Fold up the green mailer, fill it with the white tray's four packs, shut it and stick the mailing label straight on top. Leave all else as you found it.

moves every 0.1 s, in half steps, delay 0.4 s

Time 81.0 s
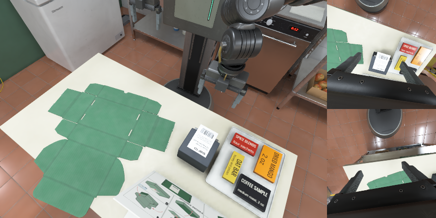C556 R480615438500600500588500452110e444522488 L544623343500600500588500452110e596546378

hold
R500494500 L500494500
R500482500e500482500 L500482500e500482500
R500466500e500464500 L500466500e500464500
R499450502e500452500 L499450502e500452500
R501442503e502450505 L501442503e498448504
R500446500e502452505 L500444500e498450504
R500452500e502454501 L500452500e499454502
R500458500e499456497 L500458500e501458498
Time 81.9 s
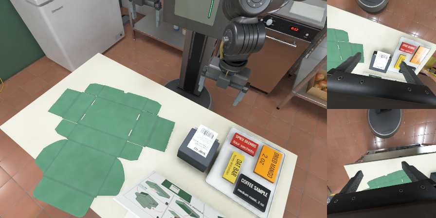C556 R480610438500600500588500452110e444518489 L544618343500600500588500452110e596542378

R500460500e499456497 L500460500e501458498
R500466500e497458492 L500466500e502460496
Re497474492 Le502476496
hold
R500500500
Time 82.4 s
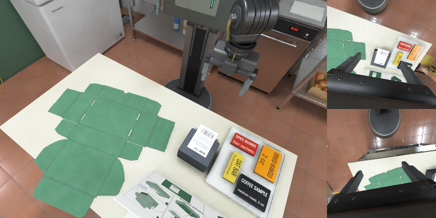C556 R480598438500600500588500452110e445506489 L544607343500600500588500452110e596530379

hold
L500496500
hold
B500500498
B501500490
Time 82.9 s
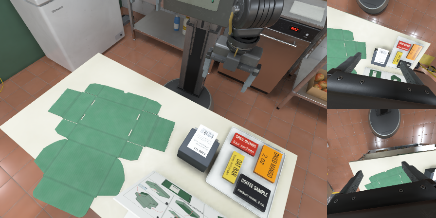C556 R480594438500600500588500452110e444501488 L544603343500600500588500452110e596525378

B502500477
R497500501 B503500463
L495500502 B504500451
L494498504 B505500440
R496500503 L495498502 B505500431
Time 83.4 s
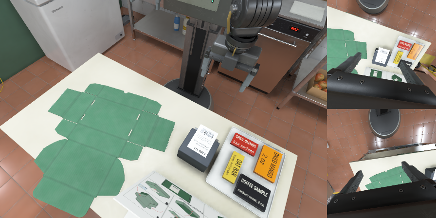C556 R480594439500600500587500451110e444501489 L542602343500600500587500451110e595525377

B506500425
L499500502 B506500423
B506499422
B506499422
B506500428
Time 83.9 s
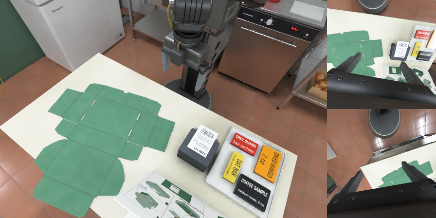C556 R467594453500600500575500434110e442501508 L508602347500600500575500434110e570525370

B505500434
B505500444
B504500454
L504500497 B503500466
L504500497 B501500480
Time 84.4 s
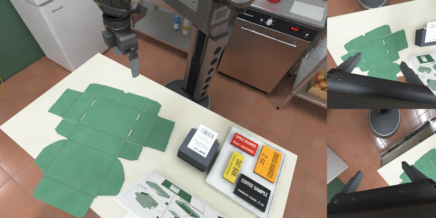C556 R455594476500600500554500416110e447501536 L466602363500600500554500416110e531525368

B501500495
R502500496 L504498496 B504500510
L504500496 B508500525
R499500493 L501502494 B513500539
B517501552
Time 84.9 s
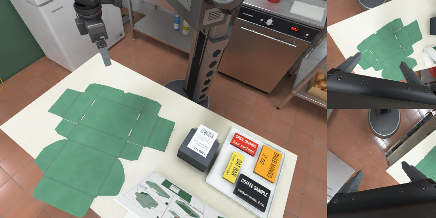C556 R452594488500600500543500410110e452501550 L448602374500600500543500410110e511525371

L500502496 B521501563
B524501570
L504500497 B525502575
B527502579
B526502576
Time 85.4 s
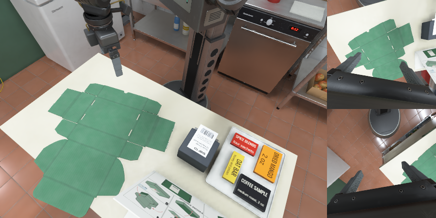C556 R448594473500600500554500416110e443501537 L460602359500600500554500416110e520525366

B525502572
B522502567
B519501557
L495504502 B515501543
B510501530
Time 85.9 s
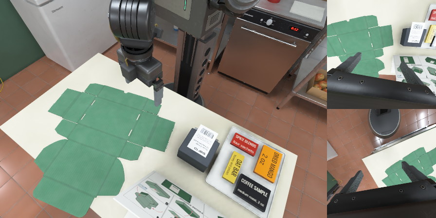C556 R446594438500600500575500434110e425500502 L488603332500600500575500433110e547524355

L487506494 B506501517
hold
R504500506 L502498505
hold
hold
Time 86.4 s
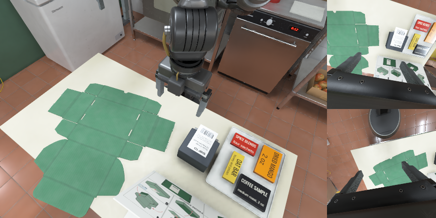C556 R451594420500600500585500447110e419501474 L510602322500600500585500447110e564524353

R502500505
hold
hold
hold
hold
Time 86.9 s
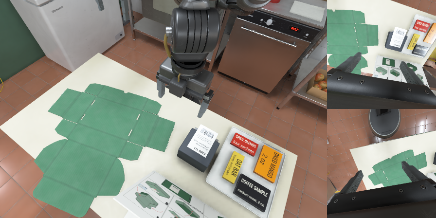C556 R452594420500600500585500447110e418500472 L510601322500600500585500447110e565524353

hold
hold
R479510494498540495460 L502516505496536503460 B500500500
R460516486497578492460 L505532507492572503460
R448520483496602489460e446532504 L508540511491592504460
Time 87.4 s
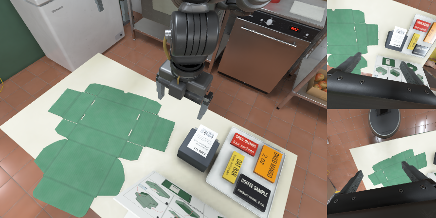C556 R452594419500600500585500447110e418500472 L510602321500600500585500447110e565524353

R450518484496602489460e453530508 L507536513490592506460
R448518483496604489460e453532508 L508536515490594506460e533524483
R450520484496600489470e441548502 L507538517490592506471e530536475
R449520481498602490500e443550498 L504542515491592504500e524542474
R449522481499602488500e454544497 L500546513492592503500e517534479
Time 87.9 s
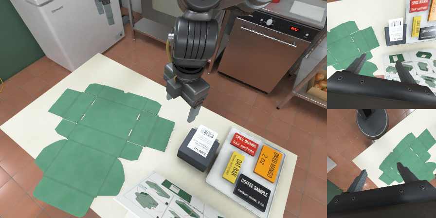C556 R443597416505600497547495412077e411504473 L511608322497600496552498414076e569525352

R447522480501602489500e468534497 L497550514492594503500e508528484
R451522482504602488500e471530495 L498550517492594503500e506538479
R453524483504602488500e476530490 L497554519493592501500e498542477
R454526481505602489500e478530487 L495558520494592499500
R453526478506600487500e479530483 L491562518492592498500
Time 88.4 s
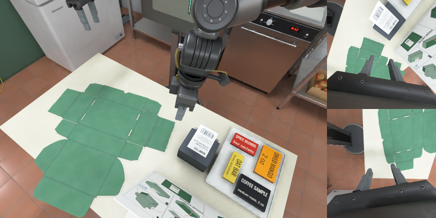C556 R432601412509599490469493405052e399514476 L511617325489599494482492402040e578532348

R452528480506602487500e480532481 L487564521492594498500e475546478
R454528481506600487500e481532479 L487566521493594496500
R456530480509602487500e482534478 L489568521493594496500
R457530478509602487500e483534476 L488568519493594496500e459544484
R457532478507602486500e483536476 L488562519495588497500e461548485
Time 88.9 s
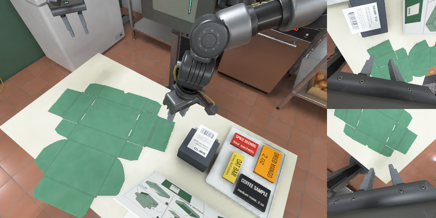C556 R418607406509599486404504472040e392521475 L509632329486599499413487453040e578539344

R459534479507602486500e483538476 L494542513496558498500
R459536479509602487500e487538473 L497516505
R461536480509602487500e488540471 L501502503
R464536478508600488500e488540470
R464538478508600488500e488542470
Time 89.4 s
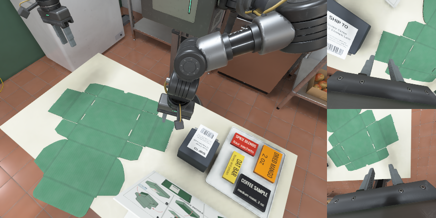C556 R406615400508599486419515556040e388529471 L506648334490599504405490529040e570550339

R463542477508600488500e492542467 L502502501500500500500
R463542477508602488500e495542466
R464542478510602489500
R464542478512602490500
R465544476512602490500
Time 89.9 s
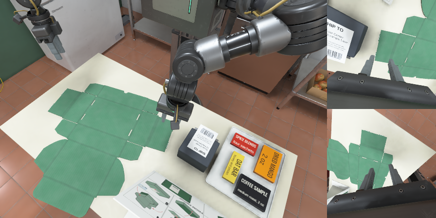C556 R396624394508599487494514599040e384538466 L506649334490599503406490533040e569551339

R467544477512600490500 L501500503
R467546477512602490500e512544450
R467546477513600491500e520540443
R468548475515600492500e524548438
R470546476513600491500e525556437
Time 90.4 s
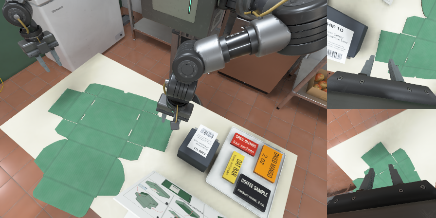C556 R386635388507599490574502567040e383549457 L506649334490599503406490533040e569551339

R473544478513596491500e527558442
R482528487509562496500e524538456
Re514518476
R503500504
hold
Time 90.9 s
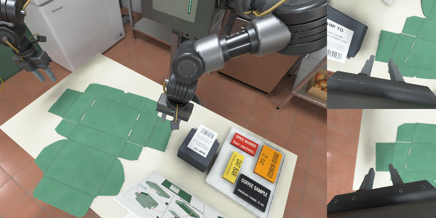C556 R378646381509599496598490485040e387561445 L506649334490599503406490533040e569551339

R503500504498500499500
hold
R501502503500500500500
hold
hold
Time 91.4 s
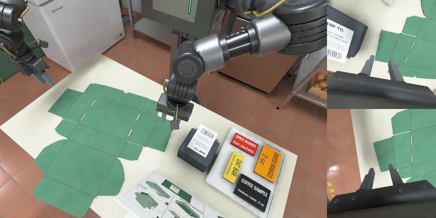C556 R376649380510599497594490467040e389565441 L506649334490599503406490533040e569551339

L505502503
hold
hold
L501500503
hold
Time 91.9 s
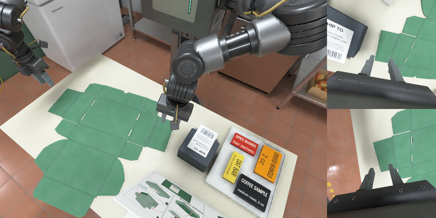C556 R376649380510599496594490467040e389565441 L506649334490599503406490533040e569551339

hold
R504532502 L499532502
R504566500 L497566501
R505588498 L497588501
R504586496 L496586498
R507584499 L497584501
R508578502 L499578502
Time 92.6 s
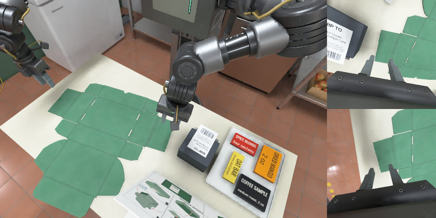C556 R376652380510599497594490467040e389566441 L506653335490599503406490533040e568552339

R508558502 L498560504e487556494
R506536501 L496538503e496544496
R509516500 L494516504
R513506500 L493504505
R516502499 L489502508
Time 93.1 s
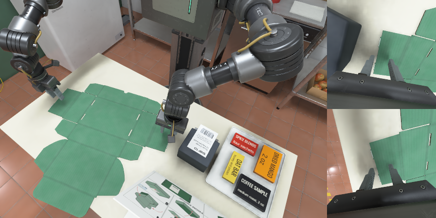C556 R377673379510599497594489467040e390580438 L505673334491599504406490533040e564567336

R513502500e511496492 L490502506
R513502505e504496496 L493502505
R518502513499502497500 L496502504501502503500
R521502529499506497500 L497502505501506503500
R528502541499508497500 L496502507501510503500
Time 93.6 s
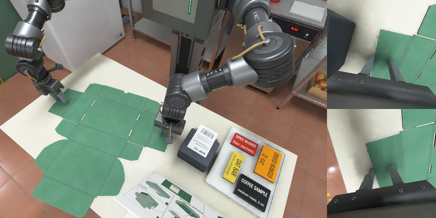C556 R379676378509600497594490467041e391583437 L503676335491600503406490533041e562573335

R534502553499510497500 L498502508501512503500
R538502562500512496500 L499502511500514504500
R542502568500514496500 L499500511500514504500
R545502570500516496500 L498502513501516503500
R545502570500516496500 L498502513503516504500
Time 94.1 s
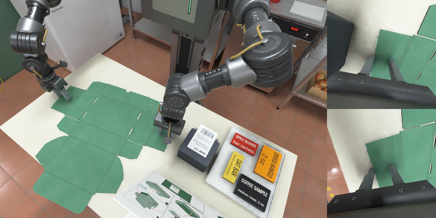C556 R381676384508600496592491463042e386581442 L503676335492600503408491537042e561572336

R543502566500514496500e477504549 L497502514503514504500
R540502558500512496500e482504540 L497502514503512504500
R535502547500510496500e488504532 L495502513503512504500
R528502534500508496500e493504519
R520502522 L495502511504504502500
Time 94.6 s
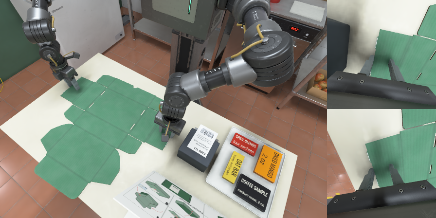C556 R389676401507600495587491451042e377582459 L504676336492600504413491549042e561572336

R514502512
R509500505 L498500508501502503500
R498494508 L505496503
R489480512 L513484496
R488448510499502497500 L513448496
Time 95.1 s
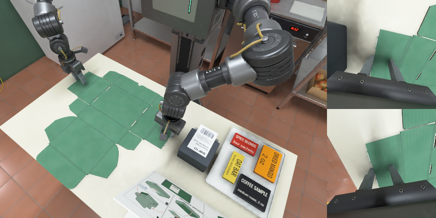C556 R394676410507600494584491446042e373582467 L504676337492600505416491554042e561571336

R496420500 L501418503
R502420483 L473414522496496503500
R503442472 L450434542490492502500
R503466463 L429452556487490503500e430464519
R499478462 L421464559487490504500e416468525
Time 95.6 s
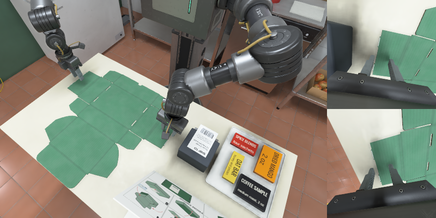C556 R392670411509599494583490445040e372579471 L505670337491599505417490555040e564568336

R501482462 L418466560485490504500
R502480465e519480458 L419466562485490504500
R504480466e522472457 L422464561485488504500
R503480463e521472459 L422466561486488506500
R503482463e520482461 L423466560486490506500
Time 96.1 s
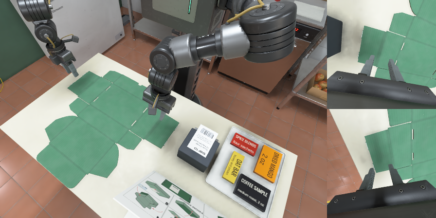C556 R392658403509599494583489445040e374572466 L490655348488599495414492550040e554557339

R501482462e523484460 L426468557487490504500
R503484463 L453480539490494502500
R503480463
R505480464 L502500501
R506480461
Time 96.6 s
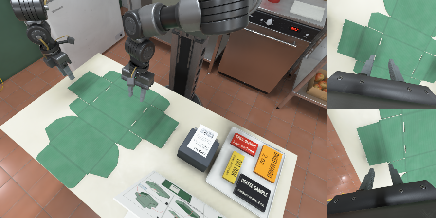C556 R393653394509599494583489445040e378566458 L470646363486597481409495542040e531550350

R505482462
R502482465
R501482467
R501482467
R504488479
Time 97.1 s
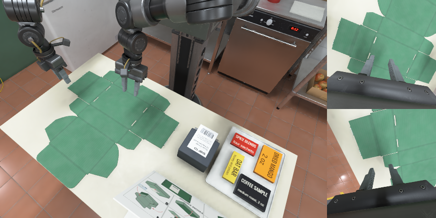C556 R393648384509599494583489445040e383563449 L466644366486597478409495540040e523548356

R505496491
hold
hold
hold
hold
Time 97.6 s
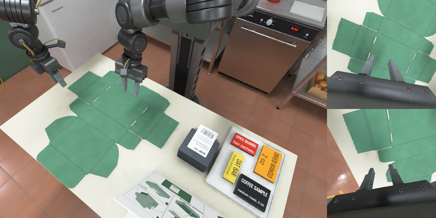C556 R393644377509599494583489445040e389561442 L466644366486597478409496540040e523548356

hold
R505500503
hold
hold
hold
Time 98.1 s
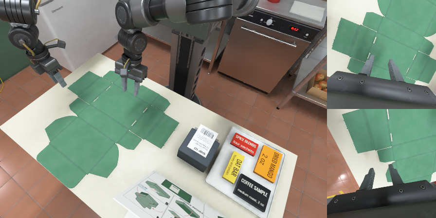C556 R393644377509599494583489445040e389561442 L466644366486597478409496540040e523548356

R504536500 L491532495504508496540
R507572499 L479566489508514493540
R508594497 L471586486510518489540
R505592494e509554478 L471582486510520489540
R506590496 L478578491506516492540
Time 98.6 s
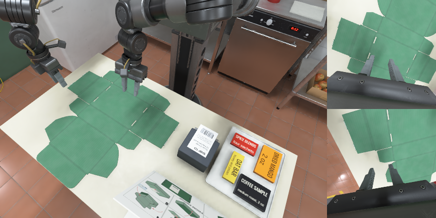C556 R393644377509599494583489445040e389561442 L466645366486597478409496541040e523548356

R508582497 L487572495504512496500
R507552499 L496568500
R504522500499500502500 L500562500
L502548501
L502532501
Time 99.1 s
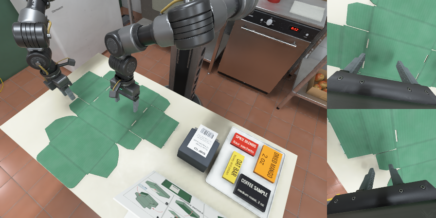C556 R394667375509599495583490445040e389573438 L459664362492599488415500553096e517562356

R503498504 L501522503
L501522503
L501524503
hold
hold
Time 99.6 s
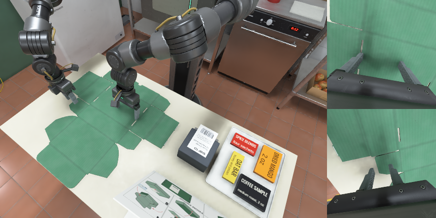C556 R395671375508599494583490445040e390578437 L459676362492599488416500555100e514573356

hold
hold
R497504496
hold
hold
hold
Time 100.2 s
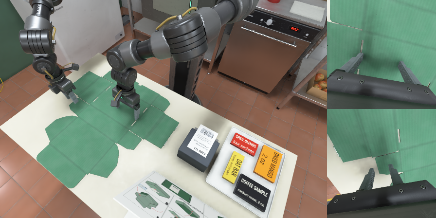C556 R395671375508599494583490445040e390578437 L459676362492599488416500555100e514573356

R498518499
R499532497
R501536498
R504524497
R507512495
R512506490
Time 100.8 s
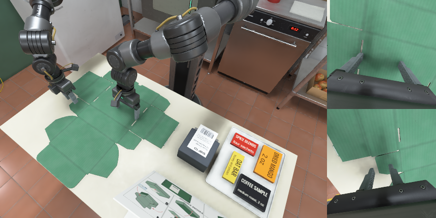C556 R395672375508599494583490445040e390579437 L459676362492599488416500555100e514573356

R517506488
R517506488
R512506490
hold
R507506495
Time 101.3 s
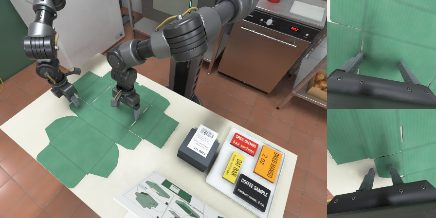C556 R395676375508600494583490445041e392582435 L459676362492599488416500555100e514573356

hold
R508506493 L501524503
R507506495
hold
R504504496498498499500
R504500496502498501500
R507492495504500506500
R508480493507500513500
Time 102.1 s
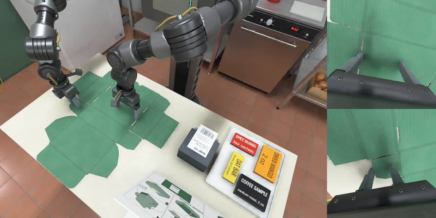C556 R397676374507600495583491445042e393582434 L459676362492599488416500555100e514573356

R512474490510500516500
R515472488512500517500
R518476487512500517500
R521476486512498517500
R523480485510498516500
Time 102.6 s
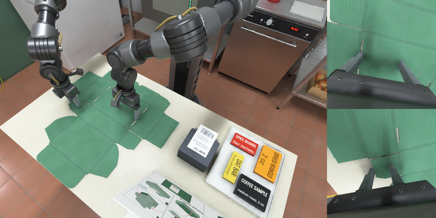C556 R397674373500600499583499445042e395580432 L459676362492599488416500555100e514573356

R526484484511500514500e561490455
R523490485508500511500
hold
hold
R507510495499500497500
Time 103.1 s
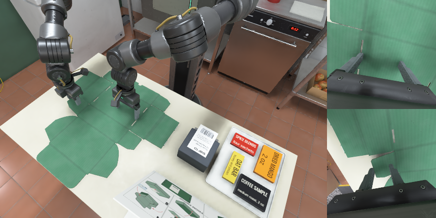C556 R399667372485599508582517446042e406576422 L459676362492599488416500555100e514573356

hold
hold
hold
hold
R493510505484498474500
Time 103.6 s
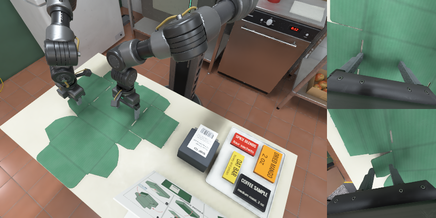C556 R401665371479597513581525446042e413574418 L459676362492599487416500555100e514573356

R479510514471498452500
R468512520464500439500
R465514520466500438500
R476520512469498437500
R486526506473494437500
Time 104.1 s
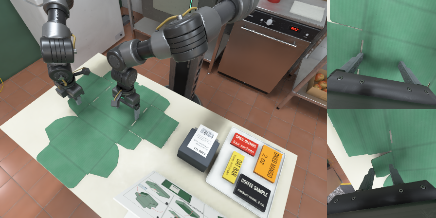C556 R401665371488599507583514446041e409573420 L459676362492599488416500555100e513573356

R494528499481492441500
R503526490489492447500e533552461
R519518476501490462500e570538414
R531504466511488479500e599532393
R534490459515486488500e613538396
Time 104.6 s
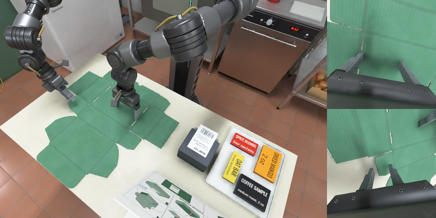C556 R395668374534592484578462450040e385583444 L459676362492599488416500555100e514573356

R530482463516486490500e600548423
R522486480513488493500e565542455
Re528528485 L500524504
hold
hold
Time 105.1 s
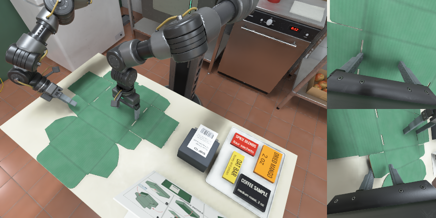C556 R399670368562578491567441455041e400592428 L459676362492599488416500555100e514573356

hold
hold
hold
R504502504
hold
R504502504
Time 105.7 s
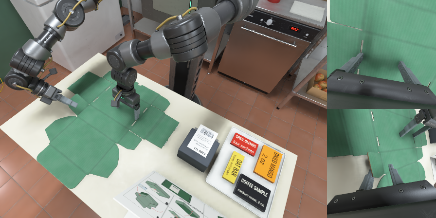C556 R401669366564577496568441456041e408597422 L459676362492599488416500555100e514573356

hold
R503502504
hold
R503502504500500500460
hold
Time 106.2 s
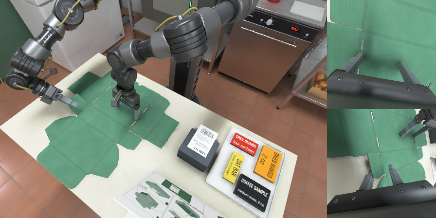C556 R401669366564577496568441455041e408596422 L459676362492599488416500555100e514573356

hold
hold
hold
hold
hold
hold
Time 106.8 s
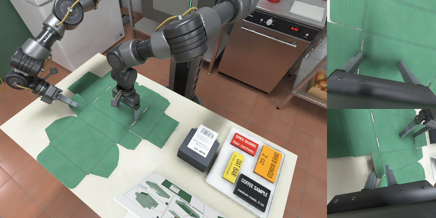C556 R401669367564577496568441456017e407595422 L459676362492599488416500555100e514573356

R501504503495500502500 L503514504
R500500504483500503500e484488510 L504494502e502490501
R503498508473500504500 L506472501
R504498513470500507500 L505452498
R507498517470496507500 L513450496
R509496518470494507500e417516590 L530462484501500503500
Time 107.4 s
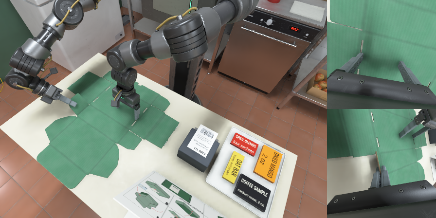C556 R401668367564576496568441456002e407595423 L459676362492599488416500555100e514573356

R507494517466494510500e413530611 L546474472503500504500
R505492516461494511500e424538616 L556482465502500505500
R506492519453492514500 L569480456502500505500
R509490522445490515500 L586482449503500508500
R508492524441486515500 L594480442503502508500
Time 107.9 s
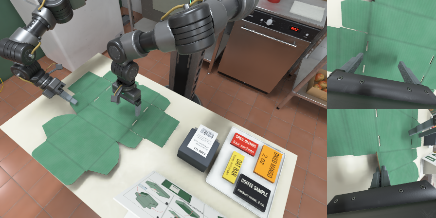C556 R402667368562575479570434472002e392593436 L462667361491599488416499555100e518565354

R509494522439480514500 L593478440503502508500e616480462
R508498520439478514500 L583480430506500505500
R506500519442476513500 L572480420510500503500
R506502519444472514500 L555480409514500498500
R507502517444470517500 L538480407517502497500
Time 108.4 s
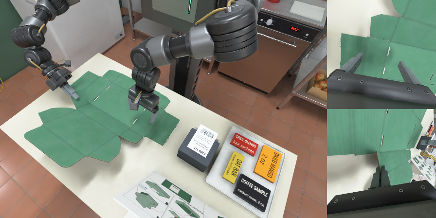C556 R403665372557569456577436499002e376603467 L477662351486599490417494555100e541561342

R507506517446468518500 L523488433
R505506516449466521500 L509496473505500498500
R505504516451462522500
R508504515453462526500 L501500503
R509506513456464529500
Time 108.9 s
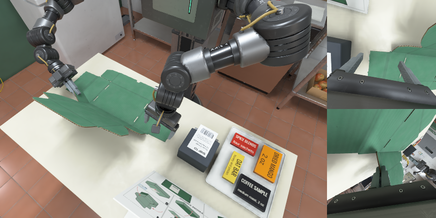C556 R404663377563546437578457546002e375611482 L495656328484599500418486555100e562558338

R510506512456468534500
R511506514457468537500
R511504514459472537500 L497502505
R511506514462478535500 L469502522500500496500
R509506513465486534500e493482505 L435502541500500491500
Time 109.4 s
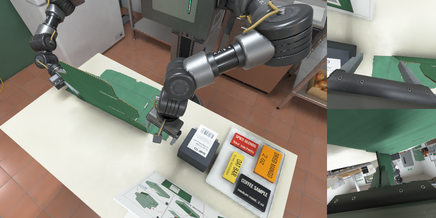C556 R405664380574532441563496578002e375612480 L497655325484599502417486555100e563558338

R509508513469490531500e493482510 L410502553501502489500
R505508512470492532500 L409504557501500489500
R508508511470490532500 L412506559501500489500
R509506509472488533500 L418508560498500490500
R512504508477486533500 L425512565497500492500e396510551
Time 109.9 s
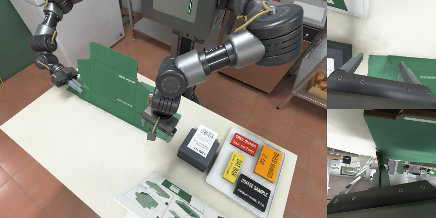C556 R408665383578533447540540583002e374608479 L491655328487599502417488555100e555558339

R508502506480484535500 L428518571496500494500
R506502505484482537500 L432522573496500494500
R507502504487480538500 L437522571496500496500
R511502501492478543500 L461518559
R512502499496476547500 L489512544
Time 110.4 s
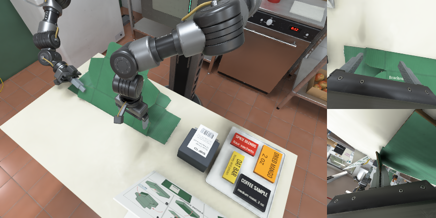C556 R409666385574540445518567572002e373604482 L469657343496600502416496555100e528560348

R514500498500476554500 L510508534
R516502499499478555500 L515508528
R511504501497484541500 L511506519
hold
hold
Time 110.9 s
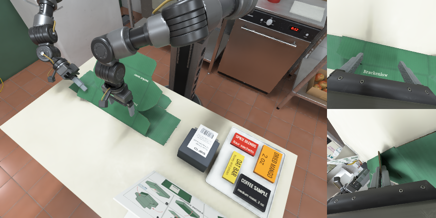C556 R410665386567557454483573566004e371594478 L456661358500600500416500555100e513563358

hold
hold
hold
L502502501
L500502500
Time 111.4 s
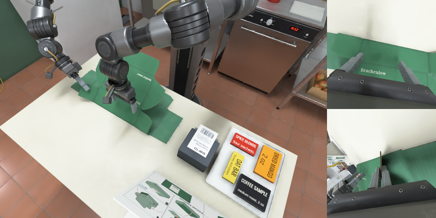C556 R412664385556572460459566562006e372586473 L458662362499600500416500555100e514564358

hold
R501508503
hold
hold
hold
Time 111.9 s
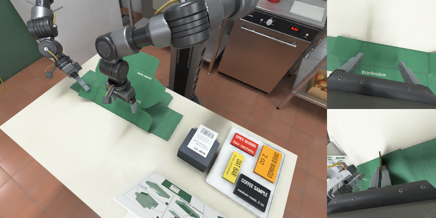C556 R412665386556573460459566563005e372586473 L458662362499600500416500555100e514564358

hold
hold
hold
hold
hold
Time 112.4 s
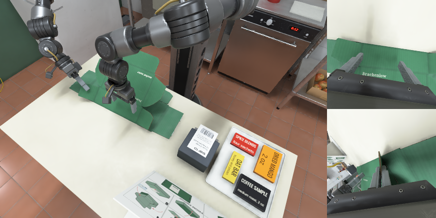C556 R412665386556573460459566563004e372586473 L458662362499600500416500555100e514564358

hold
hold
hold
hold
hold
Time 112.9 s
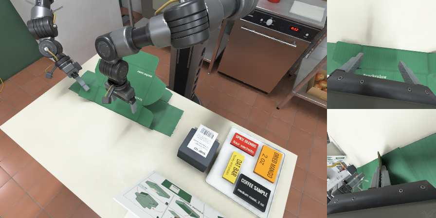C556 R412665386556573460459566563003e372586473 L458662362499600500416500555100e514564358

hold
hold
L504508504500498500500
L508518511500496500500
L512526515501494498500
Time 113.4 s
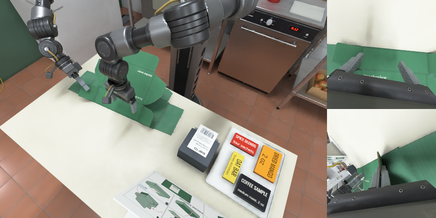C556 R412665386556573460459566563003e372586473 L458662362499600500416500555100e514564358

L513528518500492500500
L515528519500492500500
L513528518500492500500
L512526513500494500500
L506522505500496500500
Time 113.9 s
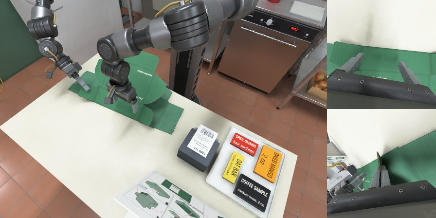C556 R412665386555573460459566563002e372586473 L459665363500600500415500553100e514566357

L506526505
L505530503
L505532503
L504534502
L504536502
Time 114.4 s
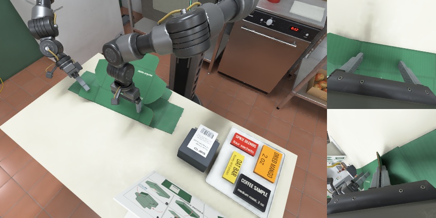C556 R412665386555573459458566562002e372586473 L461669366498600500412498547100e515569355

L504538502
hold
L504538502
L504540502
hold
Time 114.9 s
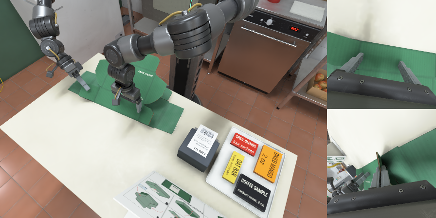C556 R413665386554573458457566562002e372586473 L461670367497600501412497547099e515570355

hold
hold
hold
hold
hold
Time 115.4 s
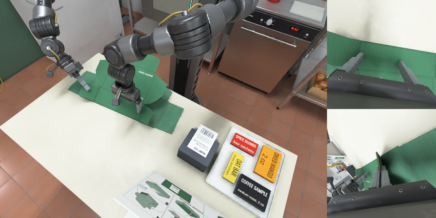C556 R413665386554573458457566561002e372586473 L461670367497600501412497547099e515570355

hold
hold
R495506497502508483500 L495516488496508494500
R492508498501518471500 L486494475496514491500
R489508499500524464500 L482470460496514491500
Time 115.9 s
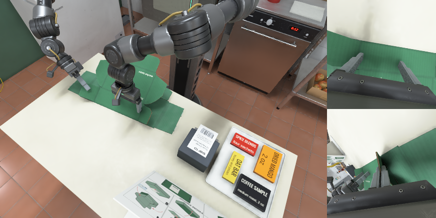C556 R413665386554573458457566561002e372586473 L461670367498600501412497547099e515571355

R493506501498524468500 L487448451495512493500
R496506503497524470500 L515442440498506499500
R499504502500524469500 L546450431501502503500
R497502501503524468500 L572466429502500505500
R496502498506524470500 L582476431504500506500
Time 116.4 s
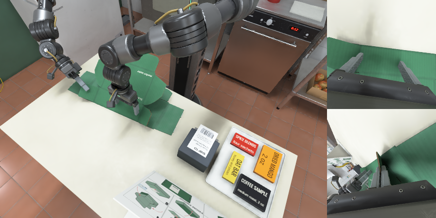C556 R412666386560566455470571564002e371591478 L459669364500600501415500552100e513568357

R496502498508524471500 L590486442503500508500
R498500499513522471500 L594488451502500510500e604484454
R498498499516522472500e504520502 L599492460499500511500
R497496496521520472500 L602494462499500511500
R496494491530520468500 L604498463499500511500
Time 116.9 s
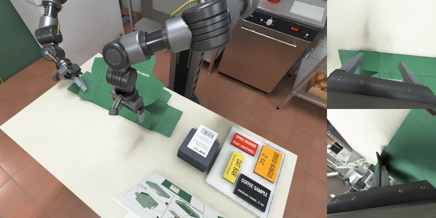C556 R410666386566548442508573568002e371601486 L469657346499600501417498556100e527560349

R493496487539520463500 L597500468499500511500
R490494484547518461500 L572502503492500507500
R488494483549516460500 L550504543486500502500
R489494481548514462500 L532504570482500500500
R489498486547514465500 L526504569484498501500e491488504
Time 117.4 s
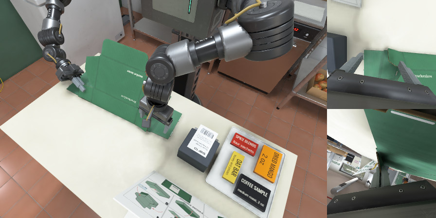C556 R408666385566541437538554575002e372605488 L493654335490599501417491556100e556556339

R494496490531508478500 L519504547489498499500e487492503
R500498496 L511502519e488500501
R504500500501500498500 L504502504500500500500e496502500
L502502501e498502499
hold
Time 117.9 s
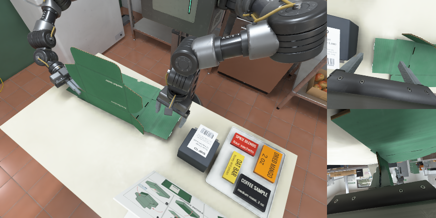C556 R405664381571543445559504580002e374605479 L506655343486599490418494556100e568555338

hold
hold
hold
hold
R502498501 L501502503
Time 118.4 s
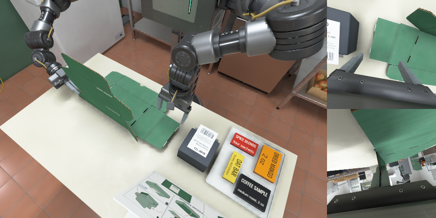C556 R405664380572544447561497580002e374605477 L507655346486598488417495556100e567554338

hold
hold
R502500501
hold
R499500502499498497500
R493500501499494497500
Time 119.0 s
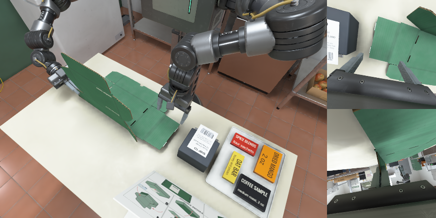C556 R405664380572544447560497580002e374605477 L507655346486598488417495556100e566554338

R487500500498490499500
R485500499500488500500
R488500501500490500500
hold
hold
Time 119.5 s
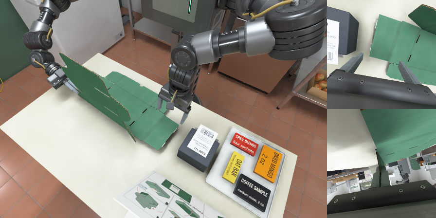C556 R404664380574543448558497581002e374604476 L507655346486598488417495556100e566554338

hold
hold
R504500502500500500538 L458508503500504500500
R498498504 L415514504498510499500
R470482520 L387518506499512497500
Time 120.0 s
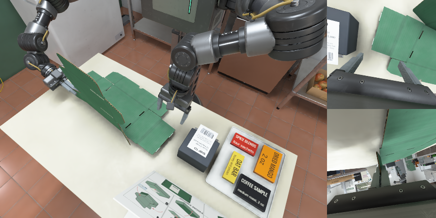C556 R402664380577544453554497584002e375602470 L507655346486598488417495556100e566554338

R443470543498500504500 L385518507498512499500
R464464567498494521500 L386518512498510499500
R509474581497488541500e473432571 L393518520498508499500e389520538
R542480586496484556500 L398516534499504497500
R552486587496480561500 L404518543500502496500
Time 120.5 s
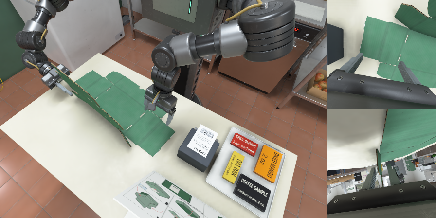C556 R400663381577544453554497584032e375601471 L493657346487598489420496560100e553556340

R554492579494472560500 L412528545500500496500
R553500567495464554500 L427542539500500496500
R553504554495456549500 L454560524
R554506545497450546500 L482570509
R553510538499446542500 L500558500
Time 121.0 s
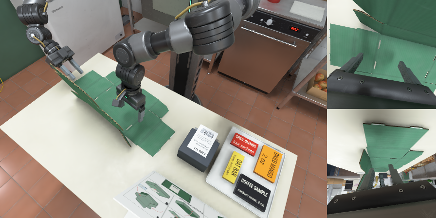C556 R402656402559570459540519590040e369586490 L464662353490599490424499565100e526561349

R551510532501444538500e508468435 L504536500
R547512531502444537500 L503522499
R545514531500444536500 L504524502
R544516529501444534500 L504526502
R542514523501444534500
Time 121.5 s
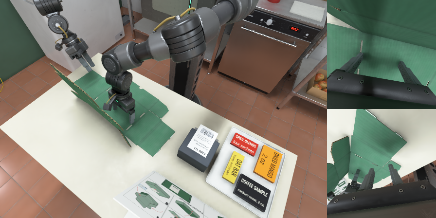C556 R414658414539589476492530595040e369578489 L455676358491599490424500565100e513573357

R541514521502444537500
R537512521501448534500e537478404
R525508513501464521500e529484434
hold
R500502500502498501500
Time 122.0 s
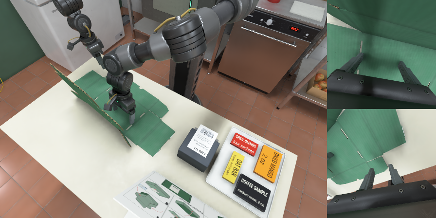C556 R425660421518598490440519578040e372571472 L455676357491599489424500565100e513574357

hold
hold
R502532492
R504562488501500498500
R505574491
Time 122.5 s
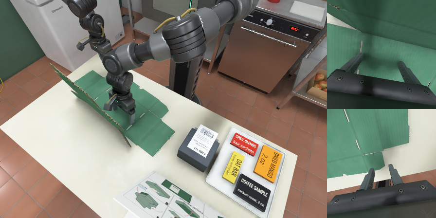C556 R429661424507599493424510564040e378568459 L455676357491599489424500565100e513574357

R501562494
R502544496
R503528495
R506514492
R510506489
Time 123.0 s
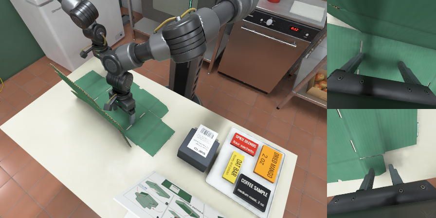C556 R430672422508599494424510564040e378576456 L455676357491599489424500565100e513574357

R515506488
R517506484
hold
hold
hold
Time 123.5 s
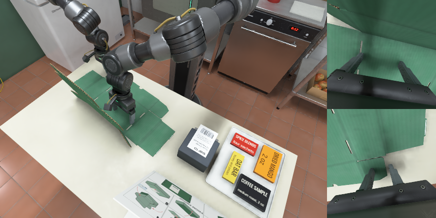C556 R431676421507600494424510564041e379580454 L455676357491599489424500565100e513574357

hold
R503506495
R503502495500500500500
R503496495503500504500
R504486493507500508500
R507476490512500513500e536466446
R511472488512500515500e545458438
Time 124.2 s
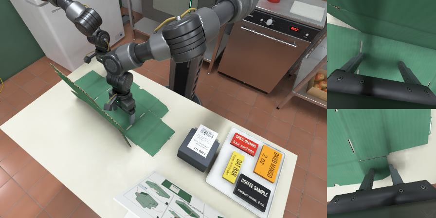C556 R432676420507600494424509564041e380581451 L455676357491599489424500565100e513574356

R513474487512498515500e552462437
R517476484512498515500e557458437
R518478482512500515500e563454438
R522480480512500515500e566458439
R522484480511500514500e565466447
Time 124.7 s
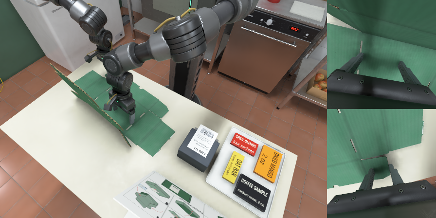C556 R433672420498600502423497564042e387575442 L455676357491599489424500565100e513574356

R517492484507500508500e544478466
R511500488
R506506492
hold
hold
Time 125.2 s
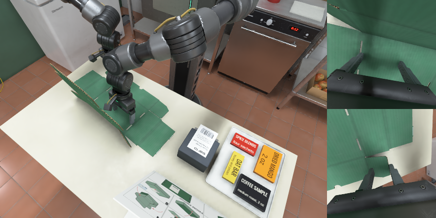C556 R436666418483598514425478562042e402564427 L455676357491599489424500565100e513574356

hold
R492506503480500477500
R479506514463500457500
R470508523452500444500
R470512525452502449500
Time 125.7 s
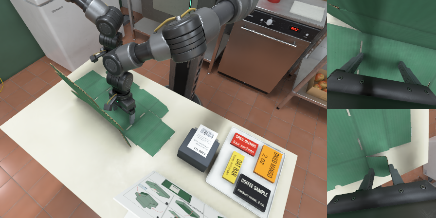C556 R436665417481597516426475562042e405562425 L455676357491599489424500565100e513574356

R480520517448504452500
R490526511448504456500
R497526505451506464500e464592688
R505522498454510475500e489574638
R524514488464512491500e499554564
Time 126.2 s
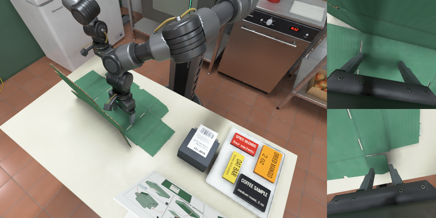C556 R433666420508599493423511563040e378570457 L455676357491599489424500565100e513574356

R539504480473514504500
R547490477481514511500
R541484480485516512500
R527486487489510508500
hold
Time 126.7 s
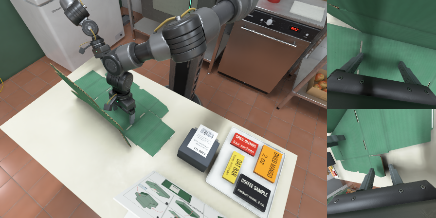C556 R432671422534582454437556553040e369590496 L455676357491599489424500565100e513574356

hold
hold
hold
hold
R498504495
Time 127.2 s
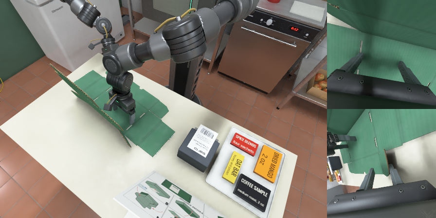C556 R440669418522577440437558552040e370596491 L455676357491599489424500565100e513574357

hold
R498504495
hold
hold
R501504498500500500460
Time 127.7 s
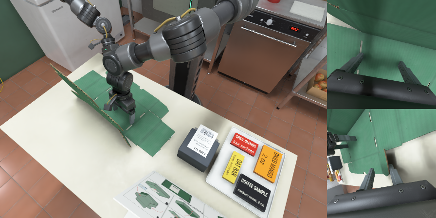C556 R440669418522577439438559552040e370596491 L455676357491599489424500565100e513574357

hold
hold
hold
hold
hold
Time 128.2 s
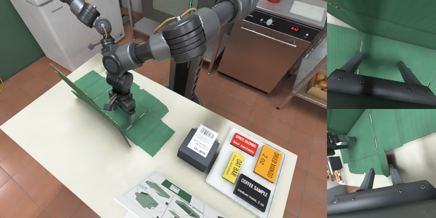C556 R440669418522576439438559551040e370596491 L455676357491599489424500565100e513574357

hold
hold
R496504498502500501500
R493500496510500485500
R486494493520502465500
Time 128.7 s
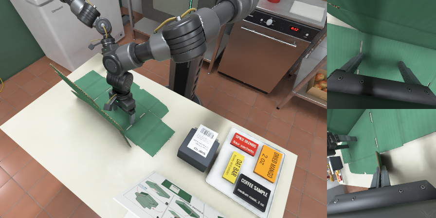C556 R440669418522576439438559551002e370596491 L455676357491599489424500565100e513574357

R480490490527504451500
R479490487532506449500
R479490485536508451500e497470487
R478490482539510450500
R479492483536514451500
R479496483531520451500
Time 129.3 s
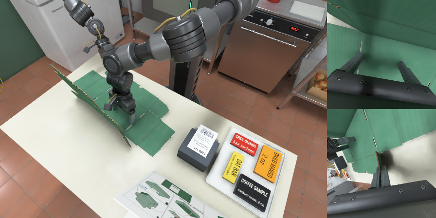C556 R439667417538576447451565558002e369591494 L455676357491599489424500565100e513574357

R480500486529524452500
R480502486529528452500
R481502488528532454500
R485504490527536455500
R487504491528540458500
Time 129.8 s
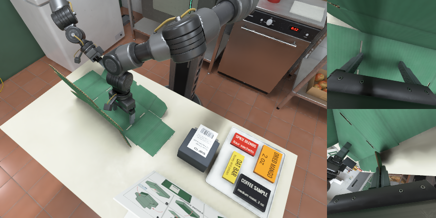C556 R434664414567565464485560579002e369588493 L455676358491599489423500564100e513574357

R488504492529540461500
R490504493530542463500
R490504493531544464500e506522532
R493502492534544468500e504512527
R493502492535542471500
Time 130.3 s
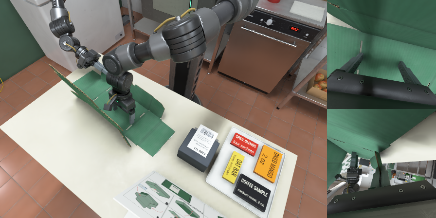C556 R431664412579542456528539588002e370597498 L455676358491599489424500564100e513574357

R494500490539542472500
R495500488540540473500
R496500487544538475500
R496500485546536476500
R495500484547534477500
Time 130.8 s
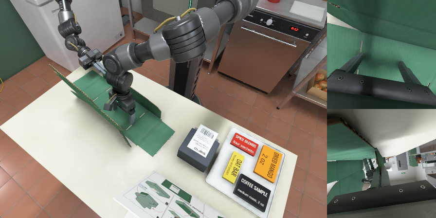C556 R429664411572533438565502576002e371602507 L455676358491599489423500564100e513574356

R496500482548532480500
R495502479551528479500
R493504479554524478500e492480458
R492508476555520476500e492478445
R492510476555516476500e494478436
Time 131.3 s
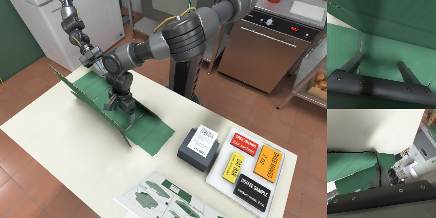C556 R427664409558543431581463545002e371601509 L455676358491599489423500564100e514575356

R494510481538512483500
R497506487520506492500
hold
R501506494
hold
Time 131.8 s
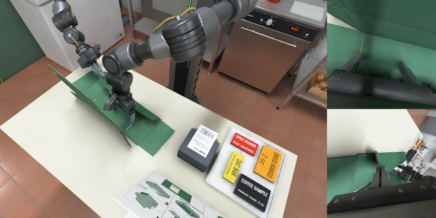C556 R426664405556562444576435505002e370596499 L455676358491599489423500564100e513575356

hold
hold
hold
hold
R502502496500500500500
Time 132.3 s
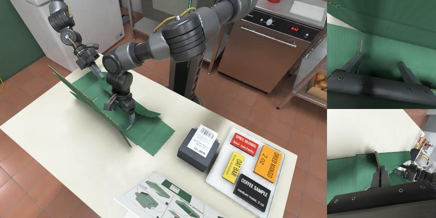C556 R425665404556564448574433498002e370595496 L455676357491599489423500564100e513575356

hold
hold
hold
R500504496501500498516
hold
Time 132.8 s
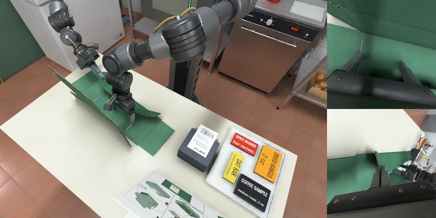C556 R425665404556564448574433498002e370595496 L455676357491599489423500564100e513575356

hold
R501504498
R496500504493498501500
R481486529470488505500
R468472551453478514500
R466470559450468524500
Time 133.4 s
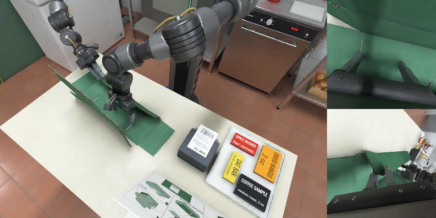C556 R425664404557564448574433498019e370595496 L455676357491599489423500564100e513575356

R477474549461460532500
R495484529476454539500
R506490514487452547500
R512494508492450552500
R512494508494450553500
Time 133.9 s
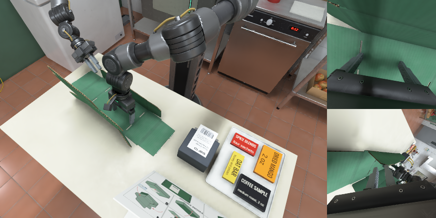C556 R420659413560554441579446529018e370594510 L455676358491599489423500564100e513574357

R509494509494450553500e493462456
R506494510494450553500
R505496512496452552500
R514496512501452552500
R529502513511456553500
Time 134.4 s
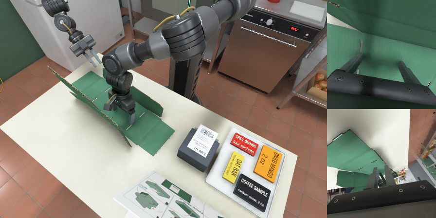C556 R420656418555572458573484567018e369587506 L455676358491599489423500564100e514575356

R546506512521460556500
R557510511528466555500
R556510508528472550500
R538506505520484532500
hold
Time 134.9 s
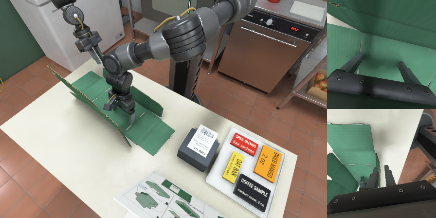C556 R425655422530593477541509591018e369577489 L455676358491599489423500564100e514575356

hold
hold
R500504500
hold
hold
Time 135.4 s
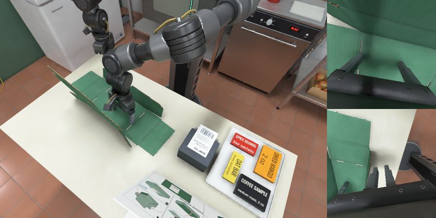C556 R434656423505600495524504597018e380568454 L455676358491599489423500564099e512575357

R504502496
hold
hold
hold
R504542493497498510482e522508462
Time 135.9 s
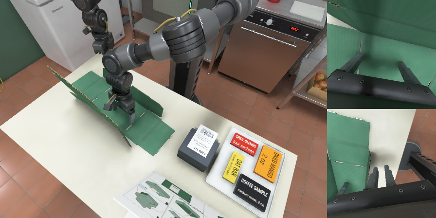C556 R433656424505600495524503597018e380568455 L455676358491599489423500564099e513575357

R504578488492496521500e534530432
R499592479488494523500e538554429
R487576469488494519500
R467552459490492511500
R453526447491492500500
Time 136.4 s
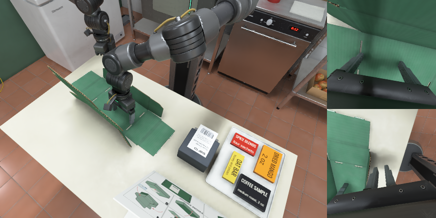C556 R434661423501600494523506597018e381568452 L455676358491599489423500564099e513575357

R453510434491494487500
R464502428495496475500
R488494422501498471500
R509490420505498473500
R535490426507498481500
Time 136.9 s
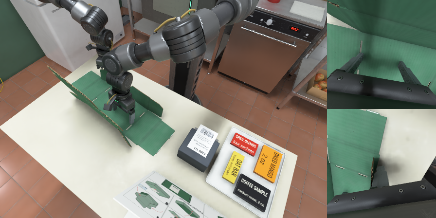C556 R428674413493599485516516597000e384579445 L455676358491599489423500564099e513575357

R553492439505500489500
R565494465503500495500
R567498487
R566502502
R562502506
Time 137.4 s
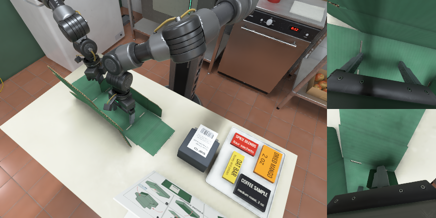C556 R428672396513598488517510598000e382581449 L455676358491599489423500564099e513575357

R539504506
R509502500
R469504482
R433502464498500499500
R409500463491500495500
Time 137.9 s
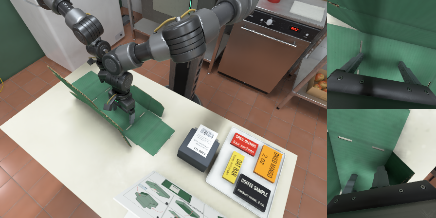C556 R444671394514598488517509598000e389582438 L455676358491599489423500564099e513575357

R399500469480502490500
R395500490472502484500
R391498508470502480500e435520629
R388496522478500478500e449512620
R392498524490498479500
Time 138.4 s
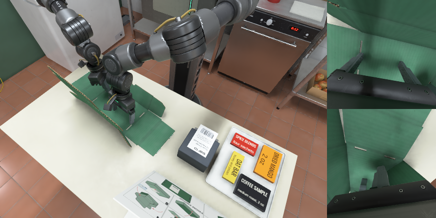C556 R434671389516598486517511598000e386582442 L455676358491599489423500564099e513575357

R394500509500498482500
R401500488503498486500
R411504455503498495500
R426506425501500498500
R460510406492500489500
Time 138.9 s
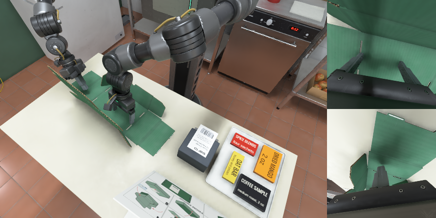C556 R404670391532589469521526594000e373586470 L455676358491599489423500564099e513575356

R499514408480500474500
R537518427468500461500
R558518455463502457500
R556512504475502470500
R545508548490502488500
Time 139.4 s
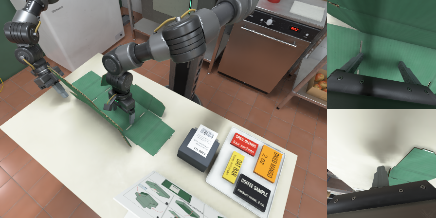C556 R387670377542585467522526594000e377587459 L455676358491599489423500564099e513575357

R538502571500502504500e468500580
R542504573504502513500e473486576
R549502558501506521500
R557500542493510528500
R559496525487514534500
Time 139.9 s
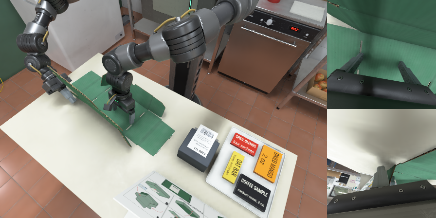C556 R398673375558566452530538588000e377601465 L455676358491599489423500564099e513575357

R555492510488514541500
R555494494495514545500
R554498482505514547500
R552502468512514547500
R547502456515512546500
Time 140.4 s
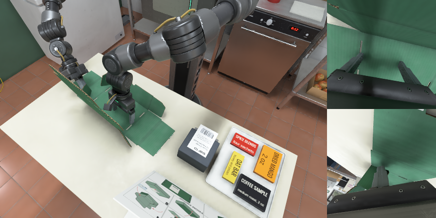C556 R410672387538574445527548583000e371599483 L455676358491599489423500564099e513575357

R533500443514510539500
R519500436513508531500
R506500436510508525500
R499500439508506520500e557476414
R498502459507504513500e540484444
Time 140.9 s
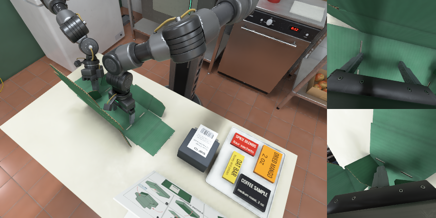C556 R421671383504584446518552583000e376596463 L455676358491599489423500564099e513575357

R499502479
hold
hold
R499502497
hold
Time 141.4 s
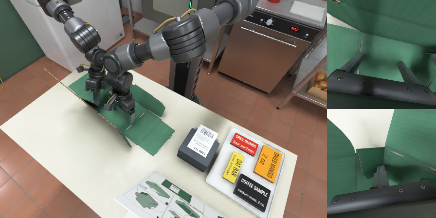C556 R424670369483587454512548587000e390590438 L455676358491599489423500564099e513575357

R498502499
R496502500
hold
hold
hold
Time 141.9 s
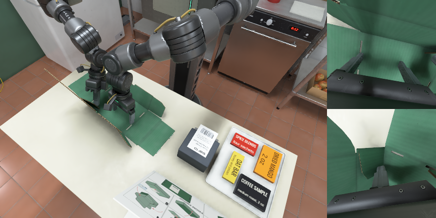C556 R424670369483587454512548587000e390590437 L455676358491599489423500564099e513575357

hold
R500500504503500499500
R507482535514498494500
R511460566525494490500e487448512
R514436574531482496500e493412505
R510426568530468502500e502382505
R497432563529452505500e493396523
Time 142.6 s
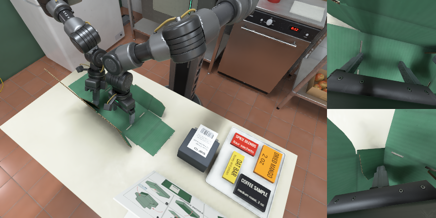C556 R423670369483587454512548587000e390589438 L455676358491599489423500564099e513575357

R478452565527444505500e477436546
R455472567521438502500e459472569
R442492567519436498500e454492578
R434504568517436497500e455502580
R434506568517438497500e462502575
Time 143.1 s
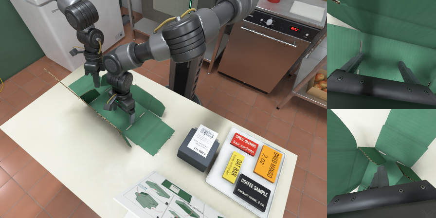C556 R425655386491596472494527596000e388568441 L455676358491599489423500564099e513575357

R432506569517436497500e471498566
R436506564515440496500
R460504540510460498500
hold
hold
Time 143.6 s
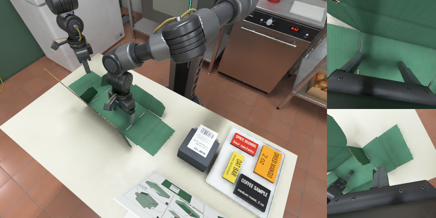C556 R413652401502599485449514585000e378564460 L455676358491599489423500564099e513575357

hold
hold
R480536504500498500540
R463566511498498499500
R457586514499498497500
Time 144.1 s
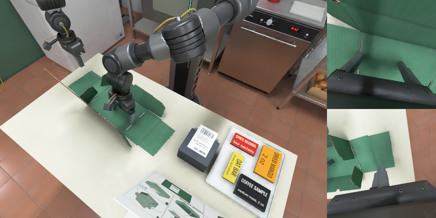C556 R403652412507600495423509563000e375564468 L455676358491599489423500564099e513575357

R465580512
R480576508
R493568501
R502550496e503528486
R504532496e503514486
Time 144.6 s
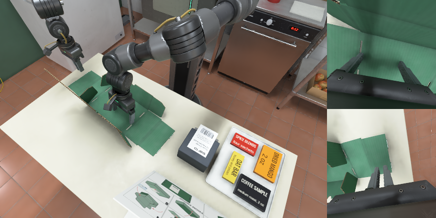C556 R398662414508600494423510563019e373571471 L455676358491599489423500564099e513575357

R508516493e503504486
R512508490
R516508486
R519508485
R516506486497500496500
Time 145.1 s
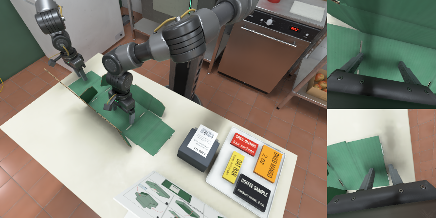C556 R395676415508600494422510562040e372579470 L455676358491599489423500564099e513575357

hold
hold
R505506494
hold
R505502494500498500500
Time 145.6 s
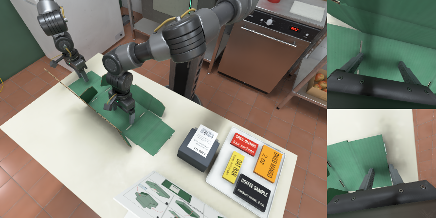C556 R397676413506600495422508563041e373578467 L455676358491599489423500564099e513575357

R505496494502498505500
R509486491505500516500
R512474490510500525500
R516470486511500528500
R518470482511500528500
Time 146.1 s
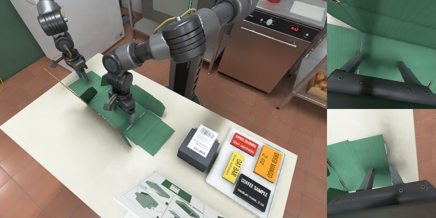C556 R397676413506600495422508562041e373578467 L455676358491599489423500564099e513575357

R522472480511500528500e554466411
R524474479511500528500e567456404
R526478475511500528500e575456404
R528482476509500527500e578464412
R522492480505500516500e557482439
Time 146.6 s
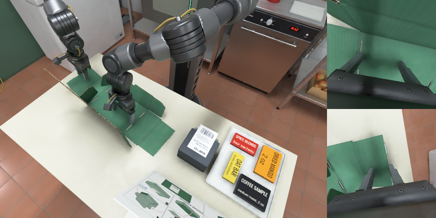C556 R398670412483598504423484562042e379573454 L455676358491599489423500564100e513575356

hold
R509508491
hold
hold
hold
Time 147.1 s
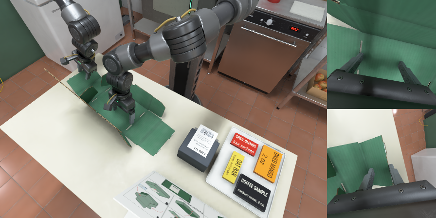C556 R402664409462592514430462560042e396563434 L455676358491599489423500564100e513575357

R494502504496500485460
R478498516496500473460
R463492528495502466460
R461490529494502468500 L508518502501500498500
R464498527492500471500 L512484508502490501500
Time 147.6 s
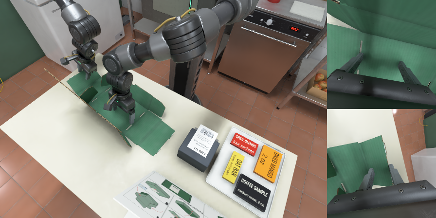C556 R402664409463592513429462560042e396563433 L455676358491599489423500564100e513575357

R468510524490500475500 L515442514504478502500
R475516523485500477500 L516412522503462504500
R479518523483500480500 L522412531504448504500
R486514520488500487500 L524436537505438507500
L525456535505434507500
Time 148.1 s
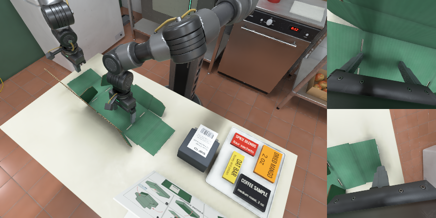C556 R393663415488599509423485561000e381561454 L456674358491599490420499561100e514574356

R504502497 L529472531506432505500e513490493
L530476529508432506500e510478498
L531478531507430508500e508472502
L529482535505432507500e507484499
R500502504 L527490536505432507500e504486502
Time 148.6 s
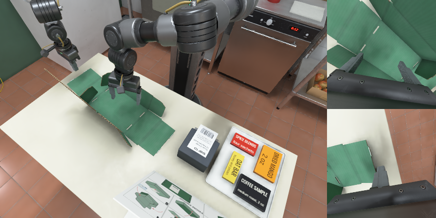C556 R389666419500600500422500562000e374566470 L460657366491599489402493517100e519565353

L527498536505432507500e501486503
L528502534504432509500e499494502
L527506531504436509500e499508497
L521528524503448508500e496528494
L512554513500466509500e492546494
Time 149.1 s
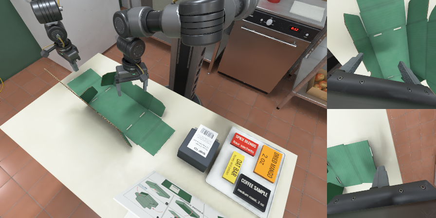C556 R389666419499600500422500562000e374566470 L467652374491599489410487458100e521559353

L504576502496482507500
L498582495495494506500
R502500501 L496576494
L496564494
L497536496
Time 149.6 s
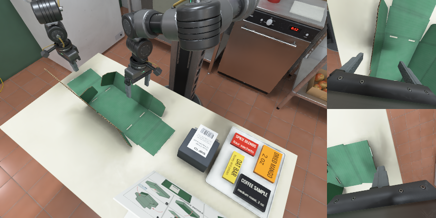C556 R389666419499600500422500562000e374566470 L471659379488598486437482424100e520562353

L501514498
hold
hold
hold
hold
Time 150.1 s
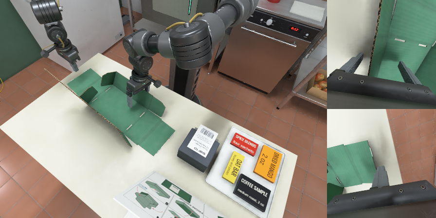C556 R389666419499600500422499562000e374566470 L470674377487598484439479424100e518576353

R504500504
L502500501
R504500504
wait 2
R502500501 L502500501500500500460
L501500503500498500460
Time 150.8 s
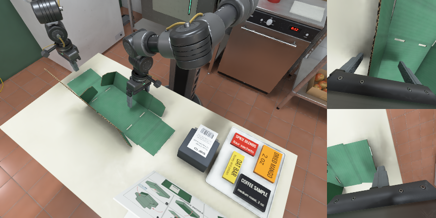C556 R389666419499600500422500562000e374566470 L470674377487598484439479424100e518576353

L500500504500498500460
L500502504500498500460
R502504501 L501502503500500500460
R500526500 L501500503500500500460
R501548498 L502500501500500500460
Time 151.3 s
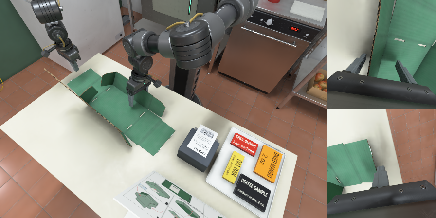C556 R390666419499600500422500562000e374566470 L470674378487598484439479423076e518575353

R504556497501498498500
R508546493e499544484
R517522488498500499500e501538489
R523498485496500496500
R527476482490500488500 L504506502
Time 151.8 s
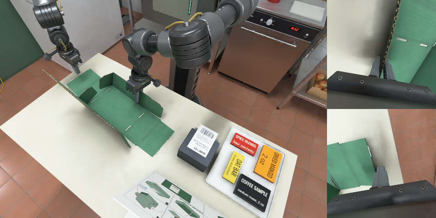C556 R389672419500600500422500562000e374569469 L470673378487598484439479423005e517576353

R530460477483500480500 L500510500
R532456476477500475500 L499512502
R533454474473500473500 L497514501
R532450471473500478500 L497516501
R531446469474500485500
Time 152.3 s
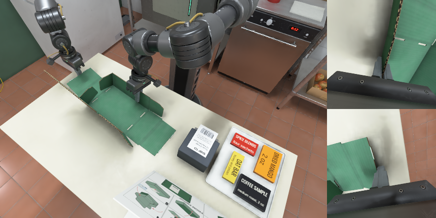C556 R393673416505600496422506562000e373575469 L470673378487598484439479423003e517576353

R535446466480500495500
R538454465488502505500
R542462465495502515500
R545468464500504522500
R546476463504504527500e533456400
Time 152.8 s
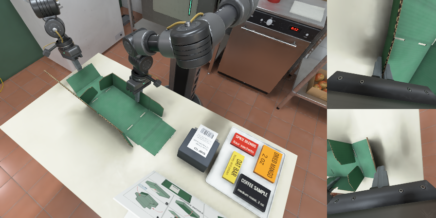C556 R400662410521595477425531558000e370574482 L470673378487598484439479423003e518576353

R548480462507504530500e545450384
R548486462506504532500e561454374
R545492464507504530500e572454380
R530496477505502521500e555466418
R512500490e528484463
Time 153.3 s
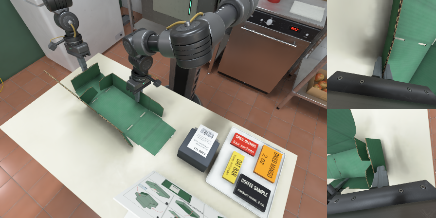C556 R411651401505596473422521559000e374566470 L470673378487598484439479423003e518576353

hold
hold
hold
hold
R503506495504500502540 L497516501512500490500
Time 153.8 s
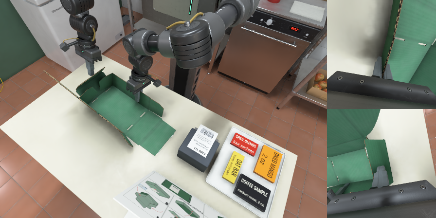C556 R419649395487596476421505561000e386556448 L470673378487598483440479423003e517576353

R504510488506500505540 L497516501522500484500
R511514483505502507540 L497516501519500485500
R515516479504502506540 L499516502
R522518480501502503533
R524522479500500500500
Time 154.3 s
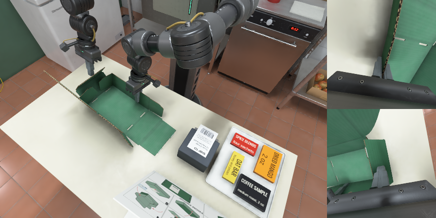C556 R419649395487597478421504561006e387556447 L470673377491599488439485422003e518576353

R524528479
R523534480
R520540483
R515548488
R505560494
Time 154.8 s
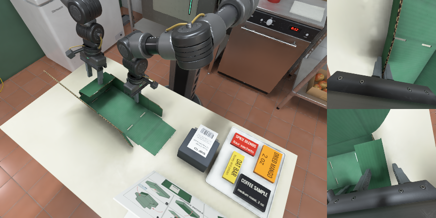C556 R423653390484597480421500562060e393558439 L470673377495600493438491422003e518576352

R498570499
R495570502
R495506493503500499500 L496506496501500498500
hold
hold
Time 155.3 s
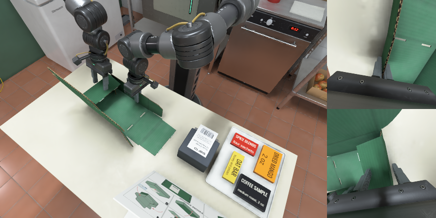C556 R429658386486596476421504562059e396563434 L470673377494600492439490422003e518576353

R501508503504500506500
hold
R502500505 L504506502500500500500
hold
hold
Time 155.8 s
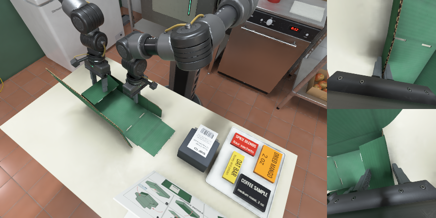C556 R428659384488596476421505561060e394564435 L469673376495600493439491422003e518576352

hold
hold
R502506501
R502510501502500501500
R500514500504500502500
R500514500505500503500
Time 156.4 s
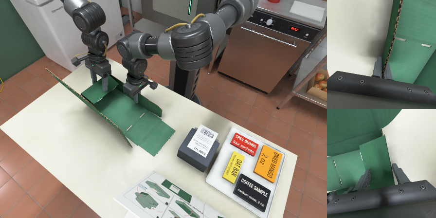C556 R428658385486596476421504562060e395563434 L469673377494600493438491422003e518576352

R501516498 L502506501
R501516498
R503516499502500501500
R503514499
R503516499503500504500
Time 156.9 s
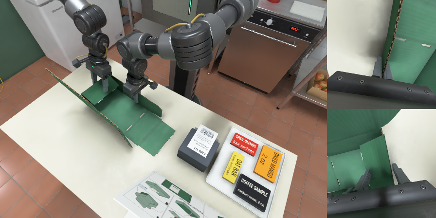C556 R428660385485596478421502562060e396565433 L469673377494600493438491422003e518576352

R500516500
R499518502
R499520502
R499522502
R499522502
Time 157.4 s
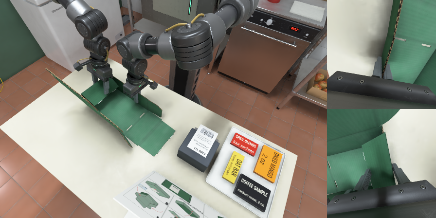C556 R428663384484597479421501562060e397567431 L469673377494600493438491422003e518576352

R499500502502500501500 L500502500
hold
hold
L502502501
hold
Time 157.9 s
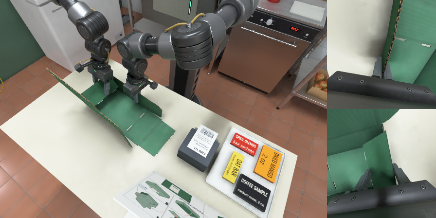C556 R428664384484596479421501562061e397568431 L469673377494600493438491422003e518576352

hold
R498504504502500501505 L502508501504500497500
R498508504 L502514501506500496500
R498510504 L502516501506500496500
R500512504
R499512502
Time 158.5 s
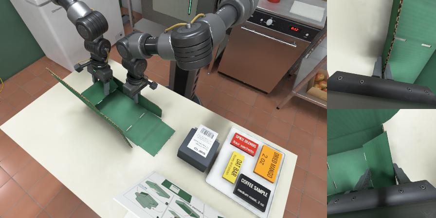C556 R428664384484597479421501562061e397567431 L469673376495600493438491422003e518576353

R499514502
hold
R499510502503500504500
hold
hold
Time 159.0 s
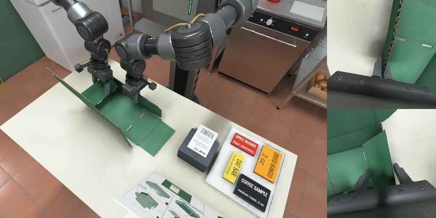C556 R428665384484597479421500562067e397568431 L469673376497600495438494422003e518576353

R499508502502500501500
hold
hold
R490508502499500502460
R482508504497500505460
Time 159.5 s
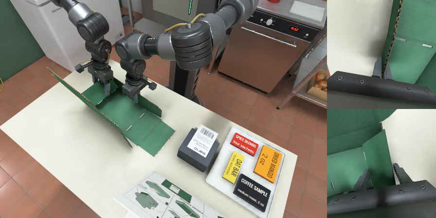C556 R428665385483596480422500562067e397569431 L469673376497600495438494422003e518576353

R475508505496500507460
R469510509496500507460
R471510508499500506490
R476510508503500508490
R479512505504500509490
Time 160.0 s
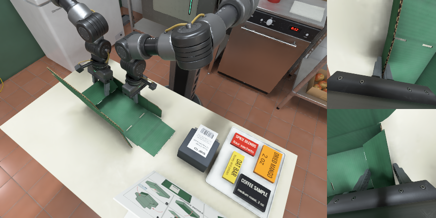C556 R428665384484596478421501562058e396569431 L469673377496600495438494422003e518576353

R481514506504500509490
R482514504504500509490
R482514504504500509490
R482514504504500509490
hold
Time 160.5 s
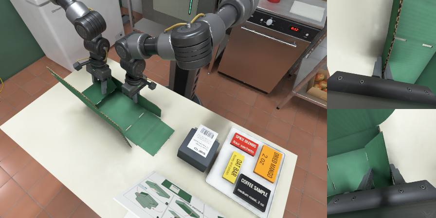C556 R426665385484595474421503562047e394569434 L468673377496600495438493422003e518576353

hold
hold
R485512504504500506490
hold
R486512502504500506490
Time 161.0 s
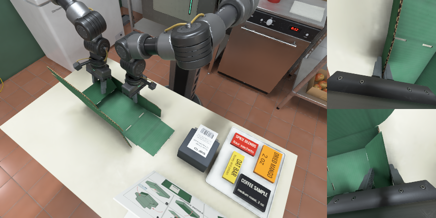C556 R426665385483595475422503562043e394569434 L468673377496600495438493422003e518577353

R486512502504500506490
R486512502504500506490
hold
hold
R489512499
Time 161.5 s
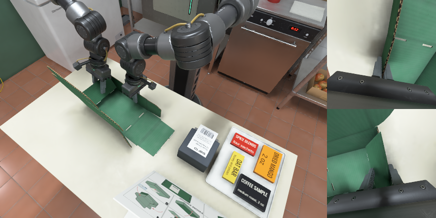C556 R425665385483595475422503562040e394569434 L468673377496600495438493422003e518577353

R493512496504498506490
hold
hold
hold
hold
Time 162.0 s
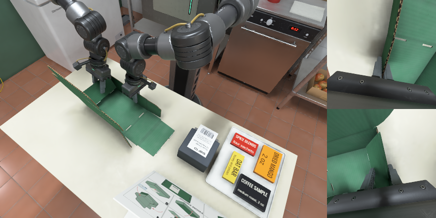C556 R425665386482595475422502562037e394569434 L468673377496600495438493422003e518577353

R494512495503500504490
hold
hold
hold
R496512494503500504490
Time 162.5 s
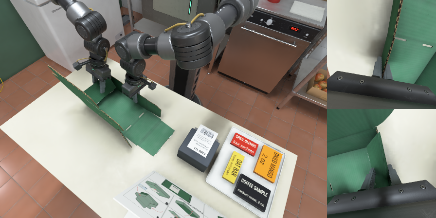C556 R425665386482595475422501562035e395569433 L468673377496600495438493422003e518577353

hold
hold
hold
hold
R498512495501500503490
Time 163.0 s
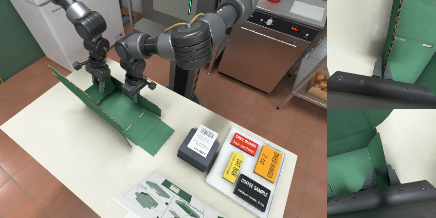C556 R424665386482595476422501562032e395569433 L468673377496600495439493421003e518577353

hold
R495512497
R495512497
R495512497501500503490
hold
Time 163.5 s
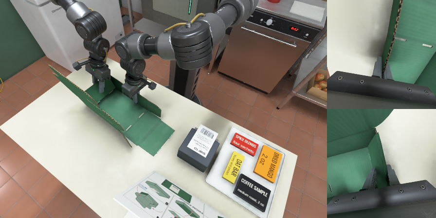C556 R424665386481595476422500562030e395569433 L468673377496600495439493421003e518577353

R496512496503500504490
R496512496503500504490
R496512496503500504490
hold
R498512495
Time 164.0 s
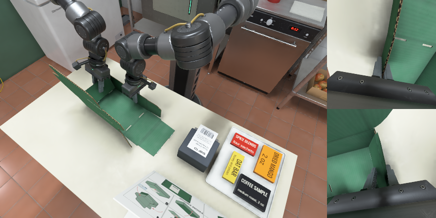C556 R424665386482595476422501562027e394569434 L468673377496600495439493421003e518577353

hold
R498512495
R498512495501500503490
hold
R499512493501500503490
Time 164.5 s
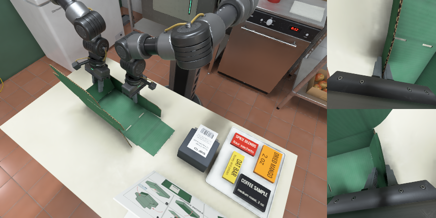C556 R424665386481595476422500562024e394569434 L468673377496600495439493421003e518577353

R499512493501500503490
R499512493501500503490
hold
hold
R497512496
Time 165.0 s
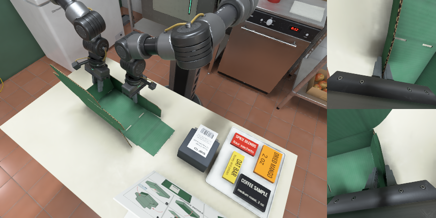C556 R423665387481595476422500562021e394569434 L468673377496600495439493421003e518577352

R495512497
hold
R495510497501500503491
R497510496501500503492
R497508496501500503492
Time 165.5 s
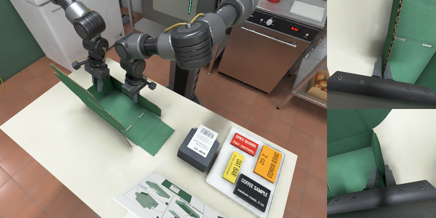C556 R423665387481595476422500562019e394569434 L468673377496600495439493421003e518577352

R498508495501502503493
R498508495501502503494
R500506496499500502494
R500506496499500502500
hold
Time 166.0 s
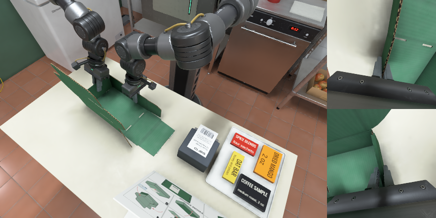C556 R423666387481595476421500562013e393569435 L468673377496600495439494421003e518577353

R501506494501502503495
R501506494501502503495
hold
hold
hold
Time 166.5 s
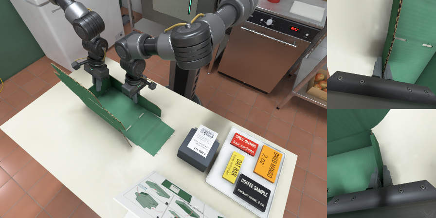C556 R422666387481595476421500562010e393570435 L468673377496600495439494421003e518577352

hold
hold
hold
hold
R501502498500500500500
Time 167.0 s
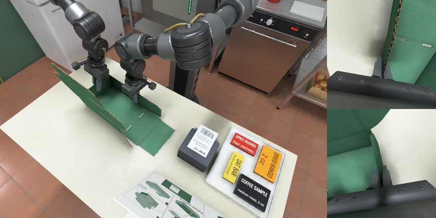C556 R422666387481595476421499562008e393570434 L468673377496600495439494421003e518577352

hold
hold
hold
R502502496500500500510 L507516499506502496500
R500504496499500502506 L504514500508502493500
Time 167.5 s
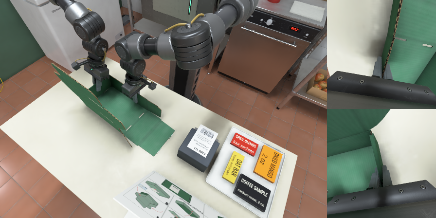C556 R422666387481595476421500562008e393570435 L468673377496600495439494421003e518576352

R492514489493502505500
R483526485487502512500
R481534484487502513500
R484536487488500510500
R490536493493500505500
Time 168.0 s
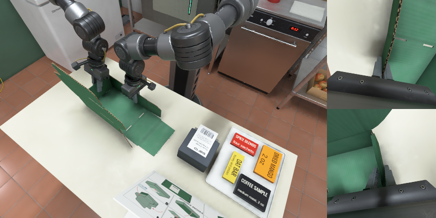C556 R422666387480595475421500561018e393570435 L468673376498600498438497421003e518577353

R494532499
R496526500
hold
L506514501504500497500
hold
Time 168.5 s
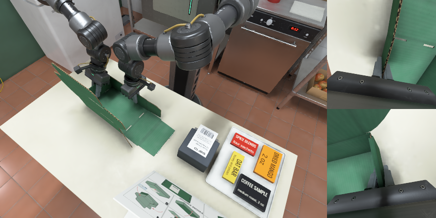C556 R419672384474591467422500562014e394575433 L468673376498600498438497421003e518577353

hold
R494520499495500506494
hold
hold
R495520497496498504500
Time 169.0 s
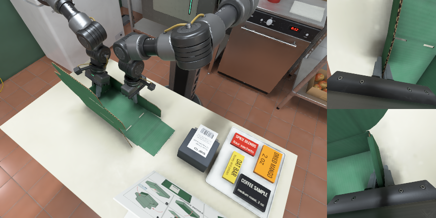C556 R420673384475592469422500562014e394576433 L468673376498600498439497421003e518577353

hold
R495524497
R495528497
R495532497
R495536497
R495538497
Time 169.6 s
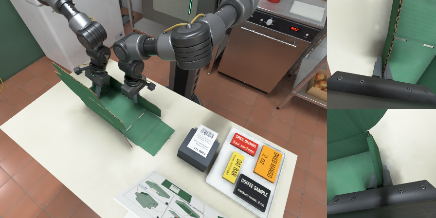C556 R419673384475592469422500563010e394576433 L468673376498600498439497421003e518577353

R495540497
hold
L504514500504502497500
hold
R493532496
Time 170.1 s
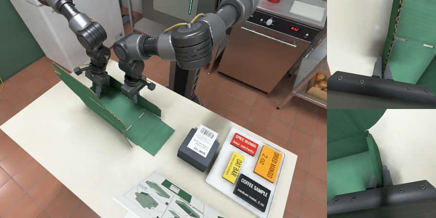C556 R420673384476592470422500563010e394577433 L468673377498600498439497421003e518577353

R493524496
R494520495
hold
hold
L499504497500500500500
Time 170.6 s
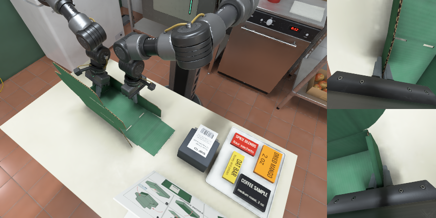C556 R420674384476593471422500563010e394577433 L468673377498600498439497421003e518577353

hold
hold
hold
hold
hold
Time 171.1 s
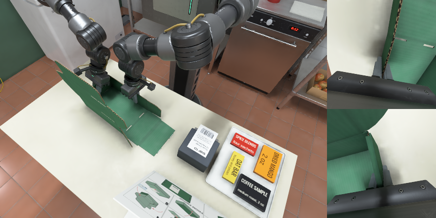C556 R420674384476593471422500563010e394577433 L468673377498600498439497421003e518577353

hold
hold
L498502499500500500523
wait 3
L500498500501502498500
L504470500
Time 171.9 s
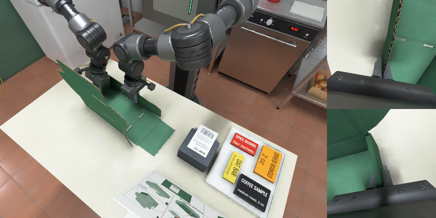C556 R420674384476593471422500563010e394577433 L468673376498600498439497421003e518577353

R493518496 L504438500503502499500
R493510496 L503416499503500499500e514436498
R493504496 L508416502e513418506
R492502498491496509500 L530438504501506498500e522430500
R493504501492494507500 L553464506501512498500
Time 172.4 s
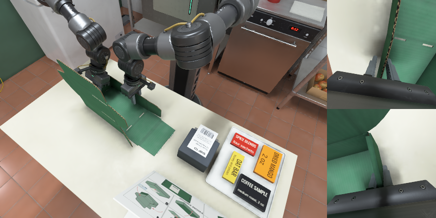C556 R420674384476593471422500562010e394577433 L468672377499600498438498421026e518575353

R495506506495492506500 L570488508501516498500
R495508509495488506500 L574498508500516500500
R495508511496486504500 L576502509500518500500
R494510513496488504500 L573504510501518498500
R494510513497490505500 L572504512501516498500
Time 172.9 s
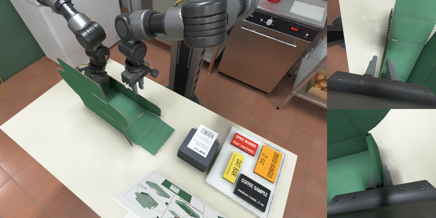C556 R419673384476592469421500561010e393576434 L474654377499600499435499424026e524559351

R495512509497492505500 L567502509501516498500
R497516505 L544502506
R498518504
hold
L497502501
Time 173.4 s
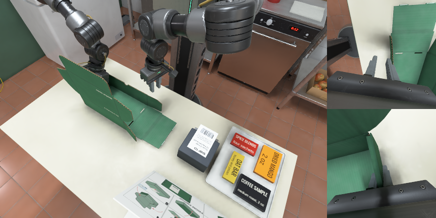C556 R418673386478592466416500555010e390576437 L493653379499600500425499434026e536558345

R497518505
hold
R498518504493498505495 L500502500500500500474
R498518504494498504495 L498524499494506504500e491512500
R498518504494498504495 L498560495487514507500e477538502
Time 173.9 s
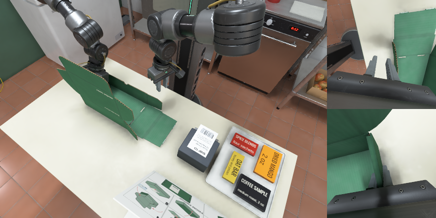C556 R418673386479592467415499553010e390576438 L498653380500600500422500438026e539558344

L498586490482520509500
L499592484481520511500
L491574469484518510500
L479546449491514509500
L464522437501510512500
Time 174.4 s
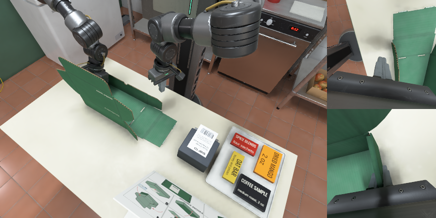C556 R418673386480592467415500553009e389577438 L498658379497600496419496441000e537560344

L455510437511506514500
R498516504 L444500447521504513500
L434494462526504506500
L424488486526502502500e481504506
L423488510521502499500e454498515
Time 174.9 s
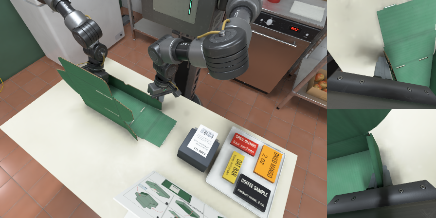C556 R418673386480592467416500554009e389577438 L494674370488599488413484454000e539574341

L430490532512500499500
L444494548504500500500
L462496557
L476500562
L486502549
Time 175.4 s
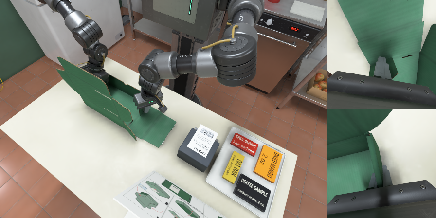C556 R418673386479592468416500554009e389576438 L478672362484598508412489453000e542576340

hold
L495500484
L490498444
L495498412502500510500
L509498402503500526500
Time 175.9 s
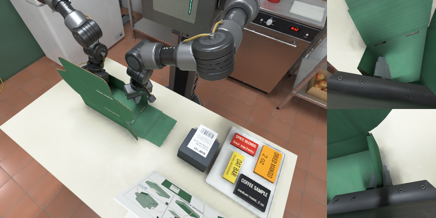C556 R418673386480592467415500553009e389576438 L469671375484598509412490453000e531577345

R498516504494498508500 L529498398507498535500e626518454
L545496402512498535500
L554496406514500525500
L558496411517502515500
L543498410515502505500
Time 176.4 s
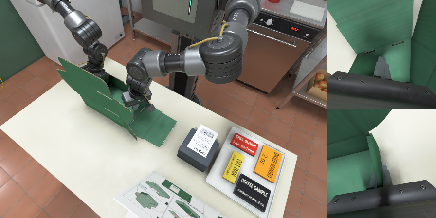C556 R418673386480592468415500553009e389576438 L468670361477597511413484453000e539578341

L522500403513502502500
L488502404507502499500
L460504406502500496500
L434506431505500507500
L416510467514500525500
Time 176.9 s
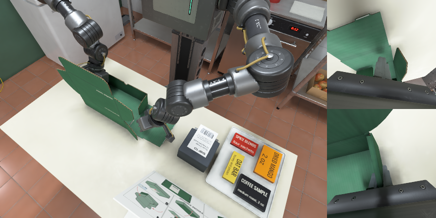C556 R418673386479592467415499553009e390576438 L480669337459589522417474450000e565582335

L419514506524500541500
L435514536529500548500
L474512552523498539500
L519508556512498522500
L549502558498498504500e591504483
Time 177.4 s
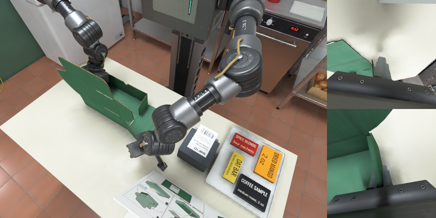C556 R418673386479592468415500553009e390576438 L472670318457586528417474450000e549587338

L558502563493498492500
L545500565484496492500
L531502567477492497500
L512496564469488500500
L502492559462486501500
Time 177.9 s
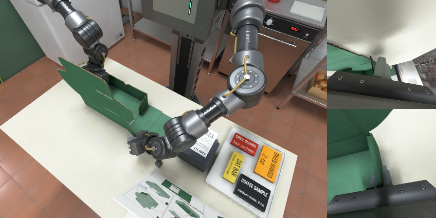C556 R418673386479592468415499553009e390576438 L467672328436565540426461444000e561599337

L487490552458486494500
L476494548458486486500e439474496
L461498545460486477500
L450500537460488473500
L443500525464488473500
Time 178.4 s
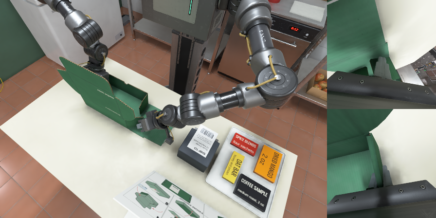C556 R419673386480592467414499552009e389576438 L474672342436573522429453447000e577597336

L438498511470490476500
R496516503 L438498498475492478500
L438498489479492483500
L453498487486494488500
hold
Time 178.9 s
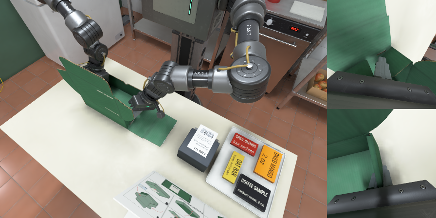C556 R418673386479592467415499553009e390576438 L465671353449584484426447458000e553589337

hold
hold
hold
hold
L496504498
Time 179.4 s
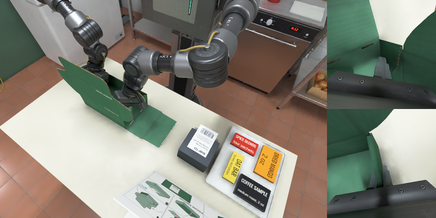C556 R418673386479592468416500554009e390576438 L453670352460586469422451462000e530585345

hold
hold
hold
hold
L503498504502500496500
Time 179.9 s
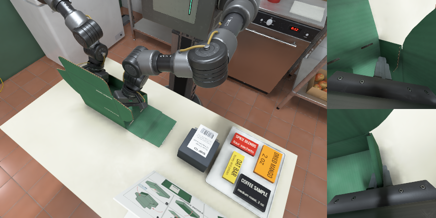C556 R418673386479592468415499553009e390576438 L453670352460586469422451462000e530585345

L529478517511502488500
L556454531518506478500e515448492
L566432533514520471500e517428493
L562424529506534470500e517420497
L563432514503548472500
L571452498504556475500
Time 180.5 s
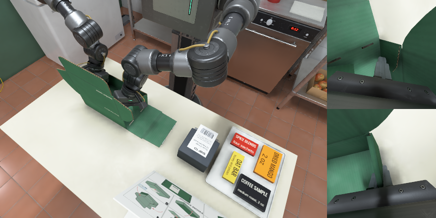C556 R418673386479592468415499553009e390576438 L455669353463589472420454461000e530584345

L579474477504562479500
L584492466506564483500
L587504461508564484500
L586506458507564486500
L583506459507562486500
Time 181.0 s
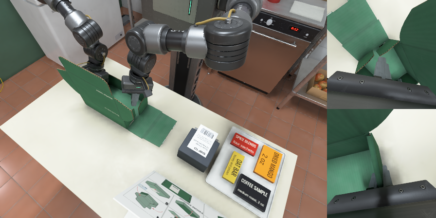C556 R418673386479592468415500553009e390577438 L469654358477596485405475481000e538567343

L579504464506558487500e550486494
L552502477505538491500e528488498
L521502490
hold
hold
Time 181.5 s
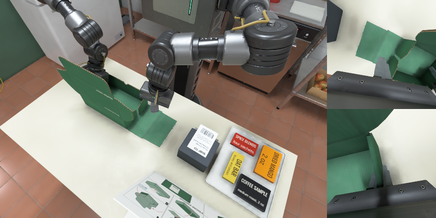C556 R418673386479592468415499553009e390577438 L492652348488599501408488538000e558565337

hold
hold
hold
L501502503
hold
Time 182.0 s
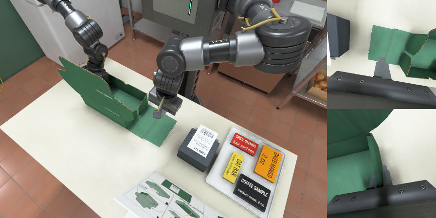C556 R418673386479592468415499553009e390577438 L499652345492600505416491553000e562563337

L499500502500502500500
L499500502
hold
L499502502
L506520496500498500540
L521550486
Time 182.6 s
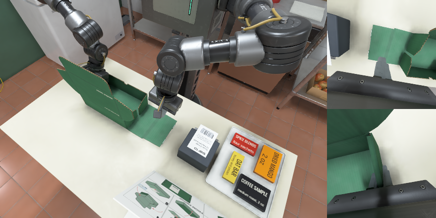C556 R418673386479592468415499553009e390577438 L499652345492600505416491553000e562563337

L531576478
L531582478502500501500
L521578486
L510572494
L502558501
L499540502
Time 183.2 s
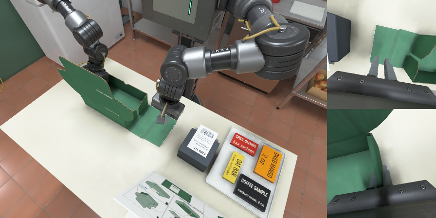C556 R418673386479592468415500553009e390577438 L502660342492600505416491553023e564568336

L494522504
L490510506
L486506511
L480506512
L482506513
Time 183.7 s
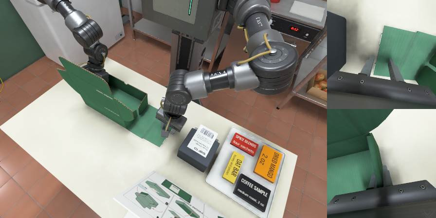C556 R418673386479592468415499553009e390577438 L505676340492599506416490553040e566579335

L486506511
hold
L490506506503500504500
hold
hold
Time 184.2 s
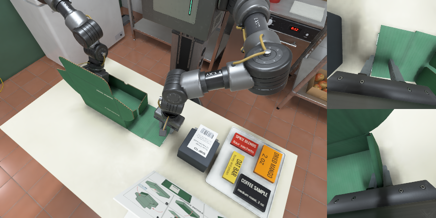C556 R418673386479592468415499553009e389577438 L503676341493600504415492553042e563580335

L492506507
L493506505
L493502505499500502500
L492496507495500497500e481490502
L489484508489500490500e459478506
L486474511481500484500e436470512
L482470513476500481500e421468519
L478468513476500481500e410468527
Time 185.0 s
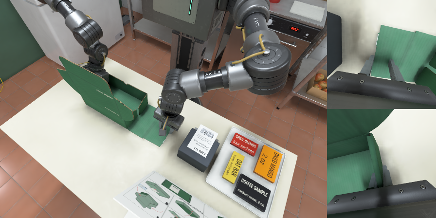C556 R418673386479592468415499553009e389577438 L503676341493600503415492552041e562579335

L475470514477500479500e404462535
L474474516479500480500e397460544
L470478519479500480500e395462552
L470480519479500483500e402468556
L477490515487500491500e435482541
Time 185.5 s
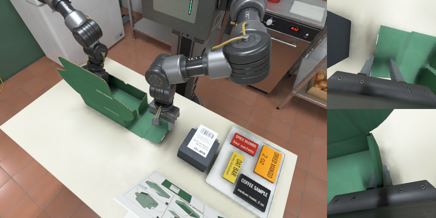C556 R418673387479593468415499553009e389576439 L502671342508599487415513552042e547572339

Le472494520
hold
hold
hold
L512500495515498510460
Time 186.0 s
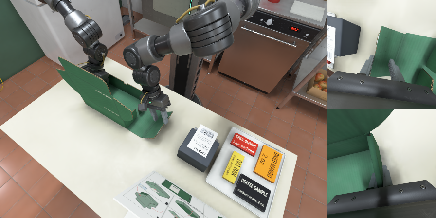C556 R418674387479593468415499553009e389577438 L498664345525592469420537547042e524563350

L531494482529498514460
L548492471533498519460
L548494471532498521500
L544504475527498522500
L536518478521500524500
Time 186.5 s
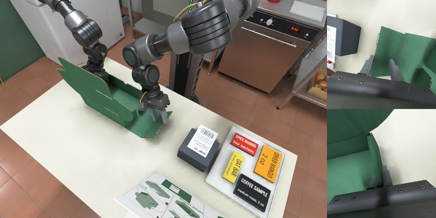C556 R418674387479593468415499553009e389577438 L497664345525592469420538547042e526562349

L526538484514500521500
L516552490509500513500
L504560497505500507500
L496558503
L486538511e478524500
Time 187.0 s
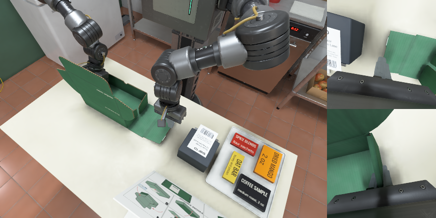C556 R418673387480592468415499552009e389577439 L509664338507600495415508553000e556563338

L477510515501500503500
L471482517505500512500
L468468520512500520500
L463458524517500529500
L458454526519502534500
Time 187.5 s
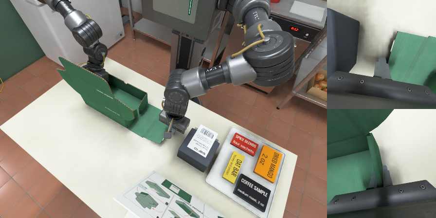C556 R418674387480593468415499552009e389577439 L510676337500600500415500553000e561572336

R499514497 L452450525513502536500
L451446522508500533500
R499514497 L455446522499498524500
L455450527491498513500
L452458529484498501500e447460507
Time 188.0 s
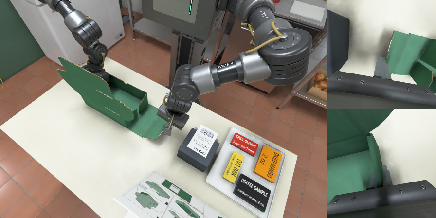C556 R418674387480593468415499552009e389577439 L505669340486599508416484551000e570570335

L448466532479498492500
L446472531475496487500
L448478532474496485500
L447484534472496484500
L450490533473496482500
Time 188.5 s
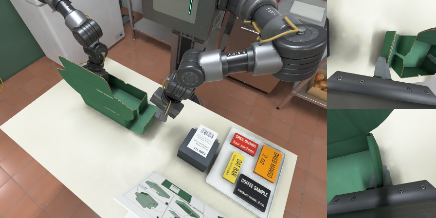C556 R418673387479592468415499552009e389577439 L494656346467594508420468551000e572566336

L465494520481498488500
L485500508492498494500
L500502500
R500514496
hold
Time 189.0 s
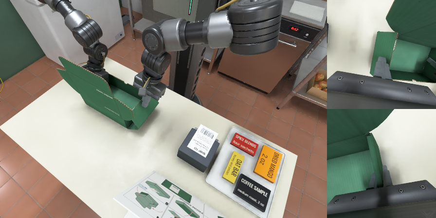C556 R418673387479592468415499552009e389577439 L480650355480597484416491553000e543555343

hold
L496506500497500496540
L490510502496500494540
L481514506496500494540
L475516510497498496540
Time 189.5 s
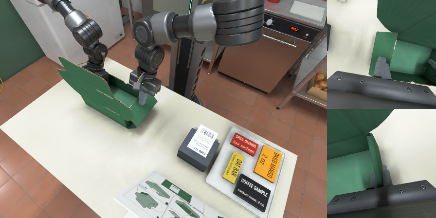C556 R418674387480592468415499552009e389577439 L478649356482596480415495553000e538553346

L471518512496498498540
L471522517498500499531
L473528518
L475534514
L480536512e470524512
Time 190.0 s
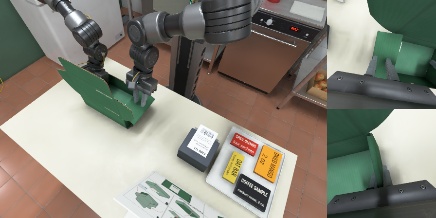C556 R418674387480593468415499553009e389577438 L475651357486597478415500553032e532554348

L485536508
L488536505
L494536504
L496534503
L499530502
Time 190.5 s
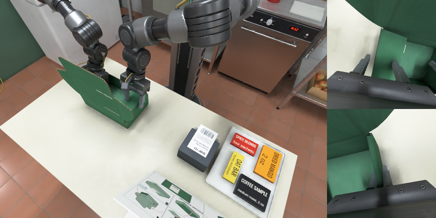C556 R418674387480593468415499552009e389577438 L468657361487597478415500553063e524559352

L500520500
hold
hold
hold
hold
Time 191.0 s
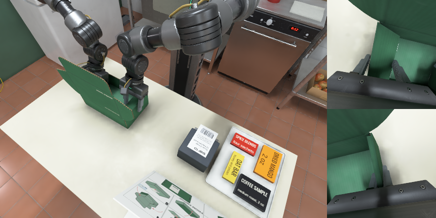C556 R418674387480593468415499552009e389577438 L466665362486597478415500553063e520565352

hold
hold
L501504498
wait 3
L503496499
L503490499
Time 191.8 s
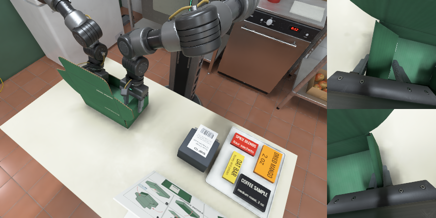C556 R418674387480592468415499552009e389577438 L466666362486596478415500553063e520566352

hold
L500496500
hold
hold
hold
L505500491497500501460
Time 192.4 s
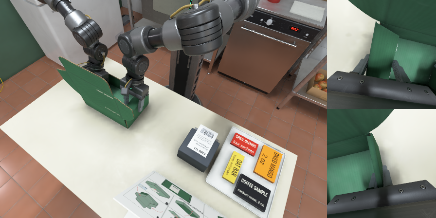C556 R418673387480592468415499552009e389577438 L467665362486596478415500553063e521565352

L508500484496500503460
L512504477494500504460
L512510477491500504490
L508520475487500507490
L502530474485500508490
L498540477485500508475
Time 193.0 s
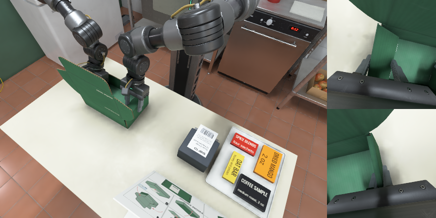C556 R418674387479592468415499552009e389577438 L468664361485596477415500553048e522564351

L498544477486498506500
L498546481
L498542490
L501530494498500499500
hold
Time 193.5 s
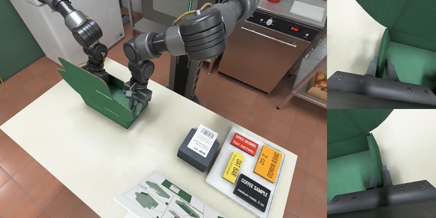C556 R418674387479593468415499553009e390577438 L468668356479592467415500553018e523568350

hold
hold
hold
hold
hold
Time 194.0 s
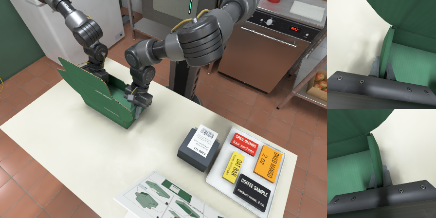C556 R418674387479592468416499553009e390577438 L468672354479591465415500552012e522572350

hold
hold
hold
L496520494494502504496
hold
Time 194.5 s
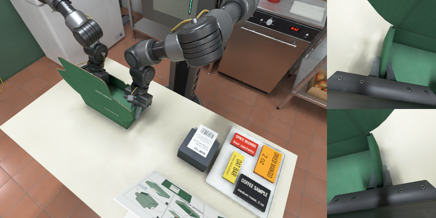C556 R418674387479592468416499553009e390577438 L468673354479592466415500552012e522572350

hold
hold
hold
L498522495
L496526494
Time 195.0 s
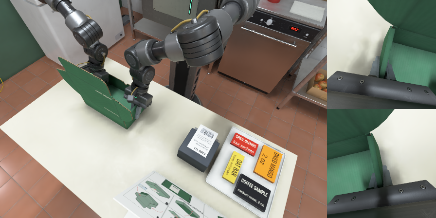C556 R418674387479592468416499553009e390577438 L468673354479592465415500552012e522572350

L496530494
L496532494
L496536494
L496538494e491524504
L496542494
L496544494
hold
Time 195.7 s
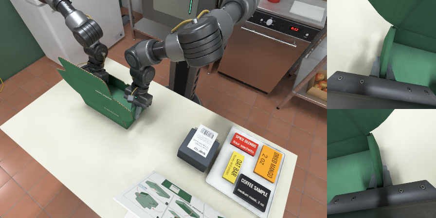C556 R418674387479592468416499554009e390577438 L468673354479591465415500552010e522572350

L497542492494502504500
hold
hold
L496534491
L496528491
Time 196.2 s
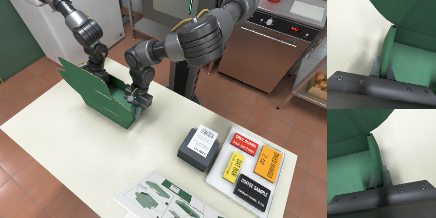C556 R418674387479592468416499554009e390577438 L468673354480592466415500552011e522572350

L496526491
hold
hold
L499504497500500500500 B500500500
hold
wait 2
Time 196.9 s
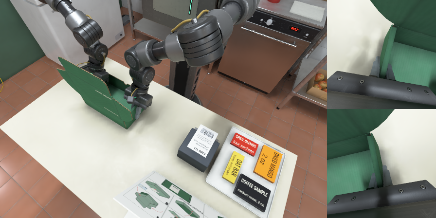C556 R418674387479592468416499554009e390577438 L468673355480592467415500552010e522572350

hold
hold
L499504497500500500500
hold
hold
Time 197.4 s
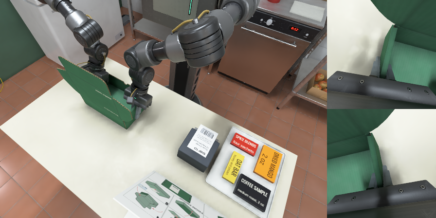C556 R418673387478592468416499554009e390577438 L469673355481593469415500552010e523572350

hold
L500502500500500500500
hold
hold
hold
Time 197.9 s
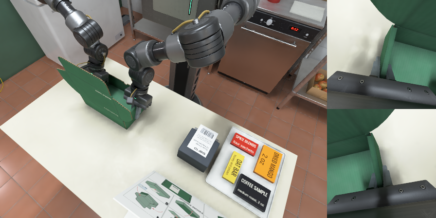C556 R418673387479592468416499554009e390577438 L469673355481593470415500553009e523571350

hold
L498502499500500500505
hold
hold
hold
hold
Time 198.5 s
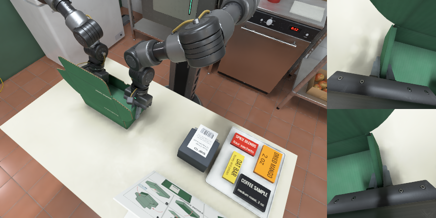C556 R418673387479592468416499554009e390577438 L469673355481593470415500553009e523571350

hold
L498524495496500503500
L496540489491500504500
L497546487488500505500
L497550487488500505500
hold
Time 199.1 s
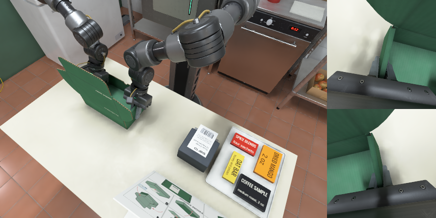C556 R418674387479592468415499553009e390577438 L468673355481593470415500553014e523571350

hold
hold
L496546485485498508500
hold
hold
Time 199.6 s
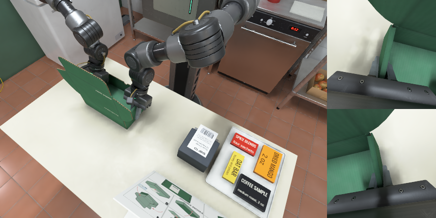C556 R418674387479592468416499554009e390577438 L468674355480593470415499553014e523573349

L496522485
L496502485
L496498485
hold
hold
hold
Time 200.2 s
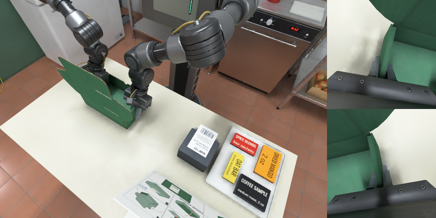C556 R418674387479592468416499554009e390577438 L468674355481594470415499553015e523573349

hold
L500508496493500501485
L502508496
L502508496
hold
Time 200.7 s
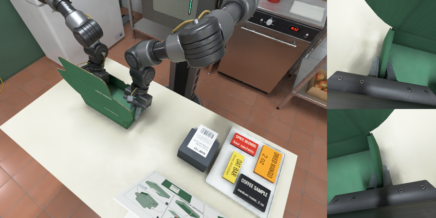C556 R418674387479592468416499554009e390577438 L468672354478591466415499553015e523572350

hold
hold
hold
L500502500500500500500
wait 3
L498502499500500500508
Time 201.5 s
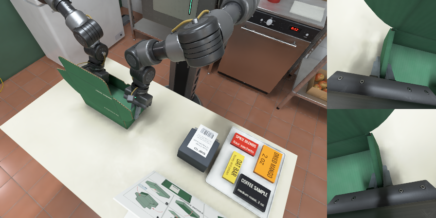C556 R418673387479592468415499553009e390577438 L468672354478591465415500553009e523572350

hold
L499506497
L499514497495500502500
L499522497
L499526497
L501530498
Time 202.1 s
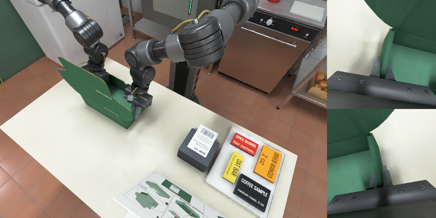C556 R418674387479592468415499553009e390577438 L468672354478591465415500553009e523572350

L501532498495500502500
L500534496
L500536496
L500538496
L500542496
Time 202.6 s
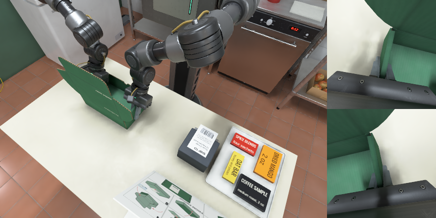C556 R418674387479592468415499553009e390577438 L468673354479591465415500553010e523572350

L498542495
hold
hold
hold
L499538493
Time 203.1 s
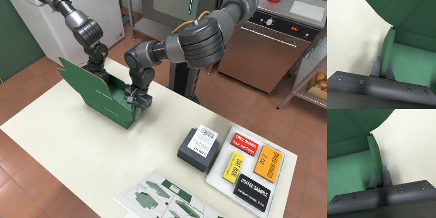C556 R418674387479592468415499553009e390577438 L468674354480592467415500553010e523573350

L499528493
L499522493
L498520495
hold
hold
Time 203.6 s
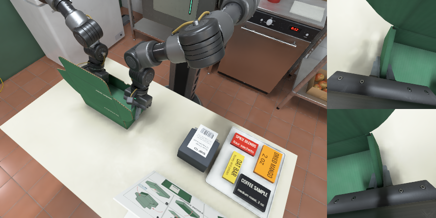C556 R418674387479592468415499553009e390577438 L468674354480593468415500553010e523573350

hold
R499504497500500500500
hold
hold
hold
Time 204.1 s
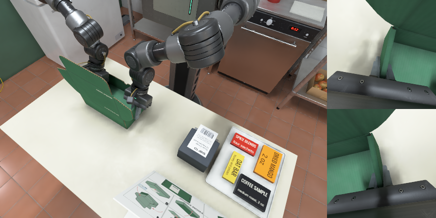C556 R418673387479592468415499553009e390577438 L468674354480592467415500553010e523573350

hold
R499504497499500502531 L498522495490500506530
hold
hold
L498522495488500505500
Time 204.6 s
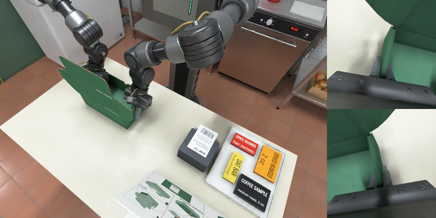C556 R418673387479592468415499553009e390577438 L468674354480592467415501553010e523573350

hold
hold
R499512497497500501500 L500526496
R497520496494498504500 L500530496
R496524496493498505500 L500534496
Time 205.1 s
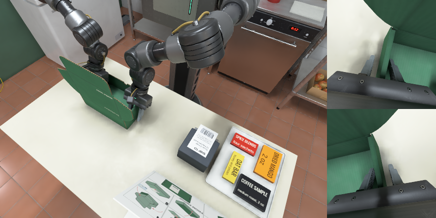C556 R418673387479592468415499553040e390576438 L468673354479592466415500553040e523573350

R495528497 L500538496
R493532496
R491534495 L499538493
R489534495493502505500 L499528493
L499510493
R490524493 L503486499488500505500
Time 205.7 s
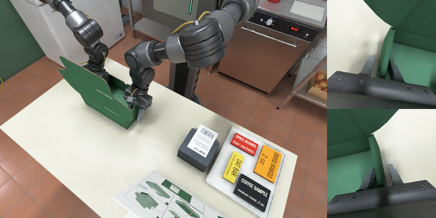C556 R418673386479592466415499553040e389577438 L468674354479592467415500553040e523573349

R490506493 L507456513491500504500
R495480497490500506500 L512430524495500502500
R504452511494500504500 L516418530500500500500
R517426524496500503500 L518420536504494502500e508432511
R522416531500500500500 L519422543508484502500
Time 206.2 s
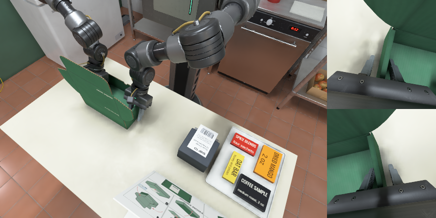C556 R418674387480593469415499553040e389577439 L469673354480592467415501553040e523572349

R521418533502504496500e501430516 L511434546512468504500
R510426534504512488500 L496452547516454508500
R499438533506524479500 L487466547519442512500e478460531
R489458530505538467500 L486472549519438512500e478462531
R481470529505546460500 L488472550519438512500e480474526
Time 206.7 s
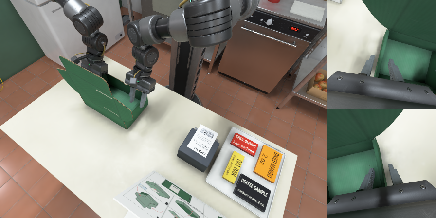C556 R420661390479592467415499553040e389567440 L472654361480592467413499549040e525556352

R479476528504550457500 L487472552520438514500e488490514
R478478525506550458500 L490478538516450513500
R480478521506550458500 L496490521509474505500
R480478521504548457500
R478476522504550457500 L502502501500500500500
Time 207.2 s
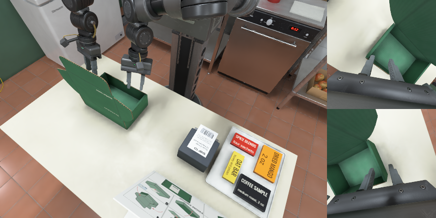C556 R419647398492596474432514572040e383557453 L470644373485595473401486503040e520547359

R477476524504550457500
R478474522504550457500 L504502502500500500500
R485482517504538466500
R494490508502520483500
R501498503
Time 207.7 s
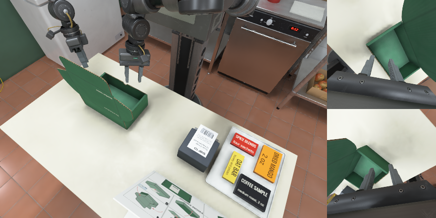C556 R413641403517595475476528593040e374562474 L468640378486596477404481480040e519545360

L503502499
hold
hold
hold
L503500504
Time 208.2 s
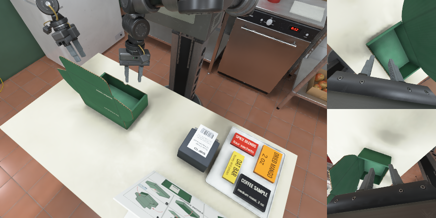C556 R409637407531591471508528596040e370566486 L468640378486596477404482480040e519546360

L504500504
hold
hold
hold
L534504472502494501540
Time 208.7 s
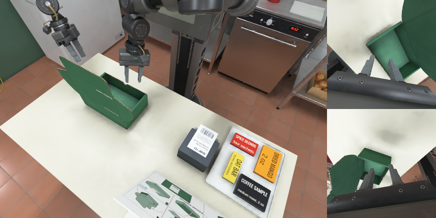C556 R409637407531591471508528596040e370566486 L468640378486596477404482480040e519546360

L569506443504486500540
L592508421507482499540e591506434
L592508419507482499540
L591508422506484501528
L588510428505484498500
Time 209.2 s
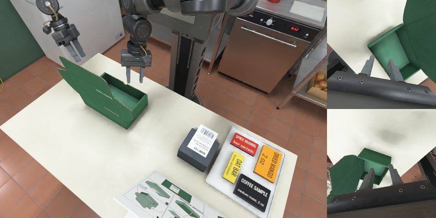C556 R409637407531591471508528596040e370566486 L470640377487596477404482479040e521546359

L586508427505484498500
R500500504 L588508428505482498500e605514470
L590508424507482499500e608514476
L590508424507482499500e605512483
L588508423504484500500
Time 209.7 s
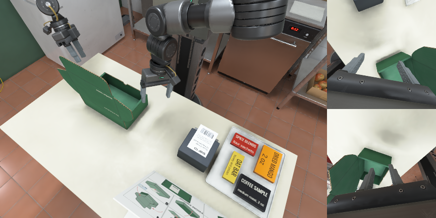C556 R409637406531591471508528596040e370565486 L494643355491598481409484462093e546548344

L586506427504484500500
L586506427505484498500
L587506425505482498500
L587508425505482498500
L589508426505482498500e563514507
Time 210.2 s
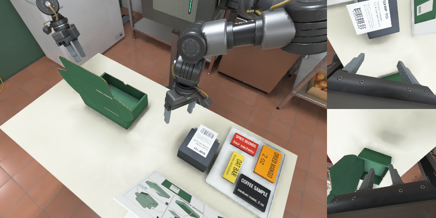C556 R409637406531591471508528596040e370565486 L516645336494599485415487449093e573551339

L586508427504484500500e554510509
L587506425504484500500
L587508425505484498500
L586508427505482498500
L587508425505482498500
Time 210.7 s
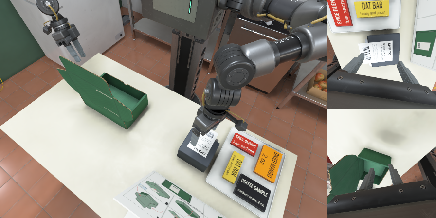C556 R409637406531591471508528596040e370565486 L537646317497599490424491436093e594556340

L586508427505482498500
L586506427505484498500e487510494
L586508427503484499500e476508490
L585506424503484499500
L580508431505484498500
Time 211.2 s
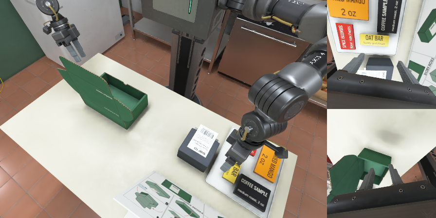C556 R409637407531591471508528596040e370565486 L559648298498600495434495425093e604559341

L551504456503490499500
L520502483
hold
hold
hold
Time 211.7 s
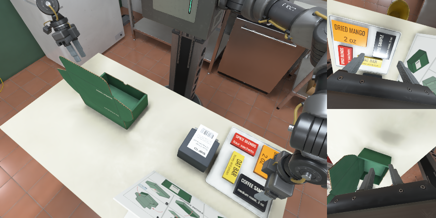C556 R409637407531591471508528596040e370565486 L579650280499600501445500416093e598563339

hold
hold
L499502502
L499502502
hold
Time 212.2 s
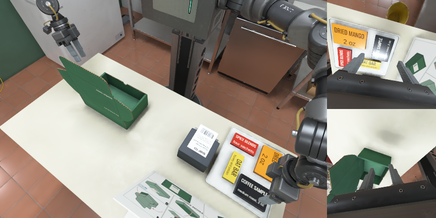C556 R409637407531591471508528596040e370565486 L580649279499600500445499416093e596564338

hold
L499526502
L499550502
L499566502501498498500e481552488
L498564499
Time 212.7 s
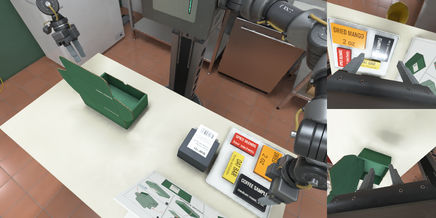C556 R409637407531591471508528596040e370565486 L580650279499600500445499416093e596564338

L499568502
L499566502e481556493
L500554504
L501538503
L501526503
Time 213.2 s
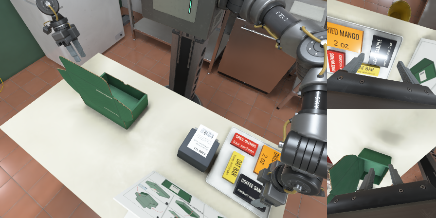C556 R409637406531591471508528596040e370565486 L579662278500600501446501416093e594572337

L501522503
L503514504
L501506503
hold
hold
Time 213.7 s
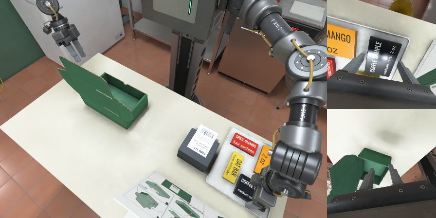C556 R409637406531591471508528596040e370565486 L579674278500600500446500416093e592581336

hold
hold
L502500505
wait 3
L501500503500500500480
hold
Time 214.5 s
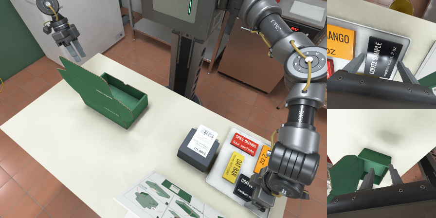C556 R409637407531591471508528596040e370565486 L579675278500600500446500416093e592582336

hold
hold
hold
hold
L501482503
L500452504
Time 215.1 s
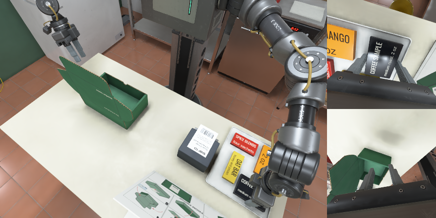C556 R409637407531591471508528596040e370565486 L579675278500600500446500416079e592582336

L487426513
L467416530
L446418545
L433422553
L422434561e499450506
L414452569e489454504
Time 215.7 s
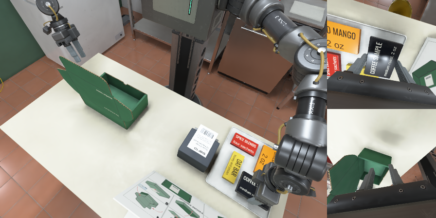C556 R409637406531591471508528596040e370565486 L578665279500600500446500416079e595577337

L410472576e482470500
L407488578e472480497
L406498580e458480494
L406500580e450482493
L405500582e444490492
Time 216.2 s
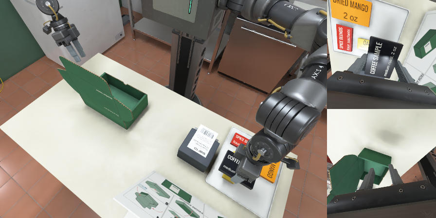C556 R409637407531591471508528596040e370565486 L559648294500600499446500416079e599563339

L406500580e437496491
L405502582e428500491
L406502580e420488495
L406502580e412480501
L407498578e411480504
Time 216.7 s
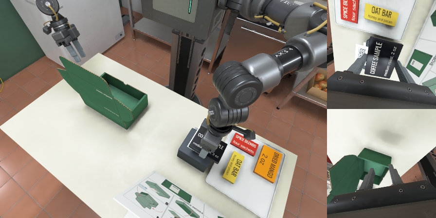C556 R409637406531591471508528596040e370565486 L536647313500600500446500416079e590559338

L407498578
L406500580
L408502577
L404500575499500502500
L401500571e394502527
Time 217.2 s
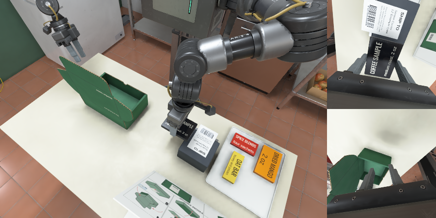C556 R409637406531591471508528596040e370565486 L512647332500600500446500416079e571555338

L400498569e393500535
L400498566e394504541
L400500566e396510546
L400502566e396510555
L400500566
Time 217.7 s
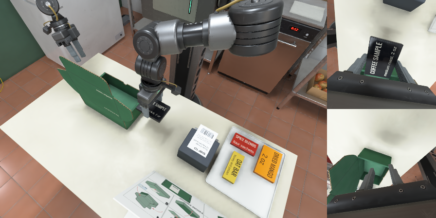C556 R409637406531591471508528596040e370565486 L490647349500600500446500416079e547555342

L402508560
L409524552
L427550537
L458576517
L484594501
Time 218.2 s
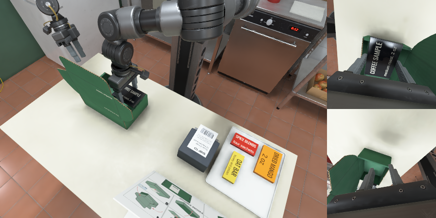C556 R409637406531591471508528596040e370565486 L464647365500600500446500416079e521557354

L497600496
L504582497
R504500502 L504552500
L504526500
L504518502
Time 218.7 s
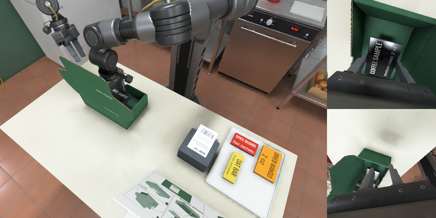C556 R409637407531591471508528596040e370565486 L448664373500600500446500416079e505568365

L504514500
hold
hold
hold
hold
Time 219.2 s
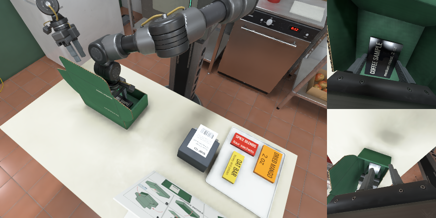C556 R409637407531591471508528596040e370565486 L448674373500600500446500416079e504578365

hold
hold
L504498500
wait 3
L502500501500500500510
L502500501500500500509
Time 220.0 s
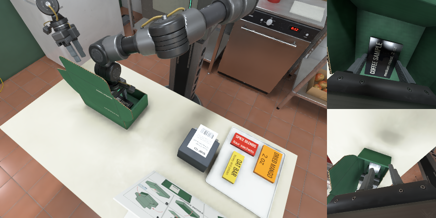C556 R409637407531591471508528596040e370565486 L448675373500600500446500416079e504579365

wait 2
L504480502
L504446502
L507416504
L514404507
L535412502
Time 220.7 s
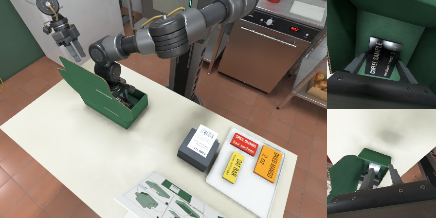C556 R409637407531591471508528596040e370565486 L448675373500600500446500416088e504578365

L560428488e551436465
L585454473e570438455
L601474464e582454448
L608490458501508498500
L607496456496518498500
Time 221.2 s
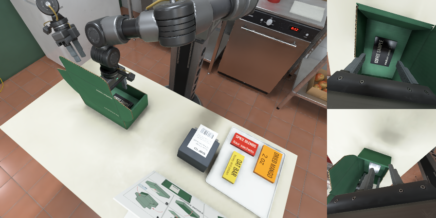C556 R409637407531591471508528596040e370565486 L451656373499600499446499416088e508566362

L606500455495526497500
L606500455493532496500
L607500453493534496500e591484465
L605500452492534498500e593484471
L607502453492534498500e595488476
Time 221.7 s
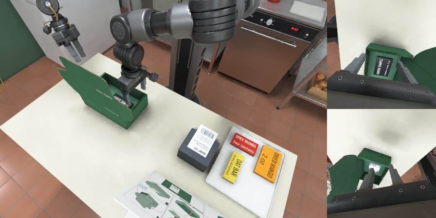C556 R409637407531591471508528596040e370565486 L472649365500600499443499418088e529555349

L607502453492536498500e598494480
L606502455493536496500e604502481
L604500454493534496500e609512483
L605500452493534496500e610516491
L605500452492534498500e617512499
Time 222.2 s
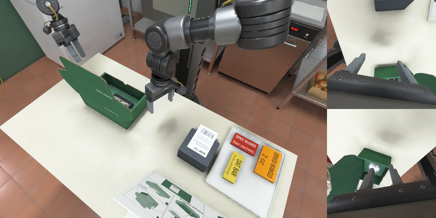C556 R409637407531591471508528596040e370565486 L500649352500600492421495439088e552551341

L604500454492534498500e615512507
L606502455492534498500e618514515
L603500456492534498500
L601500455492534498500
L603500456492534498500
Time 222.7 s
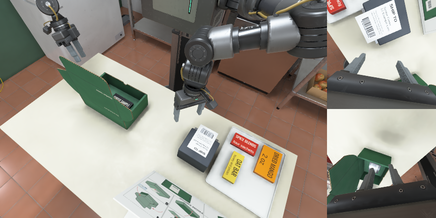C556 R409637406531591471508528596040e370565486 L526649340498599486406493466088e581553338

L605500452490536497500
L604500454490536497500
L604502454492536498500
L601502455492534498500
L604500454492534498500
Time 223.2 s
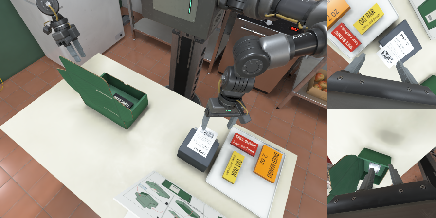C556 R409637407531591471508528596040e370565486 L551649328494598481400493496088e612558345

L604500454490534497500
L604500454490536497500
L601500455490536497500
L601500455492536498500
L581500465493528496500
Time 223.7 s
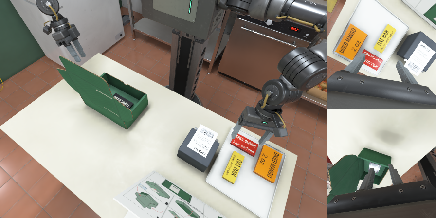C556 R409637407531591471508528596040e370565486 L577649316489597476404495526088e638570360

L542500483
L511500496498504499500
hold
hold
hold
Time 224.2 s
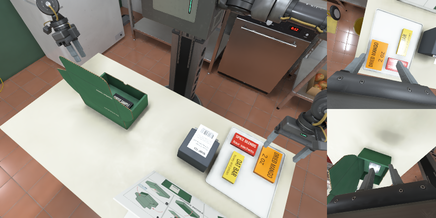C556 R409637407531591471508528596040e370565486 L601649305483595474415499553088e650579372

hold
hold
hold
hold
L501526503500500500497
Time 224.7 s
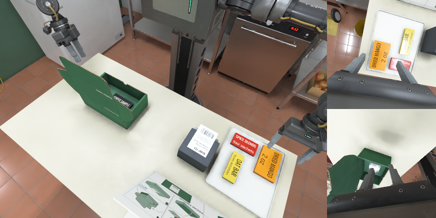C556 R409637407531591471508528596040e370565486 L603649304483595474416500555088e650579372

L503552504
L505568503500502500500
L504568502498502499500
L504570502
L501568503
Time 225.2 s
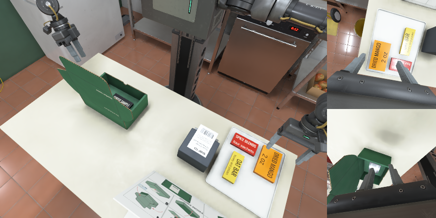C556 R409637407531591471508528596040e370565486 L603650304483595474416500555088e650579372

L501552503
L501536503
L501524503
L501522503
L502514501500500500500
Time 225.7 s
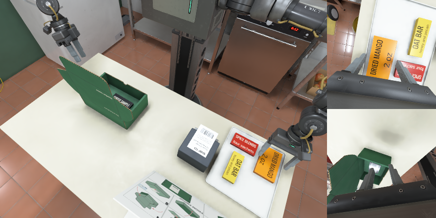C556 R409637407531591471508528596040e370565486 L603669304483595474417500555085e649581370

hold
hold
L502502501
hold
L502502501500500500481
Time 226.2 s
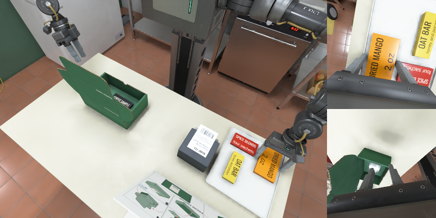C556 R409637407531591471508528596040e370565486 L603674304483595474417501555084e647581369

hold
hold
hold
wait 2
L499484502501500503491
L498454504
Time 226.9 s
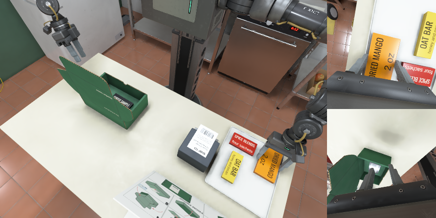C556 R409637407531591471508528596040e370565486 L603674304484595474417501555074e647581369

L482426509
L458416521
L433418531
L417424536
L406438540
L400454543
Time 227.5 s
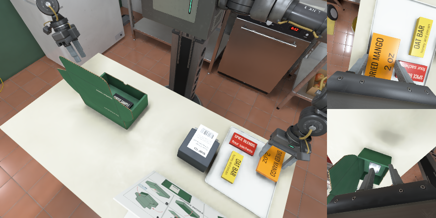C556 R409637406531591471508528596040e370565486 L602666305482595474417500555073e649581371

L392470549500500500500
L389486551
L389496551
L388500553502500501500
L389500551
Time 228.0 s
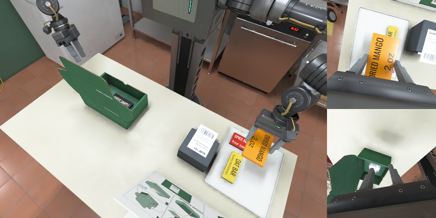C556 R409637407531591471508528596040e370565486 L582649314483595474417500555073e644576365

L389498551e380466435
L389498551e375464441
L389498551e364468449
L391500552e360476458
L391498552e354478469
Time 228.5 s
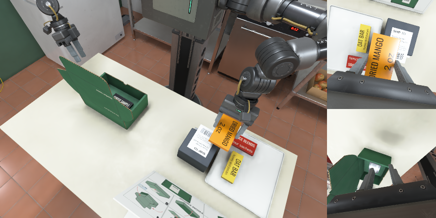C556 R409637406531591471508528596040e370565486 L554648326483595474416500555073e624568350

L389498551e350470482
L389500551499498502500e347464497
L390498550e355470508
L391498552e362482516
L391498552502500501500e372490523
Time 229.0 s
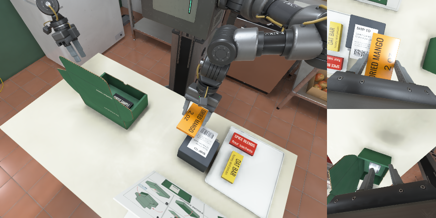C556 R409637406531591471508528596040e370565486 L528647337483595474416500555073e591560338

L392498551
L392498551
L392498551
L392500551
L392498551
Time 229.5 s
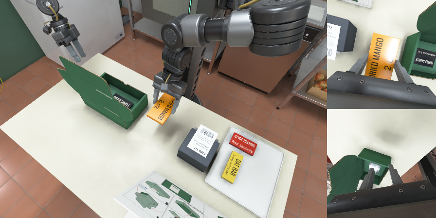C556 R409637407531591471508528596040e370565486 L500647350483595474416500554073e554553340

L392500551
L390500550e404510566
L402522543499500502500e416524561
L427554526e432546546
L459582511
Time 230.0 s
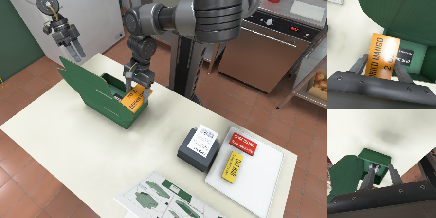C556 R409637407531591471508528596040e370565486 L470647363484595474416500554073e526554351

L482594500e475582505
L499582497e492576494
L506554496e499550493
L505526498
L504518502
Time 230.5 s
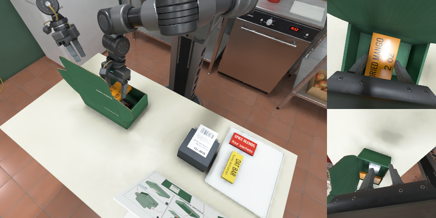C556 R409637407531591471508528596040e370565486 L448656372484595474416500554073e507562364

L504514502
hold
hold
hold
hold
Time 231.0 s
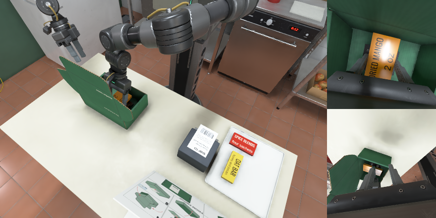C556 R409637406531591471508528596040e370565486 L447668372483595474416500554073e506573364

hold
hold
L504500502500500500510
L504500502500500500507
hold
hold
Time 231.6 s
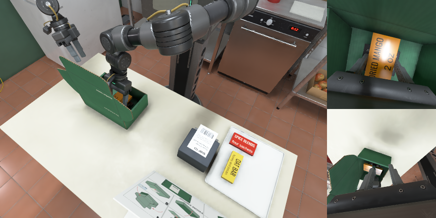C556 R409637407531591471508528596040e370565486 L447670371483595474416500554073e506574364

hold
L502500501
L502480501
L505444503
L516414504
L537406503e530426486
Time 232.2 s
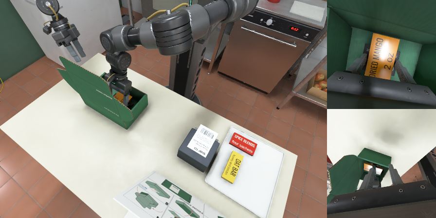C556 R409637407531591471508528596040e370565486 L447670372483595474416500554080e506574364

L563424491e547418477
L588454473e566436462
L605480461503494499500e580464448
L612494456504488500500
L614498457504478500500
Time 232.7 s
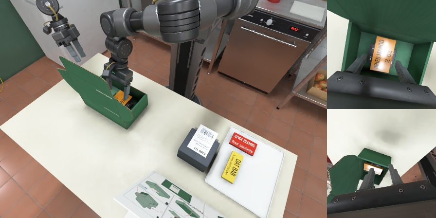C556 R409637407531591471508528596040e370565486 L452653372483595474416499554080e509564362

L615502459506468501500
L614500461509460500500
L614502461511458501500e599498460
L613502463511458501500
L613502463511458501500
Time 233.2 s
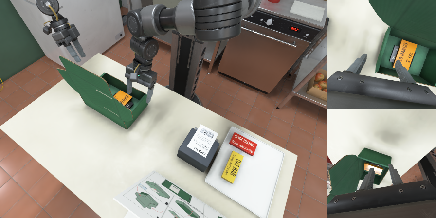C556 R409637406531591471508528596040e370565486 L477649362485595474411498545080e528554350

L613502463509458500500
L613502463509458500500
L613502463509458500500
L613502463510458503500e624508498
L613502463510458503500
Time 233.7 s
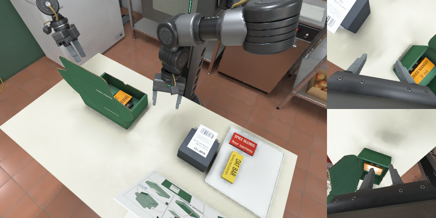C556 R409637407531591471508528596040e370565486 L505649352492597479401494510080e554553340

L610500464510458503500
L610500464509458500500
L610502464509458500500
L610502464509458500500
L609500465508460502500e599520539
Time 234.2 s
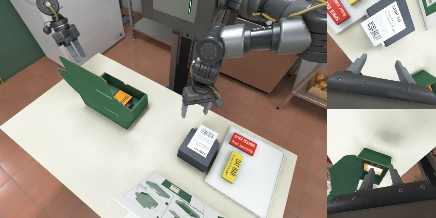C556 R409637407531591471508528596040e370565486 L533649342497599485404493473080e585555338

L610500464508460502500e593520542
L610500464511458501500e584524542
L610502464511458501500e573526541
L608502463509458500500
L587502470506466501500
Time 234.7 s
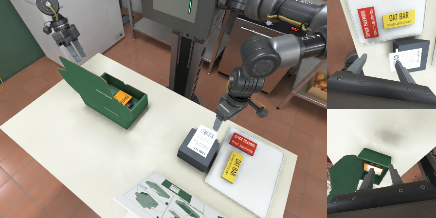C556 R409637406531591471508528596040e370565486 L560649333500600493420495440080e615561346

L547502486
hold
hold
hold
hold
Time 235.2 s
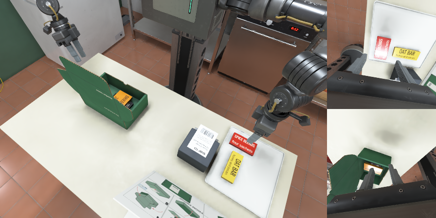C556 R409637406531591471508528596040e370565486 L584649324499600501444500417080e634567357

hold
L497526501500498500489
L492550503
L490564502498498499500
L490566502498498499500
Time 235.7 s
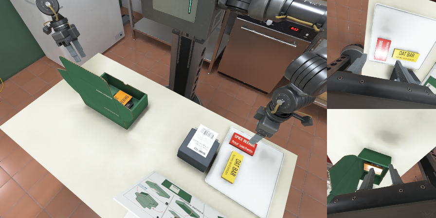C556 R409637407531591471508528596040e370565486 L585649324499600500444500417080e635568357

L495570502
L499570502
L502554501
L502536501
L501526503
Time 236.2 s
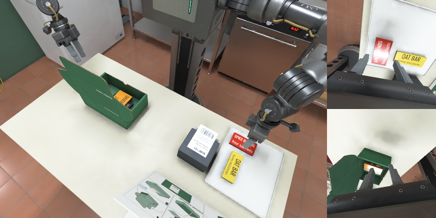C556 R409637406531591471508528596040e370565486 L582662324500600500446500416069e632571354

L501524503
L501516503
hold
hold
hold
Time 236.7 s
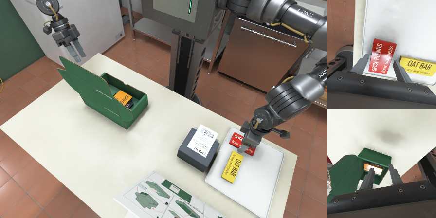C556 R409637406531591471508528596040e370565486 L582673324500600500446500416069e629575352

L502500501500500500480
hold
hold
hold
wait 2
L501484503
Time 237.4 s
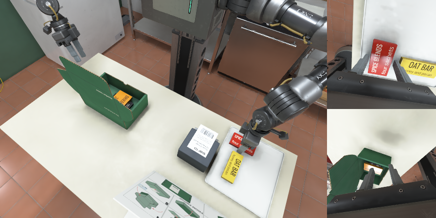C556 R409637407531591471508528596040e370565486 L582675324500600500446500416061e629576352

L501454503
L486428506500498500504
L463416515
L442416522
L426422527
L412436532e434444467
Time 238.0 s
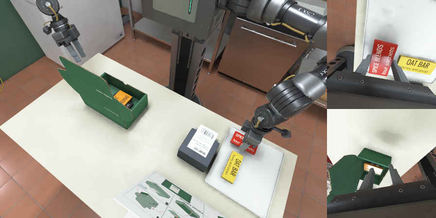C556 R409637406531591471508528596040e370565486 L582669324500600500446500416056e630575353

L401452537e416442462
L394470541e408452460
L391488543e397474459
L392496542e391480463
L392500542e388484468
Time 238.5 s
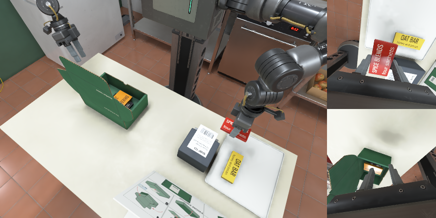C556 R409637406531591471508528596040e370565486 L565650330500600500446500416056e623566349

L389500543e383486475
L389500543e382490481
L388500544e378492488
L388500544
L389500543
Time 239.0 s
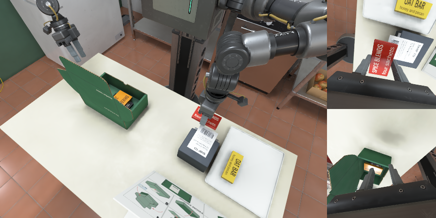C556 R409637406531591471508528596040e370565486 L538647340501600500446500416056e597557340

L390500541
L390500541
L392500542499498502500e387502524
L392500542e390498532
L391498543
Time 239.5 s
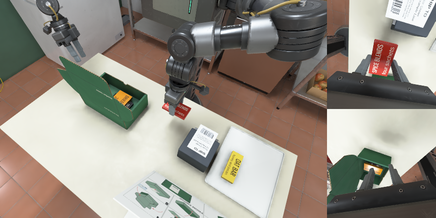C556 R409637407531591471508528596040e370565486 L512647350501600500446501416056e568555338

L391498543
L390498541
L392500542
L392500542
L398514538
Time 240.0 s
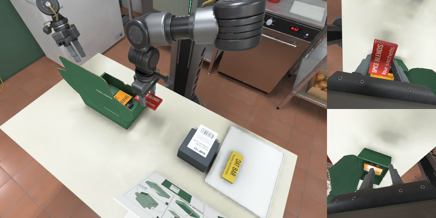C556 R409637407531591471508528596040e370565486 L481647361500600500447500415056e539555344

L411536529e417532563
L437564518e435548548
L467584503e461562525
L490578497e481564506
L502552496e495546497
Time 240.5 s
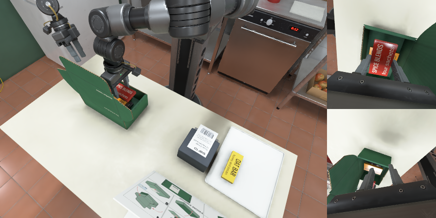C556 R409637407531591471508528596040e370565486 L457648370501600500447501415056e514558359

L505528498
L504518500
L504512502
L504506502
hold
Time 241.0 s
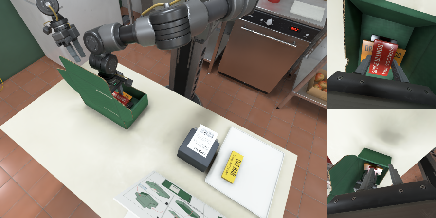C556 R409637406531591471508528596040e370565486 L447665372500600500447500415056e504571365

hold
hold
hold
L502500501
L502500501500500500510
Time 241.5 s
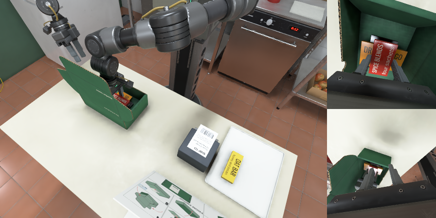C556 R409637407531591471508528596040e370565486 L447667372500600500447500415056e504573365

L502500501500500500508
hold
L504500502
L507478504
L511442505
L529418501
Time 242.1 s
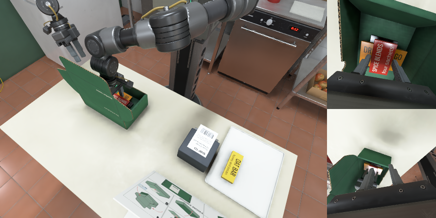C556 R409637407531591471508528596040e370565486 L447667372500600500447500415065e504573365

L557422493e552438464
L585444478e572438451
L603470465500502500500e583450446
L608486454498510499500
L608496445496522498500
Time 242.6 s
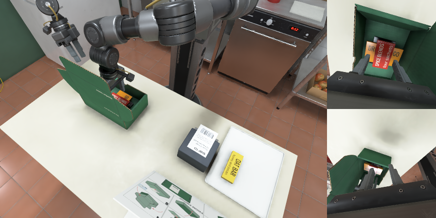C556 R409637407531591471508528596040e370565486 L451655372500600500447500415064e507566363

L607498440495534497500
L603500438493540496500
L601500437490544497500e584480471
L602502435488546496500e589490471
L601502437490546497500
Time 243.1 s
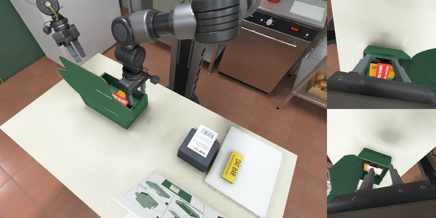C556 R409637406531591471508528596040e370565486 L475649361500600497439498421064e528555350

L601502437490544497500
L600500436490544497500
L600500436488544496500
L599500438490544497500
L599500438490546497500
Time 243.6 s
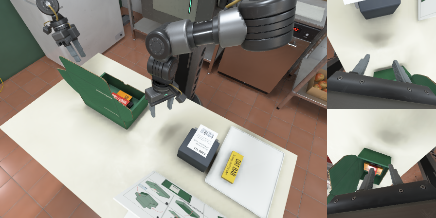C556 R409637407531591471508528596040e370565486 L500649345499599490413494450064e552552341

L599500438490546497500
L598500435488546496500e619528508
L600502436488546496500e622540515
L600502436488546496500e616538523
L599500438490546497500
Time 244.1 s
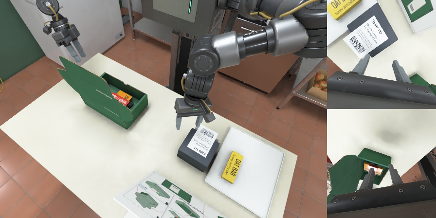C556 R409637407531591471508528596040e370565486 L525649329495598482401493488064e580553338

L597500437489546499500e601538535
L599500438489546499500e596542540
L601500437488546496500
L579500450490536497500
L542500474
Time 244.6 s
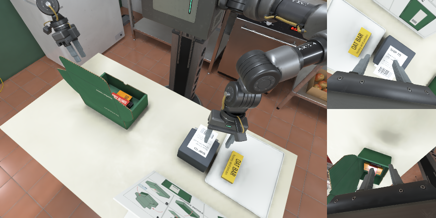C556 R409637406531591471508528596040e370565486 L549649312489597477404496528064e609560343

hold
hold
hold
hold
hold
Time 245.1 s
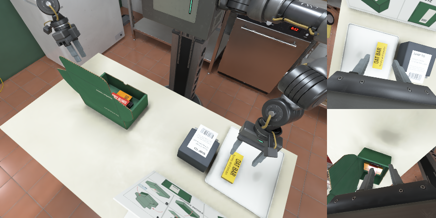C556 R410637406531591471508528596040e370565486 L567649301483595474415500553064e628568352

L503526504500502500491
L503550504
L504568504
L503568504
L504570502
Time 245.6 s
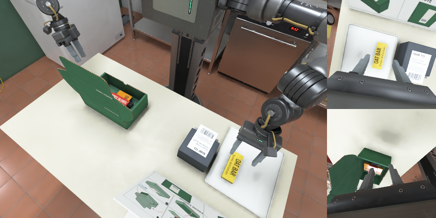C556 R409637406531591471508528596040e370565486 L566649301484595474415500553064e628568352

L503568504
L501554503
L501534503
L501522503
L501520503
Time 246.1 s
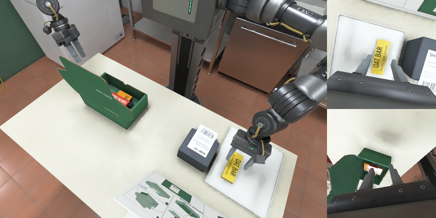C556 R409637406531591471508528596040e370565486 L567664301484595474416500554055e626574350

L502514501
hold
hold
hold
L501500503500500500480
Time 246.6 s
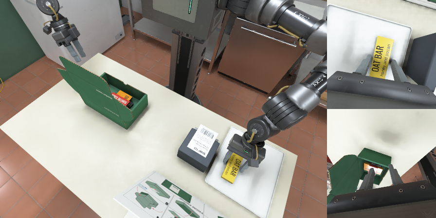C556 R409637407531591471508528596040e370565486 L567674301484595474416500554055e625577349

hold
hold
hold
L502496501
L499468502
L496438504
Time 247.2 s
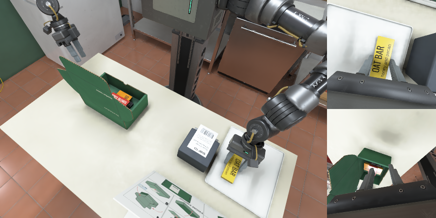C556 R409637407531591471508528596040e370565486 L567674301484595474416500554044e625578349

L476418517
L456412529
L435416541500500500500
L423426546
L410446553
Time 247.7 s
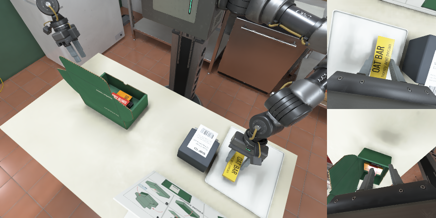C556 R409637406531591471508528596040e370565486 L566667302483595474416500554044e626576350

L405464560
L400482566e405470461
L400494566e395476463
L397500567e389474467
L399500568
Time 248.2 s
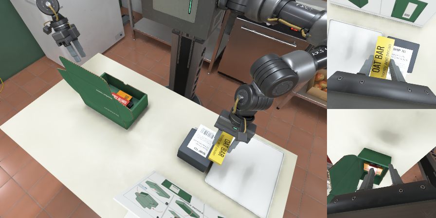C556 R409637407531591471508528596040e370565486 L551650311483595473416500554044e619567347

L399498568
L399498568
L400498566
L400498566e370488504
L399498563e372486514
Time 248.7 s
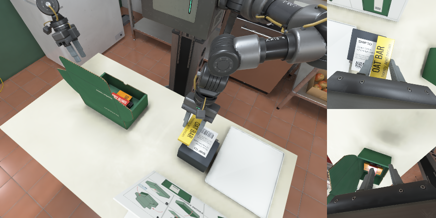C556 R409637406531591471508528596040e370565486 L523647328483595474416500554044e594560338

L398500565e372486523
L399500563e375476535
L397498562499500502500e377478543
L398498560e387490546
L398498560e392504549
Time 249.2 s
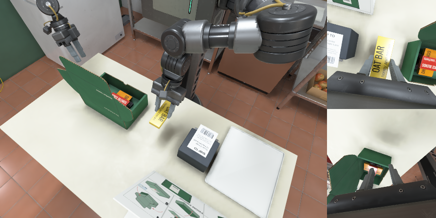C556 R409637406531591471508528596040e370565486 L499647343484595474416500554044e561557338

L400500561e400508552
L398500560e403508559
L399508559
L404518552
L429548534
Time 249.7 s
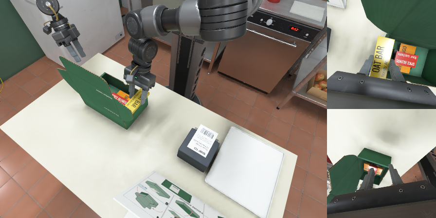C556 R409637407531591471508528596040e370565486 L473647358483595474416500553044e531553349

L458572512
L485564499e481564502
L499538497e496542494
L504520497e500522496
L504516500
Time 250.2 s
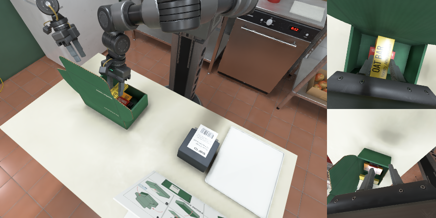C556 R409637407531591471508528596040e370565486 L448653371484595474416500554044e509558364

L504510502
hold
hold
hold
hold
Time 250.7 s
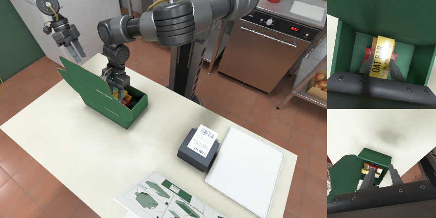C556 R409637406531591471508528596040e370565486 L447661371483595474416500554044e506568364

hold
L501500503500500500510
L502500501500500500506
hold
hold
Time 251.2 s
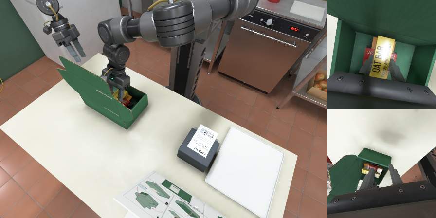C556 R409637406531591471508528596040e370565486 L447662371483595474416500554044e506568364

L507482504
L516448508
L538432501
L567444487
L590468472502496501500
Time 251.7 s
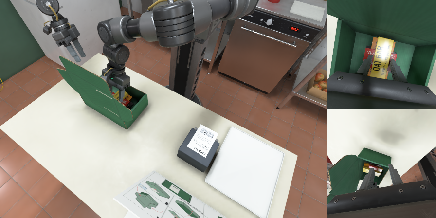C556 R409637407531591471508528596040e370565486 L447662371483595474416500554050e506568364

L600482461505492503500
L593486462513482505500e594490438
L576484469525468508500e599496442
L561480477534454513500e600504448
L550478480538448514500
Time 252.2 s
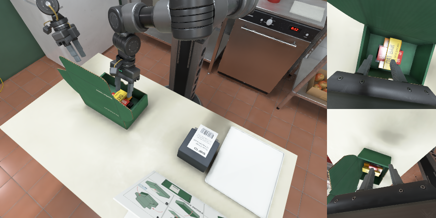C556 R409637407531591471508528596040e370565486 L460649368482595474415499552050e516559357

L542478483539448515500
L542480483539448515500
L540480482539448515500
L540478482539448515500
L539476481539446515500
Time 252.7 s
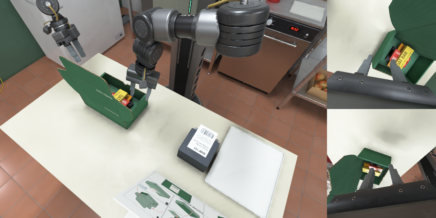C556 R409637407531591471508528596040e370565486 L477644361479597491404481519050e541558343

L539476481538448514500
L530480484529458513500
L517490493516478508500
L504498500505494503500
hold
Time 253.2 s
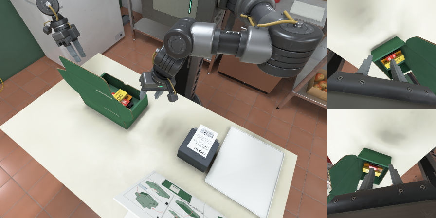C556 R409637406531591471508528596040e370565486 L486639356465593511410471467050e567564336

hold
hold
hold
hold
L504500502
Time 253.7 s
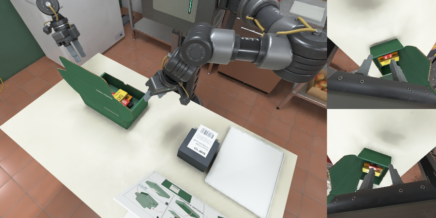C556 R409637407531591471508528596040e370565486 L489637354459590515418471451050e578568335

hold
hold
hold
hold
R466500501503516477520 L501470485522490509500
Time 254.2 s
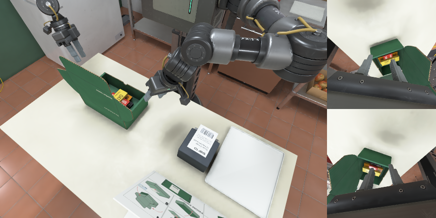C556 R409637406531591471508528596040e370565486 L489637354459590515418471451050e578568335

R429500498507530454500 L501440467543478517500e561508504
R405498488509538442500 L500422455555472523500
R408496474508536444500 L496422455555472523500
R418498445506530454500 L486422448555472523500
R431498420505524464500 L472424441554474523500
R447498401505518473500 L450434439546478521500
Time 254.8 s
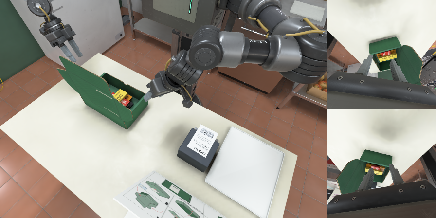C556 R403637406541586470521523595051e370568490 L489631351453585524423474442050e584569335

R458500396503514477500 L430450447535482515500
R485504396500510482500 L414478479523488512500
R512508401496506487500 L406502513515494510500
R549510421494502490500 L411524538507498508500
R568510445493500492500 L423534546e437532500
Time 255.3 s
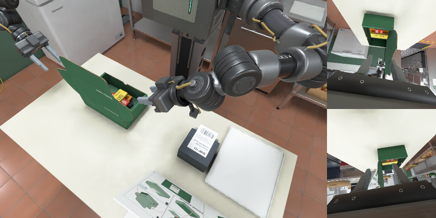C556 R383636392563568462549504587060e371574476 L483612338432558544442494419050e591574336

R552506472496502496500 L430540550501498503500e443526498
R524502492 L433540549e441528502
R506500501 L436544546
L442540540
L463528524
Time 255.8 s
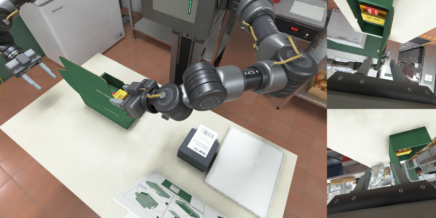C556 R387638370569558457553500585060e379580455 L462613339426547547447500415050e575582334

L486510511
hold
hold
hold
hold
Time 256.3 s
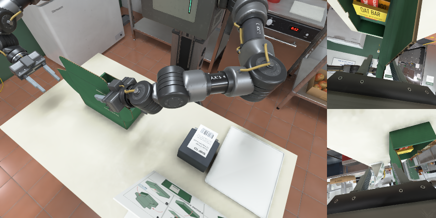C556 R390638368569558456554500584060e378581455 L447623350425547547447500415050e562588335

hold
L501500503
hold
hold
R504500502 L502500501500500500460
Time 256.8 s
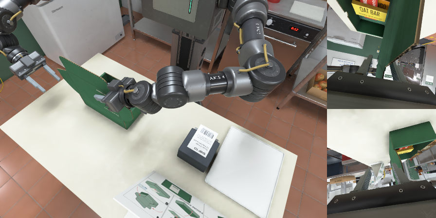C556 R390638368569558456553500585060e378581455 L447623349425547547447500415050e562588335

L502500501500500500460
L502500501500500500460
L501500503500500500460
L501500503500500500467
hold
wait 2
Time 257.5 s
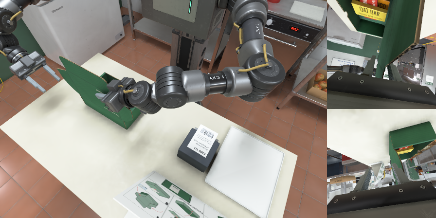C556 R390638368569558456553500585060e378581455 L446623349425547547447500415026e562588335

R511502514499500497500
R523504534496500494500
R537504548496500494500
R547500548
R556498535e483516552
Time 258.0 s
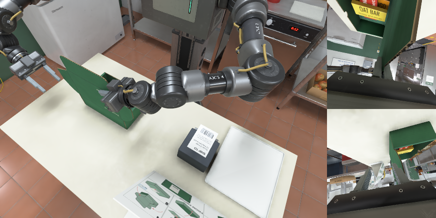C556 R390638368569558456553500585060e378581455 L446623350425547547447500415003e561588335

R564498519
R569500501
R570500486497498496500
R565502473495500493500
R565506461493500487500
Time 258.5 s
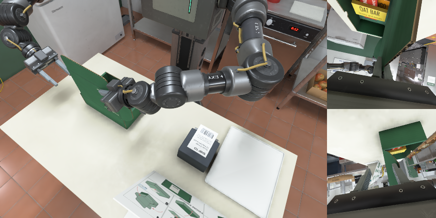C556 R400639378571555455554500584060e373587470 L446623350426547548446501416003e561588335

R563510455492500485500
R560512452490500484500
R545512460492502489500
R523508480
L501500503
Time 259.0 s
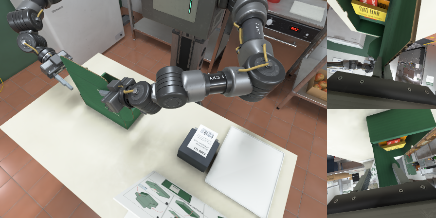C556 R415639373573551454553500585060e374593470 L447623349425547547447500415003e561588335

R501500503
hold
hold
hold
R500498500
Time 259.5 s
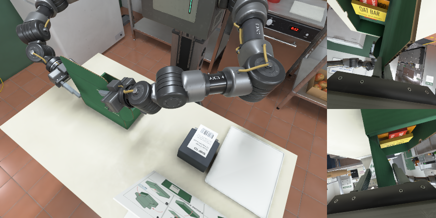C556 R423641365577543452553500585060e377600464 L446623349425547547447500415003e561588335

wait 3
R502500501500500500460 L503500504500502500540
R502500501500500500460 L503500504500502500540
R502500501500500500460 L503500504500500500540
R501500503500500500460 L502500501500500500540
R502500501500500500490 L502500501500500500533
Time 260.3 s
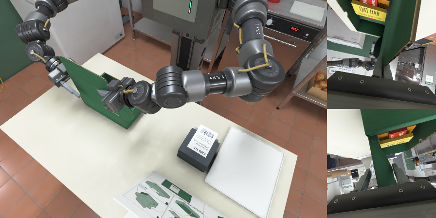C556 R423641365577543452553500585060e377600464 L446623349425547547447500415003e562588335

R502500501500500500492
R502500501500500500494
R502500501500500500480
hold
hold
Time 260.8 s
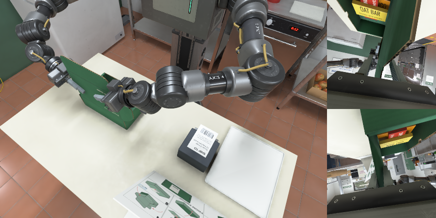C556 R423641365577543452553500585011e377599464 L446623349425547547447500415055e561588335

L508498497
L535480480498500499500
L565462456497500496500
L580452439496500496500
L574458432496500494500
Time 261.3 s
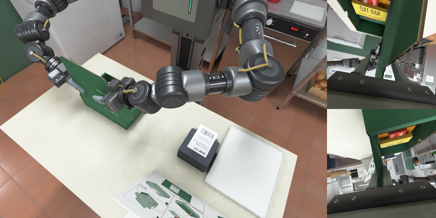C556 R423641365577542453552500585010e377599464 L446623350425547547447500415060e561588335

L547480416496500494500
L519508404496500491500
L504544421496502491500
L502570452495500493500
L505590480496500496500
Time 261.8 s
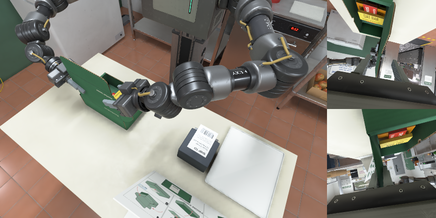C556 R423641365577542453553500585010e377599464 L460614338426550546447500415060e572581334

L509594496
L516582513e509542500
L522564527502500501500
L527534545503500504500
L524514559
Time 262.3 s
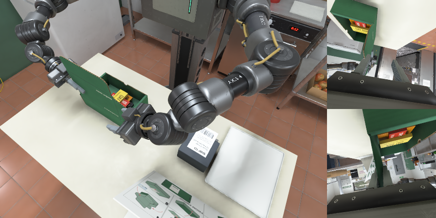C556 R423641365577542453553500585010e377599464 L463625322430556544447500415060e564579335

L510502570
L493502572
R500500500500504500500 L468502567
L453502557501500503500
L440502548504500509500
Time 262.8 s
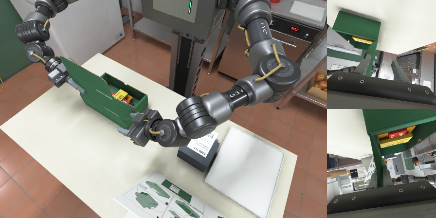C556 R423641365577542453552500585010e377599464 L467638329429554544447500415059e572588335

L433506544509500513500
L428512536510500516500e445540511
L431514530510498516500e445536511
L455510518e462522508
L482504509e479516505
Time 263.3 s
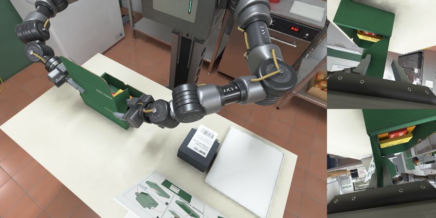C556 R423641365577542452553500585010e377600464 L459639345428552545447500415060e571593335

Le495504502
hold
hold
hold
L500500500500500500460
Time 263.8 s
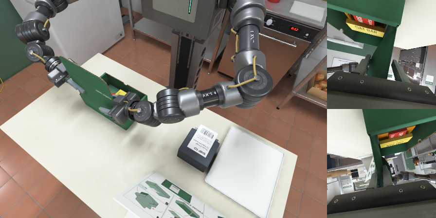C556 R423641365577542452553500585010e377600464 L446641351423543548447500415060e562600337

L502500501500500500460
L502500501500500500460
L502500501499500502460
L503500499499500502460
L504500502500500500500
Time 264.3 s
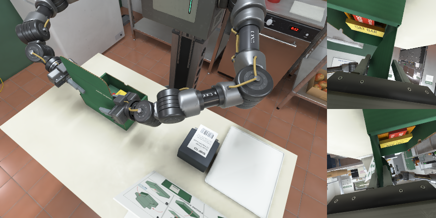C556 R423641365577542452553500585010e377600464 L446641350423543548447500415060e562600337

hold
hold
R502502505494504504500 L503502504494498504500
R505504512484504510500 L506504510483496512500
R510504516474502516500 L511504514474496516500
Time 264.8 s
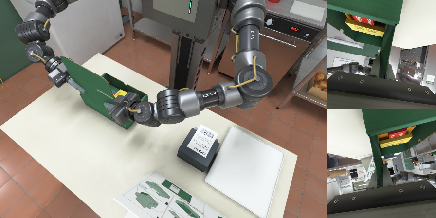C556 R423641365577542453552500585010e377599464 L446641351424542549446500416011e561600337

R512506517471502517500 L510506516471496517500
R510508516471502517500 L511508514470496519500
R510508516471502517500e492510538 L509508513470498519500
R510510516470502519500 L509510513472498520500
R510510516471502517500 L510510516472496520500
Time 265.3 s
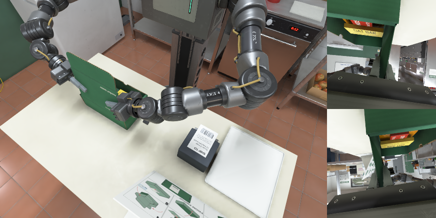C556 R425641367574542447552514584010e376601468 L448641353421542544446486417011e565601337

R509508513478502513500 L509508513478496516500
R504506509488502505500
R503502504496502500500 L501502503498498504500
L500502500
hold
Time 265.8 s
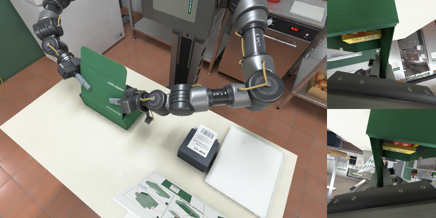C556 R427643371567539437547543577010e374603477 L450643356414539533451457424011e572605338

R502502501498502499540
R502502501498502499540
R502502501498502499540
R502500501498502499540
R502498501498500499540
R502500501500500500540
R502500501500500500527
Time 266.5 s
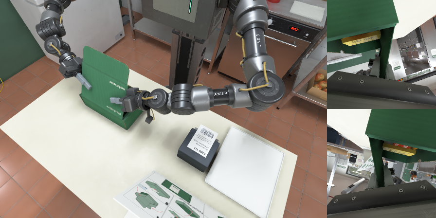C556 R427643371567538436547546576021e374604479 L450643356413538532452454425011e574606338

hold
hold
hold
R496498504
R467484521
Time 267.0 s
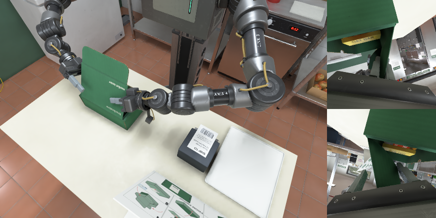C556 R427643371567538436547546576084e374605480 L450643356413538532452455425011e574606338

R437468540
R418456552
R416454556503502504500
R427456546514510516500
R442452531529518532500
R460452518539524547500
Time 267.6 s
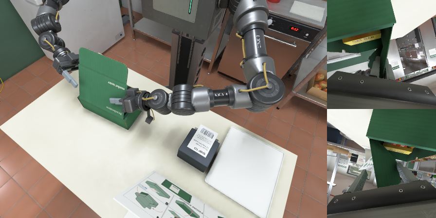C556 R421641375566538436547546575084e372602484 L450643356413537531454455424011e574607338

R470454512544526551500e497398452
R479452505545528554500e510394418
R486446497546528555500e525380389
R503436481545528557500e550360357
R518426469544528556500e586328342
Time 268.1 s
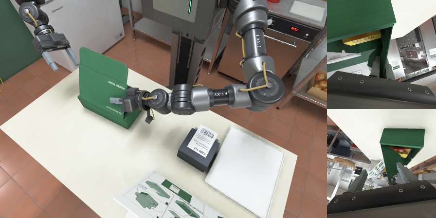C556 R404629385551559437547542577084e369587493 L450643356413537531453454424010e574607338

R542428456538524548500e617328344
R563442451530520538500e635352362
R583466446518512522500e630394389
R596486443e617424415
R602498444e608446429
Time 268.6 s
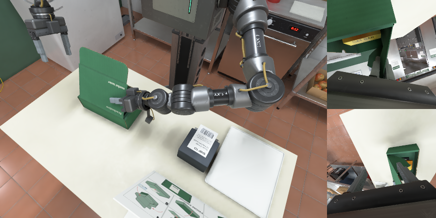C556 R402613381498593463549533581084e377555466 L450643356413537531453455424010e574607338

R604498445e599468433
R605500452e586490436
R598504466e570502446
R584508498
R567514527
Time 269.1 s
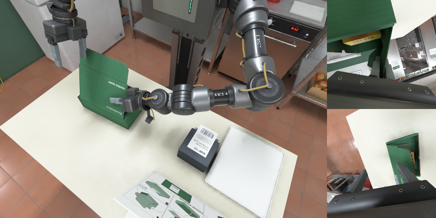C556 R424607367483595474551531580084e407528441 L450643356413537532453454424010e574607338

R547528544
R536546545
R523562534
R514572516
R502578496
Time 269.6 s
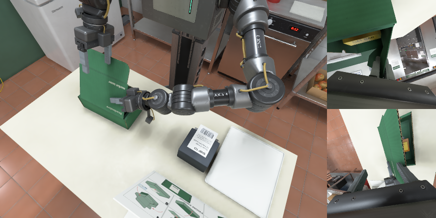C556 R445608364483595473551532580083e422526431 L450643357413537532453454425010e574607338

R493574483e497546471
R492548485e498532481
R497520496
R502494505
R505478512
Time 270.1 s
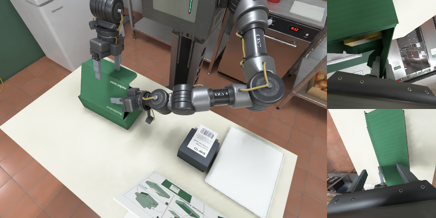C556 R448623369483595474550531581084e420533428 L450644357413538532452454425011e574607338

R506468514
R508468515
R506480510
hold
hold
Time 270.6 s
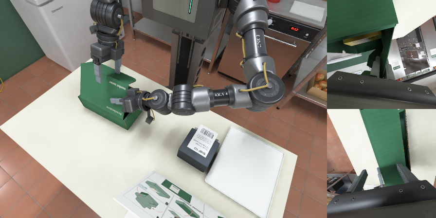C556 R448625369484595474551531581084e420535426 L450644356413538532453454425010e574607338

hold
L501500503500500500540
L501500503500500500540
L501500503500500500540
L500500500500500500540
L500500500500500500540
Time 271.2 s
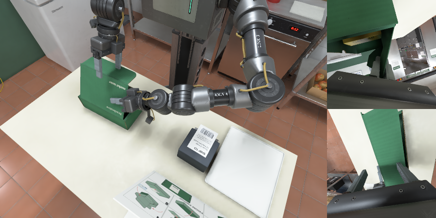C556 R449621370484595474551531581084e420532428 L450643356413538532453455425010e574607338

L502500501500498500536
L501500503
hold
hold
hold
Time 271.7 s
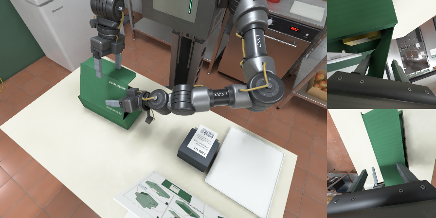C556 R449620370484595474551531581084e420532428 L450643356413538532453455425066e574607338

L504504506
L509508513
R498502504 L512514522
L513514522
L513514522
L515512523
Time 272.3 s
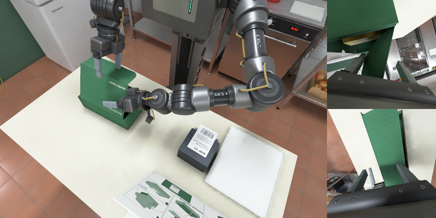C556 R449621370484595474551531581084e420532428 L450643356413538531453455424088e574607338

L529504514e522496500
L554486496
L575470480
L582466474500502500500
L577474476500500491500
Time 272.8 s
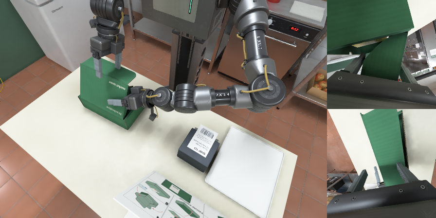C556 R449621370484595474551531580084e419532428 L453647362413538531453455424088e577610339

L562488484501496476500
L543506495501492458500
L524520501501490445500
R502500501 L513526506502490438500e420426476
L510528507503488437500
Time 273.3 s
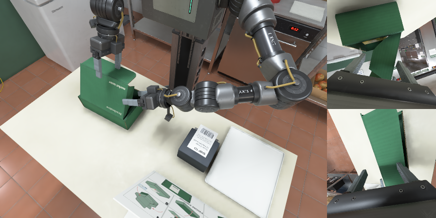C556 R449621370484595474551531580084e419532428 L470641357413539531452456424088e593603339

L513528506502486434500
L513526509502486434500
L512518508499490448500
R501502503 L506510505499496470500
hold
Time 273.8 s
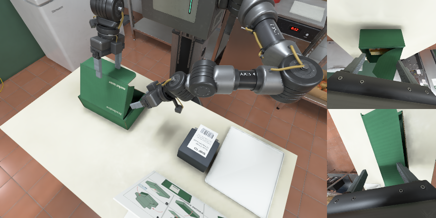C556 R449621370484595474551531581084e420532428 L477645357436572526445480419088e584587335

hold
L501500503
L496502504500498500500
L485512512500492500500
L475524519500488500500
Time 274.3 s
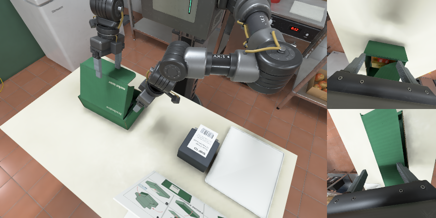C556 R449621370484595473551531580084e420532428 L479649358463590523447500415088e566578335

L475534519499490502500
L483536512
L495534506
R501502503 L501530503
R504514509503496499500 L504530500
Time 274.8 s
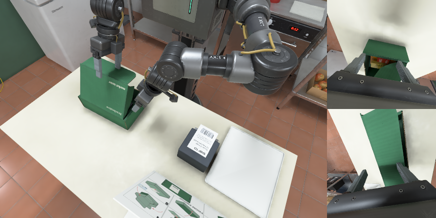C556 R449621370484595474551531581084e420532428 L476651360462590522451500413088e563580335

R508528515505492498500 L505536498e497514501
R510538516508490497500 L505538498e495516502
R506542514509492496500 Le495514502
R504546511509494496500
R503546508510496494500
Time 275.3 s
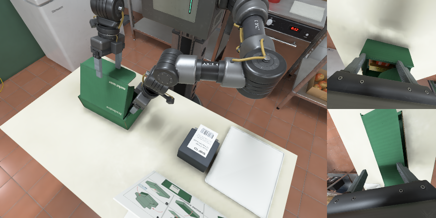C556 R450621371484595474550530581084e419532428 L474657361460589522453500412087e561585335

R501532503
R499516497
hold
hold
R499522497502500501478
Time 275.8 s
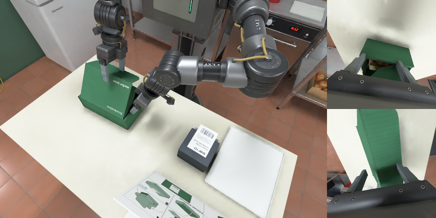C556 R452631376489597480546523586084e417539426 L474657361459588522453500412087e562584335

R499540497
R498554495500500500500e502530483
R498554495
R499552497496500503500
R502554501494500504500
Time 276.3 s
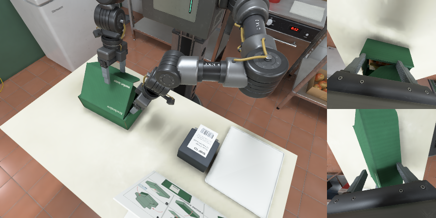C556 R452632376490598481546521586084e417541425 L474657361459588523453500412087e562584335

R503552504494500504500
R504550506495500502500
R501536503
hold
R496508496502500501500
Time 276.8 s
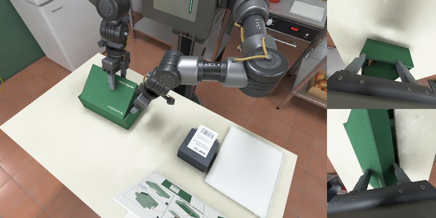C556 R452644376489597480546523586063e417548421 L474657361459588522453500412087e562584335

hold
hold
R495510506515500492500
R493512519530500486500
R490516524536500482500
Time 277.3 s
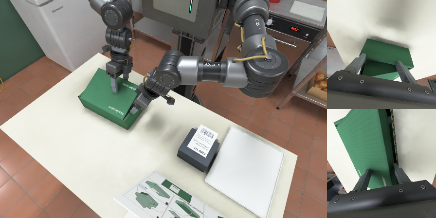C556 R453651378488596476546527585063e417552420 L474657361459588522453500412087e562584335

R486518524538500483500 L505532498
R488518519534500481500 L511514496
R493512510522502487500 L511510496
R498506504509502496500 L508508497
L504506500496500498500
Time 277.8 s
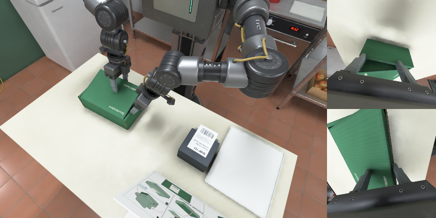C556 R453652381495599490547511588062e414554421 L474657361459588523453500412087e562584335

L504506500
hold
L502500501500500500500
hold
hold
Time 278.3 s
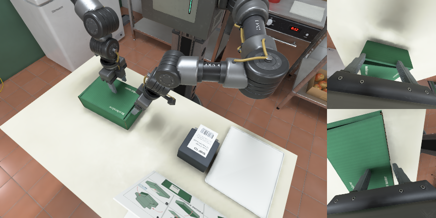C556 R451654383504600506547493588062e413557421 L475658361461589522453501412088e562584335

hold
hold
R497506505506500496500 L504490500498500499500
R495510509513498493500 L511478496496502500500
R495514509 L529460488493502501500
R497516505505500498500 L548452480488504501500
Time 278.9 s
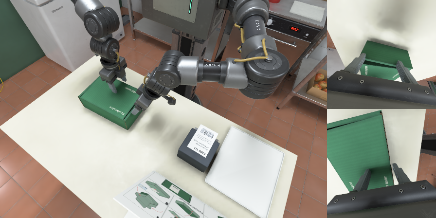C556 R451654383503600506547493588062e413557421 L475658361461589522453501412088e562584335

L572456469479508501500
R502502501 L589470462472510502500
R510478489496500503500 L598480457468512502500
R514450476491500504500 L600482457466512501500e595476507
R496432473487500503500 L600480457466512501500e594480514
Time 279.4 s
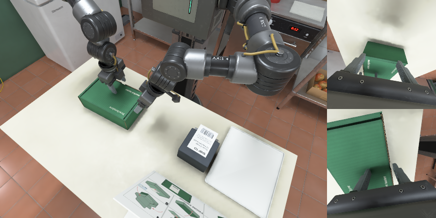C556 R450656384507599512546486588061e412559420 L480650358461590518452496412088e567578334

R463432479487500500500 L602480457467512503500e601488522
R434438485487502495500 L599480458467514503500e606492529
R421444487487502494500 L597480459466514501500e608496534
R420448491487500494500 L595478458466512501500
R424452491488500496500 L599478456466512501500
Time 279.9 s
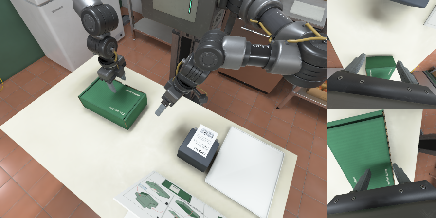C556 R451648380505600507547491588062e414553421 L503644347460592497444473422088e590572336

R452468494492500498500 L603478456467512503500
R483488498 L597480459470510503500
R502498501 L564488474479506501500
hold
hold
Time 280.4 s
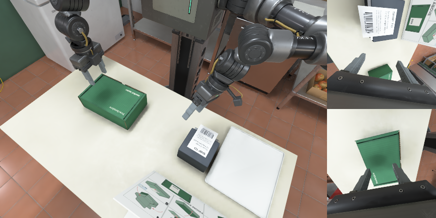C556 R433634376509600496547499588062e402545434 L528638336456587475437451440088e618572346

hold
L499502502500500500500
hold
R507500504
hold
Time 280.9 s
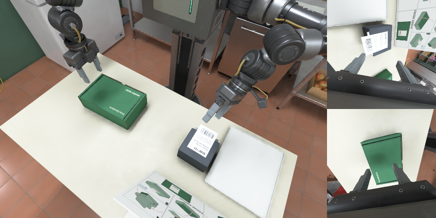C556 R431632376509599495547500588062e401545435 L541635330454582465434442451088e634575356

hold
hold
hold
hold
R502500501500500500460 L514512507489500517460
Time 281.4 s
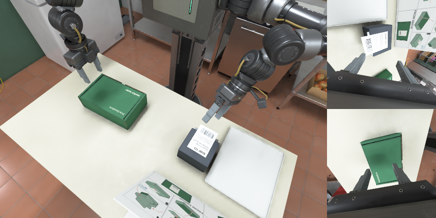C556 R431632376509599495547500588062e401545435 L541636330454582465434442451088e634575356

R502500501500500500460 L525522513478502531460
R504500502500500500460 L538528517471500539460
R505498503499500502460 L538522517471500539466
R503500504500500500460 L536520514473498536500
R498502504500500500471 L531520509473498536500
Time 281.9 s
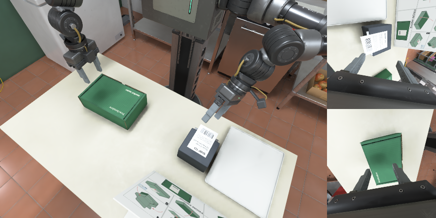C556 R431632376509599495547500588062e401545435 L541636331451579464436439453082e637577358

L528526507473498536500
R500502500 L531532505472498537500
L529536505470498537500
L522546500470498537500
R502500501 L509558500470500537500e422600418
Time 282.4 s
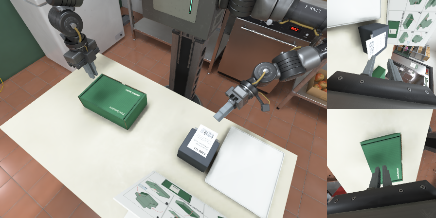C556 R431632376509599495547500588000e401545435 L548642334430551449459414469034e656583381

L488554492473500531500e422612436
L471542486480500526500e436604463
L466522478487498516500e454570479
L472510484e474536489
R500500504 L477502484e486516493
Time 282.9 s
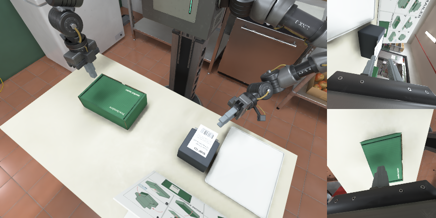C556 R431632376509599495547500588000e401545435 L554652334421515441488401490034e647594370

L478500487e489510495
L485500490
hold
L500500500
hold
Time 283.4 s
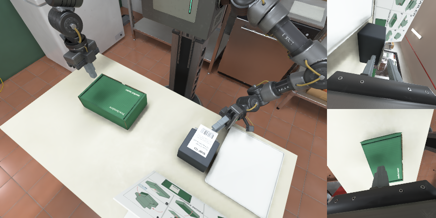C556 R431632376509599495547500588000e401545435 L547658330420500440500400500034e637609365

hold
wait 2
L502502501
L504502502
hold
R499500502 L502500501
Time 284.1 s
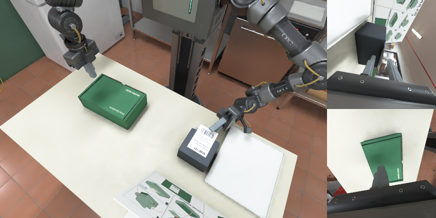C556 R431632376509599495547500588000e401545435 L545658329420500440500400500034e636610364

hold
hold
L501500503500500500466
hold
hold
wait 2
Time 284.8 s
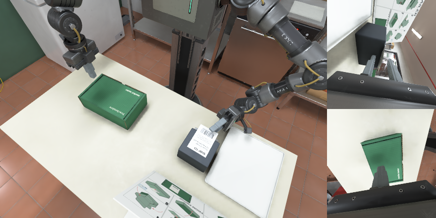C556 R430632376509599495547500588000e401545435 L545658328420500440500400500034e636610364

hold
L502496501
L501478503
L497456505
L491434513
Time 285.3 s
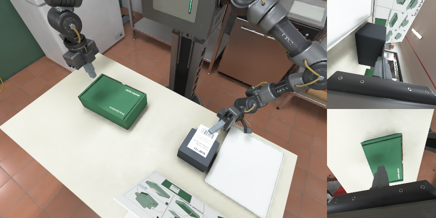C556 R430632376509599495547500588000e401545435 L545658328420500440500400500000e637610364

L479424523499500502500
L455432536
L432452546
L414476551500498500500
L407494552
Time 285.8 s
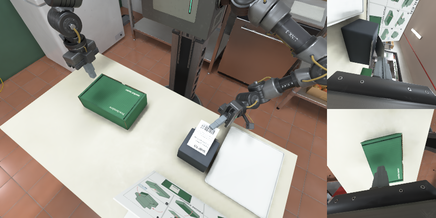C556 R430632376509599495547500588000e401545435 L544648330420500440500400500000e640605365

L403504554500498500500
L403504554499498502500e416616502
L403504554e417626527
L406504553500496500500e418630548
L408502554e409622557
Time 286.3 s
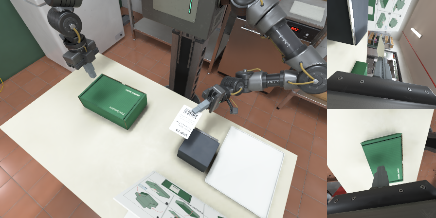C556 R430632376509599495547500588000e401545435 L525640341421500439500400500000e632613362

L405504555500496500500e400620570
L406504553e393602569
L403504554e386586570
L403504554500498500500e387574577
L406504553
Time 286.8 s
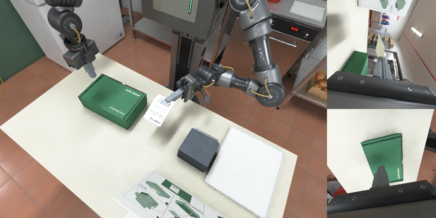C556 R431632376509599495547500588000e401545435 L500641354422500437500400500000e611644369

L406504553500496500500
L406502553
L403502554e395524575
L406502553500498500500e404516575
R504500502 L406504553
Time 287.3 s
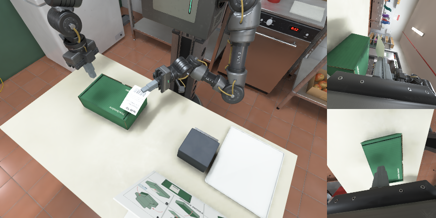C556 R430632376509599495547500588000e401545435 L476642367424500435500400500000e583665388

L418504548500498500500
L449502530
hold
hold
hold
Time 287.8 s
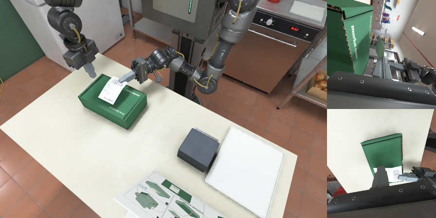C556 R430632376509599495547500588000e401545435 L452643379425500433500400500000e557671407

hold
hold
R511528474 L498516504
R521556446 L497532505
R524578438500502500500e542554438 L500538504
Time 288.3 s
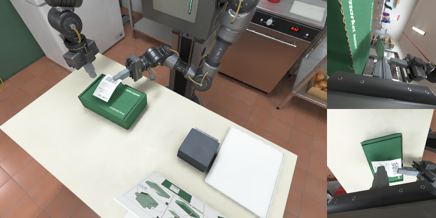C556 R431632376509599495547500588000e401545435 L447643382426500433500400500000e551670411

R519578454 L503532499
R511580479 L502526501499502502500
R503572495 L499522502
R499552502 L499514502
R502530501
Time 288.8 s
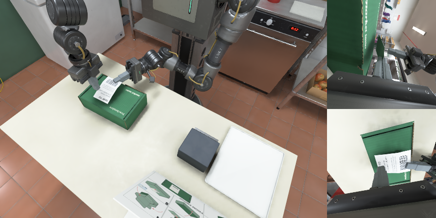C556 R434643367509599495548500588000e407551427 L447648382426500433500400500000e552671412

R504518502
R504512502
R502510501 L503500504
L503500504500500500500
hold
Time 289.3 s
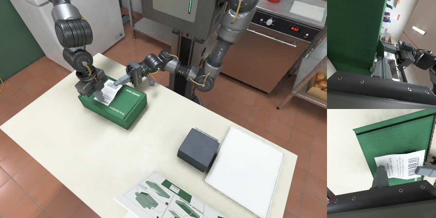C556 R434656365509599495548500588000e408561423 L446652382425499434501400500000e554671411

hold
L503496504499500502513
L503492504
L504490506
L506488510500500500500
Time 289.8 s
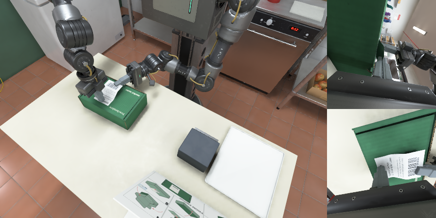C556 R434657365509599495548500588000e408562422 L446652382425500434500400500000e554671411

L517490524
L528494534502502496500
L534502522505512489500
L533504501507522481500e543498446
R501510503 L533502483510528476500e549488413
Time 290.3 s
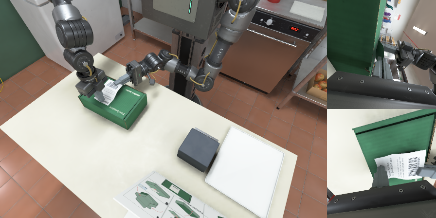C556 R434657365509599495548500588000e408562422 L447651383425500434500400500010e554671411

L531502478511530474500
L530502477510530476500
L530502481510530476500
L530502481510530476500
L529500483509528478500
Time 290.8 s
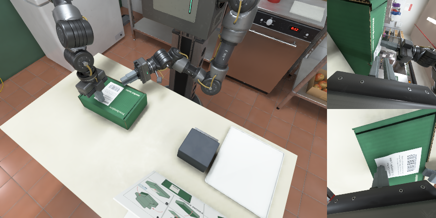C556 R434657365509599494548501588000e408562422 L455651385417515446486401495013e562671406

L529502483508526479500
L528504485508524479500
L531506482509524478500
L534508481510526476500
L538510479512528472500e500324415
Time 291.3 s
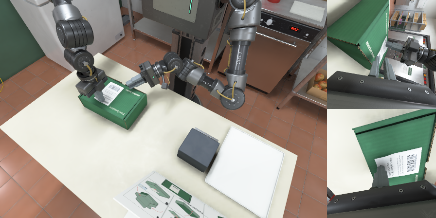C556 R434657365509599494548501588000e408562422 L462651380411535469465406494013e576656372

L531518478511526474500e501370449
R503510504 L522522478508520479500
R507508513 L511528488505512487500
R513506522 L504526496
R519506534 L501520503
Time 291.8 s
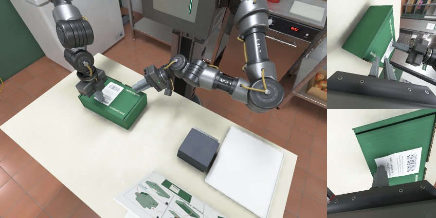C556 R434657365509599494548501588000e408562422 L469651375415552490448415497013e581616341

R521508542
R521508542
R520508539e488498510
R520508539e491496509
R521508542
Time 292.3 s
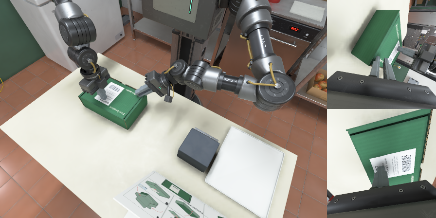C556 R436657368509599494548501588000e407562424 L472655373418558497442418499011e582607338

R522508540
R521508542
R522508540
R520504535
R514494525
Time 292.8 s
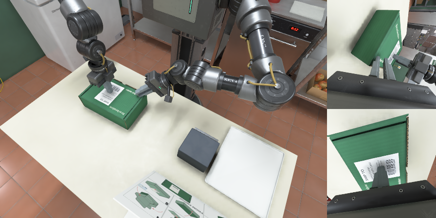C556 R442657378509599494548501588000e403560427 L472655373418557497443418499011e582607338

R506482510 L499508502
R500472500 L499486502
R500472500 L499466502501500498500
R502482501 L499466502
hold
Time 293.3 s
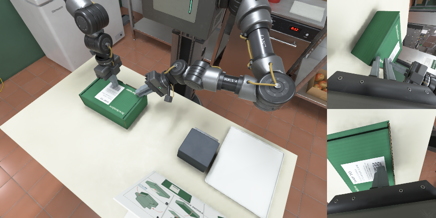C556 R446656386509599494548501588000e401560429 L472655373418558497442418499011e582607338

hold
hold
hold
hold
R483506489 L500514504500504500500
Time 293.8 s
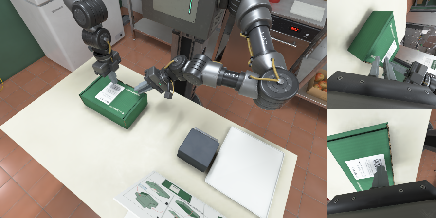C556 R446652386509599495548500588000e401557430 L472650373419558497442419499013e581602337

R467512477500502500500 L501528507500506500500
R456516467500504500500 L500536504
R458516468e500510496 L501532503
R471516477 L501520503
R484516487 L504516502501500498500
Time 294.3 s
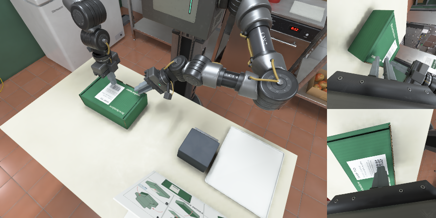C556 R444653385509599495548500588000e401557430 L471651373419559499441419500013e581602337

R492516489
R489512486
R489508481
R485506472
R482506469
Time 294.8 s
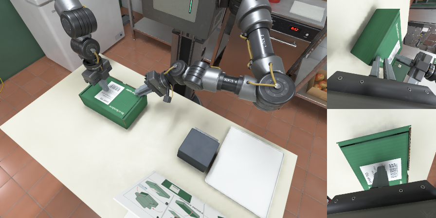C556 R436656379509599495549500587000e400560430 L471655374418557500443418500011e582607339

R480506468
R481506470
R480506472499502502500
R485506481
R492504489
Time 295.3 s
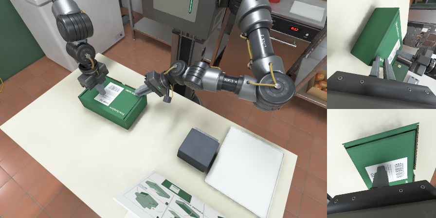C556 R434657373510599495549500587000e402561428 L471655373418557499443418500011e583608339

R496492494
R499480497 L504510504
R500468500 L503488504
R502468501 L504466504e485454486
R504478502 L503466504
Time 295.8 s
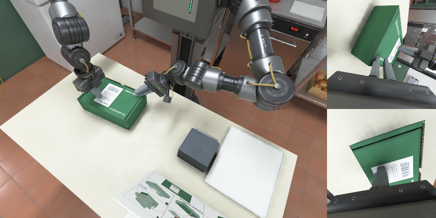C556 R431657369509599495550500587000e404562426 L471655373418557499443418500011e583608339

hold
L501498503
hold
hold
R492470534499500497540e477476529 L513480488501496489540
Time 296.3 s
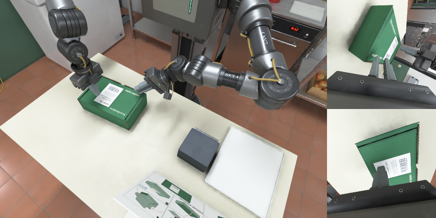C556 R431651369509599495550500587000e404558427 L471650374419559500441419500013e581602337

R485440566497500496540e451456562 L526460475500492478540
R478420588496500496540e439444586 L533446465499490470540
R478422592496500494540e444452588 L538448465500492469537
R480420588497500492540e449454593 L542448456501498467500
R483428579498500495527e458460588 L548450448501504467500
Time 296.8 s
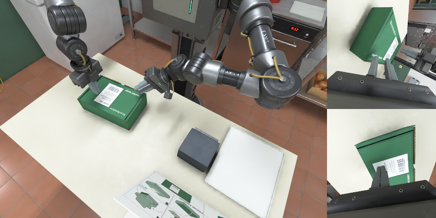C556 R430647372510599495550500587007e403557429 L473648372421562499438421498026e580599336

R492452552500500496500 L551450443501508467500
R497480523 L547454447501510471500
L531470464501506480500
hold
L503498499
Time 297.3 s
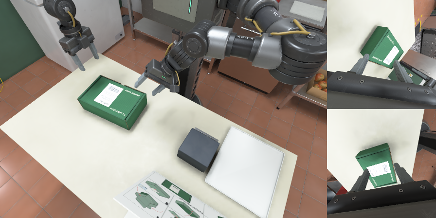C556 R424628392514599491550501586070e389544451 L482635361440580498420440497070e577570335

hold
hold
hold
hold
L502502501
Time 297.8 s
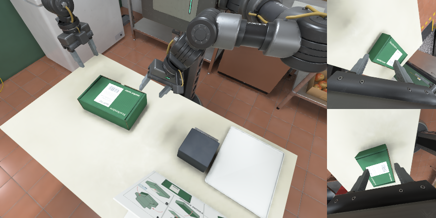C556 R424627393515598492550500587070e388542454 L487630355450586500414450500070e580561336

hold
hold
hold
hold
hold
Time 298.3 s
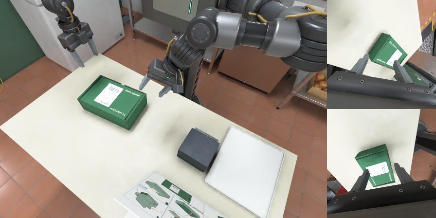C556 R424627393515598492550500587070e388542454 L487630355450586500414450500070e580561336

hold
hold
hold
hold
hold
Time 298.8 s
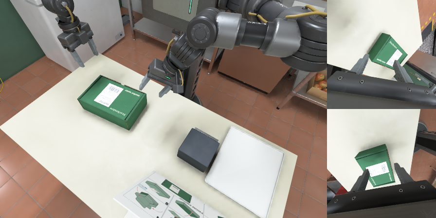C556 R424627394515598491550500587070e388542454 L487630355450586500414450500070e580561336

done
